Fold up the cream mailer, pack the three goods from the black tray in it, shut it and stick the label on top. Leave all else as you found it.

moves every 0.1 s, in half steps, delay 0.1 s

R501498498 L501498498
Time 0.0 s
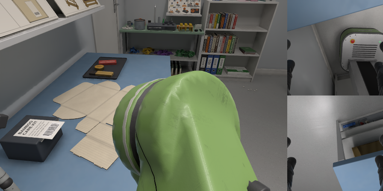C531 R506586277500600500408500539126t518426647i518574647m482574647r482426647e512540202 L426586302500600500592500461126t518574647i518426647m482426647r482574647e421535225

B500499501
R499500497 B501496503
B503492507
B505489511
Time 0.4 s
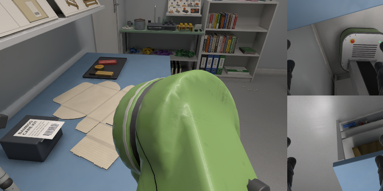C531 R506586277500600500408500538126t518426647i518574647m482574647r482426647e512540202 L426586301500600500592500462126t518574647i518426647m482426647r482574647e422535225

B507485514
B508481517
B509477521
B511473525
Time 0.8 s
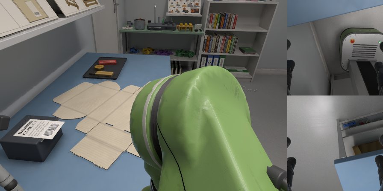C531 R510586279500600500406500534126t518426647i518574647m482574647r482426647e518540204 L429586300500600500594500466126t518574647i518426647m482426647r482574647e427535224

B512470528
B514466531
L501500498 B515463534
B517460537
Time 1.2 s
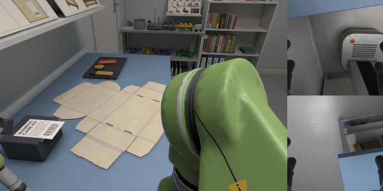C531 R516586283500600500403500526126t518426647i518574647m482574647r482426647e531540209 L434586297500600500597500474126t518574647i518426647m482426647r482574647e438535221

B519458540
B520454543
B521451546
B522448548
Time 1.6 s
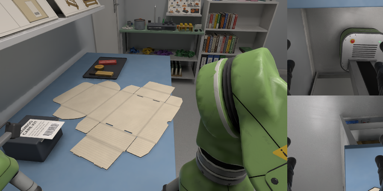C531 R525586290500600500401500514126t518426647i518574647m482574647r482426647e548540218 L441586294500600500599500486126t518574647i518426647m482426647r482574647e454535219

B524446550
B525444553
B526442555
B527439557
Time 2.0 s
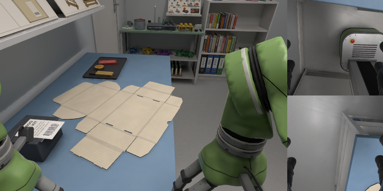C531 R535586300500600500400500499126t518426647i518574647m482574647r482426647e568540232 L452586291500600500600500501126t518574647i518426647m482426647r482574647e475535219

B528438558
B529436560
B529435561
B530433563
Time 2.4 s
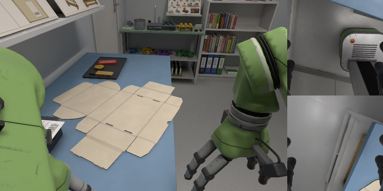C531 R544586314500600500402500481126t518426647i518574647m482574647r482426647e588540252 L464586290500600500598500519126t518574647i518426647m482426647r482574647e499535223

B531432564
B532430566
B532430566
B532430566
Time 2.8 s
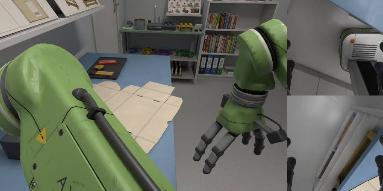C531 R551586330500600500407500463126t518426647i518574647m482574647r482426647e606540277 L477586291500600500593500537126t518574647i518426647m482426647r482574647e524535232

B532430566
B532429567
B532429567
B532430566
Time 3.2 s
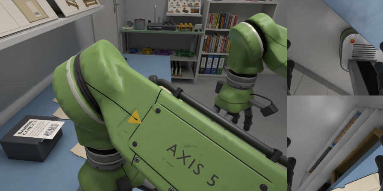C531 R555586347500600500416500445126t518426647i518574647m482574647r482426647e620540307 L490586295500600500584500555126t518574647i518426647m482426647r482574647e548535247

B532431565
B531431564
B531431564
B531433564
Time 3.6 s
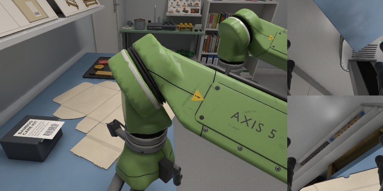C531 R556586366500600500428500430126t518426647i518574647m482574647r482426647e627540338 L502586301500600500572500570126t518574647i518426647m482426647r482574647e568535265

B530434562
B529435561
B528437559
B527440557
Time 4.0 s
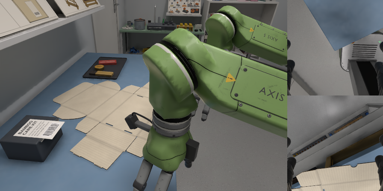C531 R553586382500600500442500418126t518426647i518574647m482574647r482426647e628540368 L512586309500600500558500582126t518574647i518426647m482426647r482574647e584535286

B526441555
B525443553
B524446551
B523449549
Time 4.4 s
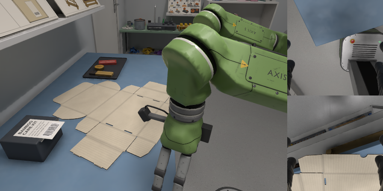C531 R548586397500600500456500410126t518426647i518574647m482574647r482426647e624540395 L519586318500600500544500590126t518574647i518426647m482426647r482574647e594535307

B521451546
B520453543
B519457540
B517460537
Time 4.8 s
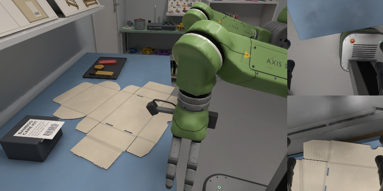C531 R542586408500600500469500405126t518426647i518574647m482574647r482426647e617540417 L524586326500600500531500595126t518574647i518426647m482426647r482574647e600535325

B515463535
B514466532
B513470528
B511473525
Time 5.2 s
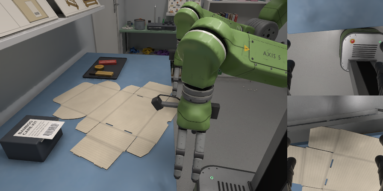C531 R537586415500600500479500402126t518426647i518574647m482574647r482426647e610540433 L527586332500600500521500598126t518574647i518426647m482426647r482574647e603535339

B510476522
B508480518
B506484515
B504488511
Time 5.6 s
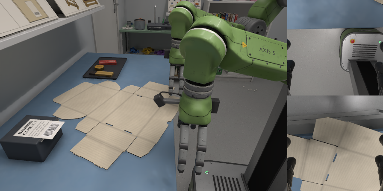C531 R533587420500600500485500401126t518426647i518574647m482574647r482426647e605540442 L529586336500600500515500599126t518574647i518426647m482426647r482574647e604535349

B503491508
hold
hold
hold
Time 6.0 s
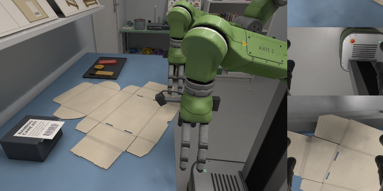C531 R532586421500600500487500401126t518426647i518574647m482574647r482426647e603540446 L529586337500600500513500599126t518574647i518426647m482426647r482574647e604535352

hold
hold
hold
hold
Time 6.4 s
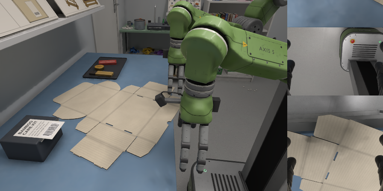C531 R532586420500600500487500401126t518426647i518574647m482574647r482426647e603540446 L529586337500600500513500599126t518574647i518426647m482426647r482574647e604535352

R495496504507484508500t500505500i500495500m500495500r500505500 L495496497495512502500t500495500i500505500m500505500r500495500
R487492504516466517500 L486494493487524502500
R478484507527448525500t500504500i500496500m500496500r500504500 L474490489480538503500t500495500i500505500m500505500r500495500
R470478509535432532500t500507502i500489503m500489503r500511503 L465484489475548505500t500493502i500511503m500511503r500489503
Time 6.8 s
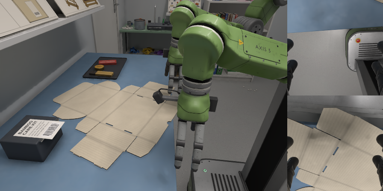C531 R530586421492599507503507400122t518431647i518569647m482569647r482431647e604540446 L527586336499600494525506597122t518569647i518431647m482431647r482569647e603536352

R466472509542424533500t500501500i500499500m500499500r500501500 L463482490471554503500t500499500i500501500m500501500r500499500
R464470508545424530500t500506501i500490502m500490502r500510502 L463482492470554500500t500495501i500510502m500510502r500490502
R466470509548428525500t500514502i500478502m500478502r500522502 L465482493471552499500t500487502i500522502m500522502r500478502
R468472510552430522500t500497499i500504498m500504498r500496498 L464482495472552497500t500502499i500496498m500496498r500504498
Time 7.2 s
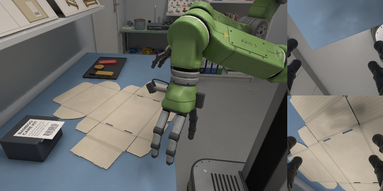C531 R521579424461589524548542423109t518436648i518561649m482561649r482439649e609540447 L518582333492597475560525576109t518564648i518439649m482439649r482561649e599538351

R468474513556430518500 L463482497472552492500t500507498i500489497m500489497
R469476516560432515500i500516497m500516497r500484497 L465480498471550491500i500484497m500484497r500516497
R473480517563434513500t500497499 L467482499472550490500
R476484517566438512500 L468486501473548486500
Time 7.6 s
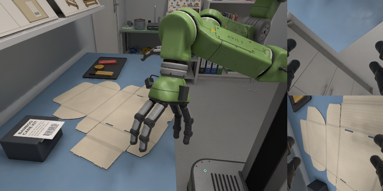C531 R513574427438571532568570478119t518432647i518567647m482567647r482433647e614541450 L510578332485590460584533543118t518568647i518433647m482433647r482567647e595539352

R478488520570440509500 L469486504474548484500
R480492521573444507500 L470488505475548483500
R483494520574448505500 L470490505476546481500
R484496519575450503500 L472490506475546478500
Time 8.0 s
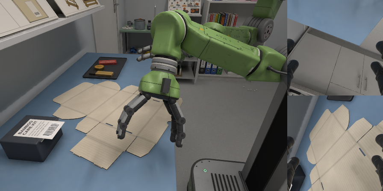C531 R508571431420550533560566545120t518432647i518568647m482568647r482432647e620541454 L503576332479584450596526504120t518568646i518432647m482432647r482568647e591540353

R485498519578452502500 L472490506474548475500
R488500519580454501500 L472492510474548475500
R490498515580454501500 L474494511475548474500
R491498513580456501500 L473492513476548472500
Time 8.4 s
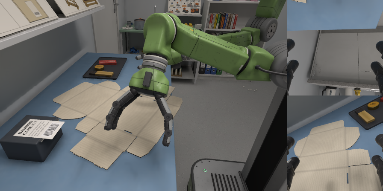C531 R504570434409533526535525590120t518432647i518568647m482568647r482432647e626541457 L496574333476578443594505467120t518568646i518432647m482432647r482568647e586541354

R491496509580458503500 L473494513476550467500
R494494503579458505500 L472494515476550467500
R495492497580458506500 L473496517477552466500
R495490493582458507500 L475496518478554464500
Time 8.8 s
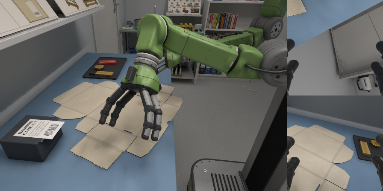C531 R501569435403520512505468595120t518432647i518568647m482568647r482432647e631540457 L490573336472574439574476437120t518568646i518432647m482432647r482568647e582540356

R495484488581456508500 L474496520479554462500
R494484486581456508500 L475498523480556460500e477500509
R491482482580456510500 L475498526481558459500e479502509
R491480479579456509500 L475500527481558459500
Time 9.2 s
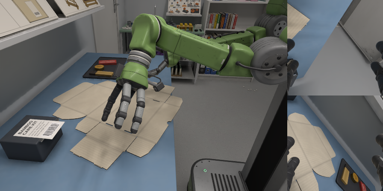C531 R500566432401514490483419557120t518432647i518568647m482568647r482432647e634538454 L484573341468573439533449421120t518568646i518432647m482432647r482568647e577540358

R492482480579454509500 L476500528484560458500
R493486483578454507500 L481502528485560456500
R493492487579454505500 L482502531488560458500
R494498495579454500500 L482504534491562457500
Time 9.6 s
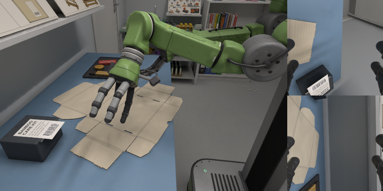C531 R498563427408521468480402495120t518432647i518568647m482568647r482432647e632535450 L479573347467576444480436426120t518568646i518432647m482432647r482568647e573539360

R496504503579452496500 L486504536494562456500
R502512510578452493500 L488506536495562457500
R507518513575450490500 L490506537499562459500
R513524514574446484500 L492506537502562461500
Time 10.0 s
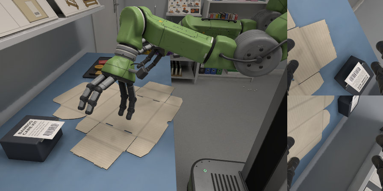C531 R498566428422546457490423437120t518432647i518568647m482568647r482432647e624534448 L476575356469584455431448450120t518568646i518432647m482432647r482568647e568536361

R518524518573444482500 L498506535506560463500
R524526519569442480500 L499504536508560463500
R529524517566438478500 L502504535511560465500
R534522513560434475500 L503500533512558468500
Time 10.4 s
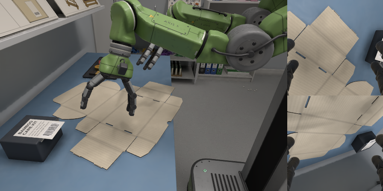C531 R502573433448576462516465408120t518432647i518568647m482568647r482432647e613532449 L475577364477593471405473486120t518568646i518432647m482432647r482568647e563533362

R536518512557432473500 L506498532514556469500
R539512511555428472500 L507494531517556473500
R538502513551426472500 L508490529518554473500
R533492515546428472500 L508490527519552476500
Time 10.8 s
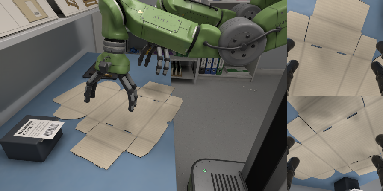C531 R511577437479596480558496419120t518432647i518568647m482568647r482432647e602528449 L476577371490599488404493526120t518568646i518432647m482432647r482568647e557529362

R526488511535440476500 L507488522517542484500
R519488507525456482500 L506490514513530489500
R512494504513476489500 L505492507507516495500
R504496500505492496500 L504496502
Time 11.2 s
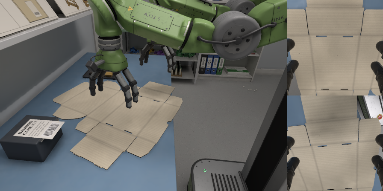C531 R516575440499600499585501447120t518432647i518568647m482568647r482432647e594524448 L477575376500600499414500551120t518568646i518432647m482432647r482568647e553525361

hold
hold
R503500499
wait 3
L504498500
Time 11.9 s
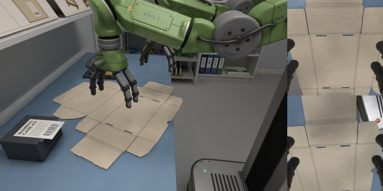C531 R516575440500600500586500448120t518432647i518568647m482568647r482432647e593524447 L477575376500600500414500552120t518568646i518432647m482432647r482568647e552525361

hold
hold
hold
B503498501
B513494504
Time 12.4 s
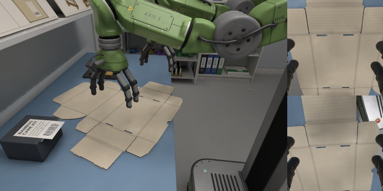C531 R516575440500600500586500448120t518432647i518568647m482568647r482432647e593524447 L478575376500600500414500552120t518568646i518432647m482432647r482568647e553525361

B523489508
B528487509
B523489507
hold
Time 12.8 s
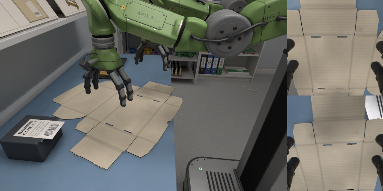C531 R509574442499600500587500450120t518432647i518568647m482568647r482432647e584524451 L471574377499600500414499550120t518568646i518432647m482432647r482568647e546525364

L508494497500500500500
hold
hold
hold
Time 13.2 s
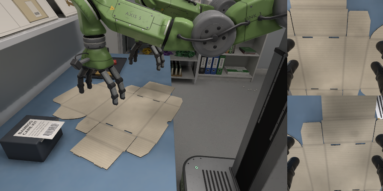C531 R505575444500600499587500450120t518432647i518568647m482568647r482432647e582523453 L468574379500600500413500550120t518568646i518432647m482432647r482568647e544525366

hold
hold
hold
hold
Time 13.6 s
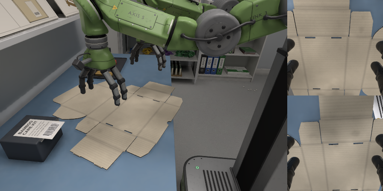C531 R505575444500600500587500450120t518432647i518568647m482568647r482432647e581524453 L468575379500600500413500550120t518568646i518432647m482432647r482568647e543525365

hold
R509502496 L509502496
R509532487 L512534486
R512566477500498500500 L516566474500498500500
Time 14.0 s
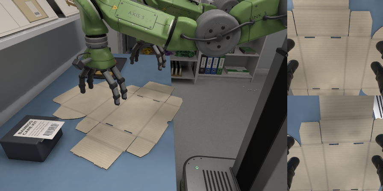C531 R506575444500600500587500450120t518432647i518568647m482568647r482432647e582524453 L469575378500600500413500550120t518568646i518432647m482432647r482568647e544525365

R517582473 L521582468
R520580470 L521580468
R521576473502498501500 L522576471499498502500
R516570477 L521572477
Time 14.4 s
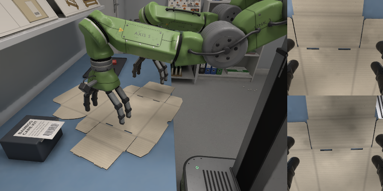C531 R508591438500600500587500451120t518432647i518568647m482568647r482432647e585530452 L472591373500600500413500549120t518568646i518432647m482432647r482568647e549532363

R509562487 L515562485
R505552496 L505550494
R502536501 L500534500
R502522501 L502522501
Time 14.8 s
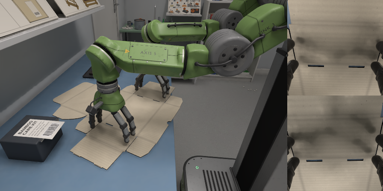C531 R510604435500600501588500452120t518432647i518568647m482568647r482432647e585534451 L475604369500600500412500548120t518568646i518432647m482432647r482568647e551536361

R502510501499500502500 L504510502
R503502504499498502500 L508504502502498501500
R497502519500488500500 L522504509500488500500
R489502535500480500500 L539504520500478500500
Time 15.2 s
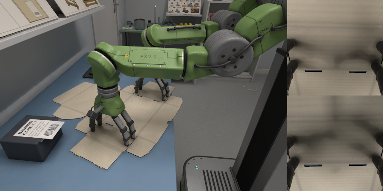C531 R510607435500600500588500452120t518432647i518569647m482569647r482432647e585534452 L475607369500600500412500548120t518568646i518432647m482432647r482568647e551536361

R483502545500474500500m500499500 L548502525500474500500
R482502547500474500500 L551502527500472500500
R482502547502474501500i500498500 L551502527500472500500m500501500r500499500
R483502545502474501500 L551502527503472499500
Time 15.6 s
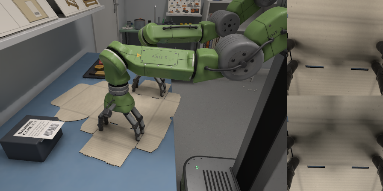C531 R507607443500600500595500468121t518432646i518569646m482568646r482432647e583535453 L483607373499600499405499532119t518568646i518433647m482432646r482569646e560539362

R481502544502472501500 L550502526503472499500
R482502543500474500500r500499499 L546502524501474498500
R490502528500484500500 L532504517500484500500i500498499
R498502512
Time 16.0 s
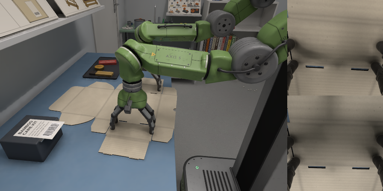C531 R503607452500600500599500487121t518432647i518568646m482569646r482433647e579535455 L493607378500600500401500514119t518568646i518433647m482432646r482568646e568541362

hold
Ri500499501 L504502500501498498500i500497499
Rr500498500
Rm500498501r500497500 Li500496500
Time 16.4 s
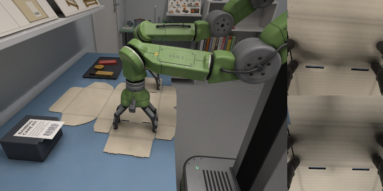C531 R502607454500600500599500490121t518432646i518568646m482569646r482433646e579535455 L494607379500600500401500511119t518568646i518433646m482432646r482568646e569541362

R503500504 L503500499
R499488511 L496488491m500501501
R495476522503502499500 L482478477498502499500i500496499
R488474541502506496500m500501500r500499500 L463478454496504498500i500499499m500500501
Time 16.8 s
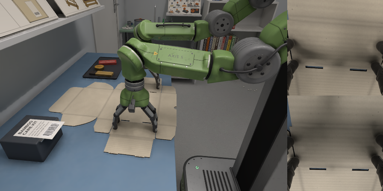C531 R502606455500600500599500490120t518432647i518568647m482567647r482431647e579535455 L493606378500600500401500511122t518568646i518430647m482432647r482568646e569541362

R485484560503506495500r500501500 L448486435496504495500i500501500m500499500
R482492565504506493500 L444494430495504493500i500502500
R482498561504506493500 L447500437496506495500
R488510536 L468512461496504498500
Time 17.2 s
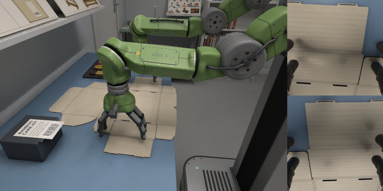C531 R498603467505600502599496485120t518432647i518568647m482568647r482432647e573533458 L482604365504600497401505514121t518568646i518431646m482432647r482568646e558538360

R497522510 L490522488
R504518493 L505518507
R503504486 L506504514
R500500482 L507504517
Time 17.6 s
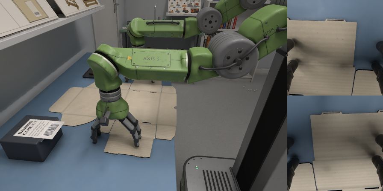C531 R497606470506600502599495484119t518432647i518568647m482568647r482432647e570533459 L479607362504600496401505515120t518568646i518432646m482432647r482569646e553536359

R498500483 L504502518
Lr500498501
R498498490
R500492491 L504494509
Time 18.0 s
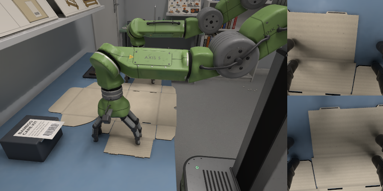C531 R497606468505600503598495482119t518432647i518568647m482568647r482432647e570532458 L480607364504600495401504513120t518568646i518432646m482432647r482568646e554536360

R500484491 L504486509
R499476488 L503478511r500498501
R500472487 L504474513
R499468481 L506470519
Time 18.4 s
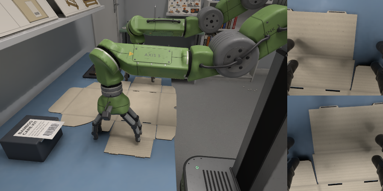C531 R497603467505600503598495481119t518432647i518568647m482568647r482432647e570532458 L480604364504600495401505513120t518568646i518432646m482432647r482568647e554536360

R499466477 L506466523
R496464469 L508462533
R496464460 L507462542
R495470453 L509468552
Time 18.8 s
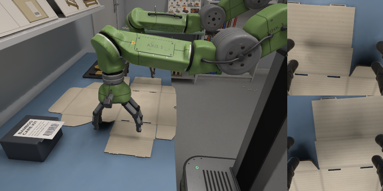C531 R496595463504600503598497481119t518432647i518567647m482568647r482432646e570530457 L481595368503600495401503512120t518568646i518432646m482432647r482568647e555535361

R493476449 L509478557
R491486443 L512490560
R491498443r500501501 L511502562
R493514444 L512518560
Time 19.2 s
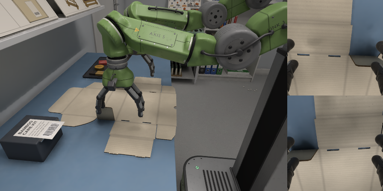C531 R495589452503600503599497483119t518432647i518567647m482568647r482432646e569527454 L482589379501600496401502514120t518568646i518432646m482432647r482568646e556533364

R494528447r500501501 L511534553
R495540453 L510546546
R495548461 L507552538
R495534475 L500532527r500498501
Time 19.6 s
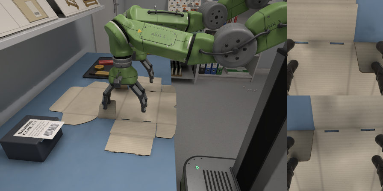C531 R494594442503600502599497484119t518432647i518567647m482568647r482431647e567527451 L485595390503600496401503516120t518568646i518432646m482432647r482568647e556533368

Rr500502500
hold
R509496500
Lr500500499
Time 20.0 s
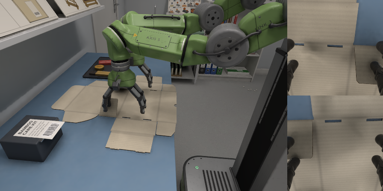C531 R492596440505600502599495484119t518432647i518567647m482568647r482433647e566528450 L484597392504600496401505515120t518568646i518432646m482432647r482567647e555533370

Lr500501499
hold
hold
Rr500499500
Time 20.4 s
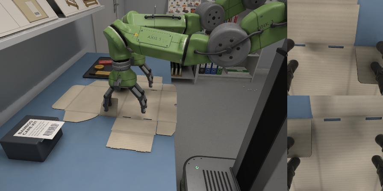C531 R493596440505600502599495484119t518432647i518567647m482568647r482433647e565527450 L484597392504600496401505515120t518568646i518432646m482432647r482567647e555533370

Lr500501500
hold
L503502506
L504506518500502500500
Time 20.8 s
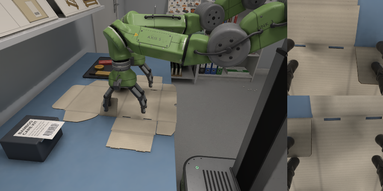C531 R493596440505600502599495484119t518432647i518568647m482568647r482432647e566527450 L484597392504600496401505515120t518568646i518432646m482432647r482568646e555533370

L505506521
L502504513
L503500504
hold
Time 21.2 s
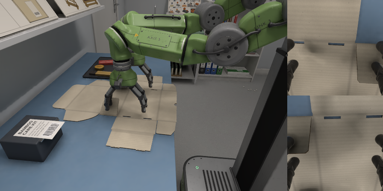C531 R492596440505600502599495484119t519432647i518567647m482568647r482432647e566527450 L485598396504600496401505516120t518568646i518432646m482432647r482568646e554533371

hold
hold
R503494504t500501500 L502494501t500499500i500501500r500499500
R502474522t500505500i500496500m500496500r500505500 L501468503t500495500i500505500m500504499r500494500
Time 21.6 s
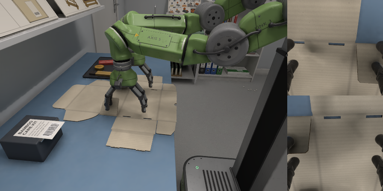C531 R493596440505600502599495484119t519432647i518567647m482568647r482432647e566527450 L485598395504600496401505516120t518568646i518432646m482432647r482569646e555533371

R506454544 L502442501t500495500i500505500
R514454559t500504500i500496500r500505500 L506444485t500496500i500504500m500504500r500495500
R527470568t500499500i500499500r500501500 L511462461t500498501i500506501m500505501r500495501
R537490576t500507502i500487502m500487502r500513502 L516486434t500488502i500520502m500520503r500480502e516512474
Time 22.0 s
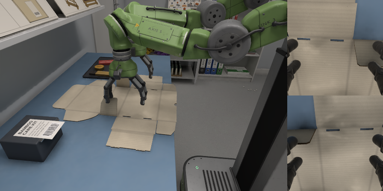C531 R495588450505600502599495484110t519437647i518563647m482564647r482437647e568526452 L485589393504600496401505516109t518563647i518437647m482436646r482562646e555531370

R543508581t500499500i500499500m500499500r500501500 L518506413t500477502i500535501m500535501r500465501e522520466
R544520584498500499500t500505501i500492501m500492501r500509501e520510513 L516520405503500499500t500477500i500532499m500534499r500467499e523522465
R540526584495500502500t500498499i500505499m500504499r500494499e534520522 L510526406507500499500t500511498i500483498m500485498r500517498e510508480
R534538583490500506500i500504499m500503499r500495499 L506538411513500500500
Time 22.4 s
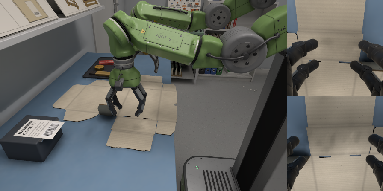C531 R503590467505600500599495484101t519440648i518557648m482558648r482444648e576528457 L488590375504600498401505516055t518541648i518469648m482469648r482530648e560535364

R528548580486502509500 L501546415516500504500
R525550578485502508500 L500552419518500505500m500489498
R519550571485500508500 L498552427516500504500
R512546542490500506500 L500546457511500501500
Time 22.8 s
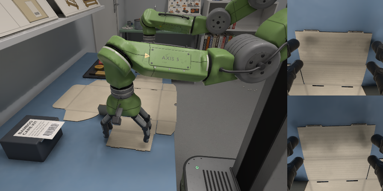C531 R509600483500599489599498484107t519438647i518561647m482561647r482438647e581534462 L488600358503599511401501517107t518562647i518439647m482439647r482561647e563538356

R505538512 L502538488
R502524492 L503522506
R498506486 L504506513
R500502482 L505502516
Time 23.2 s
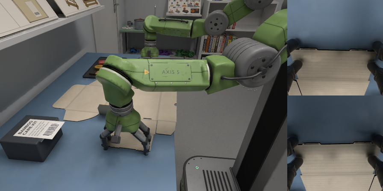C531 R509607486498599486599500484109t519438647i518563647m482561647r482438647e581536465 L488607355503599514401501517108t518562646i518438647m482439647r482562647e562539354

R499502484i500499500 L503500515
R499502488 L503500511t500499500
R500500491
R500492491 L503492508
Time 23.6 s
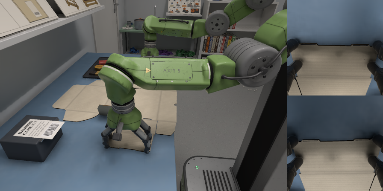C531 R509607485498599487599500484109t519438647i518563646m482561647r482438647e581536464 L488607357503599513402501517109t519563646i518438646m482439647r482562647e563540355

R501484489t498500500 L502484510
R499478488i500498501 L502478510t498499501
R500476487 L502476513t498499501
R499472481 L505474516503498499500
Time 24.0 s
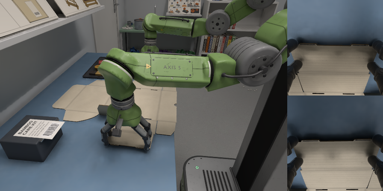C531 R509604484498599488599500484109t519438647i518563646m482561647r482438647e582535463 L488603357502599513402500517109t519562647i518437646m482439647r482562647e564539355

R497470476i500497501 L504470522t498498500i500501501
R496468469500502500500i500497500 L507466531500498500500
R494466459503502499500t497500499 L508466540496498500500
R494470447507502499500 L510472550494498499500t498499500
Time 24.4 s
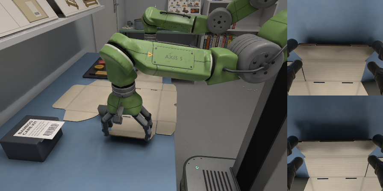C531 R508596481498599490599500484109t519438647i518563646m482561647r482438647e582533463 L488596361501599511401500517109t519562647i518437646m482439647r482562647e564538356

R493478440508500497500i500496501 L511480557493498501500i500502500
R492490437508500497500 L513492561491500500500i500503501
R492502437509502500500t500501501i500495502 L513502561491500500500
R494514438506502501500 L513516561494500499500
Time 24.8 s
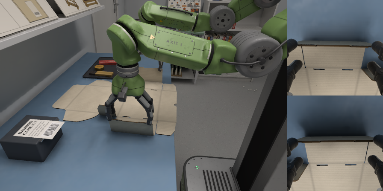C531 R507590470501600498599499485111t517438646i518564645m482561647r482438647e582531459 L490590371500600502401500517109t518562646i518437646m482439647r482562647e565536360

R495526441504502502500i500493502 L512528558498500499500i500504501
R495536445t501501501i500493503 L513538554t499500501i500505501
R498544452i500492503 L511546544t500500501
R500540473t502501501 L508540524i500506502
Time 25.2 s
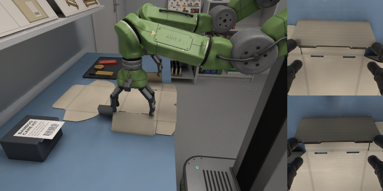C531 R504592459501600501599499484111t517438647i518565645m482561647r482438647e580531456 L492592383500600500401500516109t516562646i518437646m482439647r482562647e566536364

Ri500496502 Li500501501
R502498496i500502500 Lt501500500i500498500
Ri500502499
Ri500503499 Li500498499
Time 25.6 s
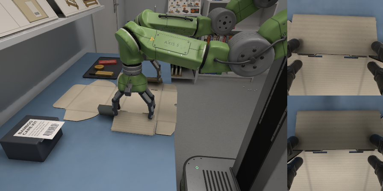C531 R504597457500600501599500484105t519439647i518559648m482561647r482438647e581533455 L492597385501600500401501517105t518561647i518440647m482439647r482562647e567537364

Ri500503499 Li500498499
Rt500499499 Li500498499
Ri500502499
hold
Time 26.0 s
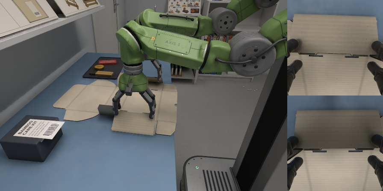C531 R505596456500600501599500484107t519438647i518562647m482561647r482438647e582533455 L493596385501600500401501517107t518562647i518438646m482439647r482562647e567537364

Lt500501499i500499500
hold
hold
R504494497t500501500i500499500 L503494504
R504468488t500507500i500493500m500495499r500506499 L503468515
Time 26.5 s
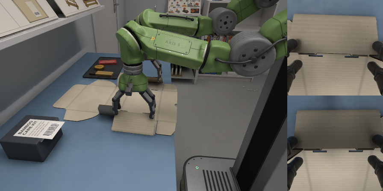C531 R505596456500600500599500484109t519438646i518562646m482561647r482438647e582533455 L493596385501600500401501517109t518562646i518437646m482439647r482562647e567537364

R506444476t500513501i500487501m500490500r500511500 L501444532
R522450462500502504500t500503501i500487501m500489500r500512500 L487460554
R540476449500502509500t500495500i500487500m500488500r500513500 L468494569i500501501
R557502437501500512500i500489500m500489500r500512500 L454522580i500501500
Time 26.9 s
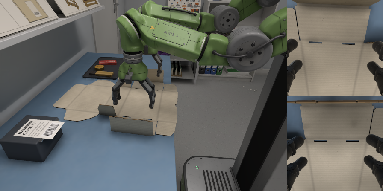C531 R506588451498600501599502484089t519447647i518552647m482553647r482447646e584530454 L492589392500600500401500517110t518562646i518437646m482438647r482562647e564534366

R565518432502500513500i500489500m500489500r500512500 L447532585499500502500
R568524430502500514500i500488500m500488500r500512500 L449540581
R569526428501500516500t500511500i500492499m500492499 L457544570
R569530432501500516500t500528499i500475494m500475495r500525495 L473554542
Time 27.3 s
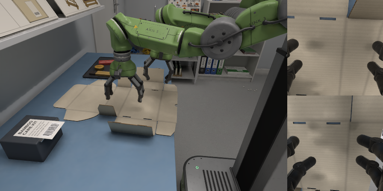C531 R518590437488599503598512483083t519439647i518538647m482540647r482462647e601532455 L481595409501600499401501517108t518562646i518438646m482438647r482562647e550530376

R566538442501500519500t500510500i500498500m500497500r500502500 L492558516
R560558459503500524500t500506500 L500546500
R548572478502500526500t500504500m500508502 L502528496
R527550492500500518500t500510500 L501520498
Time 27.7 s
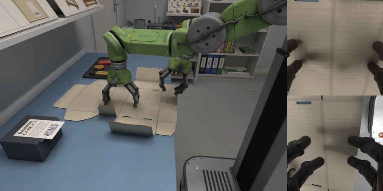C531 R532599425474596505595527484057t519456647i518529646m482529646r482471646e614534462 L478606415501600499401501517108t518562646i518438646m482438647r482562647e545528381

R510520498t500506499i500491498m500490498r500509498 L504522497
Rt500517496i500473492m500473492r500527492
Rt500501500i500501500m500501500r500499500 Lt500500501i500501501
Rt500499501i500511502m500511502r500489502 L506522497i500502501
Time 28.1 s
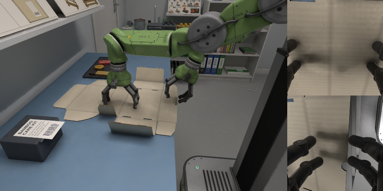C531 R535605424466594505592534484039t519468646i518522644m482522644r482478644e617535466 L477607415500600500401500517109t518562646i518437646m482437646r482561646e544528381

Lm500502501r500502500
Lm500503501r500503500
Li500503501
hold
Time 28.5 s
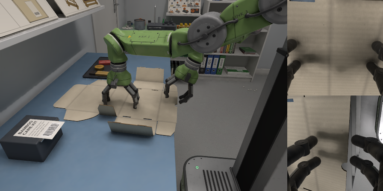C531 R535605424466594505593534484049t519467647i518532646m482532646r482468646e617535466 L477607415500600500401500517109t518562647i518436646m482436646r482560647e544528381

R496502500 Lm500504501r500504499
Li500504502
Lm500504502
hold
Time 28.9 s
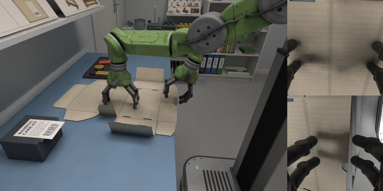C531 R535605424466594505593534484050t519467647i518533646m482533646r482467646e617535466 L477607415500600500401500517109t518562647i518437646m482437646r482561647e544528381

Lm500504502r500505500
R497506501503500499500 Li500504501m500505501
R494518503 Lr500505499
R491524504502498501500 Li500504501
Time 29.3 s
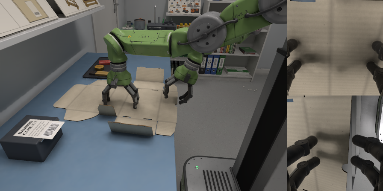C531 R534606425466594506593534484050t519467647i518533646m482533646r482467646e617536466 L477607415500600500401500517109t518562647i518437647m482437647r482561647e544528381

R489514503 Li500504501r500505499
R487504502500500500500 Lt501500500
R486500502
R488496501 Li500505501m500505501
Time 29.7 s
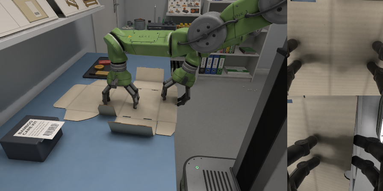C531 R532609425466594506593534485050t519467647i518533646m482533646r482467646e616537465 L477607415500600500401500517109t518562647i518438647m482437646r482561647e544528381

R491484500 Lr500506498
R493474501i500499500
R491470500i500498500
R487466500i500497500m500498500 Lt500499500
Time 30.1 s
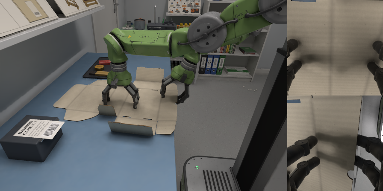C531 R531605426466594506593534485053t519467647i518535647m482535647r482467646e615536464 L478607415500600500401500517109t519563647i518438646m482438646r482562646e544528381

R481458501501500503500i500496500m500497500 Lr500505499
R474454502501500507500i500495500m500496500 Lm500505502
R465454502502500510500m500495500
R455456504501500512500i500493499m500494499 Lt499498500
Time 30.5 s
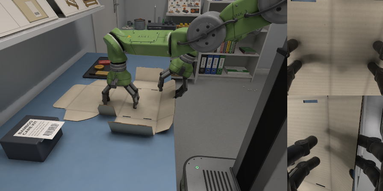C531 R528597426463593507592537485054t519467647i518537647m482537647r482467646e615535463 L477607415501600500401501517109t519563646i518438646m482438646r482562646e544528381

R447464506502500513500i500492499m500493499
R443476506502500513500i500491499m500492499
R437486508502500514500 Lt500497501r500505500
R437496508502500514500i500493499 Lm500504501
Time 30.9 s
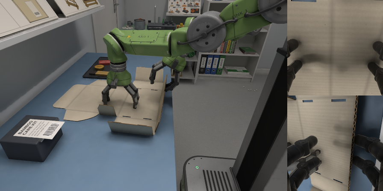C531 R517591428456589508588545486051t519467647i518534647m482533647r482467646e612535461 L477607415501600500401501517109t518563646i518438647m482438647r482562646e544528381

R440506507502500514500i500494499
R444514507502500513500i500494499 Lr500505499
R451522508502500513500
R463522506502500510500 Lm500503501
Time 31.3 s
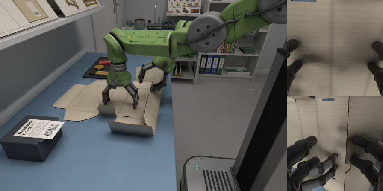C531 R505592430448585509584553487049t519467647i518531646m482531646r482467646e607537458 L477607415501600500401501517107t518562647i518438647m482439647r482562647e544528381

R480514503 Li500503501r500504499
Ri500497500m500498501
Ri500498500m500498501 Lt499496501i500501501
Lm500500501r500501500
R496506500m500499501 Lt499495501i500500501m500499501r500500499
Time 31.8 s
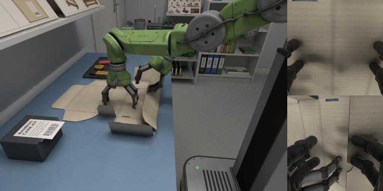C531 R503593430446584509583555487048t519467647i518531646m482532646r482467646e606538457 L477607415501600500401501516107t519564646i518440647m482441647r482565646e543527381

R505500498500502500500i500498500 Lr500499500
R513492498501502498500i500499501 Lt500495501i500500501m500498501
R520488497499500497500i500500501m500500501 Li500500501m500499500
R524486497499500497500i500502500m500500501 Lm500499500
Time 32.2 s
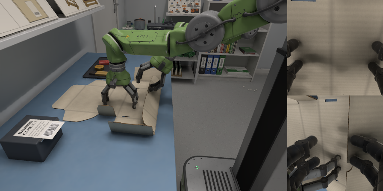C531 R504592430447584509583554487047t519467647i518530646m482531646r482467646e607538457 L477607415501600500401501516107t518561647i518438647m482439647r482563646e543527381

R524484497500500496500i500503500m500501501 Lt500497500i500501500r500501500
R524484497500500496500i500504500m500501500
R522484498500500496500m500501500
R526482498500500496500t500505500i500496500m500498499r500504500 L511506497t500499500i500504500m500504500r500499500
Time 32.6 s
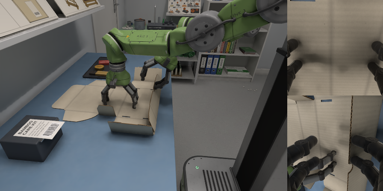C531 R509588429449586509585552486050t519467647i518533646m482533647r482467646e609537459 L477607415501600500401501516107t518561647i518438647m482438647r482562646e543528381

R534476500m500499499 L511470497t501500500i500509500m500509500
R539476507495508497500t500505500r500504500 L512434490499492502500i500511500m500511500
R538478518488524494500t500504500i500501500r500504500 L519416481501474503500t500501500i500511500m500511500e530510482
R535486532480546487500t500504499i500496499m500494499r500504499 L535426464499450502500i500512500m500511500e539518473
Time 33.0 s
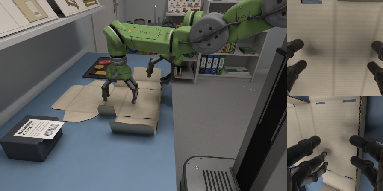C531 R516584430452587508585549481041t519472647i518529646m482532646r482471646e613535461 L478598414500600500401500512098t519561647i518447647m482448647r482562646e546528380

R529494549469568482500t500512496i500482495m500480495r500517495e502488496 L547438448500426500500i500512500m500511500e549512467
R522500552463586481500t499500500i500497500m500497500r500502500 L552452444500408500500i500512500m500511500
R517502545465594484500t500501500i500498500m500498500r500502500 L553470446498402499500i500512500m500512500
R513502532473596491500t500494502i500507503m500505503r500493503 L546484454499400497500i500512500m500512500
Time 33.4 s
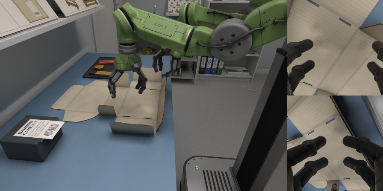C531 R522583440467594508566529431027t518478645i518521645m482522645r482479644e615532460 L488586404498600500410499457085t518562647i518461647m482461647r482562646e557531373

R510504523480598494500 L543494461499398497500t500499500i500511500m500512500
R510504519483600498500i500503501 L543500466499396497500t500481501i500514497m500514497r500480502
R510504519485602499500 L543502466501398498500t500491500i500502500m500502500r500497500
R510504519485602499500 L543502466500398500500t500490499i500501500m500501500r500496499
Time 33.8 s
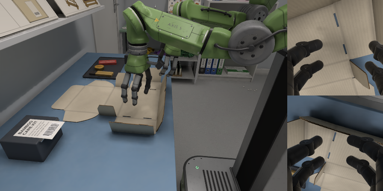C531 R524584445478597513503514401035t518474646i518526647m482526647r482474647e612529458 L497585396499600500463500407060t518552647i518476646m482476646r482553648e567531367

R509502518483600498500 L542502468498398499500t500492499i500498501m500498501r500497499
R509502518483600498500 L542502468500398500500t500486500r500489500
R510504519484600496500 L542502468500400500500t500487500r500488500
R510504519483600498500 L542500468501400498500t500488500r500488500
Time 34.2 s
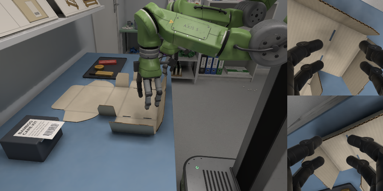C531 R526585449490599513435504424036t518474646i518526647m482526647r482474647e609526457 L505586389499600500537500407050t518540647i518474646m482474646r482547647e577530363

R509502521485600499500e489492494 L539500468500400500500t500488500r500488500e523494491
R509502521485600499500 L542502468500398500500t500495500r500488500
R509504521483600498500e496496498 L542502468500398500500t500495500r500488500e528498490
R510504516486582497500e499500497 L534500473500418500500t500491497i500514496m500514496r500487497
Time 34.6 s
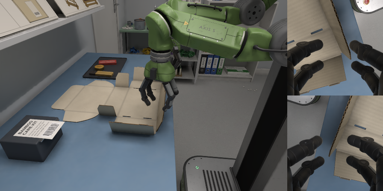C531 R528585453499600505401499488036t518474646i518526647m482526647r482474647e606524456 L514586382500600500590500456038t518528647i518474646m482474646r482533647e586529359

R505500507494544499500e501504498 L519500485500456500500t500499500i500500501m500500501r500499500
L506500497t500500501i500499500m500499500r500499500
Lt500503502i500493502m500493502
R500500500 Le503486499
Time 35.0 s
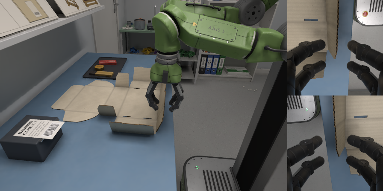C531 R529586455500600501401500517036t518474646i518526647m482526647r482474647e606524455 L517586379500600500599500484033t518525647i518477646m482477646r482527646e591528357

hold
hold
hold
hold
hold
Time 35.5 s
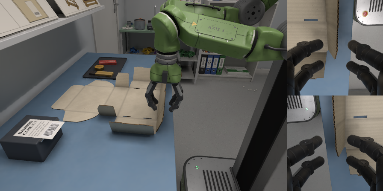C531 R529586455500600501401500516036t518474646i518526647m482526647r482474647e606524455 L517586379500600500599500483035t518526647i518474647m482474647r482527646e591527357

R504498500
hold
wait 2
R506518501503498529500 L513518498503498529500
R510536503505496555500t500502500i500497500m500497500r500503500 L522534498508496554500t500496500i500503500m500503500r500498501
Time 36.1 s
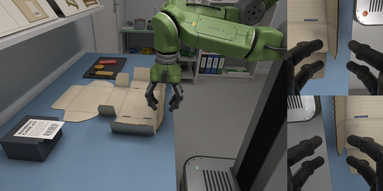C531 R529586455500600501401500516036t518474646i518526647m482526647r482474647e606524455 L517586379500600500599500483035t518526647i518474647m482474647r482527646e591527357

R513540505506496553500t500508500i500491500m500491500r500509500 L521538495508496554500t500494500i500509500m500509500r500493501
R504540505506498537500t500510500i500489500m500494500r500510500 L509538496505498539500t500494500i500505500m500507500r500489501
R491546504503498520500t500505500i500495500m500494500r500505500 L494544499503498520500t500494500i500506500m500506500r500494500
R480546503t500505500i500495500m500494500r500506500 L483546502501500507500t500494500i500506500m500506500r500493500
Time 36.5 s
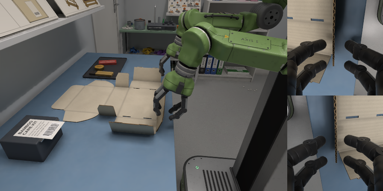C531 R530593456469595504406468514022t518481646i518519647m482520647r482481647e625528456 L519593379468595504594532487024t518520647i518480647m482480647r482521647e611531350

R483532502t500505500i500495500m500494500r500505500e496538500 L483532502t500494500m500506500r500493500e495506502
Ri500495500m500494500r500505500 Lt500494500i500506500m500506500
Rt500505500i500495500m500494500r500506500 Lt500494500i500506500m500506500r500493500
Rt500505500i500495500m500494500r500506500 Lt500494500i500506500m500506500r500493500
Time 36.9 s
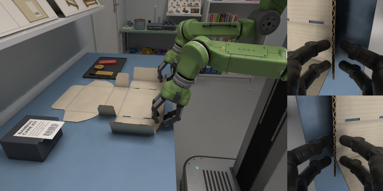C531 R527600456466594504407465513010t518487646i518513647m482514647r482487647e625534456 L516600379466594504593535487011t518513647i518486647m482486647r482513647e610533350

Rt500505500i500495500m500494500r500506500 Lt500494499i500506499m500506499r500493499
Rt500505500i500494500m500494500r500506500 Lt500495499i500506499m500506499
Rt500501500i500498499m500497499r500502499 Lt500495498i500508497m500508497r500491496
Rt500510495i500485492m500483491r500516491 Lt500485492i500523488m500522488r500477487
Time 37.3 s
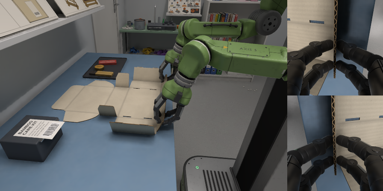C531 R527600456465594504407465513001t518492647i518509647m482508648r482492648e625533456 L517600379465594504593535487000t518507647i518491647m482491647r482508648e610533350

Rt500520488i500471482m500470481r500530481 Lt500476485i500534477m500534477r500465476
R500500500503496499500t500526483i500464475m500463473r500538473 L498498499498504499500t500474483i500537474m500537474r500462473
R491496500509474496500r500537474 L492496503492526498500i500536475r500463474
R482492500517450493500t500524485 L484492505481550497500
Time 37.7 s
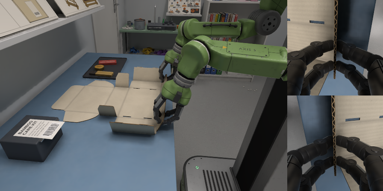C531 R527600456466594505407465512000t519494646i518507646m482506646r482494646e625533456 L517600379465594504593535486000t518505646i518493646m482493646r482506646e610533350

R477492497520438492500 L477492509477562497500r500464474
R476494494521436491500 L476494512478564495500
R475494492519436490500 L478494516479564496500
R476494490518436491500 L480494517479566496500
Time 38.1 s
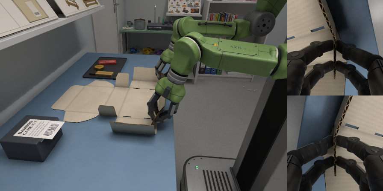C531 R523599456469595504409472469000t519494645i518507646m482506646r482494646e619535456 L513599381469595504579528445000t518505646i518493646m482493646r482506646e604534353

R478494486518434491500 L485494517480566494500
R481494484518434491500 L488496519482566495500
R484496483517434493500 L491496522483566498500
R488496480516434495500 L492498523482566500500
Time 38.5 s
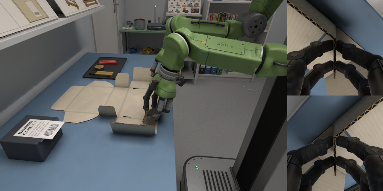C531 R518598453474597504433485427000t519494645i518506646m482506646r482494646e611536456 L509598384474596503544515411000t518505646i518493646m482493646r482506646e597535355

R491496477515434497500 L495498522482564500500
R494498477517434498500 L500498522484564501500
R496498478516436499500 L504500522485566503500
R499500477516434499500 L507500522483566502500
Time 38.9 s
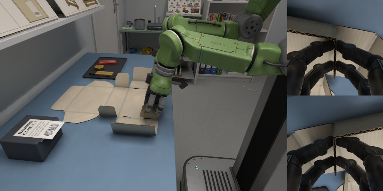C531 R516597449475597504476498403000t519494645i518506646m482506646r482494646e608537456 L508597389475597503498502400000t518505646i518493646m482493646r482506646e594536356

R501500476516434499500 L509500521483566502500
R506500476517436498500 L509502521484566501500
R508500477517436498500 L512502520484566501500
R509502478514436498500 L511504517486562502500
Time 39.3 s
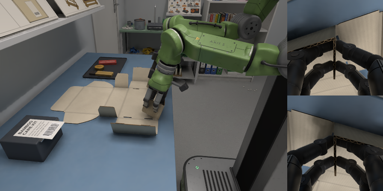C531 R516597445475597504523510403000t519494645i518506646m482506646r482494646e607538456 L509597393475597503451490414000t519505646i518493646m482494645r482506646e593537356

R506504485510456498500i500464474m500466477r500536477 L507506513490542502500t499476485i500537473m500534477r500465477
R502506492504478500500
Rt498522486i500463471r500535478 Lt499478486i500539470m500535477r500466479
hold
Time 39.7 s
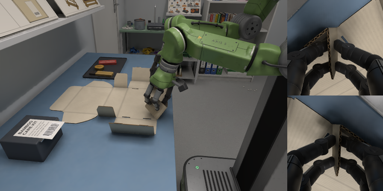C531 R517597442476597504548515413000t520496645i518508648m482506645r482494645e607538456 L511597395475597503430484431000t519503645i518491648m482493645r482505644e594537356

R499506497502496501500t499517490i500470480m500473484r500527485 L496508503498502499500t499483490i500531479m500528484r500473486
R497504505495520502500t500506497i500489495m500490496r500510496 L493506496504478500500t500494497i500512494m500510496r500490496
R494504515487548502500t500499500i500501500m500500501r500501500 L489506487512450499500t500501500i500499500m500500501r500500501
R494504520485564503500i500502500m500501500r500499500 L487506482517434498500i500498500m500499500r500501500
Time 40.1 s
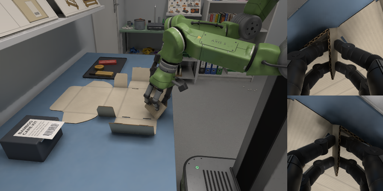C531 R517597443476597503541513410000t520495645i518508648m482506645r482493645e607538456 L511597395475597504435486425000t519504646i518491648m482493645r482506645e594537356

R497504523485568503500t500500499i500503500m500501499 L491504477517430498500t500500499i500497500m500500499
R506502523481572506500t500499499i500503500m500501499r500499499 L497504476518428500500t500500499i500497500m500499499r500502499
R510500523480572508500t500495500i500507500m500505500r500495500 L502500474519428503500t500505500i500493500m500496500r500506500
R514496521481568510500t499487500i500511499m500513500r500486500 L506494476520430506500t500513500i500489499m500488500r500515501
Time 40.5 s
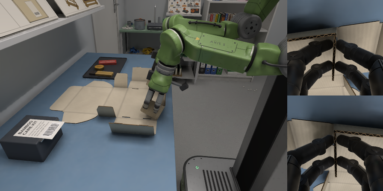C531 R516597447474597503494502400003t520492645i518510648m482509646r482491645e608537456 L508597391474597504478498402002t519507646i518489648m482490646r482507645e594536356

R515486519486558510500t499484501i500513499m500515501r500484501 L511486479517440507500t499519500i500488499m500485501r500516502
R521466511491536509500t499489501i500509499m500511501r500488501 L516466486512464506500t499512501m500490501
R524448501498514508500r500496501 L522448493505486507500r500505501
R520442497502500505500 L520442497500500504500
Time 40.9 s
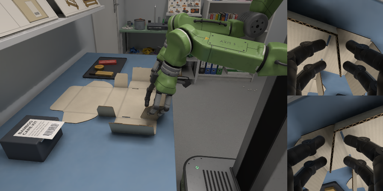C531 R519594451469595504456489411030t519477646i518523647m482522646r482477646e615536457 L510594387469595504518510402031t519524646i518477647m482477646r482522646e600535353

R505448498503494499500 L505448498498506499500t500499500
R465468507500484487500 L458468503495516488500i500501500
R423486514500474473500 L412488508492526476500
R397494516501470467500 L385496512492530469500
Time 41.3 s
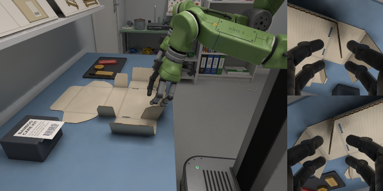C531 R519583451470595503459490409032t518476647i518524647m482524647r482476646e613533456 L510583386470595505514509401033t518524647i518475647m482476647r482524647e598532354

R394496517501470467500 L382498511490530468500
R404498515501472469500r500499500 L389500510491528470500
R417502513499476468500 L402500510492524471500
R433506508498484470500 L421504509495516475500
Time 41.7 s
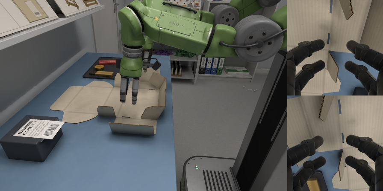C531 R498583455494600500479498402032t518476647i518524647m482524647r482477646e579529455 L486584389494600502494501400031t518524647i518476647m482476647r482524647e564527365

R448512505497492471500 L435512509495506479500
R456520502497498471500 L442518508497500480500
R461518502498500474500 L447516506498500483500
R477508501498500486500 L470510502498500490500
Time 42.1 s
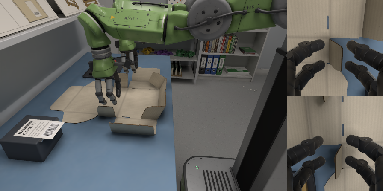C531 R486587456517598497486500401032t518476647i518524647m482524647r482476646e552519456 L471587391513599498486500401031t518524647i518476647m482476647r482524647e537516372

hold
hold
hold
L504496500
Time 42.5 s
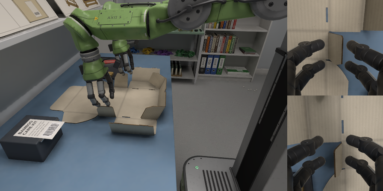C531 R483588456524597496486500401032t518476647i518524647m482524647r482476646e545515457 L466588391518598497486500401031t518524647i518476647m482476647r482524647e530511373

hold
R497500501
R497500501
hold
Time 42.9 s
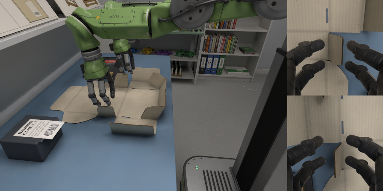C531 R483588456524597497486500401032t518476647i518524647m482524647r482476646e545515457 L467588391517598497486499401031t518524647i518476647m482476647r482524647e530511373

hold
R505498498 L504500500i500501500m500501500
R499510497 L502514501t500495500i500506500m500505500r500495500
R496520495 L497528501
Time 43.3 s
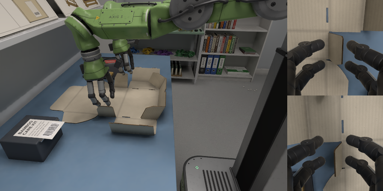C531 R483588456524597497486500401032t518476647i518524647m482524647r482476646e545515457 L467588391517599497486499401031t518524647i518477647m482476647r482524647e530511373

R491524495500498500500 L496534500502498501500t500495500i500506500m500505500r500495500
R493524496 L496532500t500495500i500506500m500505500r500499500
R497514496 L499520502t500495500i500506500m500505500r500501500
L502504505t500495500m500505500
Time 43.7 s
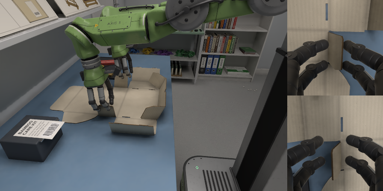C531 R481593455524597497487500401032t518476647i518524647m482524647r482476646e542516456 L465595391517598498487500401018t518518647i518483647m482482647r482519647e527512374

L505498507t500497499i500506498m500505499r500494499
L507498508t500488494i500518491m500518492r500479492
L505498507t500479489i500530483m500530483r500467484
L503498506t500479489i500529482m500529482r500469483
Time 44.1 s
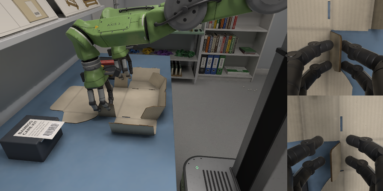C531 R481594455524597497487500401032t518476647i518524647m482524647r482476646e542516456 L465596393517599498487500401002t518511645i518493645m482491645r482513645e527512375

L503498506t500486494i500519490m500517491r500483492
L505498507t500488494i500517491m500516492r500484493
Lt500489495i500516492m500514493r500485494
Lt500490495i500515493m500513494r500487494
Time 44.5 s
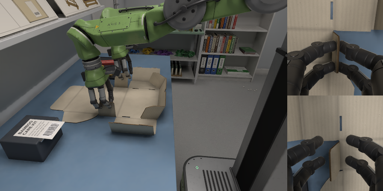C531 R481594455524597497487500401032t518476647i518524647m482524647r482476646e542516456 L466596395517599498487500401000t518509644i518495643m482494643r482508643e527512375

Lt500487493i500518490m500517491r500483491
Lt500478487i500530480m500528482r500472482
Lt500477486i500532477m500530479r500470480
Lt500477486r500470480
L504498500501500503500
L512496499502500514500e540538492
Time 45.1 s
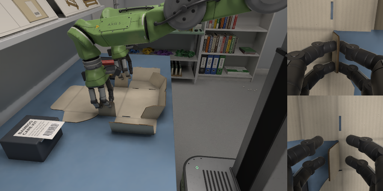C531 R481594455524597497487500401032t518476647i518524647m482524647r482476646e542516456 L466596395517599498487500401000t518508644i518496643m482495643r482508643e527512376

Rt500501500i500498500m500499500r500501500 L519492499502500526500e579570483
Rt500505500i500494500m500495500r500505500 L527492496503500533500
L530492495506500537500
Rt500505500i500494500m500495500r500505500 L529494497505500539500
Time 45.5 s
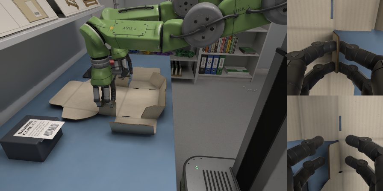C531 R481594455524597497487500401029t518477647i518522647m482523647r482477646e542515456 L468595394502600500487500401000t518508644i518496643m482495643r482508643e541523372

Rt500504500m500495500r500505500 L526496498505500539500
R500498500t500505499i500492498m500493498r500507498 L526500498505500539500
Rt500501500i500499500m500499500r500501500 L529500497504500540500
R501498498r500500501 L529502497504500540500
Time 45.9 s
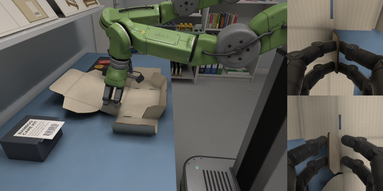C531 R481594455524597497487500401016t518483646i518516647m482516646r482483646e541515456 L473594394475597504487500401000t518508644i518496643m482495643r482508643e562534367

R502498496t500500501m500501501r500499501 L529506497506500541500
R502498496i500501500 L527508496506500541500
R502498496t500501500 L527510496504500540500
L519508499503500529500
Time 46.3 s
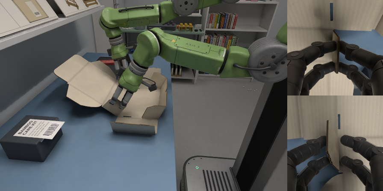C531 R481593455524597497487500401016t518484647i518516647m482516647r482483647e541515456 L478593393449586507487500401000t518508644i518496643m482495643r482508643e581541361

R501500498 L509506500
hold
hold
hold
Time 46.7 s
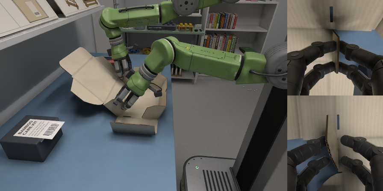C531 R481593454524597497487500401016t518484647i518516646m482516647r482484647e541515456 L480594393440579508487500401000t518508644i518496643m482495643r482508643e589543358

hold
hold
R504498500
hold
hold
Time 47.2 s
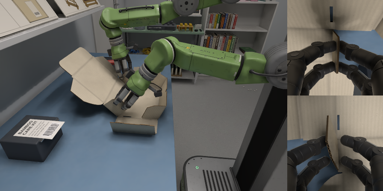C531 R481594454524597497487500401016t518484647i518516646m482516647r482484647e541515456 L480594393440579508487500401000t518508644i518496643m482495643r482508643e589543358

hold
R499498497t500504500i500496500m500496500r500504500 Li500531479m500529480r500469479
R501498494t500505500i500495500m500495500r500505500
R502500492t500501500i500499500m500499500r500501500
R502500492t500508497i500489496m500489496r500511496
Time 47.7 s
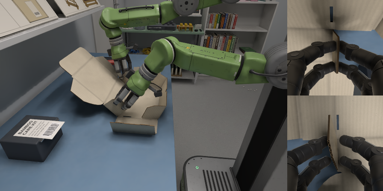C531 R481593454524597497487500401010t518487647i518513647m482513647r482486647e541515456 L480594393440579508487500401000t518508644i518496643m482495643r482508643e589543358

Rt500515493i500480490m500480490r500520490
Rt500517492i500477489m500477489r500523489
Rt500512494i500483491m500482491r500519491
Rt500520488i500472482m500472482r500529482
Rt500524485i500467477m500467477r500534476 Lt500482490i500524485m500523486r500476485
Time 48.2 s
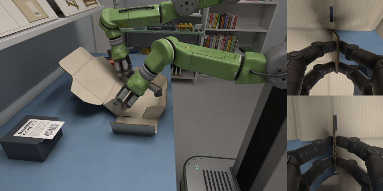C531 R481594453524597497487500401000t518493644i518506644m482506644r482493644e541515455 L480594393440579508487500401000t518508644i518496643m482495643r482508643e589543358

Lt500494497i500509496m500508496r500491496
Lt500501500i500500501m500499500r500501500
Lt500501500i500499500m500499500
Rm500467477 Lt500501500i500499500m500499500r500501500
L503504499t500502500i500498500m500498500r500501500
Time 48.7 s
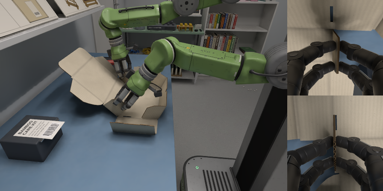C531 R481594453524597497487500401000t518494644i518506644m482506644r482493644e541515455 L479594393439579508487500401000t518510644i518494644m482493644r482510644e589543358

Lt500504500i500497500m500496500r500503500
Li500497500r500503500
Lt500501500m500498500
Lt500499500i500499500
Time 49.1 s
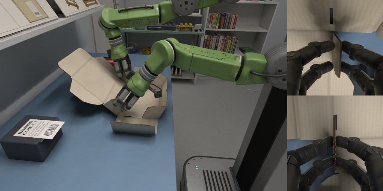C531 R481593453524597497487500401000t518494644i518506644m482506644r482493644e541515455 L480594393439579508487500401007t518514644i518491644m482490644r482513644e589543358

Lt500501500i500495500m500496500r500503500
R503500499501500503500 Lt500510502i500486502m500487502r500511502
R504500500502500505500 Lt500517502i500480502m500481502r500517502
Li500483502m500484502
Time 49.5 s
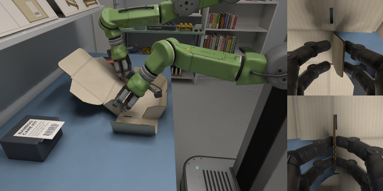C531 R481594453524597497487500401000t518494644i518506644m482506644r482493644e541515455 L480595393439579508487500401021t518519645i518483645m482482645r482519645e589543358

R507498499501500507500 Lt500509500m500489501r500509501
R510500498502500514500 L508498497499500493500i500495501
R517502498502500522500 L513496496498500486500t500502500r500502500
R520502497504500527500 L517496493497500480500
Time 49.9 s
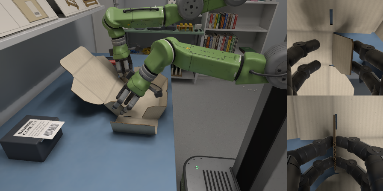C531 R482594453517598498487500401000t518494644i518506643m482506644r482493644e546518455 L480594393442581508487500401046t518532646i518469646m482469646r482531647e589543358

R522502498505500530500 L518498491497500476500i500499500r500501500
R524504497504500531500 L518498491498502474500
R524506497503500533500 L519500494496502473500
R524510497505500534500 L520504492496500473500
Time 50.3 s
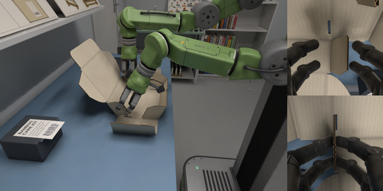C531 R486594452496600501487500401000t518494644i518506643m482505644r482493644e563527454 L484594391456590506487501401048t518532646i518468646m482468646r482532646e585541360

R523512499505500534500 L520504492496500473500
R523514499504500536500 L520506492497500471500
R523518499504500536500 L520508492497500471500
R523520499504500536500 L520510492497500471500
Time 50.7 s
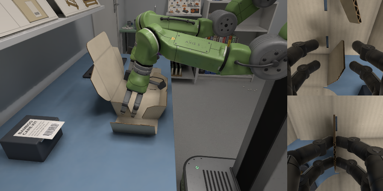C531 R489595452472596504487500401000t518494644i518506643m482506644r482493644e581535454 L489596389475597504487500401048t518532646i518468646m482468646r482532646e579538362

R523524499506500537500 L522512493496500473500
R523526499506500537500 L522512496496500473500
R522524498505500534500 L521510495496500473500
R514518498502500522500 L513506498498500483500
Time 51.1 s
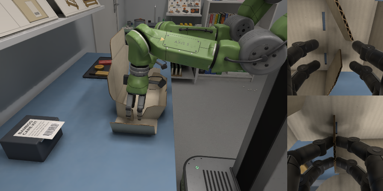C531 R493597451448585507487500401000t518494644i518506643m482506644r482493644e600540455 L495599388494600501487500401048t518532646i518468646m482468646r482532646e572536363

R506514501
hold
hold
hold
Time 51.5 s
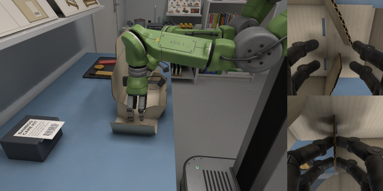C531 R494598451443582507487500401000t518494644i518506643m482506644r482493644e605541456 L496599388499600500487500401048t518532646i518468646m482468646r482532646e569535364

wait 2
L499500502
hold
L500500500
Rt500522487i500468479m500467476r500534476
hold
L500502500t500495500i500505500m500505500r500495500
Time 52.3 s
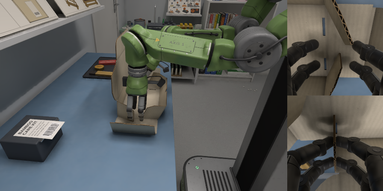C531 R494598451443582507487500401000t518494644i518506643m482506644r482493644e605541456 L495599388499600500487500401048t518532646i518468646m482468646r482532646e569535364

L502506501500498500500t500490500i500511500m500511500r500489500
L504506502499496497500t500489500i500512500m500511500r500488500
L503502504t500489500i500512500m500511500r500488500
L502498505500500500500t500498499i500503499m500503499r500497499
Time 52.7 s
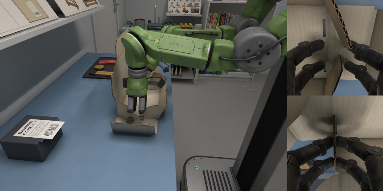C531 R494598451443582507487500401000t518494644i518506643m482506644r482493644e605541456 L496600388501600500488500401028t518522646i518478647m482478646r482522647e569535364

L502500505t500495499i500508498m500508498r500492498
L502500505t500491498i500512496m500513496r500487496
L502500505t500490498i500513496m500513496r500487496
L501498507m500509497r500490497
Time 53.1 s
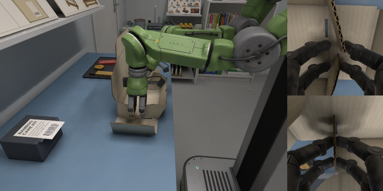C531 R494598451443582507487500401000t518494644i518506643m482506644r482493644e605541456 L496600389500600500488500401009t518514645i518489644m482489644r482511644e569535365

L501498507t500495499i500506499m500506499r500493498
L501498507t500496499r500493498
L501500507t500496499i500504499m500506499
L501500507r500492497
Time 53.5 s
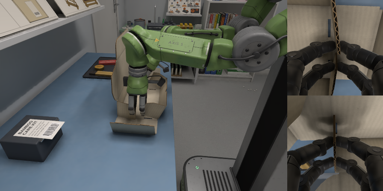C531 R494598451443582507487500401000t518494644i518506643m482506644r482493644e605541456 L496600390500600500488500401000t518510644i518494643m482493643r482509644e569535365

L502500510i500504498m500505498
Lr500491496
hold
hold
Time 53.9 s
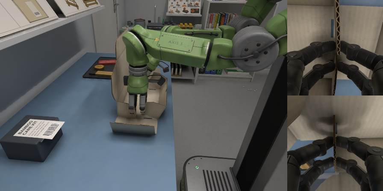C531 R494598451443582507487500401000t518494644i518506643m482506644r482493644e605541456 L496600391500600500488500401000t518510645i518494643m482494644r482509644e568535365

Li500504499
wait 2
L499504502500500504500
L496510503502500513500
L496516503503500520500
L499520502502500522500
L499524502501500521500
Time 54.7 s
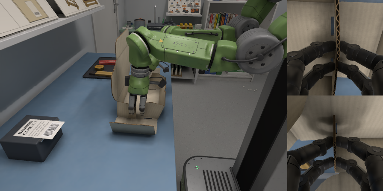C531 R494598451443582507487500401000t518494644i518506643m482506644r482493644e605541456 L495601391492600501488500401000t518510645i518494643m482494643r482509644e572536364

L499526502503500520500
L499522502503502515500r500492497
L502514501
L502510501499500502500i500504498
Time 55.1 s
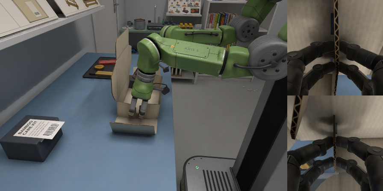C531 R494598451443582508487500401000t518494644i518506643m482506644r482493644e605541456 L494604392478598503488500401000t518510645i518494643m482494643r482508644e579539362

L502510501
hold
L502514501t500489495i500514493m500514493r500482492
L502522501t500480489i500526483m500526483r500471482
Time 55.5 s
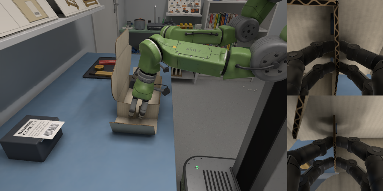C531 R494598451443582507487500401000t518494644i518506643m482506644r482493644e605541456 L494605392477597502488500401000t518510645i518494643m482494643r482508644e580540362

Rt500512494i500483491m500481489r500519489 L504530502t500478486i500530479m500529480r500467478
Rt500501500i500499500m500499500r500501500 L504536500t500478487r500467479
Rt500499500i500501500m500501500r500499500 L504538500i500529480m500528483r500468481
Rt500499500i500501500m500501500r500499500
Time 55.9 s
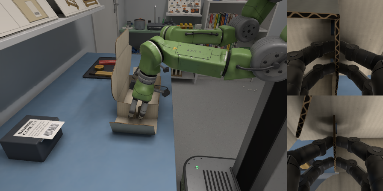C531 R494597451443582508487500401000t518493644i518507644m482506644r482492645e605541456 L494606392475597503488500401000t518508644i518495642m482496640r482508641e580540362

Rt500498499i500501499m500501499r500499499
Rt500498500i500501500m500502500r500498500
Rt500489501i500510501m500512501r500490501
Rt500485502i500519502m500518502r500485502
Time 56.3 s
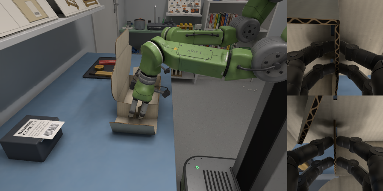C531 R495599451443582508487500401003t518490644i518509644m482509644r482490644e606541456 L494606392475597503488500401000t518508644i518495642m482496640r482508641e580540362

R497492501500498496500i500516502m500515501
R498476504499498488500t500493501i500509502m500508501r500492501
R499456506498500478500
R503440508496500469500r500498500
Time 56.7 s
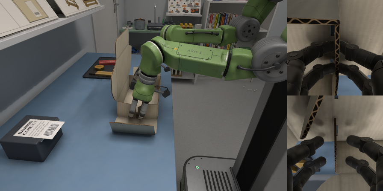C531 R495597451446584507488500401034t518476646i518525646m482525646r482476646e605540455 L494606392475597503488500401000t518508644i518495642m482496640r482508641e580540362

R505440521490498463500
R510454546484496462500t500499500r500499500
R515470571476496463500
R522486588469494464500
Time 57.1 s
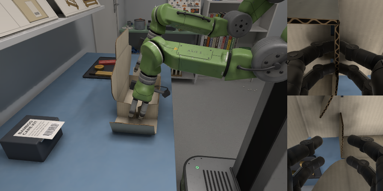C531 R498585456466594500489496401035t518475647i518526647m482526647r482475646e595535455 L494606392475597503488500401000t518508644i518495642m482496640r482508641e580540362

R523494598464494465500
R523496602464494465500
R518496582472496472500
R507498542
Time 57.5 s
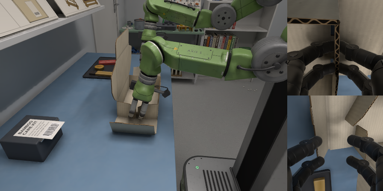C531 R505583475490596475489474404036t518474647i518526647m482526647r482474646e582529463 L494606392475597503488500401000t518508644i518495642m482496640r482508641e580540362

hold
hold
hold
R496502500500500500500
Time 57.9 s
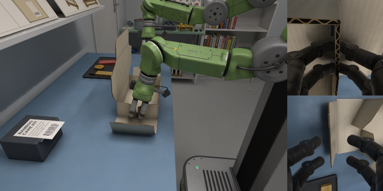C531 R506582480496595470489469405036t518474647i518526647m482526647r482474646e578526467 L494606392475597503489500401000t518508644i518495642m482496640r482508641e580540362

R496508500
R496536500496500500500
R493564496494500499500t500503500i500496500m500497500r500502500
R493574487t500505500i500494500m500495500r500505500
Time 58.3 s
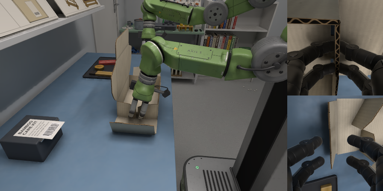C531 R506585480496595469489468406036t518474647i518526647m482526647r482474646e578527467 L494606392475597503488500401000t518508644i518495642m482496640r482508641e580540362

R493570478503500499500
R493566469509500500500t500505500i500494500m500495500r500505500
R492560467514500498500t500505500i500494500m500495500r500505500
R493540469529500497500t500505500i500494500m500495500r500505500
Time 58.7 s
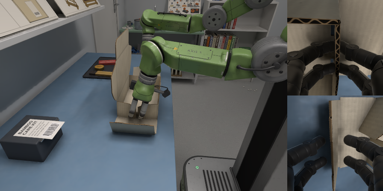C531 R505599476497595469489469406025t518479646i518520647m482521647r482479646e578532465 L494606392475597502489500401000t518508644i518495642m482496640r482508641e580540362

R493520474543500495500t500505500i500494500m500495500r500505500
R492504476552500495500t500505500i500494500m500495500r500505500
R494496477556500496500t500502500i500494500m500495500r500505500
R495492475557500494500t500499500i500494500m500495500r500499500
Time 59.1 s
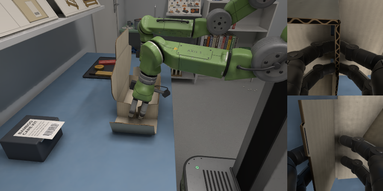C531 R505605471500600496488497401012t518485647i518513647m482515647r482484647e579534459 L494606392475597502489500401000t518508644i518495642m482496640r482508641e580540362

R493490474554500492500i500494500m500495500
R492490473550500495500i500495500m500495500
R492492476543500495500m500495500
R495494484527500496500t500502499i500498499m500497500r500502499
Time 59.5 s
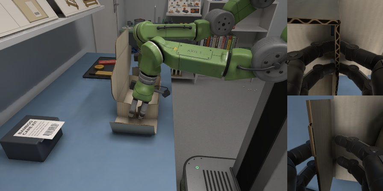C531 R504602467504593536489536407008t518482647i518506647m482509647r482482647e577534453 L494606392475597502489500401000t518508644i518495642m482496640r482508641e580540362

R496496491t500508497i500492496m500495497r500511496
R496498495t500514494i500485492m500491494r500519492
R496494495t500517493i500482490m500487492r500523490
R495478493m500490494
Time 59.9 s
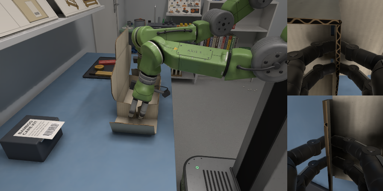C531 R504601466505588546489547412000t518486646i518501645m482501644r482486646e575533450 L494606392475597502489499401000t518508644i518495642m482496640r482508641e580540362

R495462488e501494498
R494454481496500500500e499494497
R493450474491500500500r500518492
R492454464487500500500
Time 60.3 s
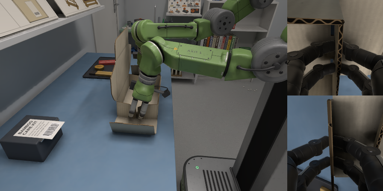C531 R504594463505589546489546412000t518487646i518501645m482501644r482487645e575532450 L494606392475597503489500401000t518508644i518495642m482496640r482508641e580540362

R492458455482500500500
R491468448480500499500
R490480445480500499500
R490492445484500501500
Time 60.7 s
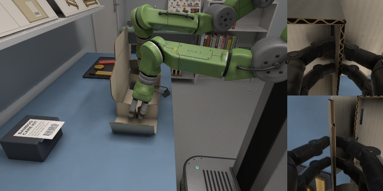C531 R503584454504593536489536407000t518487645i518501645m482501644r482487645e575529449 L494606392475597503489500401000t518508644i518495642m482496640r482508641e580540362

R491498452488500501500t500509496i500487493m500492496r500514494
R492500476489500499500t500503499i500495498m500497499r500505499
R496498500488500501500t500499500i500500499m500500499r500499500
R497494514486500502500t500499500i500500499m500500499r500499500
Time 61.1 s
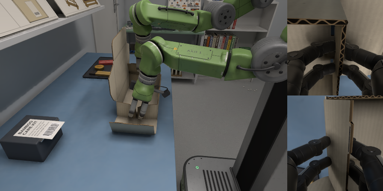C531 R502583445504596527488527405000t518487646i518502646m482503645r482487645e573527448 L494606392475597503488500401000t518508644i518495642m482496640r482508641e580540362

R498486521483500502500t500498500i500500499m500500499r500498500
R495470522471500503500t500497500i500501499m500501499r500497500
R493458526460500504500t500494500i500507500m500507500r500494500
R497460546446500504500t500488500i500520500m500519501r500487500
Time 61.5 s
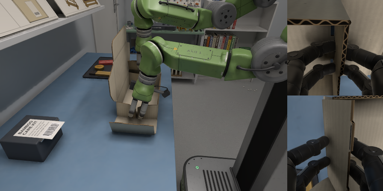C531 R502580448501599513488513402004t518484646i518504646m482505644r482484646e576526451 L494606392475597503488500401000t518508644i518495642m482496640r482508641e580540362

R502472566435500504500t500488501i500521501m500520502r500487501
R504482579428500508500t500493501
R504494583428500508500t500499500m500508501r500497500
R504514583428500508500r500501500
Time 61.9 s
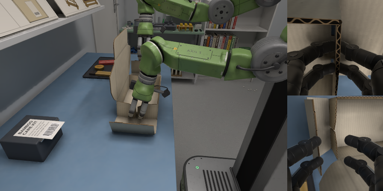C531 R503572459496595468488468406036t518472647i518524646m482523646r482471647e578523461 L494606392475597503488500401000t518508644i518495642m482496640r482508641e580540362

R506534580431500507500r500502500
R505552568437500508500i500501500r500502500
R502564553447502506500
R500582527461502505500
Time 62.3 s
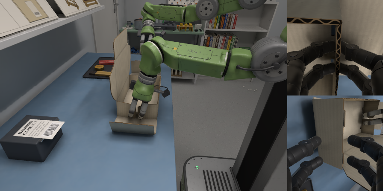C531 R504577474492567426492426434038t518473646i518526646m482527646r482472646e571523477 L494606392475597503488500401000t518508644i518495642m482496640r482508641e580540362

R496592503474502502500
R495580470484500501500
R491558448493500501500
R490532429
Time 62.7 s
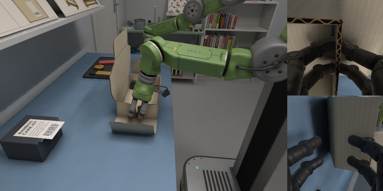C531 R504593476490547412494411454038t518473646i518527646m482527646r482473646e562526488 L494606392475597502488499401000t518508644i518495642m482496640r482508641e580540362

R489508426
R491486435
R493472444505500498500e536516453
R492470451508500497500i500499500
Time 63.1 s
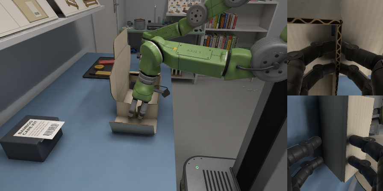C531 R503595463489546412495411454039t518473646i518528646m482528646r482473646e565531480 L494606392475597503488500401000t518508644i518495642m482496640r482508641e580540362

R493472453513500498500
R492482455520500497500
R493490458530500495500
R493500465543500495500
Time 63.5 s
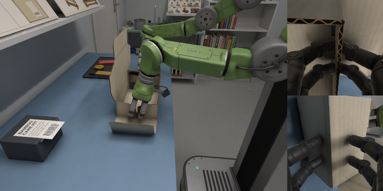C531 R502590453490555417493417445039t518473646i518527646m482527646r482472646e572532471 L494606392475597502488500401000t518508644i518495642m482496640r482508641e580540362

R496508473555500495500t500503499i500496499m500496499r500505499
R496514478558502496500t500507499i500491498m500491498r500511498
R496518478559504499500i500492499
R498522478559506504500i500494499m500495499r500509498
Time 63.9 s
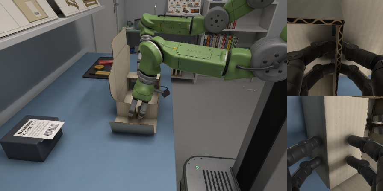C531 R501591449492582443490443419037t518472646i518525646m482524646r482472646e579533462 L494606392475597502488500401000t518508644i518495642m482496640r482507641e580540362

R499526481558506510500
R498528486551506515500m500499500
R501530489542504519500
R502528492534502522500
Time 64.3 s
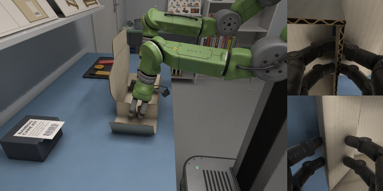C531 R501595448484597481488479403030t518476646i518522645m482520645r482477645e587535456 L494606393474597503488500401000t518508644i518495642m482495640r482507641e580540362

R502528496531502523500t500504499i500496499m500497499r500505499
R503526499521502525500t500505499i500494499m500496499r500507499
R502524501511502526500t500505498i500493498m500495498r500508498
R503520504507500526500t500509498i500490498m500492498r500512498
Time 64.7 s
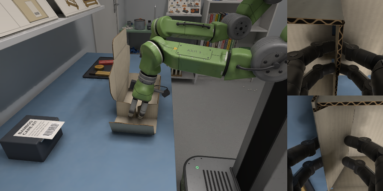C531 R501598448468595502488498401027t518477645i518520644m482517644r482477645e597538455 L494606393474597503488500401000t518508644i518495642m482495640r482507641e580540362

R502520505504500522500t500509498i500491498m500492498r500513497
R502520505504500518500t500508498i500489498m500493498r500513497
R502520505503500515500t501507498i500487497m500494498r500512496
R500522504502500513500t501507498i500486497m500492497r500512496
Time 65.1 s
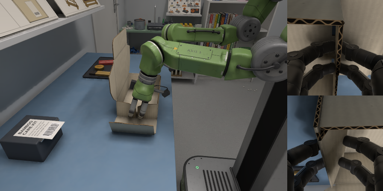C531 R502600449452588506488500401020t518482644i518518644m482512643r482482645e607540456 L494606393474597503488500401000t518508644i518495642m482495640r482507641e580540362

R500522504503500508500t500507498i500485496m500491496r500513495
R500520504t500508498i500485496m500491496r500514495
R500520504m500491496
Rr500513495
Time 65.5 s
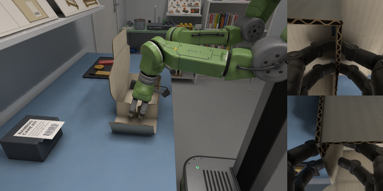C531 R502600449446584506488499401017t518484644i518517643m482511643r482483645e610541456 L494606392474597503488500401000t518508644i518495642m482495640r482507641e580540362

Ri500487496m500490495
L507534495t500484491i500523486m500522489r500476488
R499520502 L505526494t500494497i500508496m500508497r500491497
R498520499 L504518493t500501500i500499500m500501500r500500501
L503510495t500501500m500500501r500501500
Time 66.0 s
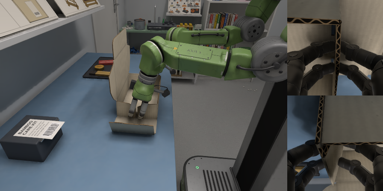C531 R502600449446584506488500401016t518484644i518516643m482510642r482484645e611541456 L494606392475597503488500401000t518509644i518495643m482494641r482508642e580540362

R500518500 L502498496t500502500i500499500m500499500r500501500
Rt500507497i500489498 L500482496501500494500t500502500i500499500m500499500r500501500
L496466495504500493500t500506501i500492501m500494501r500505501
L493446496506502488500t500510501i500488502m500487503r500512502
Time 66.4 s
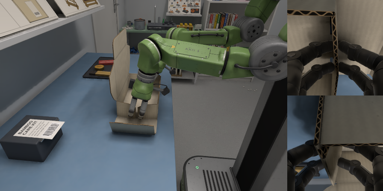C531 R501600449446584507487500401015t518484644i518515643m482510642r482484644e611541457 L494603391479598503488501401003t518512644i518492643m482492642r482511643e579539362

L491432500509502482500t501502502i500497503m500493505r500506504
L490428506511502479500i500499503
L489434517512502481500t500497501r500499502
L491456547514502487500t500496500i500504500m500504500r500496500
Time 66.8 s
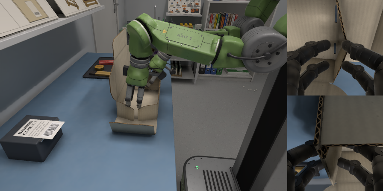C531 R501600449446584507488500401015t518484644i518515643m482510642r482484644e611541457 L493589392490599510487509401014t519515646i518486647m482484647r482518646e573534363

L494476580515502492500t500496500i500505500m500505500r500495500
Ri500491499m500490495 L497488597518502496500t500496500i500505500m500505500r500495500
L495492601519502499500t500496500i500505500m500505500r500495500
R501516498 L496494604519502499500t500496500i500505500m500505500r500495500
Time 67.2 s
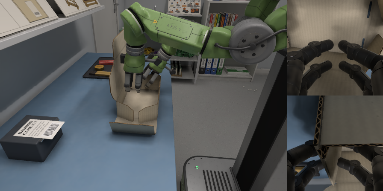C531 R501600449446584507487500401015t518484644i518515644m482510642r482484644e611541457 L492584410495598522486521403005t518511646i518490647m482489647r482513647e566530367

L497492602518500500500t500496500i500505500m500505500r500495500
L495492601518500500500t500496500m500505500r500495500
L496494599518502500500t500496500r500495500
L496496595513502500500t500495498i500509496m500508497r500492497
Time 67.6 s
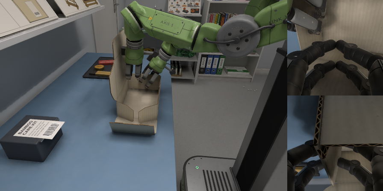C531 R501600449446584507487500401015t518484644i518514644m482509642r482484644e611541457 L491582432496594533486532406000t518507647i518494647m482494647r482508647e561529373

L495504583509500500500i500508496m500507497r500494497
L494514564i500508497
L496522543i500507497
L498518521
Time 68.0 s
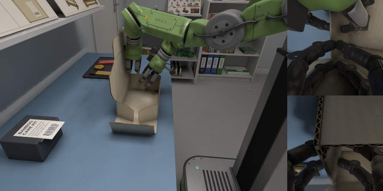C531 R501600449446584507487500401014t518484644i518514644m482509642r482484644e611541457 L490584448497593538486537408000t518507647i518495647m482495647r482507646e556527381

Rm500489494r500512496 Li500506497
Lr500495498
hold
Lt500497498m500505497
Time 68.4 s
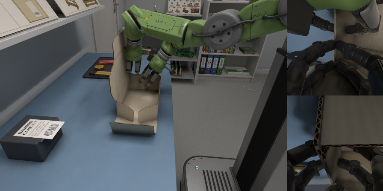C531 R501601449446584507488500401014t518484644i518514644m482509641r482484644e611541457 L490585450496592538486537408000t518507647i518495647m482495647r482507646e555527382

Lm500505498
L499500497i500505498
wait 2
Lr500496498
Lt500497499
hold
L499508497m500504498
L499518497
L501526498501502498500
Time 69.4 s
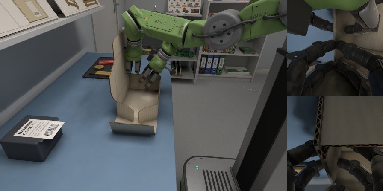C531 R501601449446584507488500401014t518484644i518514644m482509641r482484644e611541457 L490586450496592538486537408000t518507646i518495647m482495647r482508646e556527382

L502528496
L503538490t500497498m500504498
Rt500506498i500494498 L504548488
Ri500498499 L505556487t500498499
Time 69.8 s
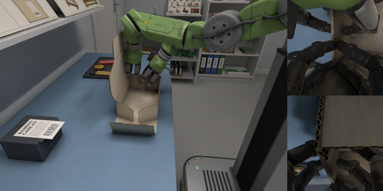C531 R502601449446584507488501401010t518485644i518511644m482507641r482485644e610541457 L490588450497592540485539409000t518507646i518495645m482495646r482507646e555527382

R499510497498500499500i500494497m500493497 L507562486t500498499
R499510497 L509560487
Ri500495497
Rm500493496 L509556491t500497498i500500499
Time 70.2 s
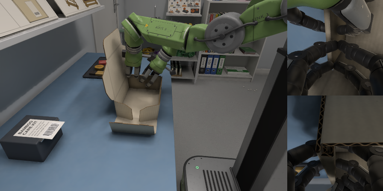C531 R502601449445584507488500401006t518485644i518507642m482506640r482485644e611541457 L490590448495591541484540410000t518509646i518498645m482490645r482505645e556529380

Li500500499
Rr500511497 Lm500510500
Li500500501m500510500r500498500
Li500500501
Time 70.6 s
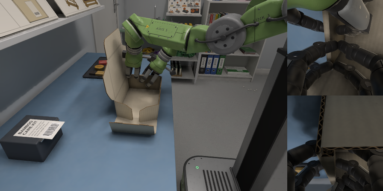C531 R502601449445584507488500401006t518485644i518507642m482506641r482485644e611541457 L490591448494591542483541410000t518509646i518497644m482490644r482504645e556529380

Rt501513495i500486492m500484490r500521491 L508540493t500500499i500497501m500508500r500501500
Rt501519491i500478485m500476483r500530484 L507518495t500508501i500487503m500499502r500509501
Ri500477485m500476483r500530483 L506496497t500518501i500477503m500488502r500519502
Rt500518491r500529484 L504474500t500518501i500475502m500485501r500520501
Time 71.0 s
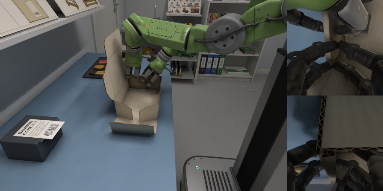C531 R502601449446584507488500401004t518486643i518506641m482506640r482486644e611541457 L490590448495591541484539410000t518511645i518495645m482489645r482506645e556529380

Rt500509496i500488494m500487493r500516494 L502454488496498498500i500477502m500485501e501492498
Rt500499500i500500501m500500501r500500501 L503454456496498500500t500503500i500487501m500492500e508500484
Rt500499500i500501500m500501500r500499500 L504466419494500499500i500497500m500498500r500503500
Rt500498500i500501500m500501500r500499500 L505476386492500498500t500499500i500502500
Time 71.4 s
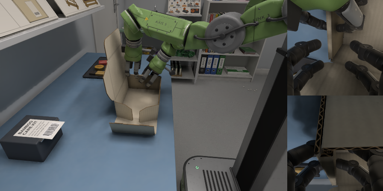C531 R501601449446584507488500401005t518486643i518506641m482506640r482486644e611541457 L490583444496593538485537408042t518529647i518470647m482474647r482525646e557528379

Ri500502500m500502500r500499500 L507482366490500497500t500499500
Rt500498500i500502500m500502500r500498500 L509484361489500499500t500499500i500503500
Rt500489502i500516503m500515504r500489501 L509490365490500497500t500499500
Rt500485503i500520504m500518505r500485502 L507498370493500496500
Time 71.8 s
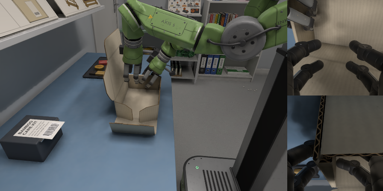C531 R501602449446584507488500401010t518483643i518509642m482509640r482483644e611541457 L491579418496595532486532406039t518528647i518472647m482474647r482526646e564529368

Rt500489503m500517505r500489502 L503504377496500495500t500499500
Ri500510502m500511502r500494501 L501510381498500495500
R500494500500500496500i500505501m500506501 L501514386499500493500
R500480500498500486500i500503501 L501516386499500493500
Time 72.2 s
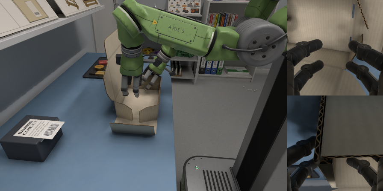C531 R501602449446584506488500401042t518469647i518528646m482527646r482470646e611541457 L491579392499595530487530405037t518526647i518473647m482474647r482526646e567530361

R496458503496500469500m500502501 L501514386500500496500
R493432505494500447500 L502514388500500496500
R491420500492500442500t500506500i500495500m500495500r500505500 L501510412500500496500
R487426491490498450500t500512500i500489500m500489500r500511500 L501506455
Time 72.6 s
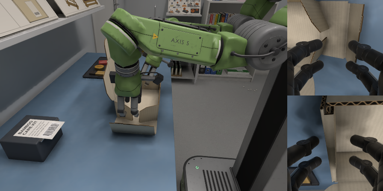C531 R501595449466594504487499401045t518469647i518530647m482531647r482469646e599538455 L491582368503595531488531406037t518526647i518473647m482474647r482526646e566529355

R485450476488496471500t500512500i500488500m500488500r500511500
R481476459486496497500t500512500i500488500m500488500r500511500
R479498444484496514500t500506500i500495500m500495500r500506500
R478506439483496520500t500504500i500495500m500495500r500504500
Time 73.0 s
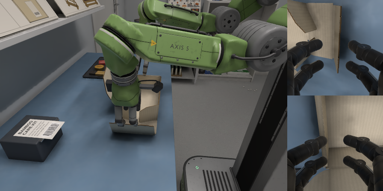C531 R498584444485599495489494401020t518483647i518519647m482519647r482480646e584531454 L491583362504595531488531406037t518526647i518473647m482474647r482526646e565529353

R482518448485498519500i500499500m500499500
R488538467489498512500t500506497i500491497m500492497r500507497
R495556484t500501500i500498500m500498500r500501500
R500566496498500504500t500503499i500496499m500496499r500503499
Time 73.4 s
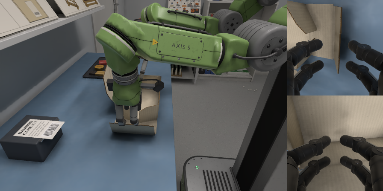C531 R493588433474595485492483402010t518488646i518514646m482514646r482485646e586534453 L491583362504595531488531406037t518526647i518473647m482474647r482526646e565529353

R503566499t500507497i500491496m500490496r500510496
R504560502t500498501i500501501m500501501r500500501
R504550502
R502544501
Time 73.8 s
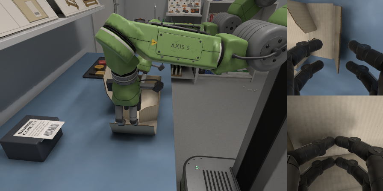C531 R493602432473595484493482402000t518492644i518507644m482507644r482492644e586538453 L491583362504595531488531406037t518526647i518473647m482474647r482526646e565529353

R502532501
R506524501
Rt501493503i500501500
Rt501491504
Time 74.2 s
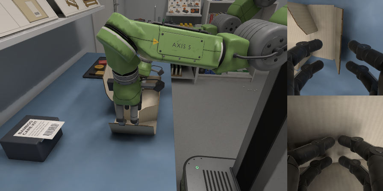C531 R493606433472595484493482402003t518493643i518512647m482513647r482487646e586538453 L492583362504595531488531406037t518526647i518473647m482474647r482526646e565529353

Rt501490505
Rt501489506 L498516499503500499500
Rt501487506 L496548500504500500500
Rt501486506 L495568506t500495500i500506500m500505500r500496500
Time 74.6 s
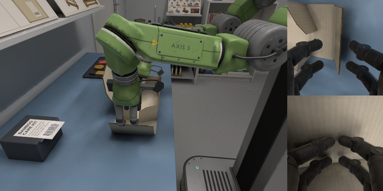C531 R492606433473595484493482402004t518493643i518513646m482513647r482487646e585538453 L491584362504595532488532406037t518526647i518473647m482474647r482526646e564529353

Rt501485506 L498568517497500501500
Rt501484507 L503562529493500501500t500495500i500506500m500505500r500496500
Rt501484507 L505560534490500502500t500495500i500506500m500505500r500496500
Rt501483507 L505548534480500503500t500495500i500506500m500505500r500496500
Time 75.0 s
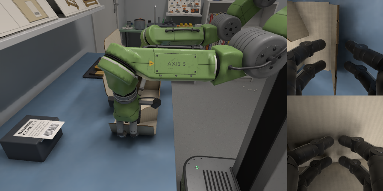C531 R492606432473595485493482402005t519491644i518513647m482513647r482487646e585538453 L491598365505595531488531406027t518521647i518479647m482478647r482522646e564534354

Rt500482507 L503526529461500505500t500495500i500506499m500505500r500496500
L503504524448500509500t500495500i500506499m500505500r500496500
Rt500481507 L501494523443500509500t500495500i500506500m500505500r500496500e512508533
L500490525444500507500t500499500m500505500r500496500e499504536
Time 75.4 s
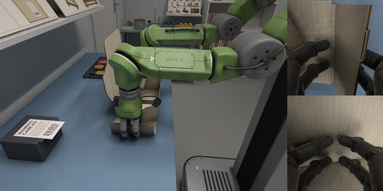C531 R492605432473595485493482402006t519491645i518513647m482513647r482487646e585538453 L492605370501600506487507401014t518515647i518485646m482484647r482518646e567536359

Rt501480506e506506501 L502488526445500505500i500505500m500506500r500496500e490500537
Rt501480506 L501486528450500505500t500501499i500505500m500506500r500495500
Rt501480506 L501490528454500506500i500505500m500506500r500500499
L501490521466500505500t500498499i500502499m500503499r500498499
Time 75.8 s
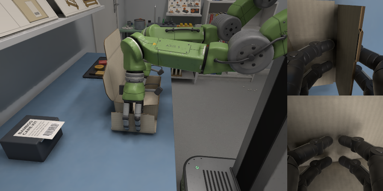C531 R492605432473595484493482402007t519490646i518513647m482513647r482487646e585539453 L492602374496595468488467406008t518516647i518492647m482491647r482516647e566536367

Rt500480506 L501492512t500492498i500506497m500506497r500489496
Rt500479506 L499494506496500500500t500486495i500512493m500512493r500480492
R508526502 L498492504t500484494i500518490m500518490r500477490
L499482506
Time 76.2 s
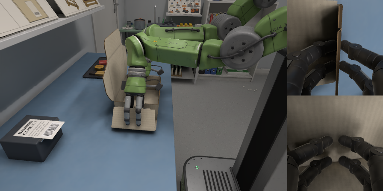C531 R492605432473595484493482402007t518490646i518513647m482513647r482487646e585539453 L492601376494588453489453412000t518512646i518497645m482497645r482512646e564536371

L500466509
L501456516504500497500r500482491
L501450523506500497500
L501450532511500497500
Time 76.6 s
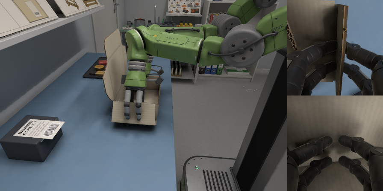C531 R492605432473595484493482402008t518489646i518513647m482513647r482487646e585539453 L493595378494589454489454412000t518511646i518497644m482497644r482511646e564534371

L503452542515500497500
L504458549519498499500
L504468554519498499500
L504478556515500497500
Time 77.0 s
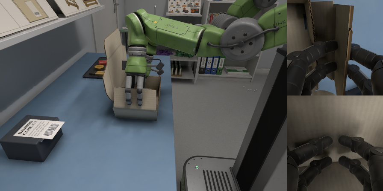C531 R492605432473595484493482402007t518490645i518513647m482513647r482487646e585539453 L494585386495593464489463408000t518511646i518497644m482497644r482511646e564530372

L504486556513500498500
L501496537510500498500t500494497i500508496m500508496r500491496
Rt501479506 L499496511512500499500t500499500i500501500m500501500r500499500
L497492492514500498500t500501500i500500499m500500499r500501500
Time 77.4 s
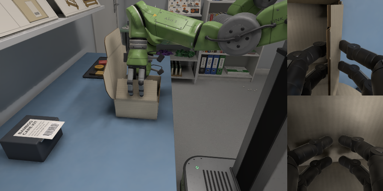C531 R492605432473595485493482402008t518489645i518513647m482513647r482487646e585539453 L495583396497596472488472405000t518511646i518497645m482497645r482511646e563528374

L497484485517500498500t500501500i500499499m500499499r500501500
L494474481522500496500t500502499i500499499m500499499r500502499
L492460480534500495500t500502499i500498499m500498499r500502499
Rt500481505 L491456466548500494500t500509500i500486501m500486501r500509500
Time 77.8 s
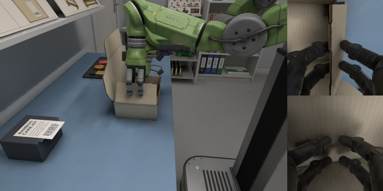C531 R492605432473595484493482402009t519488645i518513647m482513647r482487646e585539453 L494580394498599485488484402003t518514646i518495645m482495645r482514646e564527370

L490466445561500491500t500514500i500480501m500480501r500514500
Rt500482506e508504502 L489478426568500490500t500511501i500482502m500482502r500512501e501502442
L489488418573500490500t500505500
L489504418573500490500r500501501
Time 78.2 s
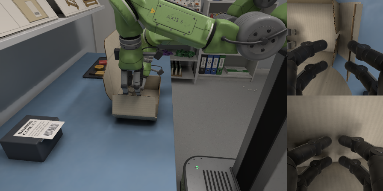C531 R492605432472595484493482402009t518488645i518513647m482513647r482487646e585539453 L492573384504596526488526404032t518527646i518478646m482478646r482526646e565526360

Rt501482506 L490524420570500491500i500498500r500499500
Rt501483506 L490542429565498493500m500499500r500499500
L492558442557498494500i500499500
L494574463546500494500
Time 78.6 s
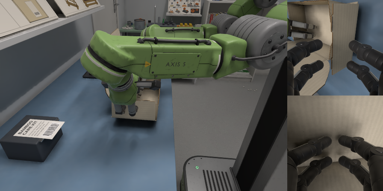C531 R492605432472595485493482402009t518488645i518513647m482513647r482487646e585538453 L490576369509571570491571430038t518527646i518474646m482474646r482527647e558526347

Rt501483506 L498588487531500496500
L502586514519498499500
Rt501484506 L506566544510498498500
L509540565504500500500
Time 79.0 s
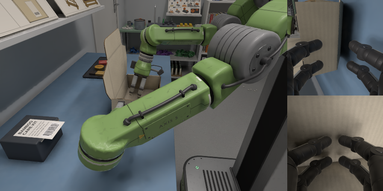C531 R492605432473595485493482402009t518488645i518513647m482513647r482487646e585538453 L490592365511548587494588453038t518527646i518473646m482473646r482527647e547529338

L509516574500500500500
L509494570
L507476560496500500500
L507470551491500500500
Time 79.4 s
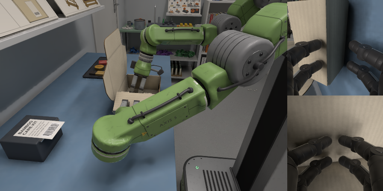C531 R492605432473595485493482402008t518488645i518513647m482513647r482487646e585538453 L491596378511546588494589455039t518527646i518473646m482472646r482527647e550533344

L505468547488500501500
Rt501484507 L506476546484500501500
L505484543474500502500
L503494538461500505500
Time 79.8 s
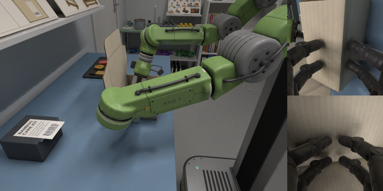C531 R492605432473595485493482402008t518489645i518513647m482513647r482487646e585538453 L493590388511553584494585447039t518528646i518473646m482473646r482528647e558534350

Rt501484506 L503502529450500505500t500499500
L502510522443500509500r500498499
Rt501484505 L501516519442498512500
L502520517442494517500t500496500r500495500
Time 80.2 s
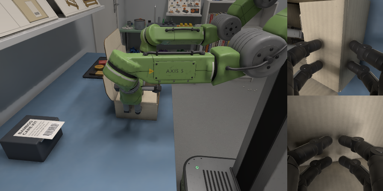C531 R492605432473595485493482402008t518489646i518513647m482513647r482487646e585538453 L494591393507579561490561422038t518527646i518473646m482473646r482527647e565534357

L504520513446494521500
L504522509451494524500t500501500r500496500
Rt501484505 L503522506461494527500t500498499i500506499m500505499r500496499
L504522502469496529500t500495499i500510498m500509498r500494498
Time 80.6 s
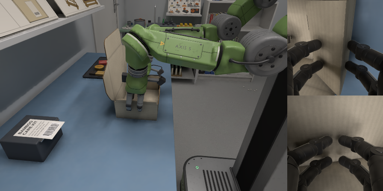C531 R492605432473595485493482402008t518489646i518513647m482513647r482487646e585538453 L494595395492596526488525404037t518525646i518472646m482473646r482524647e573536361

L504522500474498529500t500494499i500509498r500493498
L504522497480498530500t500495499i500507499m500506499r500493498
L505520496490498528500t500494499i500506499m500506499r500491498
L504518493498498526500t500494499i500506499m500506499r500491498
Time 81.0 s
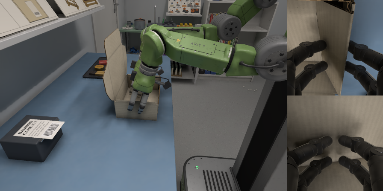C531 R492605432472595485493482402008t518489646i518513647m482513647r482487646e585538453 L494598394470595506487503401024t518521645i518480645m482481645r482520645e583539361

L504520493500500525500t500495499i500508499m500506499r500491498
L504522493502500522500t500495498i500510498m500506498r500491497
L502520492501500516500i500511498m500506498r500490497
Rt501484505 L502520492500500513500t500495498i500511497m500507497r500490496
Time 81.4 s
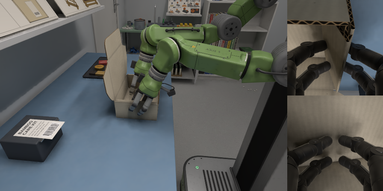C531 R492605432472595485493482402008t518489646i518513647m482513647r482487646e585538453 L494599393453588506488500401018t518516645i518482644m482486644r482516645e592541357

L502520492499502511500i500511497m500508496r500490496
L502518492501502507500t500495499i500512497m500510496r500489496
Lt500495499i500512497m500510496r500489496
Lt500495498i500513496m500511495r500488495
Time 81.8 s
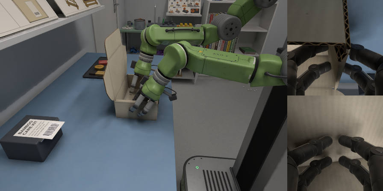C531 R492605432472595484493482402008t518489645i518513647m482513647r482487646e585538453 L494600393446584507487500401013t518514643i518484643m482488643r482513644e596542355

hold
Lm500512495r500489496
Li500512497
Rt501486505m500499500 Lt500496499
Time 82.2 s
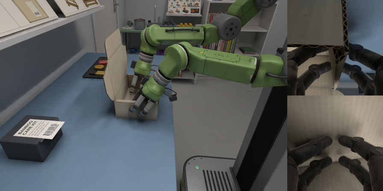C531 R492605432472595484493482402008t518489645i518513647m482513647r482487646e585538453 L494600393445583508487501401012t518513643i518485643m482488643r482512644e597542355

R503502495497498496500t500499503i500495500m500495500r500504500 L502514496m500512494
R495466488492498494500t500502502 L503514499
R486436475489498492500t500505500i500495500m500495500r500505500 L502514501i500511497
R478424459489498492500t500508499i500495500m500494500r500505500 L503514499i500510497
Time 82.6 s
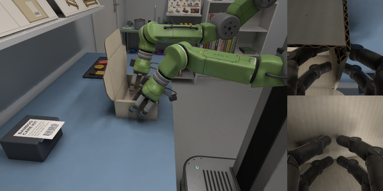C531 R492601431475595481493479403004t518489648i518509647m482509647r482490646e584538453 L494600393446584507487500401011t518513644i518486643m482489643r482513644e597542355

R479438442487498491500i500495500m500496500r500505500 Lm500510495
R477450427485498490500t500502499i500498499m500497499r500502499
R478460421483498489500t500510495i500485493m500485493r500514494
R477464418483498489500t500505498i500493497m500493497r500507497
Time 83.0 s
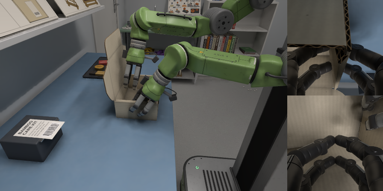C531 R487588417482594471493470405000t518493647i518507647m482506647r482493647e575532450 L494600393445584507487500401011t518514644i518486643m482489643r482513644e597542355

R479470419487498491500r500506498
R483482424
R488500437496498498500r500505498
R492516455t500504498
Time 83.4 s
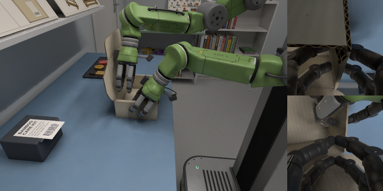C531 R483583400488593465492464407000t518494647i518506647m482505647r482493647e565527445 L494600393446584507487500401011t518514644i518486643m482489643r482513644e597542355

R496518478i500494498
R501510494
Rt500503498i500495497m500495497
R502500501
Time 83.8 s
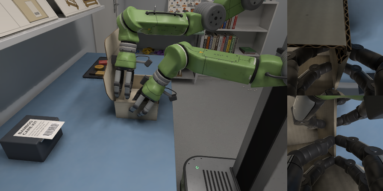C531 R482586396488593464492463407000t518494647i518506647m482505647r482493647e563527442 L494600393446584507487500401011t518514644i518486643m482489643r482513644e597542355

Li500509498m500511494
Ri500495498r500504498
Rm500495498
R499500502
Ri500495498r500504498
hold
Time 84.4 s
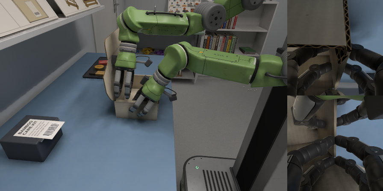C531 R482586396488592464492463408000t518494646i518506646m482506646r482493646e563527442 L494600393445584507487500401011t518514644i518486643m482489643r482513644e597542355

hold
R504512502500502500500t500503498
R505522503i500496498m500496498
R507528504
R506530505t500502499 L503514499
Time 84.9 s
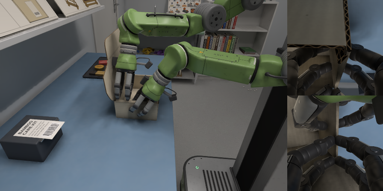C531 R482588396488592464491463408000t518494646i518507646m482506646r482493646e563527442 L494600393445584507487500401011t518514644i518486643m482489643r482513644e597542355

R507540508500500500500 Li500508498
R510548512 Li500507498
R510554514t500504498i500490497m500492496r500507496 L503514499499500497500
R512560515m500490497r500507497 Li500504499
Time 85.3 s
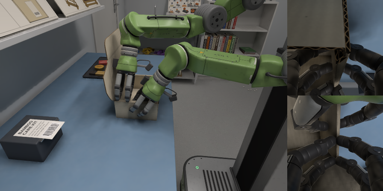C531 R482590396486591461492460409000t518495645i518509646m482507646r482494646e564529443 L494601393445583507487500401008t518513644i518489643m482491642r482512644e596542355

R512560515t500504499i500488498 L502512501
hold
Rm500488496r500505498
Rm500487496r500505498
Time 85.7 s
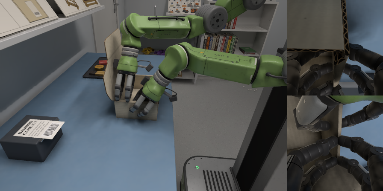C531 R482590396485590460492459409000t518498645i518511645m482509646r482496645e564529444 L494601393445583507488500401007t518513644i518489643m482491642r482512644e596542355

hold
Ri500486497
R512556511t500503499i500485497m500486496r500506498 Li500503499
R511544508 Li500502500m500508496r500490497
R511530506 Lt500497499r500491497
R508516502i500485497 Li500501500
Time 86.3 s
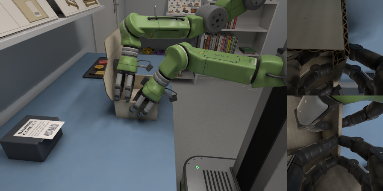C531 R482590396485591460492459409000t518499644i518511646m482509647r482497645e564529444 L494601393445583507487500401007t518513643i518489643m482491642r482512644e596542355

R506504501 Lr500492497
R504490500 Lm500507497
R502480496i500487495m500488495 Lt500498499
R501482498i500489495
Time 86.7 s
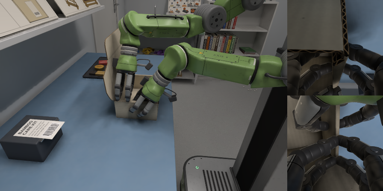C531 R483589396487592463491462408000t518499645i518507647m482507647r482495646e564528443 L494601393445584507487500401007t518512643i518489644m482491641r482512643e597542355

Rt500504499i500488495m500488495r500509497
Rt500505498i500487494m500487494r500510496 Lr499493497
Rt500507497i500485493m500485493r500512495 Lm500506497
Ri500483492m500484493r500513494
R502508505t500508496i500482491m500483492r500514493
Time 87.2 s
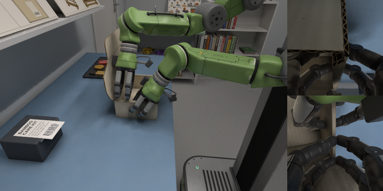C531 R483586395487592463491462408000t518497646i518508648m482506647r482495646e564527443 L494601393445583507487500401007t518513643i518489644m482491641r482512643e597542355

R504518509502500501500t500506497i500485493m500486494r500511495 Lr499493498
R506526510t500501499i500493497m500494497r500503498
R506528510t500500499 Li499501499r499493498
R508536511m500494497 Lr499493498
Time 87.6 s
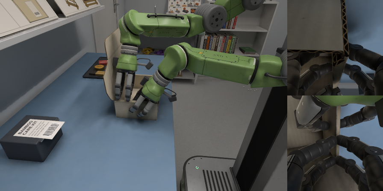C531 R483589396487592464492462408000t518497645i518509648m482506647r482494646e564528443 L494601393445583507487500401007t518513643i518489644m482491641r482512643e597542355

R509544514m500494497 Lm499506498r499493498
R510552514 Li499501500m499506498r499493498
R512560515t500501500 Lt501496499i499504499m499510497r499490497
R512562515t500503499i500486495m500488495r500506497 Lt501494499i499505499m499511496r499489496
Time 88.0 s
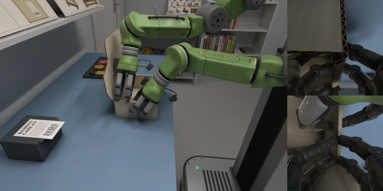C531 R483589397485591462492460409000t518497645i518511647m482509647r482495646e565529444 L494601393445583507487500401007t518512643i518489643m482490642r482512644e596542355

Rt500503499i500485496m500488496 Li499505499m499511496r499489496
Rm500487496 Li499504499m499511495
Rt500502500i500484496 Li499504499m499511495r499489496
Lm499511495r499489496
Lm499511495
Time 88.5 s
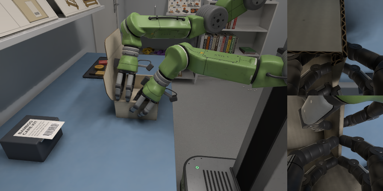C531 R483590397485590460493459409000t518499644i518513647m482510647r482497644e565529444 L494601393445583507487500401005t519512644i518490644m482491643r482511644e596542355

R512556511t500499500i500487497m500490497r500501500 Li499505498m499511495
R511544508 Lr499488495
R509530505
R506516501t500503499i500483496m500486496r500505498
R504502500
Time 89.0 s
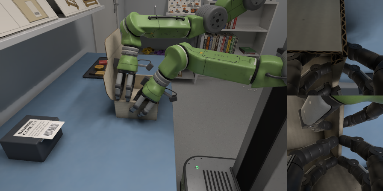C531 R483590397486591462492460409000t518498645i518512647m482509647r482496645e565529444 L494601393445583507487500401005t519511644i518490644m482491642r482511644e596542355

R504488497
R502478496t500501500i500489496m500492497r500502499
R501482498i500491496
Rt500502499m500494497 Li500504499
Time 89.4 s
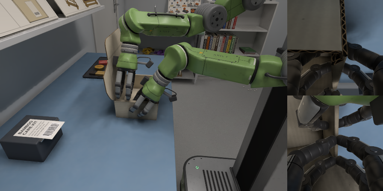C531 R483586396487592464491463408000t518496646i518508648m482506647r482494646e564528443 L494601393445584507487500401005t519511644i518490644m482491642r482511644e597542355

hold
Ri500493496
Rt500502499i500493497 Lr500489496
R503508508500498500500r500503498
R502516514i500493497
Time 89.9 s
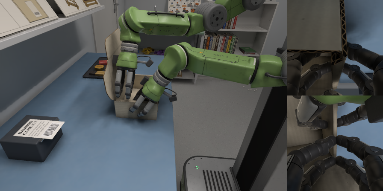C531 R483586396487592464492463407000t518496646i518508647m482506647r482494646e564527443 L494601393445584507487500401005t519511644i518490644m482491642r482511644e597542355

R504524513m500495497
R504526509r500503499
R506532505t500502499
R506534505t500502498i500495498m500495498
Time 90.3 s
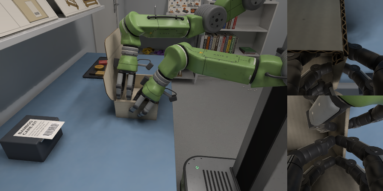C531 R483591399487592464492463407000t518495646i518506647m482506646r482493645e565528444 L494601393445583507487499401005t519511644i518490644m482491642r482511644e597542355

R504532505i500496498 Lr500488495
R507530504t500502498
R507528504
hold
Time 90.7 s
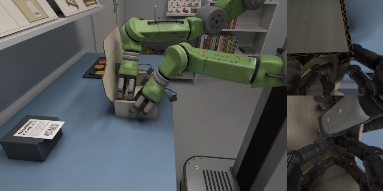C531 R484596400487592463493462408000t518494645i518506646m482506646r482493646e565530445 L494601393445583506487499401005t519512644i518490644m482492642r482512645e597542355

R505510498501500498500m500496498 Lt500494498m500509496
Rt500502499
Ri500497498
Lr500487495
hold
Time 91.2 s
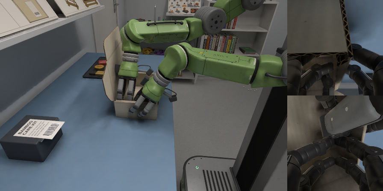C531 R484597401487592463492462408000t518493645i518506646m482506646r482493646e565530445 L494601393445584506487499401005t519511644i518490644m482492642r482512645e597542354

R506504497t500502499i500498499 Lt500493497i500506497m500510495r500485493
R506490497 Li500507497m500511495r500484493
R505476496 Lt500492497
R503464495m500497498r500503498
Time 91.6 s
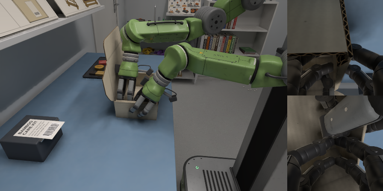C531 R484596401488592464492463408000t518493645i518506646m482506646r482493646e565530445 L494601393445584506487499401005t519511644i518491644m482492642r482512644e597542354

R500460496t500502499 Lm500512495r500484493
R496462498r500503499 Lm500514494r500486494
R496468500
R497480501
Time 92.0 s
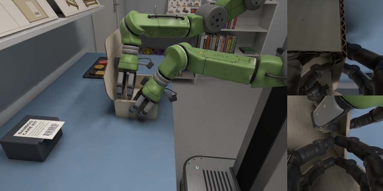C531 R484589400488592464492463408000t518493645i518507646m482506646r482493645e565528444 L494601393445583507487500401004t519511644i518490644m482491642r482511644e597542355

Rt500497501i500501501m500501501r500499501
R502498501
Rt500498501r500500501
Rr500501500
Rt500501501i500499500m500499500r500502500
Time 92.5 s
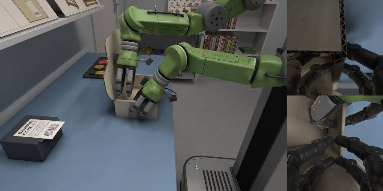C531 R483586400488592464492463408001t518491646i518508647m482507647r482492647e565527444 L494601393445583507487500401004t519511644i518490644m482491642r482511644e597542355

R500504496t500500501i500498500m500498500r500502500
R499512488t500507496i500486493m500487493r500513493
R499520488500502500500t500518489i500472482m500472482r500528482
R502526496t500527482i500462470m500461470r500538470
R505528503t500519489i500472481m500470480r500529481
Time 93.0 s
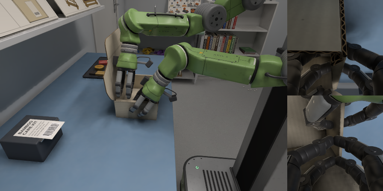C531 R483588398488592464492463408000t518493645i518504645m482505646r482495645e564528443 L494601393445583507487500401004t519511644i518490644m482491642r482511644e597542355

R507528508t500512493i500481489m500479488r500520488
R507530508t500505497i500491495m500489494r500510495
R508532506t500498500i500501500m500499499r500500499
R507526504
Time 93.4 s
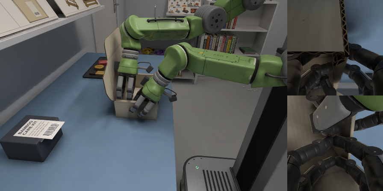C531 R484594399487592464492462408000t518492645i518503645m482505645r482494645e565529444 L494601393445583506487499401005t519511644i518490644m482492642r482511644e597542355

Rt500499500m500499499r500501499
R506524501
R506524501504500500500t500511494i500483491m500483490r500518490
Rt500522487i500469479m500469478r500531478
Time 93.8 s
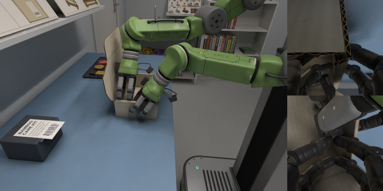C531 R484594400487592462492461408000t518490645i518505645m482506645r482493645e565530445 L494601393445583506487499401005t519511644i518490644m482492642r482512644e597542355

R505520498t500525484i500466474m500465472r500534473
Rt500518489i500475483m500475482r500526482
Rt500511494i500484491m500484490r500517490 Lm500512494r500484493
Rt500504498i500494497m500493496r500508496 Lt500493497i500506498m500511495r500486494
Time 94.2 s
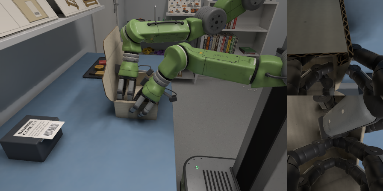C531 R484596400487592463492462408000t518493644i518502643m482504643r482494643e565530445 L494601392445584506487499401005t519511644i518490644m482492642r482512645e597542354

R504490497t500496501i500504502m500504501r500498501 Lt500494497i500504499m500509496r500487495
R502468496 Lt500495497i500503499m500508496r500488495
R500450496 Lt500495498r500489496
R497446496t500501500i500501501e496492498 Lt500496498i500502499e497500501
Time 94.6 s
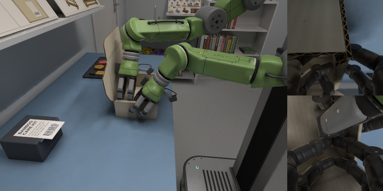C531 R484594400487592464492463408000t518489645i518504644m482507644r482492644e566530444 L494601393445583507487500401005t519511644i518490644m482491642r482512644e597542354

R498462499t500508497i500491496m500491496r500510496
Rt500512496i500484493m500484493r500516493 Lt500496499m500509497r500491497
Rt500509497i500487494m500487495r500513494 Li500502500
Rt500501500i500498500m500498500r500502500
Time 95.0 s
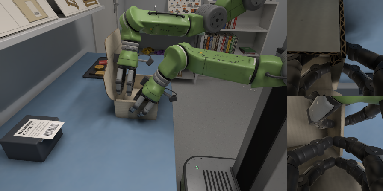C531 R483586399487592464492463408000t518492644i518503644m482506643r482494644e565529444 L494601393445583507487500401006t519511644i518490644m482491643r482511644e597542355

Rt500499501i500501501m500500501r500500501
Rt500499500
R500500500 Lt500497499
R499506493t500504498i500495497m500494497r500506497
R499512488t500515492i500480487m500480487r500520487
R500520491t500524486i500468476m500468476r500532476
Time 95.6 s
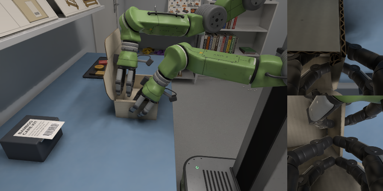C531 R483587399487592464492463408000t518490645i518504645m482506645r482493645e565528444 L494601393445583507487500401006t519511644i518489645m482491643r482511644e597542355

R503526499t500519488i500473481m500473481r500527481
R505528507t500512493i500482489m500483489r500517489 Lr501492497
R506528510t500504497i500492496m500492496r500508496
R507530508t500497501i500502501m500502501r500498501 Lm501508496
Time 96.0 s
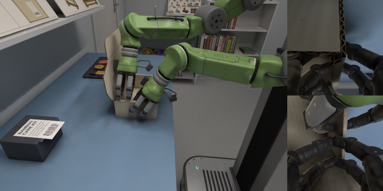C531 R483592398487592464492463408000t518492644i518502643m482504643r482495643e565530444 L494601393445583507487500401006t519511644i518489645m482491643r482511644e597542354

R506530505t500497501i500504502m500503502r500497502
R507524504r500498501 Lr501490496
Rt500503499i500497499m500496498r500504498
Rt500515492i500480488m500479487r500521487
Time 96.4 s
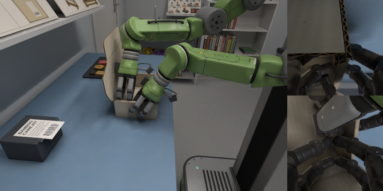C531 R483594400487592463492462408000t518489645i518505644m482507644r482492645e565531444 L494601393445583506487499401006t519512645i518490645m482492642r482512645e597542355

R505518498503500499500t500524485i500469477m500468476r500533476 Lm501507497
R504508497t500519488i500475482m500475482r500528481
Rt500511493i500484490m500484490r500518489 Lm501506498
Rt501504498i500493497m500494497r500509496
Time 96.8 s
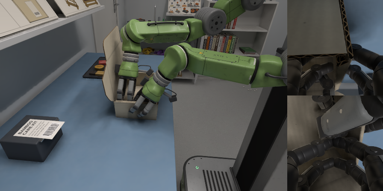C531 R484596400487592463492462408000t518492643i518502642m482503641r482494643e565531444 L494601393445584506487499401006t519512644i518489645m482492642r482513645e597542354

Rt501497501i500503502m500503502r500500501
R504500497t500496502i500505503m500505503r500498502 Lt500494497i501505498m501509496r501486495
R502482496t500497501i500505503r500499501 Lt500492496i501508496m501511494r501484493
R500460496t500503498i500499499m500498499r500506497 Lr501483493
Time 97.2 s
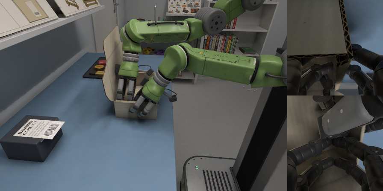C531 R484596400487592464491463408000t518488644i518503644m482505643r482491645e565531444 L494601393445584506487499401005t519511644i518490644m482492642r482512644e597542354

R498446495t500513494i500487492m500485492r500518490
R499452497t500517493i500480488m500479488r500522488 Lm501514494r501486494
R498470499t500510496i500487493m500486492r500514492 Li501508497
Rt500502500i500496499m500496498r500504498
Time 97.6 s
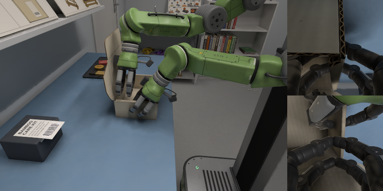C531 R483587399487592464492463408000t518492643i518503643m482505643r482494643e565529444 L494601393445583507487500401005t519511644i518490644m482491642r482511644e597542354

Rt500497502i500503503m500503502r500498502
R502498501t500497502i500503502r500498502
Rt500498501m500502501
Rt500501499i500498499m500497499r500503499
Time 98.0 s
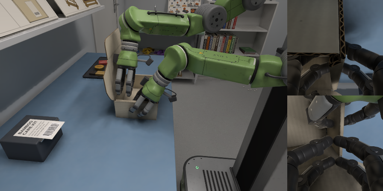C531 R483586399487592464492463408000t518489645i518506645m482507644r482492645e565528444 L494601393445583507487500401005t519511644i518490644m482491642r482511644e597542354

R501502498t500510496i500485493m500485493r500515493
R501508489t500520489i500472482m500472483r500528482
R500516487t500524486i500468476m500467476r500533476
R502522492t500517490i500476484m500476484r500525484
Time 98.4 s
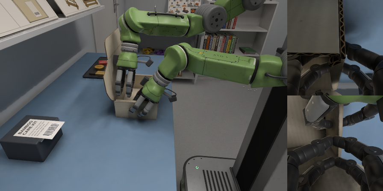C531 R483587398487592464492463408000t518492644i518502644m482504643r482494644e565528444 L494601393445583507487500401005t519511644i518490644m482491642r482511644e597542354

R505528503t500509495i500486492m500485492r500516492
R505528507t500502499i500495498m500495498r500506498
R507532508t500497501i500503502m500502501r500498501
R507532508i500504502m500502501
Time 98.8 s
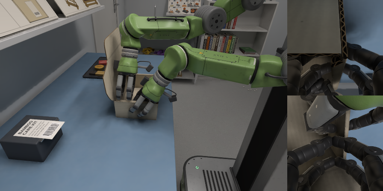C531 R483592398487592464492463408000t518490644i518502644m482505644r482494644e565530444 L494601393445583507487499401005t519511644i518490644m482491642r482511644e597542354

R506530505t500499500
Rt500502499i500499499m500498499r500504498 Li501508496m501511495r501484493
R506522501t500514493i500482489m500482489r500519488
Rt500524486i500468477m500469477r500531477
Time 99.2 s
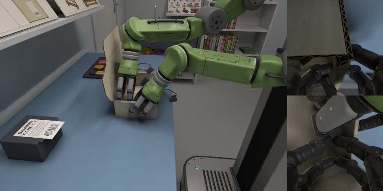C531 R484594399487592462492461408000t518490644i518504644m482506644r482493644e565530444 L494601393445583506488499401005t519511644i518490644m482492642r482512644e597542355

Rt500523486i500469477m500469476r500531476
Rt500516491i500478487m500479486r500522486
Rt500509495i500487493m500488493r500513493
Rt500502499i500497499m500497499r500504499
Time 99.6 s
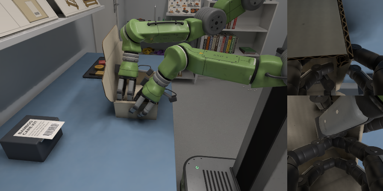C531 R484596399487592463492462408000t518492643i518502642m482504642r482494642e565531444 L494601392445583506488499401005t519511644i518490644m482493642r482513644e597542354

Rt500496501i500505503m500504503r500497502
hold
hold
Rt500503499i500499500m500498499r500505498
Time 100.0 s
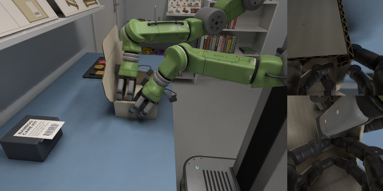C531 R484596400487592463492462408000t518488644i518503643m482506644r482491645e565531444 L494601392445583506488499401005t519511644i518490644m482493642r482513644e597542354

Rt500516493i500483490m500483489r500520488
Rt500525485i500471478m500471477r500532476
Rt500521487i500474480m500474480r500529479
Rt500514492i500483489m500483489r500520488
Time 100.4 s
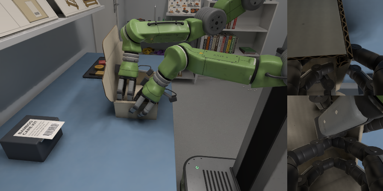C531 R484596399487592463492462408000t518491643i518501642m482503641r482493642e565531444 L494601393445583506488499401005t519511644i518490644m482493642r482513644e597542354

Rt500507496i500492495m500492496r500512494
Rt500499500i500502501m500501501r500503500 Lm501510495r501482492
Rt500496501i500507503m500505503r500498502
Li501508497r501483493
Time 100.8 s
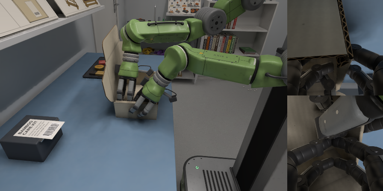C531 R484596399487592463492462408000t518489644i518502642m482504642r482492644e565531444 L494601392445583506488499401005t519511644i518490644m482493642r482513644e597542354

hold
Rt500512495i500488494m500488493r500516491
Rt500523488i500474483m500475482r500529480
Rt500525484i500470477m500471476r500533474
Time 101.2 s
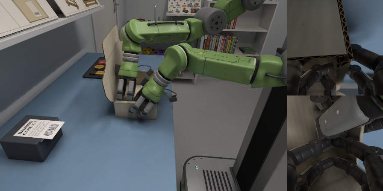C531 R484596399487592463492462408000t518490643i518501642m482503641r482493643e565531444 L494601393445583506488500401005t519511644i518490644m482493642r482513644e597542354

Rt500517490i500479486m500480486r500524484
Rt500510495i500488493m500488494r500516492 Lr501482492
Rt500503499i500497499m500497500r500507498
Rt500496501i500507503m500506504r500498502
Ri500507504 Lt500493497i501509496m501510496r501482492
Li501509496m501510496
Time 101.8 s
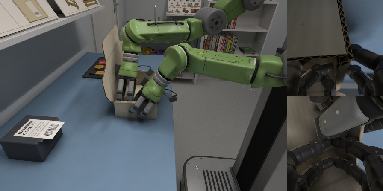C531 R484596399487592463492462408000t518488644i518502642m482505642r482491644e565531444 L494601392445583506488499401005t519511644i518490644m482493642r482513644e597542354

Rt500506498i500496499m500495498r500509496 Li501509497m501509496r501483493
Rt500518492i500480488m500481488r500523486 Li501509497m501509496r501483493
Rt500527484i500469476m500470476r500534473 Li501509496m501509496r501482492
Rt500521488i500474481m500476482r500529479 Li501509496m501510496r501482492
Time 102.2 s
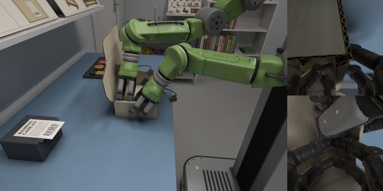C531 R484596399487592463492462408000t518491643i518501642m482503641r482493643e565531444 L494601393445583506488500401005t519511644i518490644m482493642r482513644e597542354

Rt500514492i500483489m500484490r500521487 Li501509496m501510496r501482492
Rt500507497i500492496m500493497r500512495 Li501508496r501482492
Rt500499500i500502501m500501502r500503500
Rt500496501i500507503m500506504r500498502
Rm500505503r500499501
Li501509497m501509496
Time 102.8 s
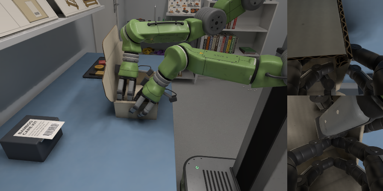C531 R484596399487592463492462408000t518488644i518502642m482504642r482491644e565531444 L494601393445583506488499401005t519511644i518490644m482493642r482513644e597542354

Rt500508498i500494498m500494497r500511495 Li501509497m501509496r501483493
Rt500520491i500479487m500480486r500525484 Li501509497m501509496
Rt500526484i500470477m500470476r500534473 Li501509496m501509496r501482492
Rt500520488i500475482m500476483r500528480 Li501509496m501509496r501482492
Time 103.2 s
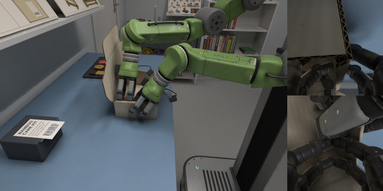C531 R484596399487592463492462408000t518491644i518501642m482503641r482493644e565531444 L494601393445583506488500401005t519511644i518490644m482493642r482513644e597542354

Rt500513492i500484490m500485491r500520488 Li501509496m501510496r501482492
Rt500506497i500493497m500493498r500511495 Li501509496m501510496r501482492
Rt500499500i500503502m500502502r500502500 Lm501509496r501482492
Rt500497501i500507504m500506504r500499502
Rt500497501m500505503r500499501
hold
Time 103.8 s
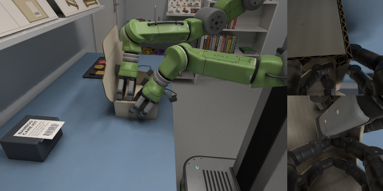C531 R484596400487592463492462408000t518488644i518502642m482504642r482491645e565531444 L494601393445583506488500401005t519511644i518490644m482493642r482513644e597542354

Rt500508497i500495497m500494497r500511494
Rt500520490i500479486m500480486r500525483 Li501509496m501509496r501482492
Rt500527484i500470476m500471476r500534473 Li501509496m501509496r501482492
Rt500521488i500475482m500477482r500528480 Lm501509496r501482492
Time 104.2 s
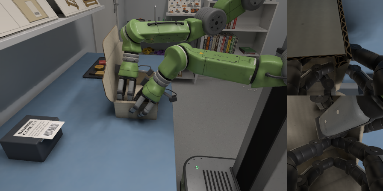C531 R484596399487592463492462408000t518490644i518501642m482503641r482493643e565531444 L494601393445583506488500401005t519511644i518490644m482493642r482513644e597542354

Rt500513492i500484490m500485491r500520488 Li501509496m501509496r501482492
Rt500506497i500493497m500494498r500511495 Li501509496m501509496r501482492
Rt500499500i500503502m500502503r500502501
Rt500497501i500507504m500506504r500499502
Rt500497501m500505503
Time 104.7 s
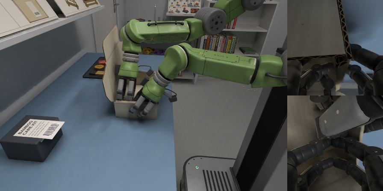C531 R484596399487592463492462408000t518489644i518502642m482504642r482491644e565531444 L494601393445583506488500401005t519511644i518490644m482493642r482513644e597542354

hold
Rt500508497i500495498m500494497r500511495 Lt500494498i501509496m501509496r501482492
Rt500520490i500480487m500480486r500525484 Li501509496m501509496
Rt500527484i500470476m500471476r500534473 Li501509496m501509496r501481491
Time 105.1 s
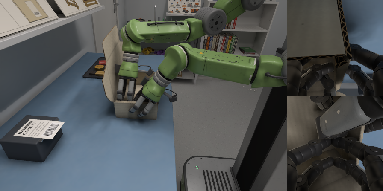C531 R484596400487592464492462408000t518489644i518501642m482503642r482492644e565531444 L494601393445583506488500401005t519511644i518490644m482493642r482513644e597542354

Rt500518490i500478485m500480485r500525482 Li501509496m501509496r501481491
Rt500511495i500487493m500489494r500517491 Li501509496m501509496r501482492
Rt500504498i500497499m500497500r500508497 Li501509496m501509496r501482492
Rt500497501i500507504m500506505r500498502 Li501509496m501509496r501482492
Rt500497501m500506504 Li501509496m501509496r501482492
Ri500506503 Li501509496m501509496r501482492
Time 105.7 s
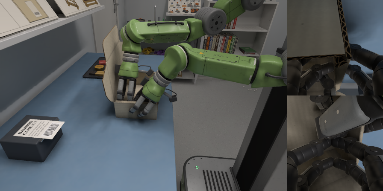C531 R484596400487592464492462408000t518489644i518501642m482504641r482492644e565531444 L494601393445583506488500401005t519511644i518490644m482493642r482513644e597542354

Rm500504501r500501500 Li501509496m501509496r501482492
R505500496t500513494i500489493m500488492r500517490 Li501509496m501509496r501482492
R503486495t500524487i500475482m500475482r500530479 Li501509496m501509497r501482492
R503472495t500526484i500470477m500472477r500534474 Li501509496m501509496r501481491
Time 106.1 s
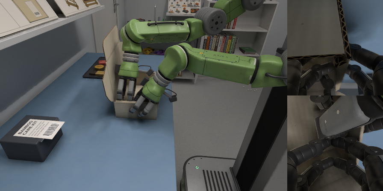C531 R484596400487592464492463408000t518490644i518501642m482503641r482492644e565531444 L494601393445583506488500401005t519511644i518490644m482493642r482513644e597542354

R499462493t500518490i500479486m500480487r500525484 L502512501i501509496m501509496r501482491
R499462493t500511494i500488493m500488494r500516491 L502516501i501509496m501511495r501483492
R497464489t500504498i500497499m500497500r500508497 Li501509496m501512495r501485493
R495468488t500497501i500507504m500506504r500498502 Li501509496m501512495r501485493
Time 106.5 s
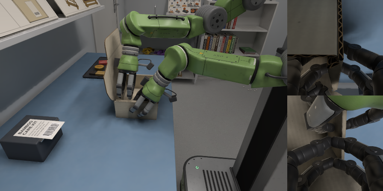C531 R484589398487592464492463408000t518491644i518501641m482503640r482493643e565529444 L494601393445583507488500401004t518510644i518490644m482491642r482511643e597542355

R495480493t500496501 Li501509496m501512495r501485493
Li501509496m501512495r501485493
Rt500506498i500493497m500492497r500510496
R502500501t500519491i500476485m500475486r500525485
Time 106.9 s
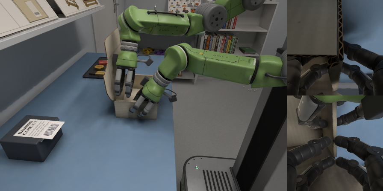C531 R483585396487592464492463408004t518487645i518507645m482508644r482491645e564528443 L494601393445583507487500401004t518510644i518490644m482491642r482511643e597542355

Rt500527484i500465473m500465474r500535474
Rt500522486i500470477m500469477r500532476
Rt500515491i500478486m500478485r500524485
Rt500508496i500487493m500487493r500515492
Rt500501500i500496499m500496499r500505498
Rt500496502i500504503m500504502r500497502
Rt500496501i500505502
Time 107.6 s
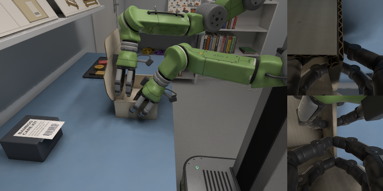C531 R483585396487592464492463408000t518491644i518503643m482505643r482494644e564528443 L494601393445583507487500401004t518510644i518490644m482491642r482511643e597542355

hold
Rt500510495i500486492m500485492r500515492
Rt500522488i500471480m500470481r500530480
Rt500525485i500467475m500466475r500534474
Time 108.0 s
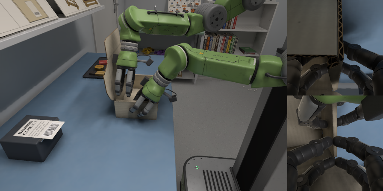C531 R483585396487592464492463408000t518491643i518503643m482505643r482494644e564528443 L494601393445583507487500401004t518510644i518490644m482491642r482511644e597542355

Rt500517490i500476483m500474483r500526482
Rt500510495i500484491m500484491r500518490
Rt500503498i500494497m500493496r500508496
Rt500496501i500503502m500503501r500498501 Lt500494497i501509496m501512495r501485494
Rt500496502i500505503m500504502r500497502
Rr500498501
Rt500504499i500495498m500495498r500506497
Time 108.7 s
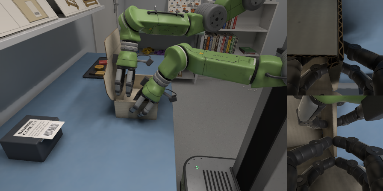C531 R483585396487592464492463408000t518489644i518505644m482507643r482492644e564528443 L494601393445583507487500401004t518511644i518490644m482491642r482511644e597542355

Rt500517492i500477486m500478487r500522486
Rt500526485i500465474m500466475r500533475
Rt500522487i500471479m500471479r500529479
Rt500514492i500479487m500480487r500520488
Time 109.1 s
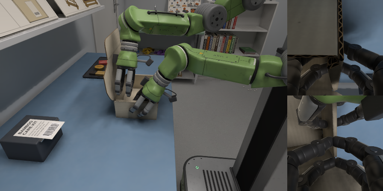C531 R483585396487592464492463408000t518493643i518502643m482505642r482495642e564528443 L494601393445583507487500401004t518511644i518490644m482491642r482511644e597542355

Rt500507496i500488493m500489494r500511494
Rt500500499i500498500m500498500r500502500
Rt500496501i500504502m500503502r500496502
Ri500504502m500503502r500497502
hold
Rt500511496i500486493m500485493r500515493
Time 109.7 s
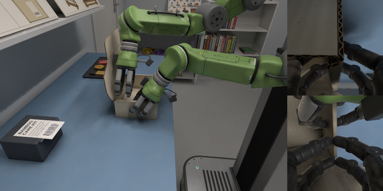C531 R483585396487592464492463408000t518489644i518505644m482507644r482492644e564528443 L494601393445583507487500401004t518511644i518490644m482491642r482511644e597542355

Rt500522489i500471481m500470481r500530481
Rt500525485i500467474m500466475r500534475
Rt500518489i500475482m500474482r500526482
Rt500510494i500484490m500483490r500518490
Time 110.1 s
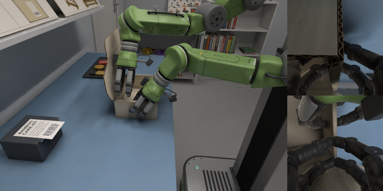C531 R483585396487592464492463408000t518492643i518503643m482505643r482494643e564528443 L494601393445583507487500401004t518511644i518490644m482491642r482511644e597542355

Rt501503498i500493496m500493496r500508496
Rt501496501i500503501m500503501r500498501
Rt500496501i500504502m500503501r500497501
Rt500497501r500498501 Li501509496m501513494r501486494
Rt500503499i500496498m500496498r500504498
Rt500516493i500479488m500480489r500521489
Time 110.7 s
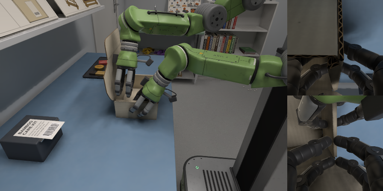C531 R483585396487592464492463408002t518488644i518506645m482507644r482492644e564528443 L494601393445583507487500401004t518511644i518490644m482491642r482511644e597542355

Rt500526486i500467476m500468477r500532477
Rt500522488i500471479m500471479r500529479
Rt500514492i500479487m500479487r500521487
Rt500507496i500488493m500489494r500511494
Rt500500499i500497499m500498499r500502499
Rt500496501i500504502m500504502r500497502
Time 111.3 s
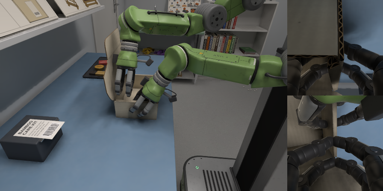C531 R483585396487592464492463408000t518492643i518503643m482505642r482494642e564528443 L494601393445583507487500401004t518511644i518490644m482491642r482511644e597542355

Rm500503502
hold
Rt500508497i500489495m500488495r500512495
Rt500520490i500473483m500472483r500527483
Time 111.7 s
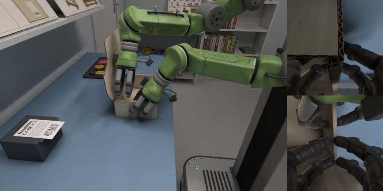C531 R483585396487592464492463408001t518489644i518506645m482508644r482492644e564528443 L494601393445583507487500401004t518511644i518490644m482491642r482511644e597542355

R501506503t500525485i500466474m500465474r500534474
R500514504t500519489i500473481m500472481r500528481
R502520505t500512494i500482489m500481489r500519489
R503520504t500505497i500491495m500490495r500510495
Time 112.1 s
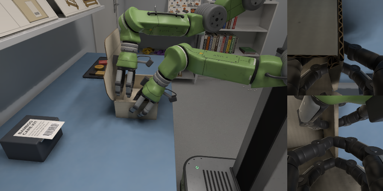C531 R483587397487592464492463408000t518493643i518502643m482504642r482495643e564528443 L494601393445583507487500401004t518511644i518490644m482491642r482511644e597542355

R503522504t500498501i500501501m500500501r500500501
R503520504t500496501i500504502m500504502r500497502
R503516504t500497501m500503501
Rr500499500
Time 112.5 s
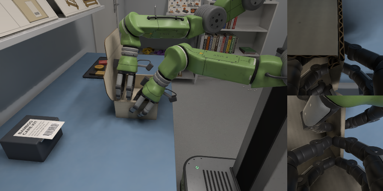C531 R483591398487592464492463408000t518489644i518503643m482506644r482493644e564529443 L494601393445583507487500401004t518511644i518490644m482491642r482511644e597542355

Rt500507497i500493496m500489495r500512494
Rt500519490i500478485m500474484r500528483
Rt500525484i500470476m500466475r500535474
Rt500519489i500477484m500473482r500528481
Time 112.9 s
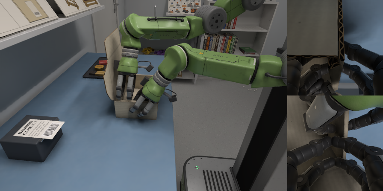C531 R483592398487592464492463408000t518491643i518501642m482505643r482494643e565529444 L494601393445583507487500401004t518511644i518490644m482491642r482511644e597542355

R503502499t500511494i500486492m500482490r500519489
Rt500504498i500495498m500492496r500509495
Rt500497501i500505503m500502501r500499500
Rt500496501i500507504m500504502r500497501
hold
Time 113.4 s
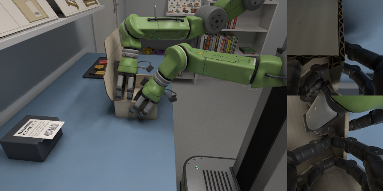C531 R484592398487592464492463408000t518488644i518502642m482505643r482492644e565530444 L494601393445583507487500401004t518511644i518490644m482492642r482511644e597542355

Rt500499500m500502501
R501498498t500513495i500488494m500485492r500517491
R501488498t500524488i500474482m500471481r500532480
R500476496t500526485i500470477m500467475r500535475
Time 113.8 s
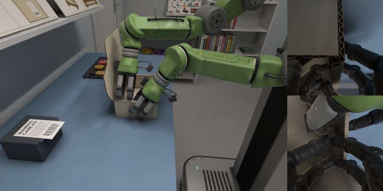C531 R484592398487592464492463408000t518490643i518501642m482505643r482494643e565530444 L494601393445583507487500401004t518511644i518490644m482492642r482511644e597542355

R497472494t500517490i500478485m500475484r500526484
R496476491t500510494i500487492m500484491r500516491
R497496494t500503498i500496498m500494497r500507497
R500516500t500496502i500506503m500504502r500497502
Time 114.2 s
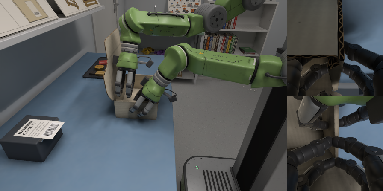C531 R483587396487592464492463408000t518491643i518502642m482504642r482494643e564528443 L494601393445583507487500401004t518511644i518490644m482492642r482511644e597542355

R503524504
R502526505t500497501r500498501
R503530506t500506497i500495498m500491496r500509496 L504518497
R508536506t500518491i500480488m500476486r500525485 L503520499
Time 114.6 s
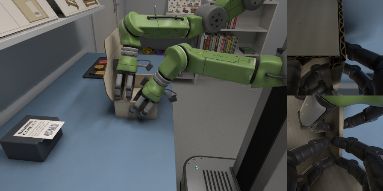C531 R483591397487592464492462408000t518487645i518503643m482507644r482492645e564529443 L494601393445583507487500401004t518511644i518490644m482492642r482512644e596542355

R508536506t500527484i500470477m500467475r500535473 L503522499
R506532505t500519489i500479486m500476484r500527482 L503524499
R504528505t500512494i500488494m500485492r500518490
Rt500504498i500498500m500494498r500508497 L503524499
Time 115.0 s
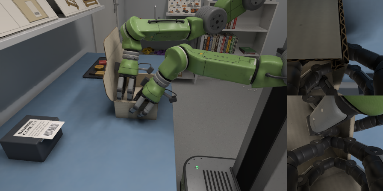C531 R484594398487592463492461408000t518491643i518500641m482503642r482494643e565530444 L494602393444583507488500401004t518511644i518491643m482492642r482512644e596542355

Rt500497501i500507504m500504502r500498501 Lt500492497i500511495m500509497
Rt500497501i500507504m500504502r500498501
hold
Rt500505498i500498499m500495498r500508496
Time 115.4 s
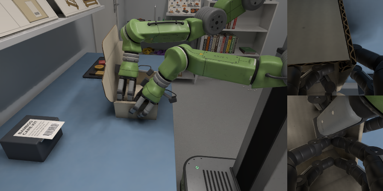C531 R484596399487592463492462408000t518487645i518502643m482505643r482491645e565531444 L494602393445583507488500401004t518511644i518491643m482494641r482514644e597542355

Rt500518491i500482488m500481487r500523485
Rt500526484i500471477m500470476r500534473
Rt500520488i500477483m500476482r500528480
Rt500513493i500486491m500485491r500520488
Rt500506497i500495498m500494498r500511495
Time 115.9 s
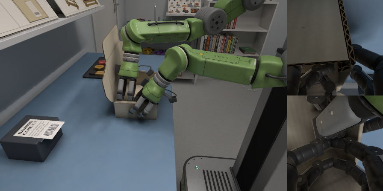C531 R484596399487592463492462408000t518490643i518500641m482502640r482493643e565531444 L494602393445583507488500401004t518511644i518491643m482494641r482514644e597542355

Rt500499500i500504503m500502502r500502500
Rt500497502i500508505m500506504r500498502
Rt500498501i500507504m500505503r500499501
R502498496
R503484495t500511495i500491495m500490494r500515492
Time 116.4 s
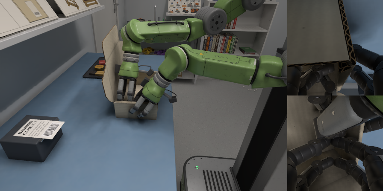C531 R484596399487592463492462408000t518487645i518502642m482505643r482490645e565531444 L494602393445583507488500401004t518511644i518491643m482494641r482514644e597542355

R499470493t500511496i500492496m500492495r500513493
R497462492t500501499i500505501m500504500r500499499
R496462491t500490502i500519505m500518504r500485503
R495464488t500486502i500522505m500522504r500480504
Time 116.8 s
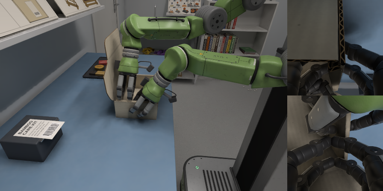C531 R484591398487592464492463408000t518490644i518502642m482505642r482493643e565529444 L494602393445583507487500401004t518511644i518491643m482492642r482512643e597542355

R494472490t500489502i500517503m500516503r500485503
Rt500496501i500508501m500506501r500494501
R498498499t500501501i500501500m500500501r500501500
Rt500502500m500498500
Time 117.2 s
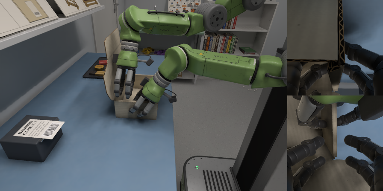C531 R483585396487592464492463408029t518477646i518522647m482524646r482476647e564527443 L494602393445583507487500401004t518511644i518491643m482492642r482512643e597542355

Rt500503500i500496500m500499500r500503500
Rt500504500i500496500m500498500r500503500
Ri500496500m500498500r500503500
Rt500504500i500495500m500497500r500504500
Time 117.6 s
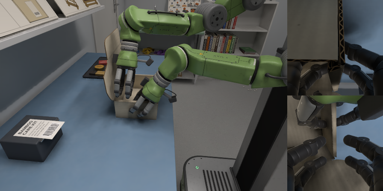C531 R483585396487592464492463408023t518480647i518519647m482523646r482479647e564527443 L494602393445583507487500401004t518511644i518491643m482492642r482512643e597542355

Rt500504500i500495500m500497500r500504500
Rt500504500i500495500m500497500r500504500
Rt500504500i500495500m500497500r500504500
Rt500505500i500495500m500496500r500505500
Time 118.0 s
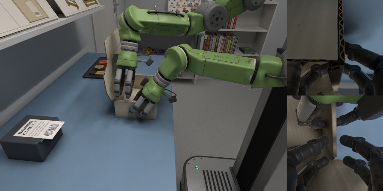C531 R483585396487592464492463408013t518485647i518514647m482520646r482483647e564527443 L494602393445583507487500401004t518511644i518491643m482492642r482512643e597542355

Rt500505500i500494500m500496500r500505500
Rt500505500i500494500m500496500r500505500
Rt500505500i500494500m500496500r500505500
Rt500505500m500496500r500505500
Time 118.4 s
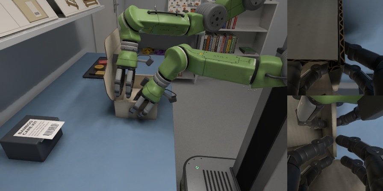C531 R483585396487592464492463408001t518491647i518508647m482515646r482488647e564527443 L494602393445583507487500401004t518511644i518491643m482492642r482512643e597542355

Rm500496500r500505500
Rm500496501r500505500
Rm500496500
Rm500495500
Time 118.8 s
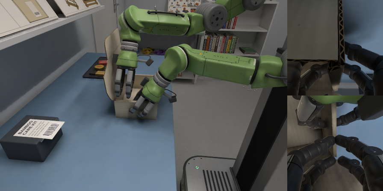C531 R483585396487592464492463408000t518494647i518507648m482511647r482494647e564527443 L494602393445583507487500401004t518511644i518491643m482492642r482512643e597542355

Rm500494499
Rt500505498i500492497m500495498r500506498
Ri500493497
Rr500505498
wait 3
Rt500504498i500494497r500504498
hold
hold
Rm500495498r500505498
Rt500504498
R500504500r500505497
R497514501i500494497
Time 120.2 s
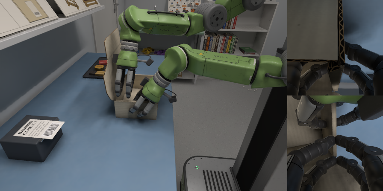C531 R483585396487592464492463408000t518494647i518506647m482508647r482496647e564527443 L493602393445583507487500401004t518511644i518491643m482492642r482512643e597542355

R497522501
R500526504t500503498r500505498
R502528505
R504534509m500496498
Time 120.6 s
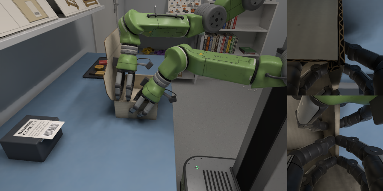C531 R483589396487592464492462408000t518495647i518507647m482508647r482496646e564528443 L494602393445583507487500401004t518511644i518491643m482492642r482512643e597542355

R506546510
R507556513
R509562514i500491499
R510562512t500504498i500486497m500492496r500508496
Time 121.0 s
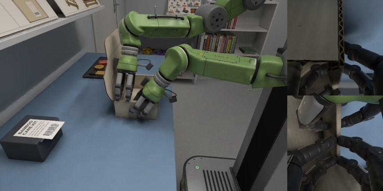C531 R483589397486591461492460409000t518496645i518511645m482508646r482496647e564529444 L494602393444583507487500401004t518511644i518491643m482491642r482512644e596542355

Ri500484498
hold
Rt500502500i500485499m500493497r500506497
Rt500500501i500487500m500496499r500503499
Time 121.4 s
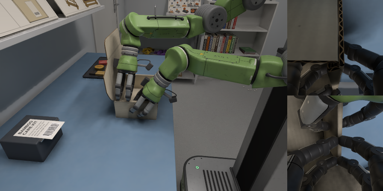C531 R483590397487591460492459409000t518498645i518512645m482509646r482497646e564529444 L494602393444583507487500401004t518511644i518491643m482491643r482512644e596542355

hold
R511560510510500498500
R510560512t500503499i500483498m500492497r500507497
R509560514t500504498r500507496
R510560512i500482497
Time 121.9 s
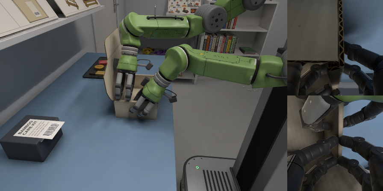C531 R483590397487590459492458410000t518499645i518513645m482510647r482497646e563529444 L494602393444583507487500401004t518511644i518491643m482491643r482511644e596542355

Rt500502499i500482498m500493497r500505497
Rt500500501i500484499m500495498r500502499
hold
Rt500503499i500481497m500492496r500505497
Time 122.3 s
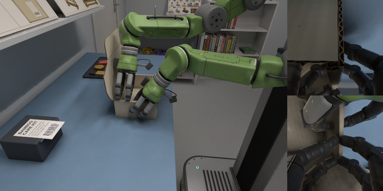C531 R483590398487590459492458410000t518499645i518514646m482510647r482497645e563529444 L494602393444583507487500401004t518511644i518490643m482491643r482511644e596542355

hold
Ri500480496
R511560510m500493497
R510560512t500499500i500484498m500497499r500502499
R510560512t500501499i500480496m500494497r500505497 Lt500493497m500511495
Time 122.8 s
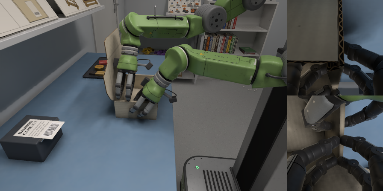C531 R483590398487590459492458410000t518501645i518515646m482509646r482497645e564529444 L494602393444583507487500401004t518511644i518490643m482491643r482511644e596542355

hold
hold
Rr500505498
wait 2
R510560512r500505498
Rm500495498
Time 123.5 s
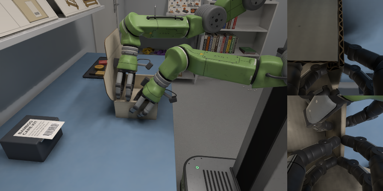C531 R483590399487590459492458410000t518501644i518516647m482509645r482496645e564529445 L494602393444583507487500401004t518511644i518490643m482491643r482511644e596542355

R510560512
Ri500477495r500504498
hold
hold
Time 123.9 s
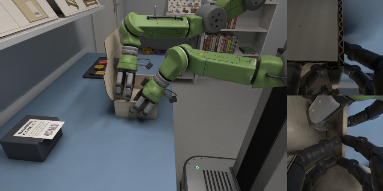C531 R483590399487590458492457410001t518501644i518518648m482509645r482496645e564529445 L494602393444583507487500401004t518511644i518490643m482491643r482511644e596542355

R511558510
R510560512
R510560512
Rm500496498
hold
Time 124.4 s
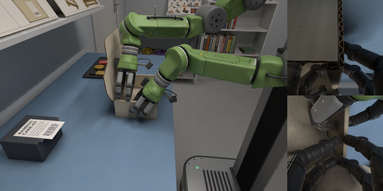C531 R483590400487590458492457410002t518501644i518520649m482509645r482496645e564529445 L494602393444583507487500401004t518511644i518490643m482491643r482511644e596542355

hold
Lt501487494i500519489m500519490r500478489
Rr500503498 Lt501486494i500521488m500521489r500476488
L502526496
L504530497
L504534497
L504538497t500486493r500476488
L504542497
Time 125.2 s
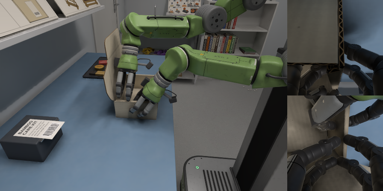C531 R483590400487590458492457410002t518501644i518520649m482509645r482496644e564529445 L494602393444582507487500401003t518510644i518491643m482492642r482511643e596543355

L504546497
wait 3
Lt500481490i500527484m500527484r500469482
Lt500480489i500528483m500528483r500468481
R509560509507500499500 L504548497t501479489i500529482r500467480
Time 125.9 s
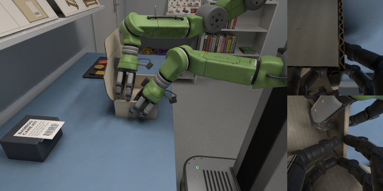C531 R483590400487590458492457410002t518501644i518520649m482509645r482496644e564529445 L494602393443582507488500401003t518510643i518491642m482492642r482511643e596543355

R511560510503500499500 L504550497
R510560512502500501500 L504552497
R509560509500500500500m500497498 L505554496
R509558509500500500500 L505558496
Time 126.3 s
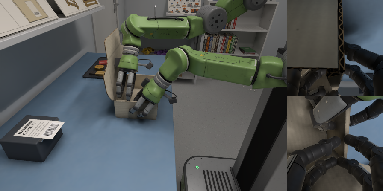C531 R483590400486587453492452413004t518501644i518521650m482509645r482496644e565530447 L493602393443582507487500401002t518510643i518491642m482492642r482511643e596543355

R509558509501500498500
R509556505505500498500i500471492 L506560497
hold
hold
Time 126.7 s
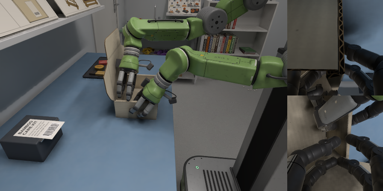C531 R483591401485583447492445417006t518501644i518524651m482509644r482496644e566532449 L493602393443582507487500401002t518510643i518491642m482492641r482511642e596543355

R508554502 L505552498t500483492i500524487m500523488r500472486
R508556502 L505544498t500486494i500520490m500520491r500476489
R508558502 L505538498t500488495i500517492m500517492r500479490
R508558502 L505532498t501489496i500516493m500515494r500480492
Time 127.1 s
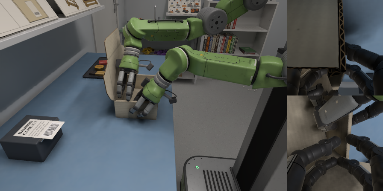C531 R483591401485583446493445417007t518501644i518524651m482509644r482496644e566532449 L494602393443582507488500401003t518510643i518491642m482492642r482511643e596543355

R508560502 L504524500t501490496i500514493m500514494r500482492
R509560500 L504518500t501491496i500513494m500513495r500482493
Li500512494m500511495r500482492
Li500512495r500482493
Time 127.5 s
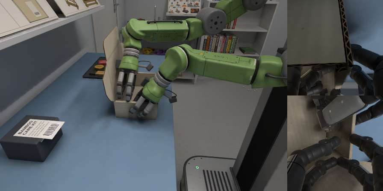C531 R483592401486583446493444417012t518501644i518529652m482509644r482496644e566532449 L494602393444583506488499401004t518511644i518491643m482493642r482513644e596543355

Lt500491497m500509496
hold
Ri500463490 Li500511495r500482493
Lt500491496m500508497
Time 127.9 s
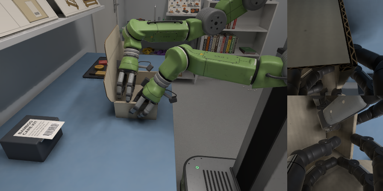C531 R483592401486583446493444417013t518501644i518530652m482509644r482496644e567532449 L494602393444583506488500401004t518512645i518491643m482494642r482514645e596542355

R510550503
R510532503
R510512503
R509496500
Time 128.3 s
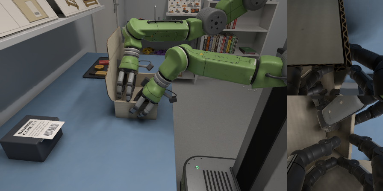C531 R483591402486583447492445417007t518501644i518524651m482509644r482496644e567532449 L494602393444583507488500401004t518511644i518491643m482492643r482512644e596542355

R507482499513498500500i500471491r500502499 Lt500494497i500508496m500509496r500489496
R501468494518498500500t500489503i500487495m500507502r500491502 Lt500498499i500503499m500503499r500496499
R492456485522496500500t500471503i500518499m500526503r500470504 Lt500501500i500501500m500500501r500501500
R500464509523496499500t500461501i500534498m500537502r500458502 Lt500501500i500499500m500499500r500501500
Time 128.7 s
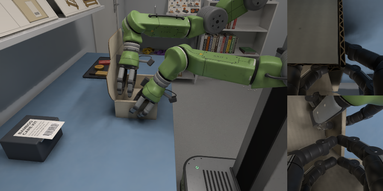C531 R484586400487588455492453412000t518494646i518508648m482512645r482492645e568530447 L494602393445583507487500401005t518512644i518490643m482491643r482512644e597542355

R510474546520498497500t500469499i500534499m500531500r500465500 Lt500502500i500498500m500498500r500501500
R525480587515500497500t500482499m500517499r500481499 Lt500502500i500498500m500498500r500502500
R535482615513500498500m500506499 Lt500506501i500493501m500492501r500506501
R541484629511500497500m500501500r500499500e536508535 Lt500513502i500483502m500484502r500514502e499498502
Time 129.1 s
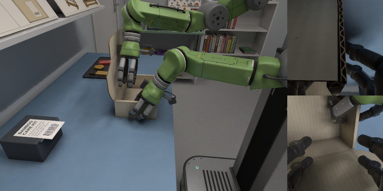C531 R486580413489594467493466406069t518457647i518542647m482546647r482455647e568527448 L494604393446584507487500401011t518514644i518488644m482489644r482515644e596543355

R539486633512502495500 Lt500514502i500483502m500483502r500514502
R535492631516502495500m500499500r500501500 Lt500511501r500511501
R535494631518502496500 L500500500i500493501m500493501
R536498629521502495500m500499500 L500496500500500496500i500495501
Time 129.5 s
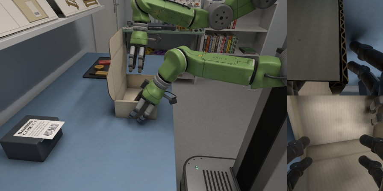C531 R494577441490597476491475404072t518456647i518544646m482546647r482454647e576528455 L494604393446584507487500401041t518529646i518472646m482472646r482529646e596542355

R536500629525504495500m500499500 L500486500499498488500i500495501
R534502630526504493500m500498500r500501500e509498509 L496456500497498471500i500498500e450494523
R530502633523504494500t500497500i500503500m500502500r500498500e504506518 L493426501494498452500i500500501e412478540
R513502631519504499500 L488410501495498441500i500501500e383460547
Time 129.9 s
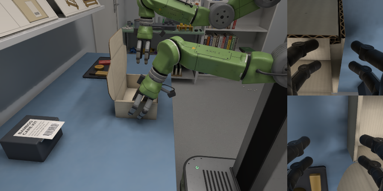C531 R502577468494599492488491401073t518455647i518544646m482545647r482455647e580528459 L494598393459591505488500401046t518530646i518468646m482470646r482530646e592542357

R495504631515504501500i500503500 L490414493495498441500t500498500i500503500m500502500r500498500
R477504630510504503500 L496438460494500459500i500504499m500503500r500497500
R465502628506504505500 L504468423496500478500t500494499i500510498m500510498r500490498
R460500628504504509500 L513488401498500487500t500499500i500502500m500502500r500498500
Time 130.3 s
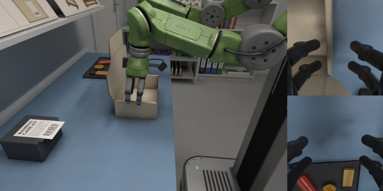C531 R499578496493600500485499401078t518453647i518547646m482547647r482453647e576528466 L493584388491600501489500401042t518529646i518471646m482472646r482528646e572533364

R462498620504504509500 L514492395t500494499i500509498m500509498r500491498
R477498578503504506500 L515496393499500497500t500502501i500497501m500496501r500504501
L512498394499500497500
R501500503 L511498393499500497500
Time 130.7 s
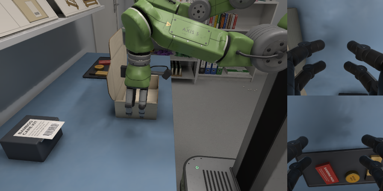C531 R492578517489599501482499402078t518453647i518547646m482547647r482453647e566525477 L496582366495600501489501401034t518526646i518476646m482476646r482524645e574532359

L512498391497500496500
L513498392497500496500
L512496394
L512496394499498497500
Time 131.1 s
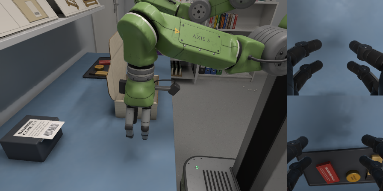C531 R492578517488599502482500402078t518453647i518547646m482547647r482453647e566525477 L498582343498600501489501401039t518528647i518472647m482472646r482528646e575532355

L512496394497498496500
L512496394497500496500
Re497498501 L512496403e477504470
L507498438
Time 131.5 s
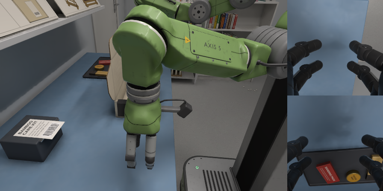C531 R492578517488599502482500402078t518453647i518547646m482547647r482453647e566525477 L500581321500600501489501401040t518528647i518472647m482472646r482528646e571531349

L503500477
hold
hold
hold
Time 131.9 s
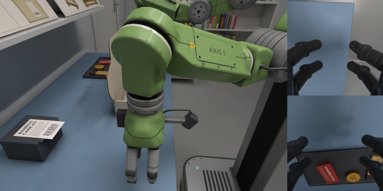C531 R492578516488599502482500402078t518453647i518547646m482547647r482453647e566525477 L501581315500600500489500401040t518528647i518472647m482472646r482528646e570532347

hold
R502498496 L502498501
L504498502
hold
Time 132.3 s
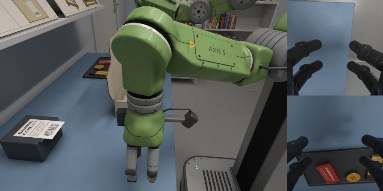C531 R492578516488599502482500402078t518453647i518547646m482547647r482453647e566525476 L501581316500600500489500401040t518528647i518472647m482472646r482528646e570532347

hold
hold
B500497502
B500489508
B499478516
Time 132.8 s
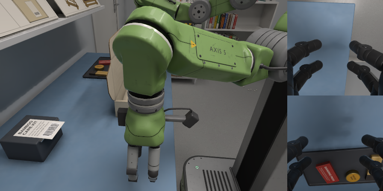C531 R492578516488599502483500402078t518453647i518547646m482547647r482453647e566525477 L501581316500600500490500401040t518528647i518472647m482472646r482528646e570532347

B499467524
B499457531
B499449537
B499442541
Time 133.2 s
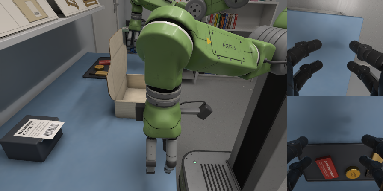C531 R486578521488599501490500400078t518453647i518547646m482547647r482453647e563525486 L510581322500600500497500400040t518528647i518472647m482472646r482528646e576532357

R502500501 B499439544
B499439544
B499442543
B499446540
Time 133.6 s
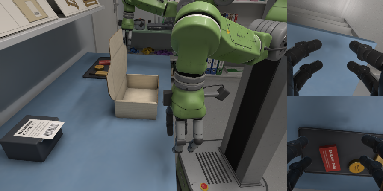C531 R474578530488599500503500400078t518453647i518547646m482547647r482453647e556525504 L524581335500600500510500401040t518528647i518472647m482472646r482528646e584532377

B499452536
B499460529
B499470522
B499481514
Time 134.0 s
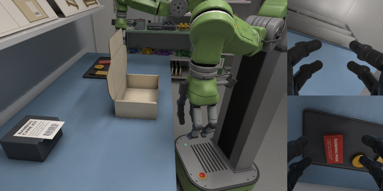C531 R465578534488599498513500401078t518453647i518547646m482547647r482453647e548525517 L533581346500600500520500402040t518528647i518472647m482472646r482528646e590532395

hold
hold
hold
hold
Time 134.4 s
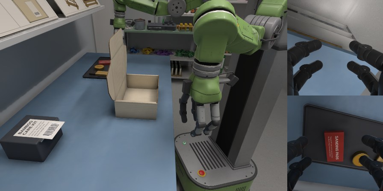C531 R463578534488599498515500401078t518453647i518547646m482547647r482453647e546525520 L535581347500600500522500402040t518528647i518472647m482472646r482528646e591532399

hold
hold
R487526504
R472550501
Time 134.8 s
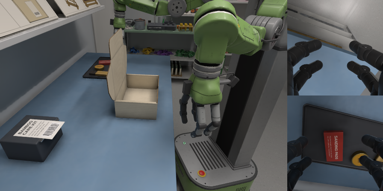C531 R463578534488599498515500401078t518453647i518547646m482547647r482453647e546525520 L535581347500600500522500402040t518528647i518472647m482472646r482528646e591532399

R467562499
R465560498
R467560499
R470556500
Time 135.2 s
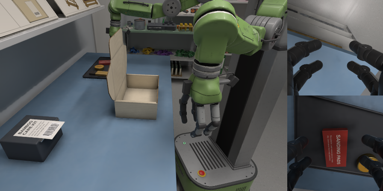C531 R455592534489599498515500401078t518453647i518547646m482547647r482453647e539526521 L535581347500600500522500402040t518528647i518472647m482472646r482528646e591532399

R479550501
R489544499
R496540498
R498534499t500503500i500497500m500497500r500502500
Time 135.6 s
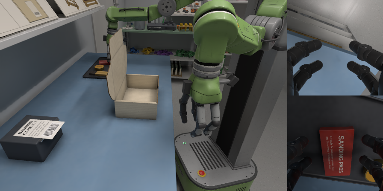C531 R451602534489599498515500401078t518453647i518547646m482547647r482453647e533525522 L535581347500600500522500402040t518528647i518472647m482472646r482528646e591532399

R498520499t500505500i500495500m500495500r500504500
Ri500495500m500495500
R504500500499498502500t500503500i500495500m500495500r500504500
R504500502t500504500i500495501m500495500r500505500
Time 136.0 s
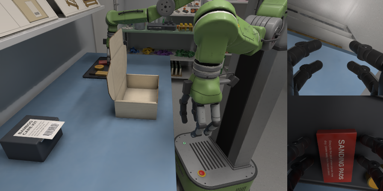C531 R450606534488599498515500401071t518457647i518544646m482543647r482456647e531525522 L535581347500600500522500402040t518528647i518472647m482472646r482528646e591532399

Rt500504500i500495500m500495500r500505500
Rt500505500i500495500m500495500r500505500
Rt500505500m500495500r500505500
Rt500505500i500495500m500495500r500505500
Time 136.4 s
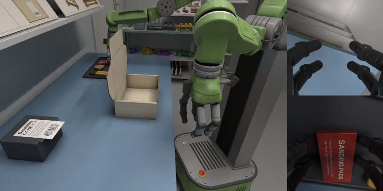C531 R450606534488599498516499401062t518461647i518539646m482537647r482462647e532525522 L535581347500600500522500402040t518528647i518472647m482472646r482528646e591532399

Rt500505500i500495500m500495500r500505500
Rt500505500i500495500m500495500r500505500
Rt500506500i500495500m500499500r500501500
Rt500502500i500495500
Rt500504499i500495500m500493499r500507499
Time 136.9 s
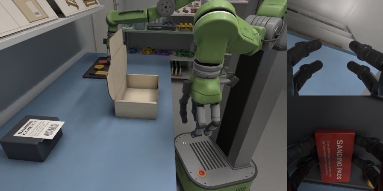C531 R450606534488599498516500401052t518466647i518534647m482534647r482465647e532525522 L535581347500600500522500402040t518528647i518472647m482472646r482528646e591532399

Rt500511497i500485497m500483496r500517496
Rt500518495i500476494m500474493r500526493
Rt500518495i500474493m500473492r500527492
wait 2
R509474500
R517450498
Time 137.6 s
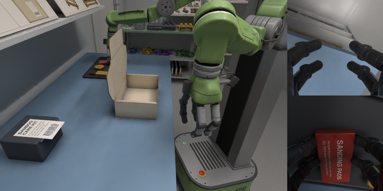C531 R450606534488599497516499401048t518468646i518533646m482532646r482468646e532525522 L535581347500600500522500402040t518528647i518472647m482472646r482528646e591532399

R523438491502502501500
R531440480500504500500
R548450451500508500500
R565460423498514499500
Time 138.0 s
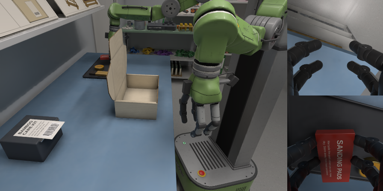C531 R455595532488599498514500401048t518468646i518533646m482532646r482468646e539527520 L535581347500600500522500402040t518528647i518472647m482472646r482528646e591532399

R576466406498518499500
R579468401498518499500
R579470399499518497500
R582472403499518497500
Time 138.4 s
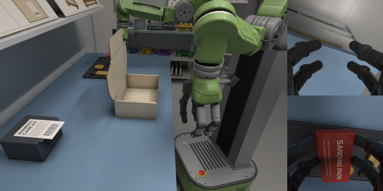C531 R470588514487599500502500400048t518468646i518533646m482532646r482468646e555531513 L535581347500600500522500402040t518528647i518472647m482472646r482528646e591532399

R589478411498514499500
R596486419498510499500
R601494422498508499500
R598498420499506497500e565502505
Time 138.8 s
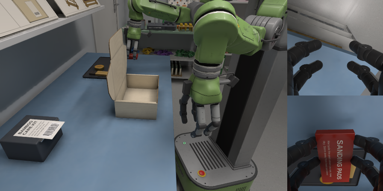C531 R488583495487599501492500400048t518468646i518533646m482532646r482468646e572531509 L535581347500600500522500402040t518528647i518472647m482472646r482528646e591532399

R587498408e543502504
R571498395
R546496386496500498500
R527496379
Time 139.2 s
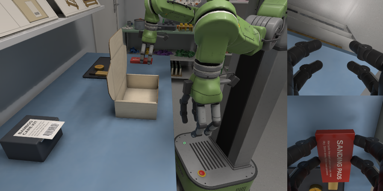C531 R506583476487599502489501401048t518468646i518533646m482532646r482468646e582531509 L535581347500600500522500402040t518528647i518472647m482472646r482528646e591532399

R510492372
R502490370
R498488370
R498490377
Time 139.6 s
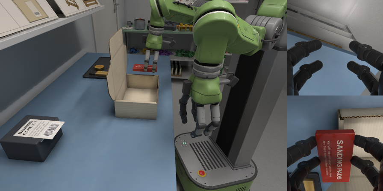C531 R509582450488599502489501401048t518468646i518533646m482532646r482468646e574529500 L535581347500600500522500402040t518528647i518472647m482472646r482528646e591532399

R500492421
hold
R504496497
hold
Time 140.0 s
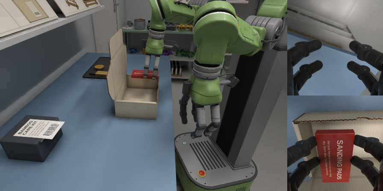C531 R508581433488599502489501401048t518468646i518533646m482532646r482468646e567526490 L535581347500600500522500402040t518528647i518472647m482472646r482528646e591532399

hold
hold
R482510495
R465526493
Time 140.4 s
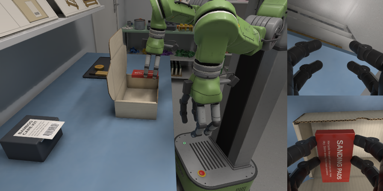C531 R509581433488599501489500401048t518468646i518533646m482532646r482468646e567526490 L535581347500600500522500402040t518528647i518472647m482472646r482528646e591532399

R467542494
R480552499
R492560503
R499566502
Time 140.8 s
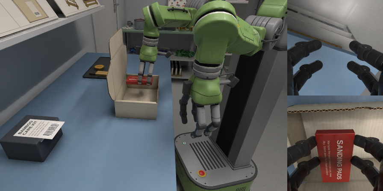C531 R502589431488599501489500401048t518468646i518533646m482532646r482468646e563527487 L535581347500600500522500402040t518528647i518472647m482472646r482528646e591532399

R504560502
R504550502
R503540504
R501530503t500513497i500481495m500480495r500519495
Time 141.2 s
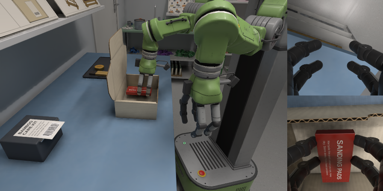C531 R502602431488599501489500401048t518468646i518533646m482532646r482468646e562530486 L535581347500600500522500402040t518528647i518472647m482472646r482528646e591532399

R501516503t500504499i500493499m500493499r500507499
Rt500499500i500501500m500501500r500499500
Rt500499500i500501500m500501500r500499500
Rt500499500i500502500m500502500r500499500
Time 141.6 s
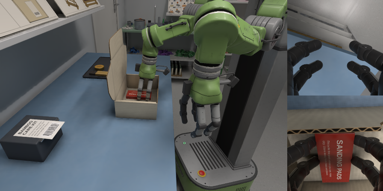C531 R502606431488599501489500401051t518467646i518534646m482533647r482466647e562531486 L535581347500600500522500402040t518528647i518472647m482472646r482528646e591532399

Rt500498500i500502500m500502500r500499500
Rt500495500i500505500m500505500r500495500
Rt500495500i500507500m500505500r500494500
Ri500507500
Ri500506500r500498500
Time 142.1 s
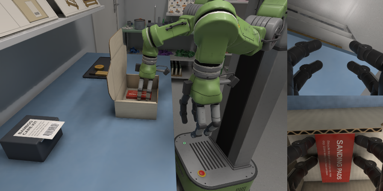C531 R502606431488599501489499401060t518462646i518538646m482538647r482462647e562532486 L535581347500600500522500402040t518528647i518472647m482472646r482528646e591532399

hold
Ri500502501
hold
hold
R502454501i500500501
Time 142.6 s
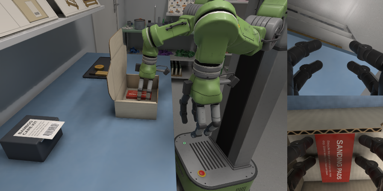C531 R502606431488599501489499401066t518460646i518543647m482540647r482460647e562532486 L535581347500600500522500402040t518528647i518472647m482472646r482528646e591532399

R502408501
R500388504i500497500
R504398518i500497499
R515430558e521494533
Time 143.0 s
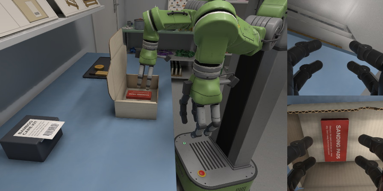C531 R502589432487599500489499401065t518460646i518542647m482540647r482460647e564528487 L535581347500600500522500402040t518528647i518472647m482472646r482528646e591532399

R524468601e544514563
R530492628
R528498636
R516502639503500499500
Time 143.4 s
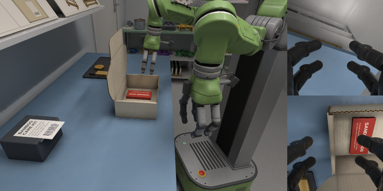C531 R507582453488599500489499401064t518460646i518540646m482540647r482460647e573529499 L535581347500600500522500402040t518528647i518472647m482472646r482528646e591532399

R494500632
R460500624
R433500616
R407498600
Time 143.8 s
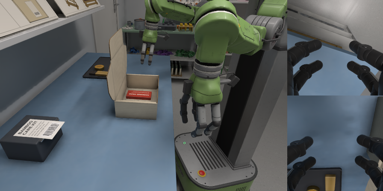C531 R503582480488599500489499401064t518460646i518540646m482540647r482460647e582530509 L535581347500600500522500402040t518528647i518472647m482472646r482528646e591532399

R392498581
R379502550504504502500
R374506518504508502500
R370508486503512504500
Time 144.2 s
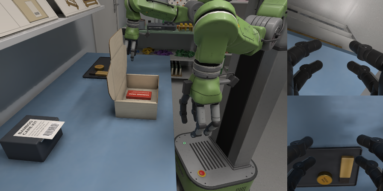C531 R480583494489599501487500401064t518460646i518540646m482540647r482460647e566530508 L535581347500600500522500402040t518528647i518472647m482472646r482528646e591532399

R377508468501512503500
R424502474
R473496491500502504500
hold
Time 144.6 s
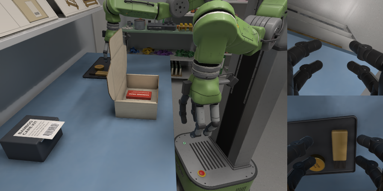C531 R460585489490599503481501402064t518460646i518540646m482540647r482460647e543523503 L535581347500600500522500402040t518528647i518472647m482472646r482528646e591532399

hold
R501498503
hold
R495506502
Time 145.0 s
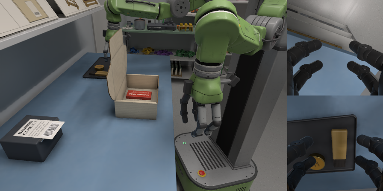C531 R460585489488599502481500402064t518460646i518540646m482540647r482460647e543524503 L536581347500600500522500402040t518528647i518472647m482472646r482528646e591532399

R480524503
R468544506501500498500
R461556507
R460556508498498499500
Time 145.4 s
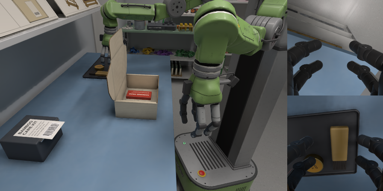C531 R455591490489599503481501402064t518460646i518540646m482540647r482460647e539523503 L535581347500600500522500402040t518528647i518472647m482472646r482528646e591532399

R472550506
R485544503
R495540502
R496534503t500503500i500497500m500497500r500503500
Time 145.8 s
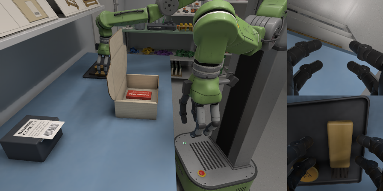C531 R449602491490600502482500402064t518460646i518540646m482540647r482460647e530521502 L535581347500600500522500402040t518528647i518472647m482472646r482528646e591532399

R499520502t500505500i500495500m500495500r500505500
Ri500495500r500505500
R504502502t500505500i500495500m500495500r500505500
Rt500505500i500495500m500495500r500505500
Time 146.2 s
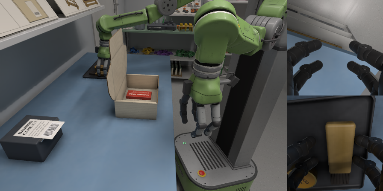C531 R448606491490599502482500402056t518465646i518537646m482536647r482464647e528521502 L535581347500600500522500402040t518528647i518472647m482472646r482528646e591532399

Rt500505500i500495500m500495500r500505500
Rt500505500i500495500m500495500r500505500
Rt500505500i500495500m500495500r500505500
Rt500505500i500495500m500495500r500505500
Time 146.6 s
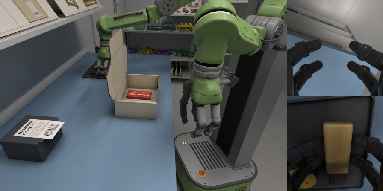C531 R448606491489599501482500402047t518471646i518534646m482531647r482470647e528521502 L535581347500600500522500402040t518528647i518472647m482472646r482528646e591532399

Rt500505500i500495500m500495500r500505500
Rt500505500i500495500m500495500r500505500
Rt500505500i500495500m500499500r500501500
Rt500501500i500499500r500501500
Rt500506498i500490498m500489497r500511497
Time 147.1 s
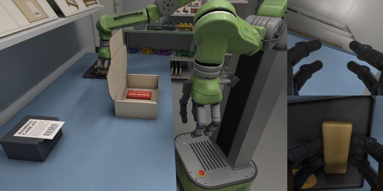C531 R448606491490599502482500402036t518477646i518529646m482527647r482475647e528521502 L535581347500600500522500402040t518528647i518472647m482472646r482528646e591532399

Rt500513495i500481494m500479493r500520493
Rt500518493i500474491m500472490r500526490
Ri500475492m500473490
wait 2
R512474499
R519448499
R527434500e537514503
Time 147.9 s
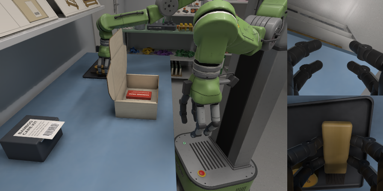C531 R450603491490599502482500402034t518477646i518528646m482526646r482476646e530522502 L535581347500600500522500402040t518528647i518472647m482472646r482528646e591532399

R543436504
R576442515501496498500
R604450521501494498500
R621456523501494498500
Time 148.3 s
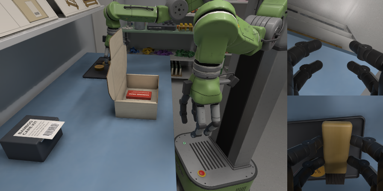C531 R462591492489599502484500401034t518477646i518528646m482526646r482476646e542526504 L535581347500600500522500402040t518528647i518472647m482472646r482528646e591532399

R626458518501494498500
R621470493499494497500
R616484463499496497500
R608494436
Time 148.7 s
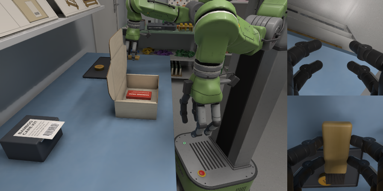C531 R488583493488599501488500401034t518477646i518528646m482526646r482476646e567530508 L535581347500600500522500402040t518528647i518472647m482472646r482528646e591532399

R599498418
R583500401499498497500
R567498388
R541496377
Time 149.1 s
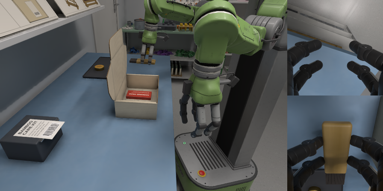C531 R507583474489599502489501401034t518477646i518528646m482526646r482476646e581530509 L535581347500600500522500402040t518528647i518472647m482472646r482528646e591532399

R517496371
R502494366e444492435
R497492363e443490423 Le500502500
R495490362
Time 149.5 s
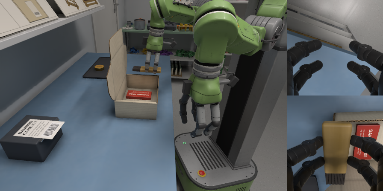C531 R510583447490599502489501401034t518477646i518528646m482526646r482476646e574528500 L535581347500600500522500402040t518528647i518472647m482472646r482528646e590532399

R496490365
R496490365
R496490374
R499490420
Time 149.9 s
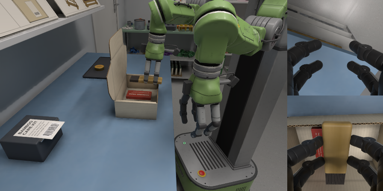C531 R508582418490599503489502401034t518477646i518528646m482526646r482476646e563523481 L535581347500600500522500402040t518528647i518472647m482472646r482528646e591532399

R501494471
hold
hold
hold
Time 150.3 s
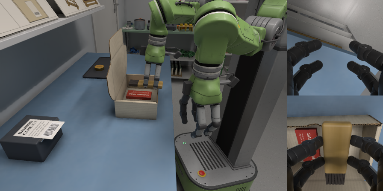C531 R508581411490599502489501401034t518477646i518528646m482526646r482476646e560520473 L535581347500600500522500402040t518528647i518472647m482472646r482528646e591532399

hold
R478510502
R461522505
R461534505
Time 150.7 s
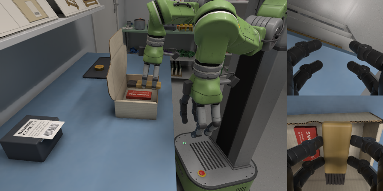C531 R505583412490599502489501401034t518477646i518528646m482526646r482476646e559520473 L535581347500600500522500402040t518528647i518472647m482472646r482528646e591532399

R475546505
R488560505
R498566504
R504562502
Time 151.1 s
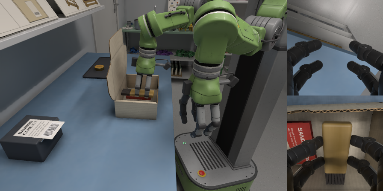C531 R500594412490600502489501401034t518477646i518528646m482526646r482476646e555521471 L535581347500600500522500402040t518528647i518472647m482472646r482528646e591532399

R502550501
R502540501
R502532501t500512496i500482495m500480494r500519494
R504518502t500504499i500494499m500493499r500507499
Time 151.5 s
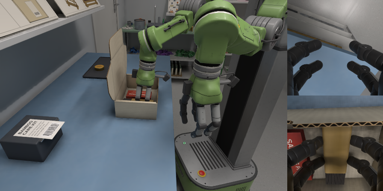C531 R500605412490599502489501401034t518477646i518528646m482526646r482476646e554524470 L535581347500600500522500402040t518528647i518472647m482472646r482528646e591532399

Rt500499500i500501500m500501500r500499500
R503500504t500499500m500501500r500499500
Rt500499500i500502500m500502500r500499500
Rt500498500i500502500m500502500r500498500
Rt500493500i500506500m500505500r500494500
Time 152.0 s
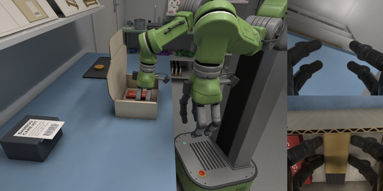C531 R500606412490599501489500401038t518475646i518530646m482529647r482473647e553524470 L535581347500600500522500402040t518528647i518472647m482472646r482528646e591532399

Rt500491500i500507501
Rt500491500i500508501m500503500
Rt501494500i500507501m500501500
Rt500499500i500507501
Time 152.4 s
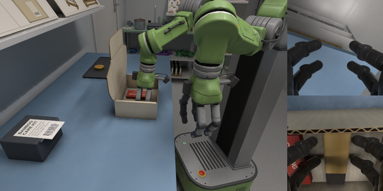C531 R500606412490599501489500401051t518466646i518533646m482533647r482468647e553524470 L535581347500600500522500402040t518528647i518472647m482472646r482528646e591532399

Rt500502501i500507501
hold
hold
Rt500501500
R502494501
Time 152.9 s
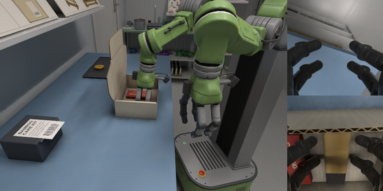C531 R500606412490599501489500401055t518467647i518538646m482533647r482468647e553524470 L535581347500600500522500402040t518528647i518472647m482472646r482528646e591532399

R502458501t500502499
R502418501t500501499i500499500
R501396503i500495500
R503400511t500499500i500493500
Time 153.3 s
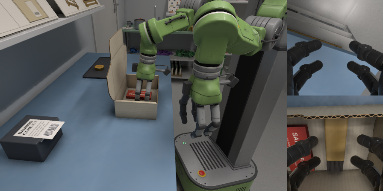C531 R500595412489599501489500401056t518468646i518540647m482533647r482468647e555523471 L535581347500600500522500402040t518528647i518472647m482472646r482528646e591532399

R508426545i500494500
R514458582e529516560
R519484611e542530580
R522494626e550532587
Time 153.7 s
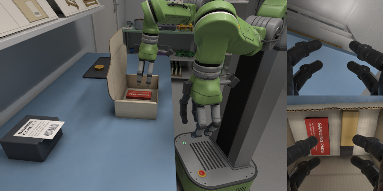C531 R502582423489599500489499401050t518467646i518533647m482533647r482468647e559522479 L535581347500600500522500402040t518528647i518472647m482472646r482528646e591532399

R524500632
R524502632
R523502629
R518502629
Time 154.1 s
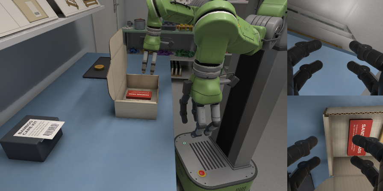C531 R507582450489599500489499401050t518467646i518533647m482533647r482468647e571528498 L535581347500600500522500402040t518528647i518472647m482472646r482528646e591532399

R499500628
R475500622
R448500613
R428500604
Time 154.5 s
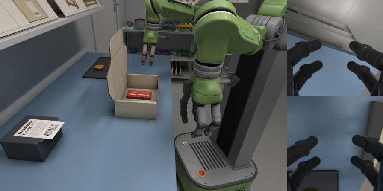C531 R505582476490599500489499401050t518467646i518533647m482533647r482468647e581529509 L535581347500600500522500402040t518528647i518472647m482472646r482528646e591532399

R407498592
R396500579503500504500t500497501i500503500m500503500r500497500
R389504566502500513500t500491501i500508500m500509500r500491500
R387510556504500522500t500486500i500513500m500514500r500486500
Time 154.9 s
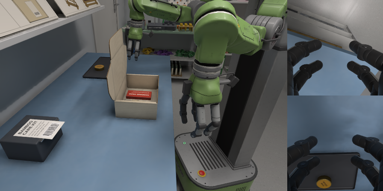C531 R485583494489599500489499401053t518466647i518534647m482534647r482466647e570530508 L535581347500600500522500402040t518528647i518472647m482472646r482528646e591532399

R384514550505500530500t500487500i500513500m500514500r500486500
R384516545504500536500
R385518544505502539500
R390518542506502537500
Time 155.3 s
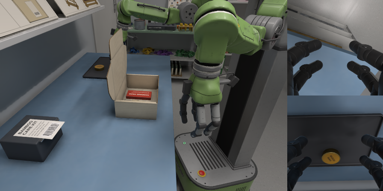C531 R460587504470595503489499401080t518452647i518548647m482548647r482452647e557531509 L535581347500600500522500402040t518528647i518472647m482472646r482528646e591532399

R432510527505500525500
R476502512
hold
R502496501500500504500
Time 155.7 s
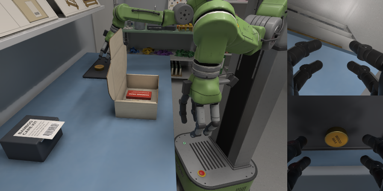C531 R448589509458590505489500401081t518451647i518548647m482549647r482451647e552533510 L535581347500600500522500402040t518528647i518472647m482472646r482528646e591532399

hold
hold
R474516502
R449532503
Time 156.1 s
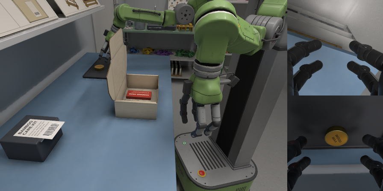C531 R447589509456590505489500401081t518451647i518548647m482549647r482451647e552533510 L535581347500600500522500402040t518528647i518472647m482472646r482528646e591532399

R438538502
R442538504
R457534505
R471532503
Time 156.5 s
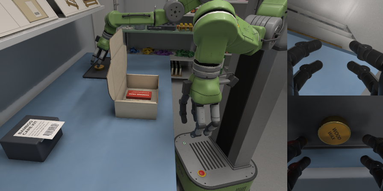C531 R434598509457590505489500401081t518451647i518548647m482549647r482451647e540529510 L535581347500600500522500402040t518528647i518472647m482472646r482528646e591532399

R481532501
R486530502t500503500i500498500m500498500r500503500
R494520503t500509500i500492500m500492500r500508500
Rt500512500i500489500m500488500r500512500
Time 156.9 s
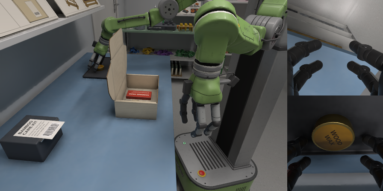C531 R430604510456590505489500401079t518453647i518548647m482548647r482452647e532527510 L535581347500600500522500402040t518528647i518472647m482472646r482528646e591532399

R504502502i500488500m500488500r500512500
Ri500488500m500490500r500505500
Rt500505500i500495500m500495500r500505500
Ri500495500m500496500r500504500
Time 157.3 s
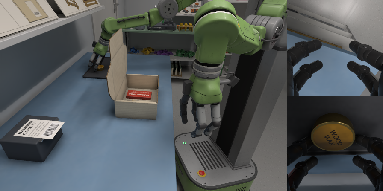C531 R430604510456590505489500401057t518463647i518537647m482535647r482463647e532526510 L535581347500600500522500402040t518528647i518472647m482472646r482528646e591532399

Rt500504499i500495499m500495499r500506499
Rt500509497i500485497m500486497r500514497
Rt500501500i500497500m500501500r500501500
Ri500498501m500504501r500497501
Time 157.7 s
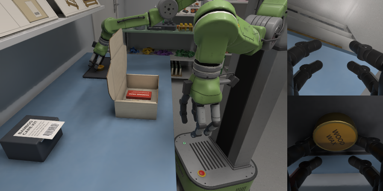C531 R430604510456590505489500401049t518468646i518533646m482526645r482473645e532526510 L535581347500600500522500402040t518528647i518472647m482472646r482528646e591532399

hold
hold
Rt500498500i500501500m500504500r500496500
Rt500496499i500502500m500504500r500495500
Ri500503500r500496500
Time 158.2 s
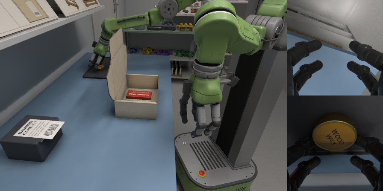C531 R430604510456590505489500401051t518466647i518534647m482533647r482467647e532526510 L535581347500600500522500402040t518528647i518472647m482472646r482528646e591532399

Rt500498500m500502500
Ri500504501
Rt500501500
R504502500t500501500i500504501
R509502500i500505501
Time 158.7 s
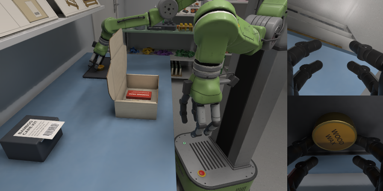C531 R430604510456590505489500401056t518463647i518535646m482536647r482464647e532526510 L535581347500600500522500402040t518528647i518472647m482472646r482528646e591532399

R513500500
R512500499
Ri500503500
hold
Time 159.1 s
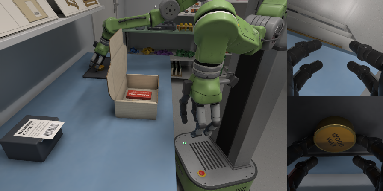C531 R431604510456590505489500401058t518464647i518538647m482536647r482464647e534527510 L535581347500600500522500402040t518528647i518472647m482472646r482528646e591532399

Rt500503500i500498500m500497500r500503500
Rt500505500i500495500m500495500r500505500
Rt500505500m500495500r500505500
Rt500505500i500495500m500495500r500505500
Rt500504499i500493499m500495499r500505499
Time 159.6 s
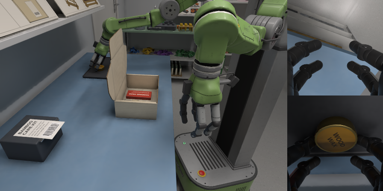C531 R431604510456590505489500401054t518467647i518537647m482532647r482468647e534528510 L535581347500600500522500402040t518528647i518472647m482472646r482528646e591532399

Rt500510497i500483496m500486496r500514496
Rt500517495i500473493m500478493r500522493
R502500501500500500500t500517495i500473493m500480494r500520494
Rt500519495i500472493m500486496r500513496
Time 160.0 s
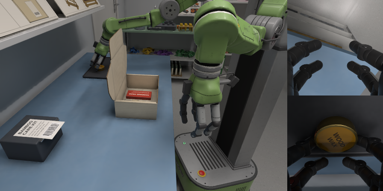C531 R432604510456590505489500401050t518469646i518535646m482515642r482485642e534528510 L535581347500600500522500402040t518528647i518472647m482472646r482528646e591532399

Rt500516497i500477496m500499501r500501501
Rt500512498i500483497m500508503r500492503
Rt500509498i500486498m500512504r500488504
Rt500507499i500489499m500512504r500488504
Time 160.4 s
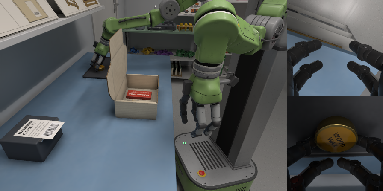C531 R432604510456590505489500401051t518469647i518535646m482512642r482487642e534527510 L535581347500600500522500402040t518528647i518472647m482472646r482528646e591532399

R502500501
Rt500512497i500482497m500497499r500503499
R504496502t500517496i500476495m500488496r500512496
R512476499i500475494
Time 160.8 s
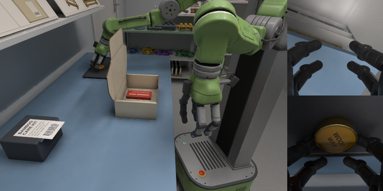C531 R432604510456590505489500401051t518469647i518535647m482518644r482481644e534527510 L535581347500600500522500402040t518528647i518472647m482472646r482528646e591532399

R522450498t500518496i500475494
R531438496
R545440492
R575452482
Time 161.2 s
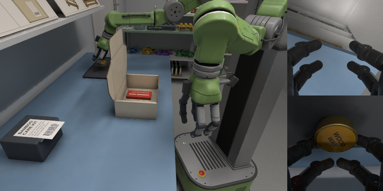C531 R437595509456590505489500401050t518469647i518535647m482509641r482491641e540529510 L535581347500600500522500402040t518528647i518472647m482472646r482528646e591532399

R604464473e597534496
R620470468e610536496
R625470468e610524501
R627472465
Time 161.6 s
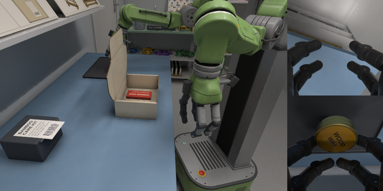C531 R458587503456589505489500401050t518469647i518535647m482509641r482491641e560536509 L535581347500600500522500402040t518528647i518472647m482472646r482528646e591532399

R625474464
R624482456
R620488447
R613494435
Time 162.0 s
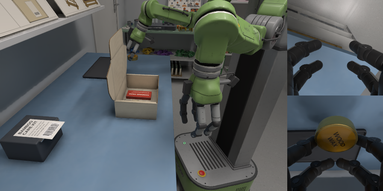C531 R485583494456589505489500401050t518469647i518535647m482509641r482491641e584537511 L535581347500600500522500402040t518528647i518472647m482472646r482528646e591532399

R605496424
R591500408
R571500395
R540498383
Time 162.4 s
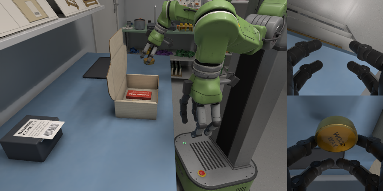C531 R505582477455589505489500401050t518469647i518535647m482509641r482491641e596535517 L535581347500600500522500402040t518528647i518472647m482472646r482528646e591532399

R507496378
R482494374
R468492371
R463492372
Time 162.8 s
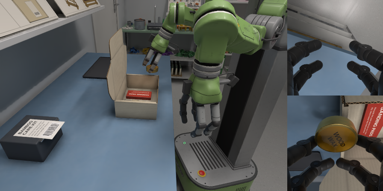C531 R505582451456589506489501401050t518469647i518535647m482509641r482491641e584535509 L535581347500600500522500402040t518528647i518472647m482472646r482528646e591532399

R465492380
R481492425
R493494474
hold
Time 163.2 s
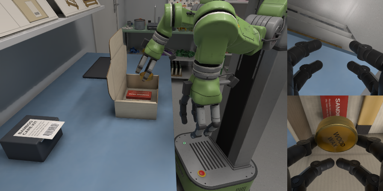C531 R499581431456590506489501401050t518469647i518535647m482509641r482491641e572532490 L535581347500600500522500402040t518528647i518472647m482472646r482528646e591532399

Rt500513497i500481497m500506502r500494502
R503498504t500509498i500487498m500511504r500489504
Ri500486498m500510503
R493504501r500494502
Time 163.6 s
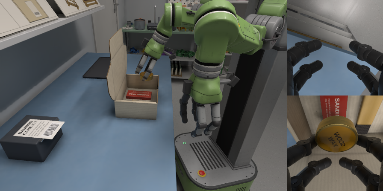C531 R499580431456590505489500401051t518469647i518536647m482516644r482484644e571532491 L535581347500600500522500402040t518528647i518472647m482472646r482528646e591532399

R475514505t500510498i500483497m500500499r500501500
R466526509t500512497i500481496m500496499r500504498
R469534508498500499500t500513497i500479496m500494499r500506498
R479544505t500515496i500477495m500494498r500506498
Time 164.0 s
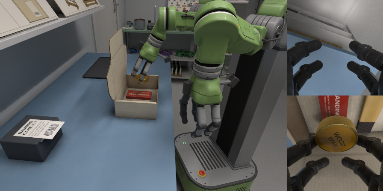C531 R493585432456590505489500401051t518469647i518536647m482517644r482483644e569532490 L535581347500600500522500402040t518528647i518472647m482472646r482528646e591532399

R492554503t500516496i500475494m500494498r500506498
R501554503t500517495i500474494m500495498r500505498
R504546502
R502534501
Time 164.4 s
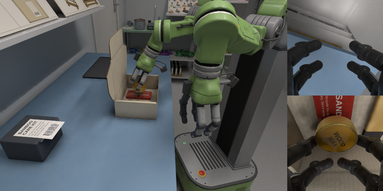C531 R491596432457590505489500401050t518469647i518535647m482510642r482490642e568534489 L535581347500600500522500402040t518528647i518472647m482472646r482528646e591532399

R503528504
R503520504t500509498i500487498
Rt500499500i500499500m500501500
R502502501i500501500r500499500
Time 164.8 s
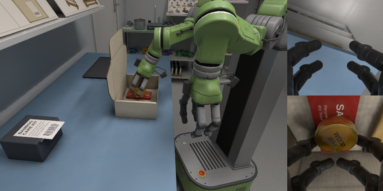C531 R491601432457590505489500401051t518469647i518536647m482509641r482491641e568535489 L535581347500600500522500402040t518528647i518472647m482472646r482528646e591532399

Rt500499500i500502500m500503500r500497500
Rt500499500i500502500
Rt500498500i500503500m500504501r500496501
Rt500492500i500508500m500516504r500484504
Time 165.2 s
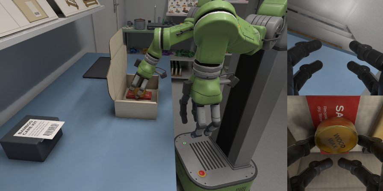C531 R492602432457590505489500401055t518467647i518538647m482512641r482488641e568535489 L535581347500600500522500402040t518528647i518472647m482472646r482528646e591532399

Rt500490500i500510500m500525505r500475505
Rt500493500i500506500m500523504r500477504
Rt500499500i500501500m500516502r500484502
Ri500497499m500508500
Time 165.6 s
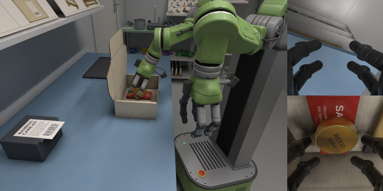C531 R492601432457590504489500401073t518458647i518546647m482535647r482465646e568535489 L535581347500600500522500402040t518528647i518472647m482472646r482528646e591532399

Ri500496500r500496500
Ri500496500m500502500
Ri500497500
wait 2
R501462503
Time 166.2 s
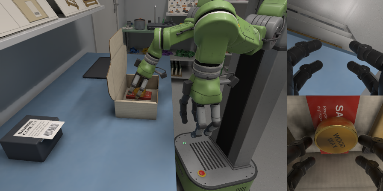C531 R492601432457590505489500401066t518459647i518542647m482541647r482459647e568535489 L535581347500600500522500402040t518528647i518472647m482472646r482528646e591532399

R501424503t500503500i500497500m500497500r500503500
R505410503499500497500t500508500i500492500m500492500r500508500
R512420502499500488500t500512500i500488500m500488500r500512500
R528442499499500472500t500512500i500488500m500488500r500512500
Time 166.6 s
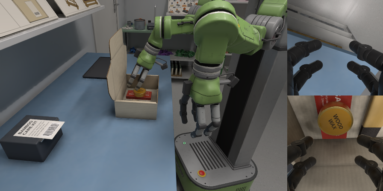C531 R492589432457590504489499401060t518462647i518539647m482538647r482462647e568533490 L535581347500600500522500402040t518528647i518472647m482472646r482528646e591532399

R542462497498500456500t500503499i500497499m500497499r500503499
R554474496496500444500t500507498i500490498m500490498r500510498
R554478496496500444500t500503500i500496500m500496500r500504500
R534486500497498462500t500505499i500494499m500494499r500506499
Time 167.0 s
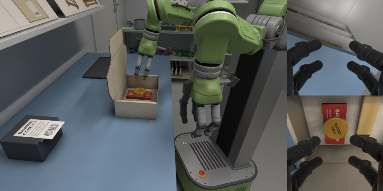C531 R501580431483599501489500401040t518472646i518528646m482528646r482472646e564526487 L535581347500600500522500402040t518528647i518472647m482472646r482528646e591532399

Rt500500501i500501501m500500501r500499501
R505498503i500500501r500499501
Ri500501501
Rm500501500
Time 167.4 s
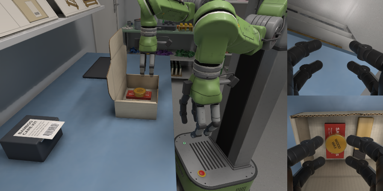C531 R505579431499600500490500400034t518475646i518525646m482524646r482475646e560522485 L535581347500600500522500402040t518528647i518472647m482472646r482528646e591532399

hold
B499503498
B496510493
B493520486
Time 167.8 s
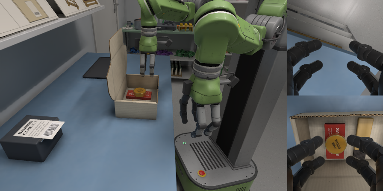C531 R505579431500600500490500401034t518475647i518525647m482525646r482475647e560522485 L535581347500600500522500402040t518528647i518472647m482472646r482528646e591532399

B489531478
B485540471
B483548466
B481554462
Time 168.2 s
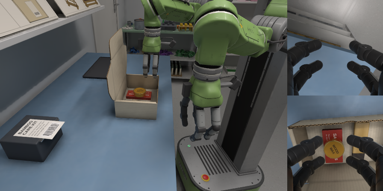C531 R510579428500600500484500401034t518475647i518525647m482525646r482475647e569522478 L534581342500600500516500401040t518528647i518472647m482472646r482528646e594532390

B480557459
B480558458
B480558459
B481555461
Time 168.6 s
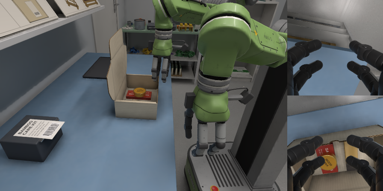C531 R519579418500600500472500404034t518475647i518525647m482525646r482475647e583522462 L533581330500600500504500400040t518528647i518472647m482472646r482528646e597532371

B483549464
B485542469
B487534475
B491525482
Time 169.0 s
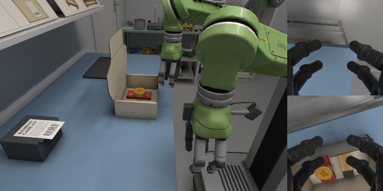C531 R526579409500600500462500407034t518475647i518525647m482525646r482475647e594522446 L531581320500600501493500400040t518528647i518472647m482472646r482528646e598532355

B495514490
hold
hold
hold
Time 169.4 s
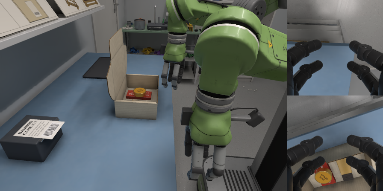C531 R528579406500600500459500409034t518475647i518525647m482525646r482475647e597522441 L529581317500600500490500401040t518528647i518472647m482472646r482528646e599532349

hold
hold
hold
hold
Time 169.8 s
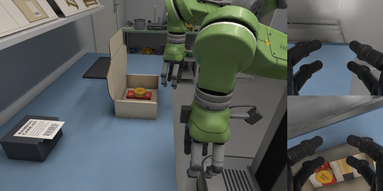C531 R528579407500600500459500409034t518475647i518525647m482525646r482475647e597522441 L529581318500600500490500401040t518528647i518472647m482472646r482528646e598532349

hold
hold
R491476509507470504500 L490496533
R482452513513440509500 L479494561
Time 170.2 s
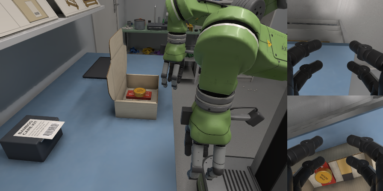C531 R528579406500600500459500409034t518475647i518525647m482525646r482475647e597522440 L529581317500600500490500401040t518528647i518472647m482472646r482528646e599532349

R476440515517428511500 L476492573
R478442516518426509500 L476492573
R478442516518426509500 L474492572
R478442516518428509500 L474494572
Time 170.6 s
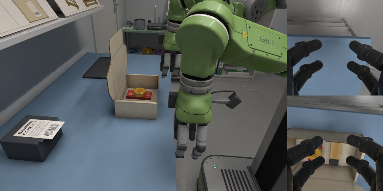C531 R523568409491599509506509401034t518475647i518525647m482525646r482475647e596520439 L524580331500600500490500401040t518528647i518472647m482472646r482528646e597530352

R480444517518428509500 L475494575
R479444518517426511500 L475492575
R479444518515426510500 L476492573
R477442518518428509500 L474492572
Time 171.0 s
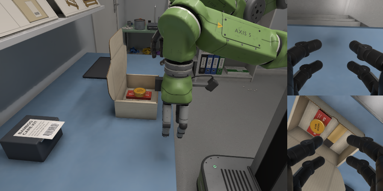C531 R517556413478597513555523420034t518475647i518525647m482525646r482475647e596521439 L518579346500600500490500401040t518528647i518472647m482472646r482528646e594529356

R477442518518428509500 L474494572
R476444517517430511500 L474494572502500501500
R468446515513438509500e477502501 L476496573504500505500e486492510
R454446510512448506500 L475500577511498510500
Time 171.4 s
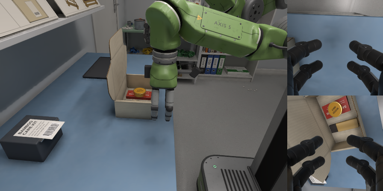C531 R511544416465593509585536462034t518475647i518525647m482525646r482475647e595521440 L512578362500600500490500401040t518528647i518472647m482472646r482528646e589526360

R437446503508464502500 L475508582516498517500
R420448497504480500500 L475516586522498523500
R407452492501492498500 L477522587526498527500
R411456490 L480522582526496527500
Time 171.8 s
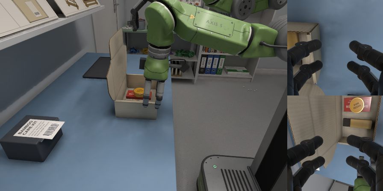C531 R498533417462592504592538489034t518475647i518525647m482525646r482475647e583515438 L507580380489599510491509401040t518528647i518472647m482472646r482528646e589528363

R443470493500500500500 L489512551519498519500
R483488498 L500504518
L504498502503500504500
hold
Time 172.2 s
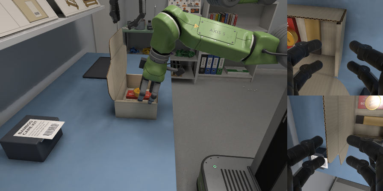C531 R485527415463593504593537491034t518475647i518525647m482525646r482475647e572505436 L503583391477595522490521403040t518528647i518472647m482472646r482528646e594532364

hold
hold
hold
R502502501
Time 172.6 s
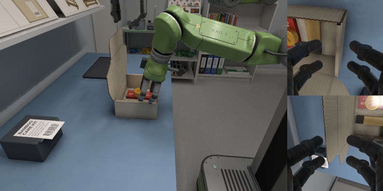C531 R485527415463593504592538491034t518475647i518525647m482525646r482475647e572506436 L503583391476594523490521403040t518528647i518472647m482472646r482528646e594532364

L502498501
R504498502
hold
hold
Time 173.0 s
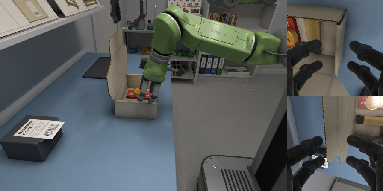C531 R485527415463593504592538491034t518475647i518525647m482525646r482475647e572506436 L503583391476594523490521403040t518528647i518472647m482472646r482528646e594532364

R478506504499498497500 L501504503497500501500
R454514506497498496500t500503500i500497500m500498500r500503500 L502508505496498500500t500497500i500503500m500502500r500498500
R446518508498498495500t500505500i500495500m500495500r500506500 L501510507495498502500t500495500i500505500m500504500r500496500
R452522506500498496500t500505500i500495500 L500512504493498501500m500504500
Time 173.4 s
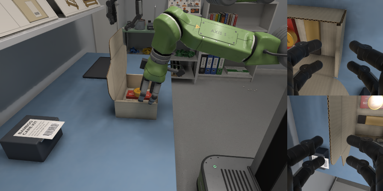C531 R480528416464593503593536491033t518476647i518525647m482525646r482475647e568504436 L503584391476595521491519402039t518527647i518473647m482473646r482528646e594532364

R470532505500500496500t500505500i500495500m500495500r500506500 L502522505490500502500t500495500i500505500m500504500r500496500
R492542503498500495500t500505500i500495500m500495500r500506500 L503532504487500502500t500495500i500505500m500504500r500496500
R504536502498500495500t500505500i500495500m500496500r500506500 L505532503490500502500t500495500i500505500m500504500r500496500
R506522501499500497500t500505500i500495500m500495500r500506500 L504524502t500495500i500505500m500504500r500496500
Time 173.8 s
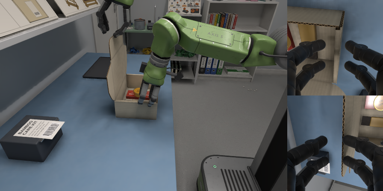C531 R473536416469595503595531492020t518482647i518519647m482519646r482482647e563500436 L503589392475596514491512401026t518521647i518479647m482477646r482523646e594534365

R504516500499500497500t500505500i500495500m500495500r500506500 L504520500t500495500i500505500m500504500r500496500
R502516501500500496500t500505500i500495500m500495500r500506500 L503518499t501495500i500505500m500504500r500496500
R502508501t500505500i500495500m500495500r500506500 Lt501495500i500505500m500504500r500496500
Rt500505500i500495500m500495500r500506500 L500502500t500498500i500505500m500504500r500496500
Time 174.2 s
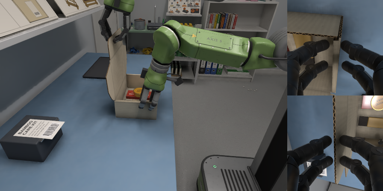C531 R474540416472596502596528491008t518489647i518513647m482513646r482489647e562501437 L503594392475596513491511401014t518515647i518484647m482482646r482518646e594535365

Rt500505500i500495500m500495500 Lt500501500i500505500m500504500r500496500
R504498502498500504500t500504500i500499500m500495500r500502499 Li500505500m500504500r500496500
R511500501501500516500t500506497i500490496m500491496r500511495e501504503 Li500501500m500504501r500496501e496508503
R518502500502500530500t500517490i500474485m500476486r500526484 Li500499500m500504501r500496501
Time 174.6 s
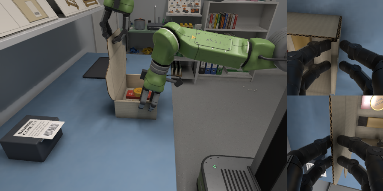C531 R474541416472596502596528491001t518493647i518510648m482510647r482493648e563501437 L503594392475596513491511401009t519514647i518489647m482487646r482514646e594535365

R522502500504500540500t500526482i500462473m500464474r500538472 Lm500505500r500495500
R522502500504500540500t500528481i500461472m500462473r500540469 Lt500498500i500503499m500503499r500497499
R519504499504500540500m500463474 Lt500488495i500519491m500518491r500483491
R518506500504500540500 Lt500477488i500533480m500532480r500468480
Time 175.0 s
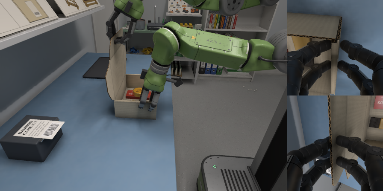C531 R477541416450586504586550492000t518495646i518508646m482508646r482494646e576514438 L503594392475596513491511401010t519514647i518488647m482488648r482511647e594536365

R522512500504500540500 Lt500472483i500540472m500540471r500460471
R527516500503500542500 Lt500474484r500461472
R530522500504502540500
R527526500503502538500 Lt500475485r500462474
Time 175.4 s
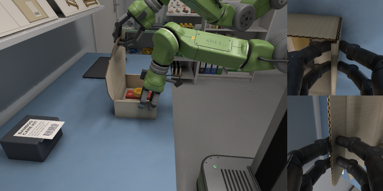C531 R480543416428569505568573494000t518495646i518508646m482508645r482494646e592528440 L503594392475596513491511401003t519510645i518491646m482490646r482509646e594536365

R524532501503500533500
R521536502504500531500 L502498501
R517540502503502529500i500463475r500539471
R512542502502502526500
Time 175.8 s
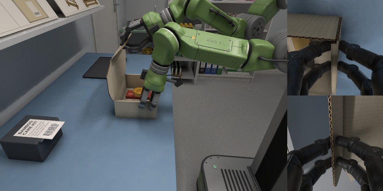C531 R485546415413548507548588495000t518495646i518507645m482507645r482495646e606538444 L503594392475596513491511401003t519510645i518491646m482490646r482509646e594536366

R510542503502500522500
R508540502502500517500t501520488i500470482m500471482r500530481
R505538503500500513500t500507497i500489495m500489495r500511495
R504536502500500509500t500499501i500500499m500499500r500499501
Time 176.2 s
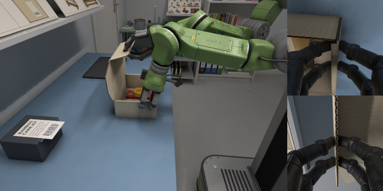C531 R487552415406533508533595497000t518496645i518508646m482508646r482496645e613542447 L503594392475596513491511401003t519510645i518491646m482490646r482509646e594536366

R503532504501500498500t500498500i500500499m500500499r500498500
R501526503501502489500t500497500i500500499m500500499r500498500
R501522503498502486500t500498499i500501499m500501498r500498499
R501522503498500486500t500495500i500505500m500505500r500494500
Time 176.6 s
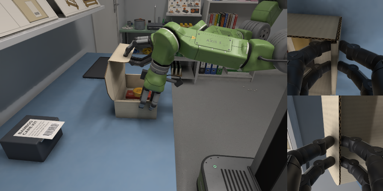C531 R487556415405531508531595497002t518492646i518510646m482510646r482492646e614544448 L503594392475596513491511401003t519510645i518491646m482490646r482509646e594536366

R501522503499500484500t500488500i500512500m500513500r500487500
R501522503499500484500t500482500i500514501m500515501r500482500
R502520501499500484500t501484499m500510500r500483499
R502516501498500486500t501489499m500505500r500488499
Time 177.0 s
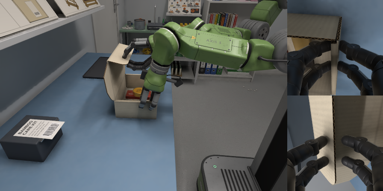C531 R487560415409541508540591496025t518479646i518520646m482520646r482479646e612543447 L503594392475596513491511401003t519510645i518491646m482490646r482509646e594536366

R502516501499500488500i500502500m500501500
R501516503498500490500t500505499i500490497m500491498r500509498
R499516502t500509500r500513499
R499516502498502495500
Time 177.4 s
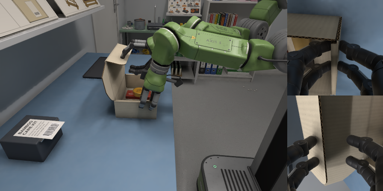C531 R488564415412548507548588496040t519467645i518523646m482523646r482467645e610542447 L503594392475596513491511401003t519510645i518491646m482490646r482509646e594536366

Rt500505500
Rt500504500i500501500r500509499
R502506501501500498500t500505499i500499500m500498499r500511498
Rt500506499i500498499m500497499r500512498
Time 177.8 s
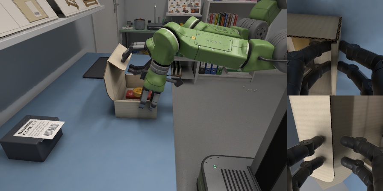C531 R487565415413549507549587495023t519476645i518515644m482516644r482473646e610542446 L503594392475596513491511401003t519510645i518491646m482490646r482509646e594536366

Rt500506499i500496499m500496499r500513498
Rt500496502i500510503m500510503r500498502
Rr500495502
R502502501r500493502 L502496501
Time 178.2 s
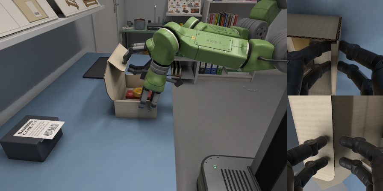C531 R487566415413550507549587495018t519481645i518515644m482515644r482480645e610542446 L503594392475596512491511401003t519510645i518491646m482490646r482509646e594536366

hold
Ri500502500
Rm500501500
hold
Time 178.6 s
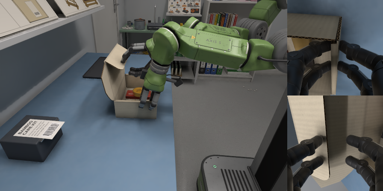C531 R487566415414550507550587495033t519475647i518524647m482524647r482473647e610542446 L503594392475596512491511401003t519510645i518491646m482490646r482509646e594536366

R511490501499500497500t500498500i500502500m500503500r500499500
R530470500501500494500t500497499i500502500
R544446498501500489500m500502500
R551424497499500484500
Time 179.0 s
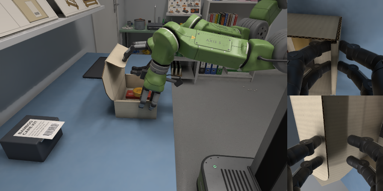C531 R490563415415551507551586495037t519473647i518526647m482526647r482472647e611541447 L503594392475596513491511401003t519510645i518491646m482490646r482509646e594536366

R547422513497502476500t500504499i500493498m500493498r500508498 Lt500487494i500522488m500522489r500479489
R542434540497502467500t500507499i500489497m500489497r500512497 Lt500499500i500501500m500501500r500499500
R535452568496500460500t500507499i500489497m500489497r500512497 Lt500501500i500499500m500499500r500501500
R530466590496498455500t500500501i500503501m500502501r500499501 Lt500501500i500499500m500499500r500501500
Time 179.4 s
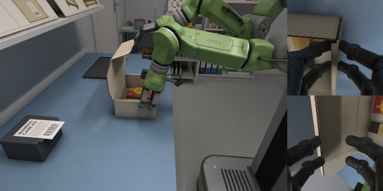C531 R500550418424565507565576494030t519476645i518521645m482522645r482478646e611537447 L503594392475596513491511401004t519511646i518491646m482490647r482510646e594536366

R519476602492496455500 L502498501t500501499i500499499m500499499r500501499
R505486607483492459500r500494502 Lt500502499i500498499m500498499r500502499
R488492609473490466500m500503501 Lt500510500i500489500m500489500r500510500
R476498611464486470500 Lt500512501i500487500m500488500r500512500
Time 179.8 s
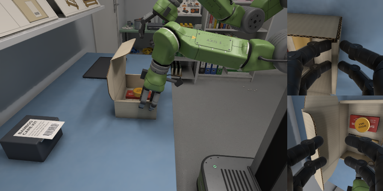C531 R505546438447585499585553492031t519476646i518523646m482523646r482477646e604530452 L503594392475596513491511401009t519514645i518488646m482487646r482513646e594536365

R470502610459484474500 L503486499t500508501i500490500m500491500r500509500
R469506608457484478500 L501464498505500498500i500495500m500496500r500504500
R463512593461484480500 L499446493509506500500
R450524571465488484500 L497442480512520504500
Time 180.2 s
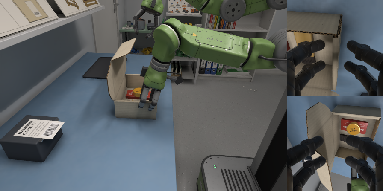C531 R499547460467589469594532490032t519476646i518524646m482524646r482476647e590520465 L503591392475596514491512401032t519524646i518477646m482477646r482523646e594535365

R436538545469492491500 L490444463510538507500
R423552523473494495500 L484450444507556513500
R435544509483496498500 L480454435505566516500
R467522499 L478458434505568516500
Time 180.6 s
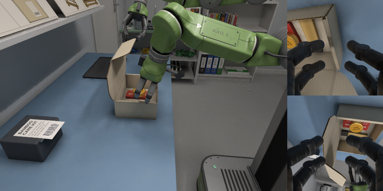C531 R486554471478581445598520492032t519476646i518524646m482524646r482476647e572510479 L501579386475593527465517408032t519524646i518476646m482476646r482523646e592533361

L477456436505568516500
R505500494 L474454441504570518500
L465454459504568522500
L452456480504566527500
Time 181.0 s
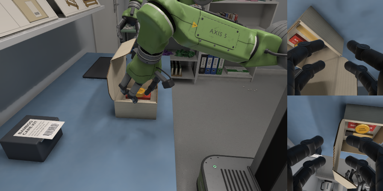C531 R482557472479579443598520492032t519476646i518524646m482524646r482476647e568508480 L495570373481589542423513438032t519524646i518476646m482476646r482523646e583529355

L440456498505564530500
L433456512505562534500
L434462522507558535500
L441472528506554532500
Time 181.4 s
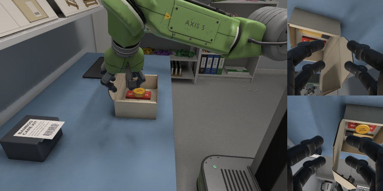C531 R482557471478580443598520491032t519476646i518524646m482524646r482476647e568508480 L483560372486583553402495481032t519524646i518476646m482476646r482523646e567521350

L458484523503538524500
L482492513502518513500
hold
hold
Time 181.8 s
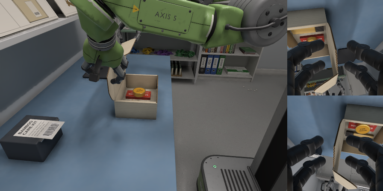C531 R481557471478580443598520491032t519476646i518524646m482524646r482476647e568508480 L473557376489579560403480510032t519524646i518476646m482476646r482523646e557514350

hold
hold
hold
R503496499
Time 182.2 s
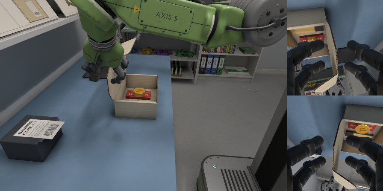C531 R482557471478579443598520491032t519476646i518524646m482524646r482476647e568508480 L473557376489579560403479509032t519524646i518476646m482476646r482523646e557514350

hold
hold
R505498498
hold
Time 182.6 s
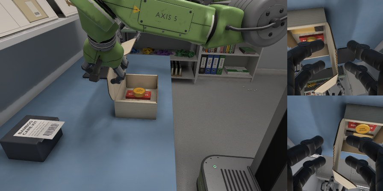C531 R482557471478579443598520491032t519476646i518524646m482524646r482476647e568508480 L473557376489579560403479509032t519524646i518476646m482476646r482523646e557514350

R502502496t500502500i500498500m500498500r500503500 L504502502t500498500i500502500m500502500r500498500
R497518485t500504500i500496500m500496500r500505500 L501518512500498500500t500496500i500504500m500504500r500496500
R491534470497498501500t500504500m500496500r500505500 L499536524m500504500
R492542467t500504500i500496500m500496500r500505500 L499544531500498500500t500496500i500504500m500504500r500496500
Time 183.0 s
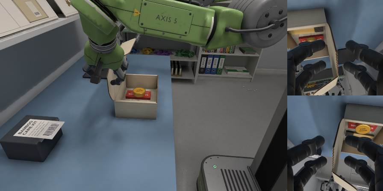C531 R481560469479579443598520492027t519478646i518522646m482522646r482479647e568509480 L473559378488579560403479508027t519522646i518479646m482479646r482521646e557515350

R497544467t500504500i500496500m500496500r500505500 L503544533t500496500i500504500m500504500r500496500
R503534472t500504500i500496500m500496500r500505500 L507536526t500496500m500504500
R506522480t500504500i500496500m500496500r500505500 L509524518t500496500i500504500m500504500r500496500
R506518485t500504500i500496500m500496500r500505500 L509516514t500496500m500504500r500496500
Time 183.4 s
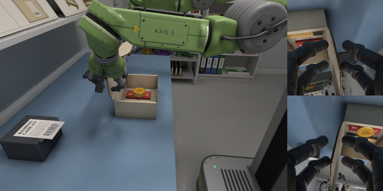C531 R480568463479579442598521492018t519483646i518517646m482517646r482485647e567512477 L473568384488579560402480508018t519517646i518483646m482483646r482517646e558518353

R505516487t500504500i500496500m500496500r500505500 L507514513t500496500i500504500m500504500
R503508490t500504500i500496500m500496500r500505500 L503510506t500496500i500504500m500504500r500496500
Rt500504500i500496500m500495500r500506499 Lt500496500m500505500r500496500
Rt500504500i500496500m500495500r500501499 L503498499t500496500i500504500m500505500
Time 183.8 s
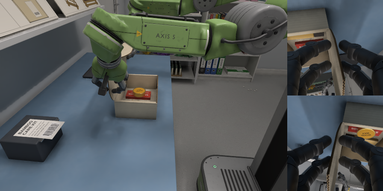C531 R480571461479579442598521492008t519488646i518513646m482512646r482490647e568514475 L474571386488579560402479508009t519512646i518487646m482488646r482513646e559520354

R506498501500504500500t500504500i500501500m500495500 L504496500502496501500t500496500i500504500m500505500r500496500
R516500499496522500500t500504500i500501500m500495500 L515498501504478500500t500496500m500505500r500496500
R527500496491542500500t500504500m500495500 L529502501509458500500t500496500i500504500m500505500r500501500
R536500492490550502500t500504498i500491497m500492496r500508497 L538502502511450501500t500497499i500505498m500506498r500494498
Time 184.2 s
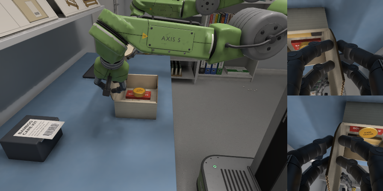C531 R481571461473578443596520481004t519493647i518513646m482508647r482490646e571517475 L475571386482578560402479497001t519508646i518490646m482493647r482510647e562523354

R537500490487552502500t500514492i500476489m500478488r500523489 L538502504512448499500t500486492i500519490m500520488r500479489
R532502487487554502500t500523485i500466479m500466476r500534479 L534504509513446498500t500477485i500530481m500532478r500466479
R525506486488554501500t500525484i500468479m500464474r500534477 L528506510512446499500t500473483i500532479m500536474r500465476
R522506484487552500500i500470480 L525508513512448499500t500474484
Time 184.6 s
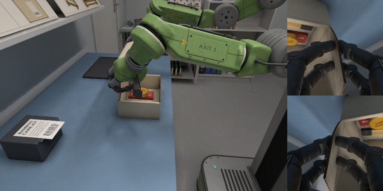C531 R488572459451573453582518445000t519494646i518506644m482507646r482493645e590530469 L482572387460574554411482459000t519507646i518494644m482494646r482507645e581534356

R521506482486552502500 L524508515513448500500t500475484i500530480r500467477
R520506479487554502500i500470481 L523508516513446500500m500536474
R518506478487554502500r500532478 L520508517513446500500
R516506477486554502500 L518508518513446500500
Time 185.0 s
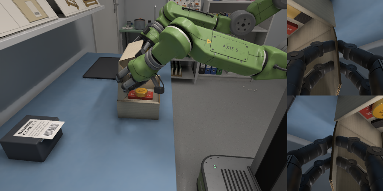C531 R491572456436570469554513417000t519494645i518506644m482507646r482494645e606536462 L486572389441570540433486427000t519506645i518494644m482494646r482507645e597540360

R512506477486552502500 L514508521513446500500
R508504477488552501500 L511506522513446500500
R504504475488554501500 L509506523513446500500
R502504474487554502500 L507506522513448500500
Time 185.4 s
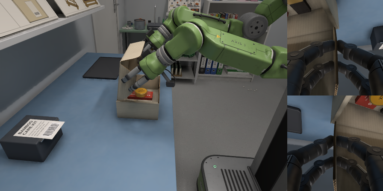C531 R494573452427568490519506402000t519494645i518507644m482507646r482494645e615538458 L489573392429568521466494406000t519506645i518494644m482494646r482506645e606542362

R505504478487550507500 L508506520513450505500
R510510480489540517500 L514512516512458515500m500536473r500468479
R516518486494530529500 L520520510511470526500
R527528492499516540500 L526530502508484540500
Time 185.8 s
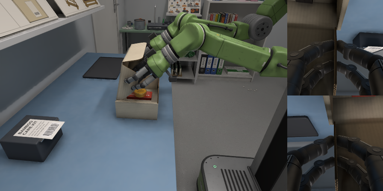C531 R495574449422561510486498401000t519494645i518507645m482507646r482495644e619539455 L490574396421561502498501400000t519506645i518494644m482494646r482506645e609543363

R530534495502506548500i500469480r500531480 L529536497505494547500
R526536498503500547500 L526536498504502545500
R519534499503496538500 L519534499502504539500
R516532499503496533500 L517532498502502535500
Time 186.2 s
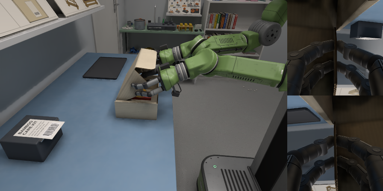C531 R499580448407534514483494402000t519495645i518507645m482507646r482495644e630545457 L495580395406534501501505400000t519506645i518494644m482494646r482506645e620547359

R510524498501498523500m500463473r500530480 L511524501501502523500
L505512503
R501504498
hold
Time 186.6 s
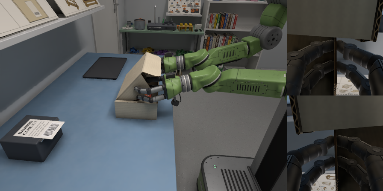C531 R501582448403521513485493401000t519495645i518507645m482507646r482495644e634549458 L496583395402521502499506400000t519506645i518494645m482494646r482506645e623550357

hold
Rt500520488i500473483m500468479r500527484
Rt500509496i500488495m500485493r500512495
Rt500499500i500500501m500500501r500500501
Rt500499500i500501500m500501500r500499500
R500504500t500499499i500501499m500501499r500499499
Rt500499499i500502499m500502499r500499499
Rt500497500i500505500m500505500r500497500 Li500530481m500537473r500469480
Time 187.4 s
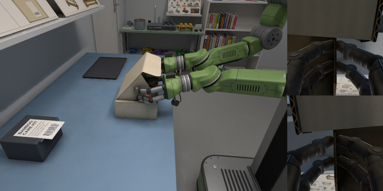C531 R501583448403521513485493401001t519491646i518509645m482509647r482492645e634549458 L496583395402521502499506400000t519506645i518494645m482494646r482506645e622550357

Rt500489500i500511501m500512500r500488501
Rt500487500r500486501
Rt500488500i500507501r500491501
Rt500496501i500504501
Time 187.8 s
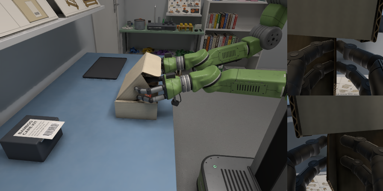C531 R501583448403521513485493401020t519481646i518517646m482518646r482482646e634549458 L496583395402521502499506400000t519506645i518494645m482494646r482506645e623550357

Rt500501501
Rt500503500
Rt500502500
hold
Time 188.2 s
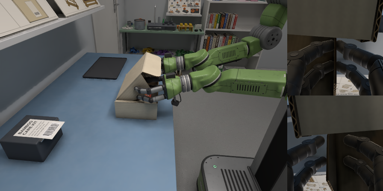C531 R501583448403521513485493401026t518479646i518521647m482521646r482479646e634549458 L496583395402521502499506400000t519506645i518494645m482494646r482506645e623550357

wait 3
R504498500 Lm500537472
R523494499
R547490495t500498500i500502500m500502500r500498500
R563486497t500493500i500508500m500508500r500493500
R569484507t500487500i500513500m500513500r500487500
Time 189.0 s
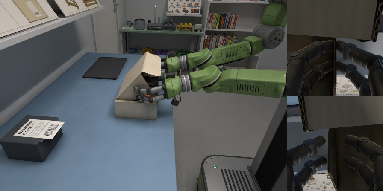C531 R506582447403522513485494401027t518478647i518521647m482521646r482478646e638548459 L496583395402521502499506400000t519506645i518494645m482494646r482506645e623550357

R568482533t500488500i500513500m500513500r500487500
R571484562
R563480574500502496500r500496500e577478491
R549470571502508488500e560474484
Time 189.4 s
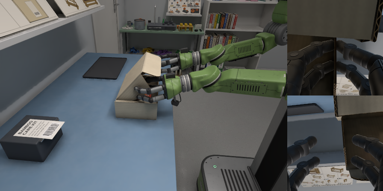C531 R520579454403522513485493401053t518465647i518534647m482534646r482465646e653545463 L496583395402521502499506400000t519506645i518494645m482494646r482506645e622550357

R516452547501516476500e513470493 Le501506498
R484444519501522464500e461470502 Le503510499
R464442499501522455500e422474502 Le503508499
R458434494500524448500e388468489 Lt500475484m500538471r500470481e500504500
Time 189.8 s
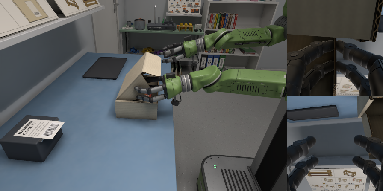C531 R525571464410537522475497403055t518464647i518536647m482536646r482464647e657539461 L497583396402521502499506400000t519506645i518494645m482494646r482506645e623551357

R453424491502526440500e353460475 Le500504500
R456416481507516443500e348456468 Le499494502
R464412461517490455500
R472422445522462466500
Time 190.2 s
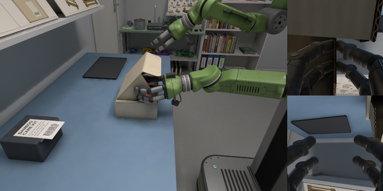C531 R517557462435567535462512408055t518464647i518536647m482536646r482464647e631532457 L497583396402521502499506400000t519506645i518494645m482494646r482506645e623551357

R480438435523442474500
R483456437518432473500
R484480444512430468500
R483500455507430461500
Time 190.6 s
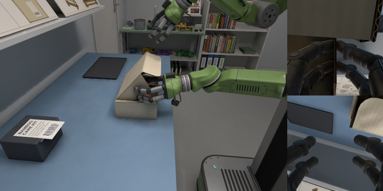C531 R512544449440576523503531405055t518464647i518536647m482536646r482464647e618526454 L496583396402521502499506400000t519506645i518494645m482494646r482506645e623550357

R482512461503432454500
R480516460503432452500
R480518460503432452500
R482518461504432453500
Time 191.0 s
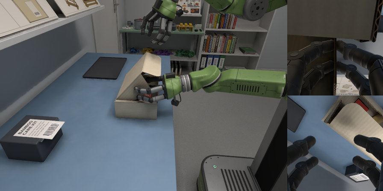C531 R508546439461592500558525422055t518464647i518536647m482536646r482464647e603518452 L496583396402521502499505400000t519506645i518494645m482494646r482506645e623550357

R483518459504432453500
R481520459503432452500
R481520459503436454500
R485520463502446461500
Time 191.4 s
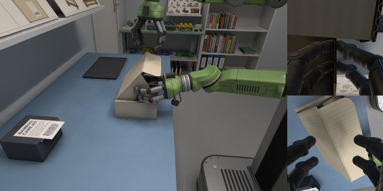C531 R505551431499600493592498462055t518464647i518536647m482536646r482464647e580504448 L496583396402521502499506400000t519506645i518494645m482494646r482506645e623550357

R492526473502462474500
R497534485501478489500
R501540494501490498500
R502542501 Lt500485492i500518491m500523486r500483491
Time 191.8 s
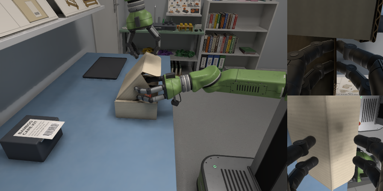C531 R503557425522597498597478491055t518464647i518536647m482536646r482464647e565496443 L496583396402521502499506400000t519506645i518494645m482494646r482506645e623550357

R504544502e505540503 Lt500499499i500502499m500503499r500498499
R504536502498502504500e507536504 Lt500501500i500499500m500499500r500501500e499500502
R502518501 Lt500501500i500499500m500499500r500501500
R500504500 Lt500501500i500498500m500499500r500501500
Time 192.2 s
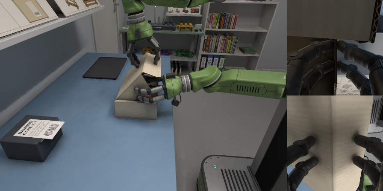C531 R503566425522598498597478492056t518464647i518537647m482536646r482464647e565503443 L497583395402521502499506400000t518508646i518492645m482492646r482508645e623551357

Lt500501500i500498500m500498500r500502500
Lt500508500i500491501m500490500r500509501
Ri500499500 Lt500513500i500489501m500487500r500513501
Lt500513500m500490500r500510501
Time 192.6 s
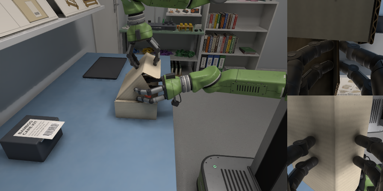C531 R503567425521598497597479492056t518464647i518537647m482536646r482464646e566503443 L496583395402521502499506400007t518512646i518489646m482489646r482511646e623550357

Rt500499500i500498500 Lt500506500
Lt500500501i500497500
L512496499t500497500
L534492500t500498500
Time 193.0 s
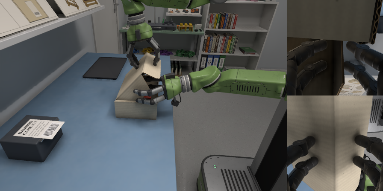C531 R503567425521598497597479492057t518464647i518537647m482536646r482464646e566503443 L496583395402521502499506400027t518523646i518480646m482479646r482521646e623550357

L552488500500502500500
L560486497
L553486476
Rt500501500 L533490441
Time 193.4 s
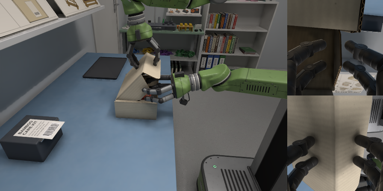C531 R503567425521598497597479492057t518464647i518537647m482536646r482464646e566503443 L506581395402522503498506400026t518521646i518479646m482479646r482521646e630549352

R504504500501500507500 L515488415503494504500
R512514499502500522500t500507499i500490499m500491499r500510499 L505476412510482507500
R516520499504500531500 L494460425520468508500
R521522499502500535500i500490499m500491499r500509499 L480448440535452507500
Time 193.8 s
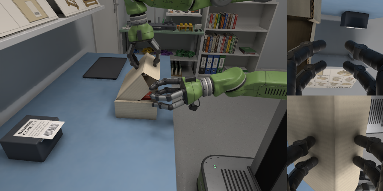C531 R503568425514599498599486492054t519465646i518535647m482535646r482465646e570508443 L510578380402520498503509400026t518521646i518479646m482479646r482521646e640547350

R518522500502500535500i500493499m500495500r500508499 L461452448547446500500
R515524501502500535500t500503500i500496499m500497500 L440476451557450489500
R512524499503500533500 L423496449562456480500
R509522500503500533500 L416504449567462476500
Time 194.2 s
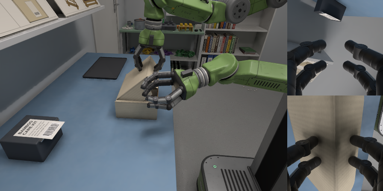C531 R506572425488599500599512492044t518469646i518529646m482529646r482470646e587522445 L502570366407525472536539415026t518521646i518479646m482479646r482521646e631549354

R509520500503500533500i500497499r500504499 L413506455567470479500t500502500i500498500m500498500r500502500
R509520500503500533500m500498500 L411508463566480485500
R509520500503500533500t500505499i500492499m500493499r500507499 L407512472566492494500
R506518501502500530500 L404518481565502505500
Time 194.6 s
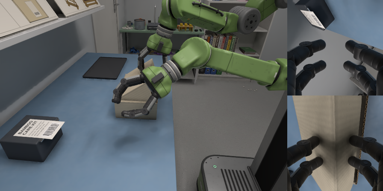C531 R507576425466594502594534492041t518471646i518528645m482528646r482472646e600531447 L483573356419552472559565452029t518523646i518478646m482478646r482522647e610548361

R507516499502500526500t500505499r500507499 L401520487563508513500
R507514499501500523500i500496500 L400522489564510515500
R509516500502500522500r500506499 L420518490552508513500
R512516499502500522500 L459506492527504509500
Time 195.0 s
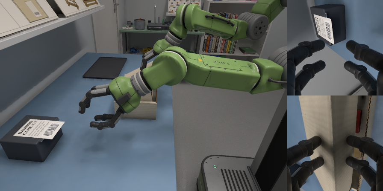C531 R508579425449586504585552493034t518474646i518524645m482524645r482474646e611537450 L462578354416554501553583485030t518523646i518477646m482477646r482523647e592544357

R513514500501500521500
R516512499501500521500t500502500
R516510499t500501500i500499500m500499500r500503499 L505498503500500500500
R513508500499498502500t500501500i500501500m500501500r500501500
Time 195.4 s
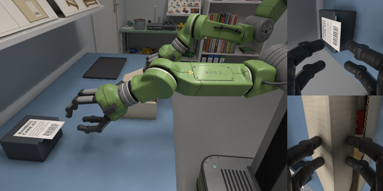C531 R509582424437577505577563493033t518474646i518523645m482524645r482475646e619540452 L456578353414550509549587494030t518523646i518477646m482477646r482523647e587543356

R510504498500498491500t500500499r500499500
R509502500499500484500t500499500i500502500m500502500r500499500
R507498499499500481500t500499500i500502500m500502500r500499500
R509498500498500478500t500498500i500502500m500502500r500499500
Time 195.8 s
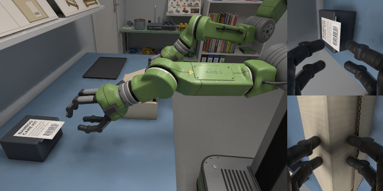C531 R511583424440580505580560494038t518471646i518526646m482526645r482471646e619540452 L456579353414550509550587495030t518523646i518477646m482477646r482523647e587543356

R511500501498500478500t500492500i500509501m500509501r500493500 L504498502
R511500501498500478500t500492500i500509501m500509501r500492500
R511504501499500479500t500493500i500508501m500508501r500493500
R509514500499500484500t500495500
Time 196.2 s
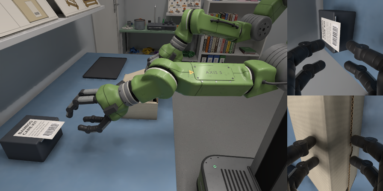C531 R513583424453588503588547493052t518464646i518532646m482533646r482464646e614538451 L457579353414550509550587495030t518523646i518477646m482477646r482523647e587543356

R509524500498500486500
R509528500498500490500i500498500m500499500
R509528500t500507500i500490498m500490499r500509499
R506528501r500510499
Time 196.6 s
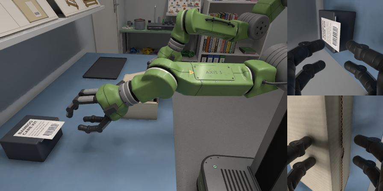C531 R515587424462592502592538492061t518459646i518536647m482536647r482460646e611537450 L456579353414550509550587495030t518523646i518477646m482477646r482523647e587543356

R506526501501500498500t500507500
R504522500t500507499r500510499
R504516500t500506499i500498500m500498499r500510499
Ri500499500m500499499r500508499
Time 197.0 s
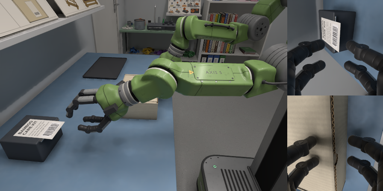C531 R516592424463593503592537492043t518467646i518526645m482527646r482466646e612538450 L456579353414550509550587495030t518523646i518477646m482477646r482523647e587543356

R504504502t500499500i500503500m500502500r500504500
Rt500497501i500505501m500505501r500502501
Rt500496501i500506501m500506501r500501501
R502494501t500496501i500506501m500506501r500499501
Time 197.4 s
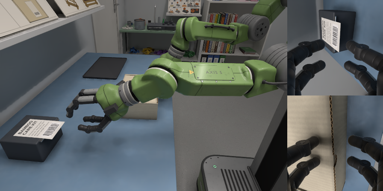C531 R516593424462593502592538492043t518469645i518528645m482528645r482467646e612538450 L457579353414550509550587495030t518523646i518477646m482477646r482523647e587543356

R501472503
R494452511496500498500t500508499i500486498m500487498r500512498
R490448528488498498500t500518496i500472493m500473493r500525494
R488460536486496497500t500501500i500500501m500500501r500501500
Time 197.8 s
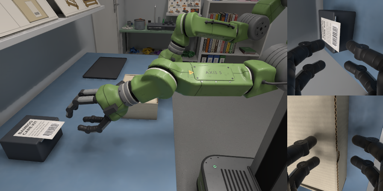C531 R516588424463593502593537492047t518467646i518531646m482531646r482468646e612537450 L456579353414550509550587495030t518523646i518477646m482477646r482523647e587543356

R493478526490496497500t500500501i500505502m500504502r500498502
Rt500502502i500504503m500503503r500498503
R500498500500500500500t500510501i500495501m500495501r500510501
Rt500511500i500491500m500491500
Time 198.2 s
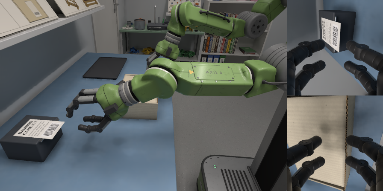C531 R514583429465593494593535492033t518475646i518524646m482524646r482476646e611536452 L457579353414550509550587495030t518523646i518477646m482477646r482523647e587543356

Rt500509497i500486495m500486495r500514495
Rt500501500i500499500m500499500r500501500
Rt500500501i500499500m500499500r500501500
R493490526492498498500t500509497i500488496m500488496r500513495
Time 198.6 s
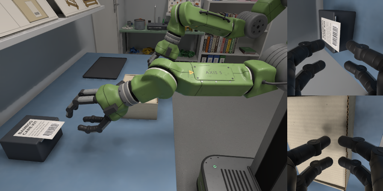C531 R514583429465593494593535492010t518486645i518512644m482512644r482489644e610536452 L456579353414550509550587495030t518523646i518477646m482477646r482523647e587543356

R479478557479494496500t500501500i500500501m500500501r500499501
R470472575471490494500t500498501i500503502m500503502r500496502
R470470579468490492500
R469466581468490492500t500498501
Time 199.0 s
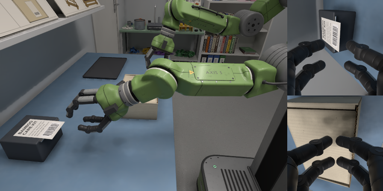C531 R510579438468593481595531491008t518487645i518511645m482511645r482489645e607534455 L457579353414550509550587495030t518523646i518477646m482477646r482523647e587543356

R467464580468492492500
R468466578468490492500
R471466577470490493500
R480474555479494496500
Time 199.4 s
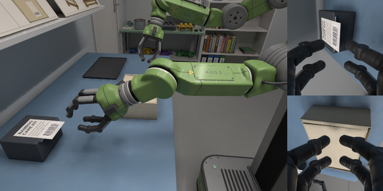C531 R504573454475587457597524492013t518486646i518514647m482514647r482486647e594528465 L456579353414550509550587495030t518523646i518477646m482477646r482523647e588543356

R494488524490498497500
R501496503
hold
hold
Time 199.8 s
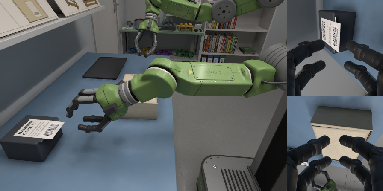C531 R501569461479583448598520492013t518486646i518514647m482514647r482486647e588524471 L456579354414550509550587495030t518523646i518477646m482477646r482523647e588543356

B504500500
R502500501 B513500500
B520500500
B519500501
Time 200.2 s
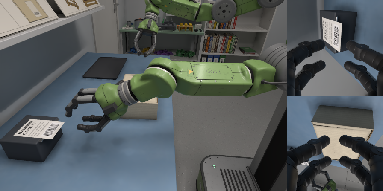C531 R500569461478583448597521492013t518486646i518514647m482514647r482486647e586524471 L455578353414550509549587495030t518523646i518477646m482477646r482523647e585543356

hold
hold
R517490498501500503500
hold
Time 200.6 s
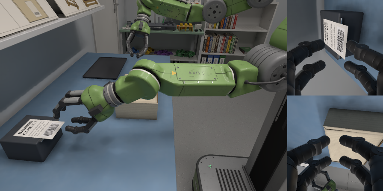C531 R492571462479583448598520492013t518486646i518514647m482514647r482486647e581524471 L448580354414551509550586495030t518523646i518477646m482477646r482523647e581543356

hold
hold
hold
hold
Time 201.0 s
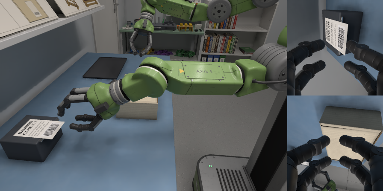C531 R495569462478583449597521492013t518486646i518514647m482514647r482486647e581524471 L450578354414550509549587495030t518523646i518477646m482477646r482523647e581543356

hold
hold
L504498500
L493520501
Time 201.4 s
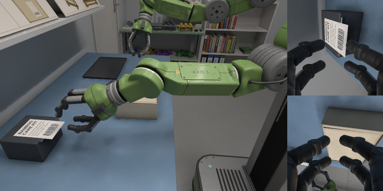C531 R494569462478583449598521492013t518486646i518514647m482514647r482486647e581524471 L449579354414550509550587495030t518523646i518477646m482477646r482523647e581543356

L481542501t500498500i500502500m500502500r500497500
L475548500t500495500i500504500m500505500r500495500
L475542500i500504500
L474528502t500496500i500504500m500504500r500496500
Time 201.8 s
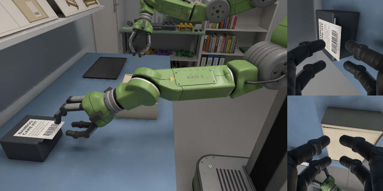C531 R494569462478583449598521492013t518486646i518514647m482514647r482486647e581524471 L446586354414550509550587495026t518521646i518479646m482479646r482521647e576541356

L474516502t500497499i500504499m500504499r500495499
L480506503t500498500i500501500m500502500r500498500
L487500502t500496500i500504500m500504500r500495500
L492498503m500504501
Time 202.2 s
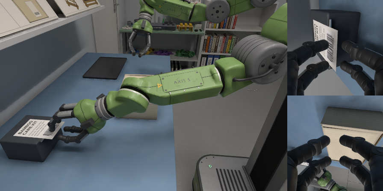C531 R494569462478583449597521492013t518486646i518514647m482514647r482486647e581524471 L440591354414550509549587495018t518517646i518483646m482483646r482516646e569537356

L493498501t500496500i500504500m500504500r500496500
Lt500496500i500504500m500505500r500495500
Lt500496500i500504500m500505500r500495500
Lt500496500i500504500m500505500r500495500
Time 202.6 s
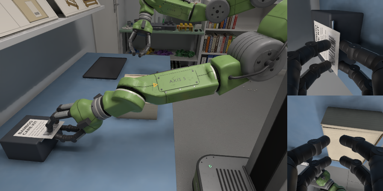C531 R494569462478583449598521492013t518486646i518514647m482514647r482486647e581524471 L438591355414550509550587495009t518512646i518487646m482488647r482511646e566536355

Lt500496500i500504500m500505500r500495500
Lt500496500i500504500m500505500r500496500
Lt500496501i500504501m500501500r500499500
Lt500499499i500502499m500504498r500497498
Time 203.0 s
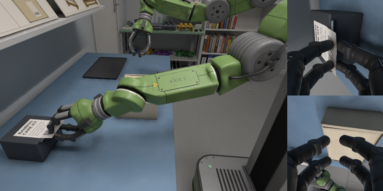C531 R494569462478583449597521492013t518486646i518514647m482514647r482486647e581524471 L438591355414550509550587495001t518507646i518491646m482492647r482507647e566536356

Lt500495497i500509496m500511495r500489495
L502496501t500490494i500515492m500518491r500482491
L507484499t500487493i500518490m500521489r500480489
L512470499t500488494i500517491
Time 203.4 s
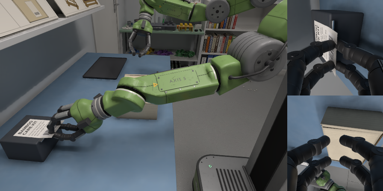C531 R494569462478583449598521492013t518486646i518514647m482514647r482486647e581524471 L438590355414550508549587495000t518506646i518493646m482493647r482506646e566536356

L514456498r500482490
L512442499t500490495i500517491r500483491
L509436500
L506434501
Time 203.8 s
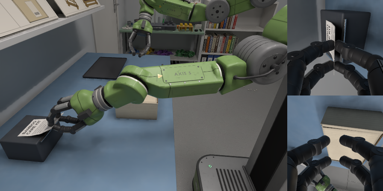C531 R494569462478583449597521492013t518486646i518514647m482514647r482486647e581524471 L440582354414550508550587495000t518504645i518493646m482493646r482504645e571538356

L510434507
L521444520
L542464540
L560480558
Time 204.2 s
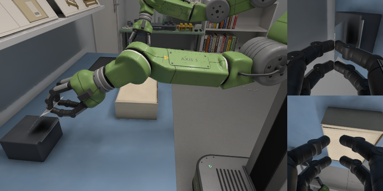C531 R494569462478583449598521492013t518486646i518514647m482514647r482486647e581524471 L443569356414550508550587495000t518504645i518493646m482493646r482504645e574539357

L571490571
L575492577502498501500
L574496579
L572498578
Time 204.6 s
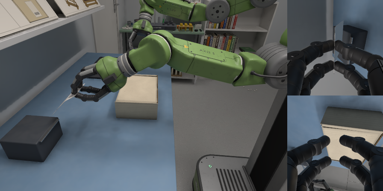C531 R494569462478583449598521492013t518486646i518514647m482514647r482486647e581524471 L457566370414550508550587495000t518504645i518493646m482493646r482504645e588544361

L573498576500500500500
L575496577
L575496577
L576496575500498500500m500521489r500484492
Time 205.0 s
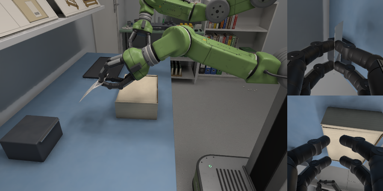C531 R494569462478583449598521492013t518486646i518514647m482514647r482486647e581524471 L472565386414550507550587496000t518504645i518493646m482493646r482504645e600547363

L576496575
L575496577
L573498576
L573496576500500500500
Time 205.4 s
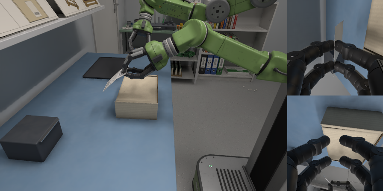C531 R494569462478583449598521492013t518486646i518514647m482514647r482486647e581524471 L488564403414550506550587496000t518504645i518493646m482494646r482504646e609547362

L575498577
L570496573
L544498545500500500500
L516500517
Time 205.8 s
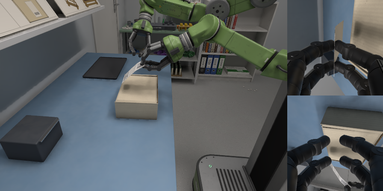C531 R494569462478583449598521492013t518486646i518514647m482514647r482486647e581524471 L504564418413550506550587496000t518504645i518493646m482494646r482504646e612547361

hold
L501500498
hold
hold
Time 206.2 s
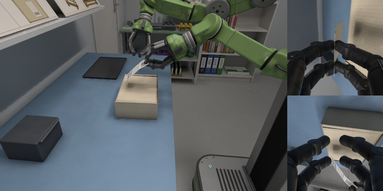C531 R494569462478583449598521492013t518486646i518514647m482514647r482486647e581524471 L506564420413550506550587496000t518504645i518493646m482494646r482504646e611547361

R519496476 L489522499
R529496452500498500500 L478544500
R500500439 L482548500
R459502436 L495542497
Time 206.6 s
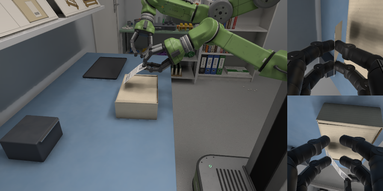C531 R497569457478583449598521493013t518486646i518514647m482514647r482486647e585526469 L503568421414550506550587496000t518504645i518493646m482494646r482504646e611548362

R444506435 L506538497
R453510435 L513534498
R469514434 L519532499t500491495i500518490m500521488
R484518431 L522528498
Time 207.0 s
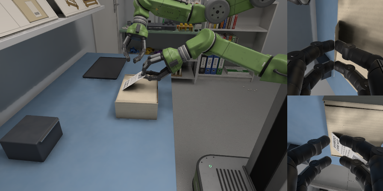C531 R487571444479583448598520494013t518486646i518514647m482514647r482486647e577524465 L503577420414550506550587496000t518504645i518493646m482494646r482504646e611548361

R497524428 L522526498
R504532428 L519524499
R504538437 L514518498
R503538452 L507510499
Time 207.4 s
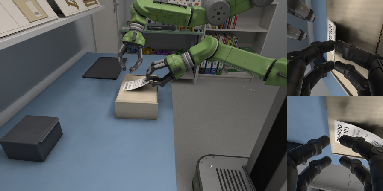C531 R485576429479583448598520494013t518486646i518514647m482514647r482486647e575525459 L507583420413550506550587496000t518505645i518494645m482494646r482505646e613549359

R505538469
R507536483 L500498500
R508534493 L500498500
R508530497 L500498500
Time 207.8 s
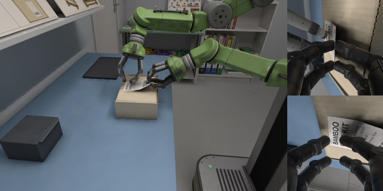C531 R485585421479583448598520493013t518486646i518514647m482514647r482486647e576527456 L508584420414550506550587496000t518505645i518494645m482494646r482505646e614549359

R509524500 Lr500484493
Lt500493497i500513494m500516492r500488495
Ri500506504 Lt500497499i500505498m500506498r500496498
Ri500507505 Lt500501500i500499500m500499500r500500499
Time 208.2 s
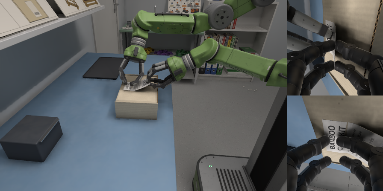C531 R486587420478583448597521493008t518486646i518510643m482514647r482486647e576528456 L507584420413550506550587496000t518505645i518494645m482494646r482505646e613549360

Ri500508506 Lt500501500i500499500m500499500r500501500
Ri500509506 Lt500502500i500498500m500498500r500502500
Ri500511506 Lt500502500i500498500m500498500r500502500
Ri500512506 Lt500506500i500494500m500493500r500507500
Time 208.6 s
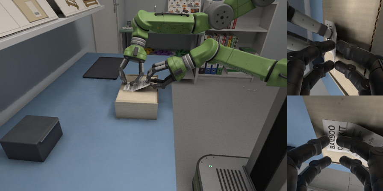C531 R486587421478583449597521493008t518486646i518510644m482514647r482486647e576528456 L508584420413550506550587496000t518507646i518492646m482492647r482507646e613549359

Ri500513506 Lt500510500i500493501m500492500r500511500
Ri500514507 Lt500510501i500494501r500511500
R504520502i500514507 Lt500508500i500496501r500508499
Ri500515507 Lt500505500r500505499
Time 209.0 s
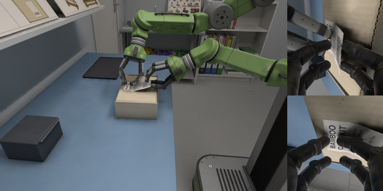C531 R486586421478583449597522493009t518486646i518510644m482514647r482486647e576528456 L507584420413550506550587496015t518517646i518486646m482485647r482517647e613549359

Ri500516506 L500500500r500502499
Ri500516506 Lt500497499i500506498m500507498r500495499
Ri500517506 Lt500489497i500513495m500514495r500487496
Ri500518506 Lt500484495i500520491m500520491r500480493
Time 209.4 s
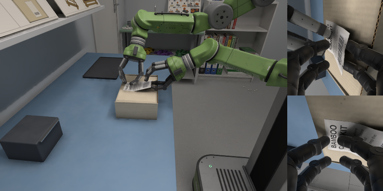C531 R486586421478583449597522493010t518486646i518511646m482514647r482486647e576528456 L507584420413550506549587496020t518521646i518485646m482485647r482520646e613549360

Li500515493
Ri500519506 Lt500494498i500507498m500506498r500492497
Lt500500501i500499502m500500501r500498500
Ri500519506 L507498499t500502501i500497502m500498502r500501501
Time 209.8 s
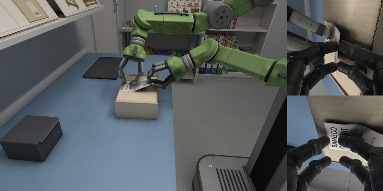C531 R486586421478583449597522493011t518486646i518512646m482514647r482486647e576528456 L507584420413550506550587496000t518511644i518497642m482497642r482510644e613549360

Ri500520506 L510496498t500503501i500496502m500497502r500503501
L512496499i500495502m500496502r500503501
R500500500500500500500i500520506 L500500500t500499500i500497502r500501500
Lt500498500
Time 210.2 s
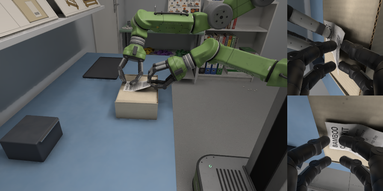C531 R485586421478583449597522493012t518486646i518514646m482514647r482486647e576528456 L508584420413550506550587497005t518515646i518494644m482494644r482514646e614549359

Ri500518505 Lm500499501
Ri500513503
Ri500512503 Lr500499500
Ri500511502 Lm500501500
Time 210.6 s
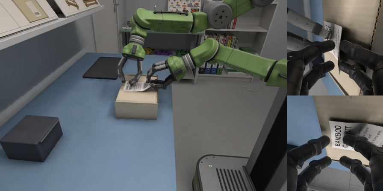C531 R485585421477583449597522493018t518485646i518520649m482514647r482486647e576527456 L508584420414550506550587496005t518513646i518492645m482492646r482513646e614549359

Ri500510502
R508518497i500509502 Lm500499500
R510528498499500497500i500508502 Li500499500
R512536499i500508502 Lt500501500r500501500
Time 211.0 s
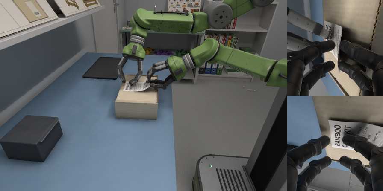C531 R485585421477583449597522493017t518485646i518519648m482514647r482486647e576528456 L508584420414550506550587496005t518513646i518492645m482492646r482513646e614549359

R512544499i500508503
R509544500500498496500 L498500499500500496500r500499500
L501498498500500491500t500499500r500499500
R504538502499500497500 L503498499500500487500t500499499m500499500r500500499
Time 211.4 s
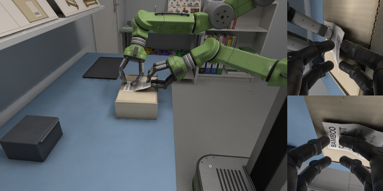C531 R486586420478583448597521493011t518485646i518513644m482514647r482486647e576528456 L508583420414550506550586497007t518515646i518491645m482491646r482514647e613549360

Ri500513507 L505498498500500487500t500500499i500498500m500498500r500501499
Ri500514508 L507496499500500487500t500501499i500497500m500497500r500502499
L510494498498500487500t500503499i500494500m500495500r500504499
R505538503 L512494499498500487500t500505499i500491501m500492501r500506499
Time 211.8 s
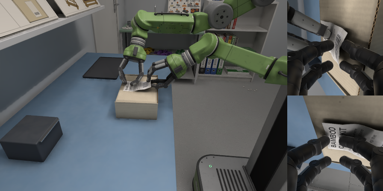C531 R486586420478583448598521492012t518485646i518514644m482514647r482486647e576528456 L509583420418557506557582497011t518517647i518490645m482489646r482516647e612548360

Ri500515508 L512494499500500487500m500492501r500505500
L504496502500500487500t500501500r500502500
Ri500519509 L499498502500500487500i500497500
Ri500520509 L497500501500500491500i500498500r500499500
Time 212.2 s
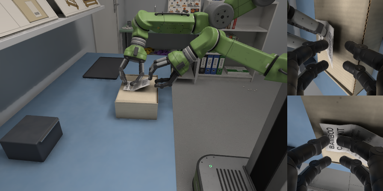C531 R486586420478583449597521493009t518485646i518510644m482514647r482486647e576528456 L512582419423564505564577496023t518521646i518482646m482481647r482521646e612548361

L498502499
Ri500520508 L500502500
Ri500521508 L502500501
L502500501
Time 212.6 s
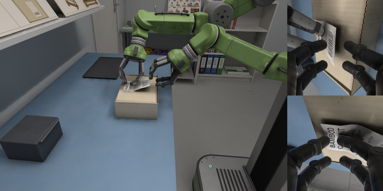C531 R486586421478583449597521492009t518485646i518511645m482514647r482486647e576528456 L513581419426567506566575496024t518520646i518480646m482480647r482520646e612548361

Ri500522508 L500502500
Ri500523508 L500502500
L500500500
Ri500524507 L500500500
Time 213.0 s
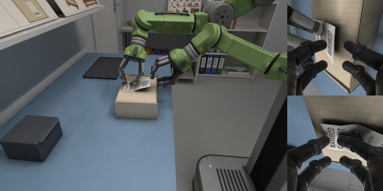C531 R486586421478583449597521492010t518485646i518511645m482514647r482486647e576528456 L514581419426567506566575496024t518520646i518480646m482480647r482520646e613548360

L500500500
Ri500525507 L502500501
Ri500525507 L502502501
hold
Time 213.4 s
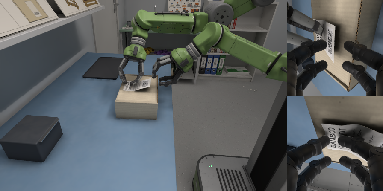C531 R486586421478583449597522493010t518485646i518512645m482514647r482486647e576528456 L516580419426567506566575496024t518520646i518480646m482480647r482520646e613547360

Ri500525507
Ri500526507
hold
hold
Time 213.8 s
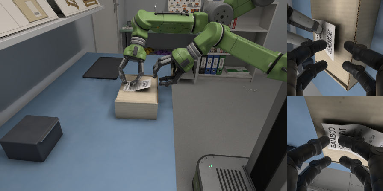C531 R486586421478583449597522493011t518485646i518512645m482514647r482486647e575528456 L516580419426567506566575496024t518520646i518480646m482480647r482520646e613547359

L496502500
Ri500526507
hold
Ri500527507
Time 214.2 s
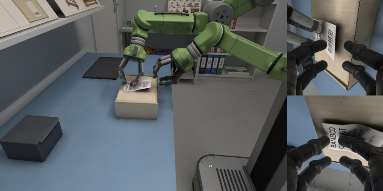C531 R486586421478583449597522493011t518485646i518512645m482514647r482486647e575528456 L516580419426567506566575496024t518520646i518480646m482480647r482520646e613547359

hold
hold
hold
L493504501
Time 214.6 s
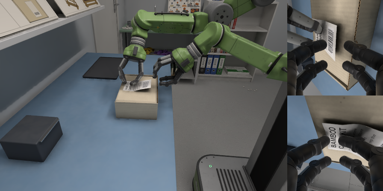C531 R486586421478583449597522493011t518485646i518513645m482514647r482486647e575528456 L516580419426567506566575496024t518520646i518480646m482480647r482520646e613547359

L490506502
L490506502
L493506501
hold
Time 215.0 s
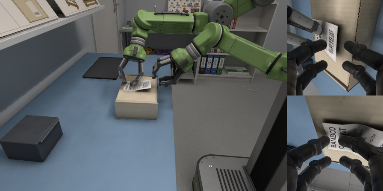C531 R486586421478583449597522493011t518485646i518513645m482514647r482486647e575528456 L516580419426567506567575496024t518520646i518480646m482480647r482520646e613547360

hold
hold
R506518501t500498500i500530507m500503500r500497500 L501488464t500503500i500497500m500497500r500503500
R508500502502498496500t500492500i500537505m500508500r500491500 L507474427499502502500t500509500i500491500m500491500r500509500
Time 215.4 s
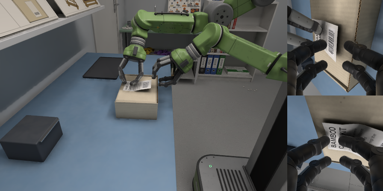C531 R486586421478583449597522493011t518485646i518513645m482514647r482486647e575528456 L516581419426567506567575496024t518520646i518480646m482480647r482520646e613547360

R509492500510500494500t500488500i500543502m500512500r500488500 L513466410t500512500i500488500m500487500r500513500
R514494498519502490500i500539499r500490500 L518464410
R518498500527502487500 L520462409498498504500i500494500
R517500502532502485500i500514498 L521466412
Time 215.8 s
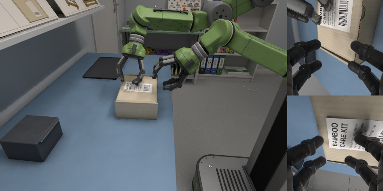C531 R486584421482587455598517494053t518475647i518543649m482524647r482476647e575526455 L517574402425566506566575495045t518531646i518470646m482469647r482531647e624546351

R512500502534504486500i500490500 L518466413
R510502503535504484500i500475500 L515468420498500504500
R510502503535504484500i500474499 L508480450
R510502503534504486500i500482498 L503494481
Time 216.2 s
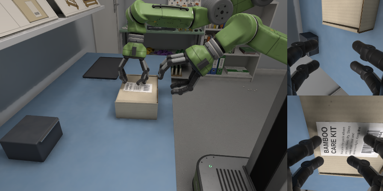C531 R489585422491597478600508494056t518473646i518545648m482527647r482473647e571522449 L521567384424565506565576495049t518532646i518467646m482467647r482533646e637542349

R514512503529502488500
R515522501521502491500
R511534501512500495500i500498500 L504500502
R506538501
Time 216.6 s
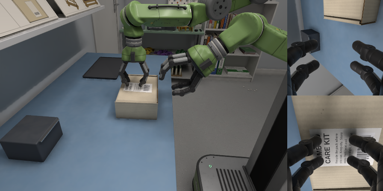C531 R492588423500600498600500493039t518473646i518528646m482527647r482473647e567517443 L521566381424565505564576495049t518532646i518467646m482467647r482533646e638542349

R508534502
R511530501t500495501i500501500m500502500r500495501
R509516500t500495502i500502501r500495502
R507502495t500495502i500503501m500504501r500495502
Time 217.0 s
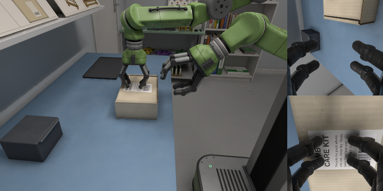C531 R492589423498600500600502493036t519474646i518526646m482526646r482474645e566517442 L522566381424564505564577495049t518532646i518467646m482467647r482533646e638542349

R503502481t500495502i500503501
R501506471i500501500m500501500r500496502
R505520478
R507532490m500499500
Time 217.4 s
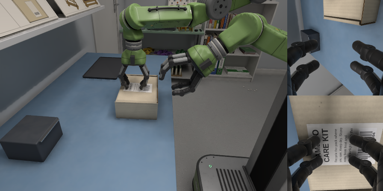C531 R491589420500600500600500493042t519471647i518529647m482529647r482471647e565516441 L521566382424565505564576495049t518532646i518467646m482467647r482533646e638542349

R508534497t499497500
R510532498t499495500i500501500m500501500r500494501
R517516498i500502500m500502500
R527502496t499496501r500494502
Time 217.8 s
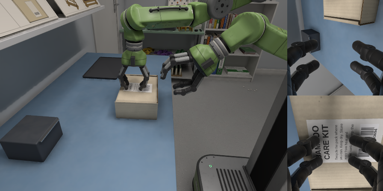C531 R491589419498600500600502493042t519470646i518528646m482528646r482471646e565516440 L522566382424564505564577494049t518532646i518467646m482467647r482533646e638542349

R543498495
R556502497t500504499i500494499m500494499r500507499
R546518499t501513497i500483496m500483496r500521495
R525532500t501519495i500474492m500474492r500530491
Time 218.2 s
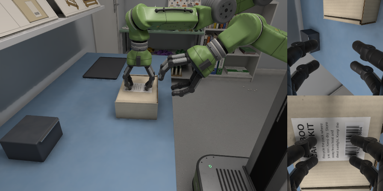C531 R498589418499600500600501493047t518467647i518530646m482530646r482464647e573520442 L520566381424565505565576495049t518532646i518467646m482467647r482533646e638542349

R512530502t500498501i500506501m500506501r500499501
R510524503
R510508507t500487504i500519505m500519505r500483505
R508496511t500486504i500514503m500514503r500485503
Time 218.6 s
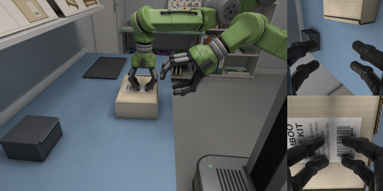C531 R501590418498600501600502494027t519477644i518520644m482520644r482480644e574521441 L522566381424564505564576495049t518532646i518467646m482467647r482533646e638542349

R504496522t500486503i500510502m500510502r500486503
R502504530i500503500m500504500r500489501
R503518524i500499500m500500499
R507530513t500500499i500496499m500496499r500500499
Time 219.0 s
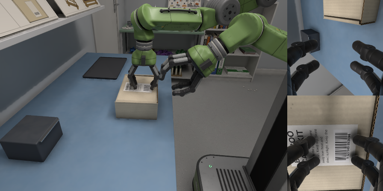C531 R501589421500600500600500493055t518463648i518534647m482534647r482466647e575522443 L521566381424565505564576495049t518532646i518467646m482467647r482533646e638542349

R508532506t500511498i500485497m500485497r500515497
R508532506t500520495i500474492m500475493r500528493
Rt500529492i500464487m500466487r500539487
Rt501502501i500511503m500512503r500491503
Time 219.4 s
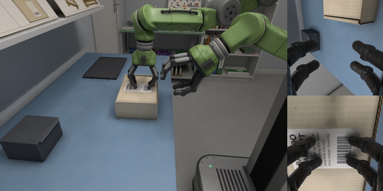C531 R500589422497600501600503494039t518466646i518521644m482521644r482477644e575522443 L522566381424564505564577495049t518532646i518467646m482467647r482533646e638542349

Rt501489504
Rt501479508i500525507m500524507r500476507
Rt500480505i500519504m500519504r500480504
Rt500481504i500516502m500515502r500482503
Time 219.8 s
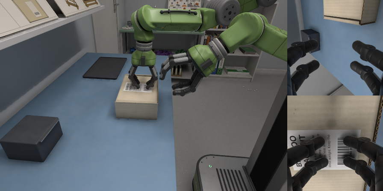C531 R501590422498600500600502494029t519477644i518522645m482523645r482479644e575522444 L522566381424564505564577495049t518532646i518467646m482467647r482533646e638542349

Rt500482504i500513502m500513502r500484503 L496502500
Rt500483503i500511502m500511502r500486503 L496502500
Rt500483502i500508501r500487502
Rt500483502i500503500m500502500
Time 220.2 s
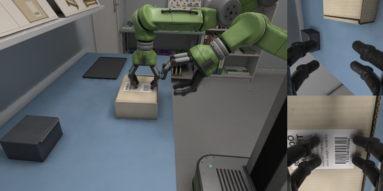C531 R501589422498600500600502493049t519471646i518536647m482536647r482470646e575522444 L522566381424564505564577495049t518532646i518467646m482467647r482533646e639542349

Ri500502500m500501500r500488502
Ri500500501m500500501
R503514506t500485502i500502501m500503501r500486502
R503488508r500485502 L495502502
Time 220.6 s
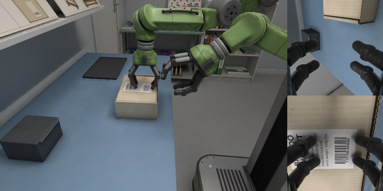C531 R501589422497600500600503493055t519466647i518537647m482536647r482467646e576523444 L522566381424564505564577495049t518532646i518467646m482467647r482533646e639542349

R498462517498502495500i500500499m500500499
R500442527496502498500t500510498i500486497m500486497r500515498
R506440548495504502500t500527495i500470492m500469492r500538491
R511446574494508503500t500499498i500500501m500501500r500497499
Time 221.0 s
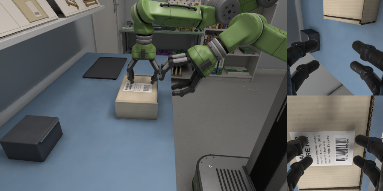C531 R501583425500600499600500492065t518454648i518535647m482535646r482457648e577521445 L521566381424565505565576495049t518532646i518467646m482467647r482533646e638542349

R513454592491510504500t500494500i500510502r500489501
R510460598491510504500t500495501m500516503r500487502
R506462600491510504500t500505500m500507501
R506462598493510505500
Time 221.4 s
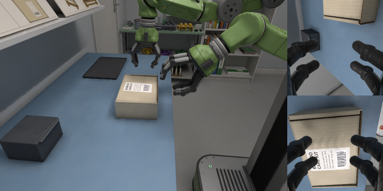C531 R503572442495600494599504486057t518459647i518533647m482533646r482463647e582521454 L522566381424564505564576495049t518532646i518467646m482467647r482533646e639542349

R508460597493512505500r500501500
R511460596493510505500t500501500
R509468574493508505500
R506484537
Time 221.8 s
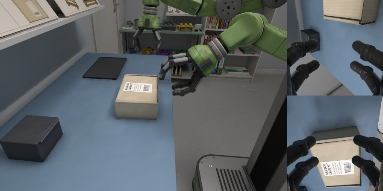C531 R504564463490599488597507478054t518464646i518535647m482535647r482465646e585519462 L521566381424565505564576495049t518532646i518467646m482467647r482533646e639542349

hold
hold
hold
hold
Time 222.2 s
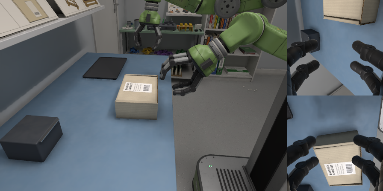C531 R505562468489598486597507476054t518465646i518535647m482535647r482465646e586518464 L521566381424565505564576495049t518532646i518467646m482467647r482533646e639542349

hold
hold
hold
hold
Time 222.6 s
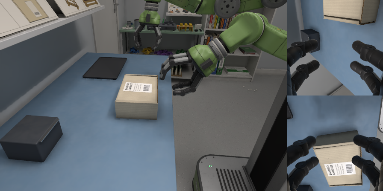C531 R505562468489598487597507476054t518465646i518535647m482535647r482465646e586518464 L521566381424565505564576495049t518532646i518467646m482467647r482533646e639542349

hold
hold
hold
hold
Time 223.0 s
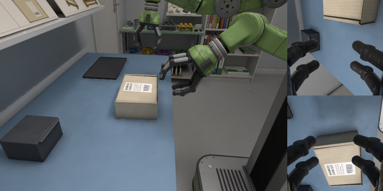C531 R505562468489598487597507476054t518465646i518535647m482535647r482465646e586518464 L521566381424565505564576495049t518532646i518467646m482467647r482533646e639542349

hold
hold
hold
hold
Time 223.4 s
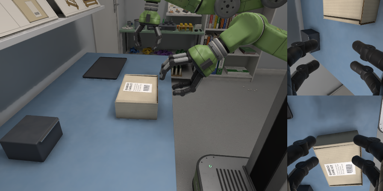C531 R505562468489598487597507476054t518465646i518535647m482535647r482465646e586518464 L521566381424565505564576495049t518532646i518467646m482467647r482533646e639542349

done
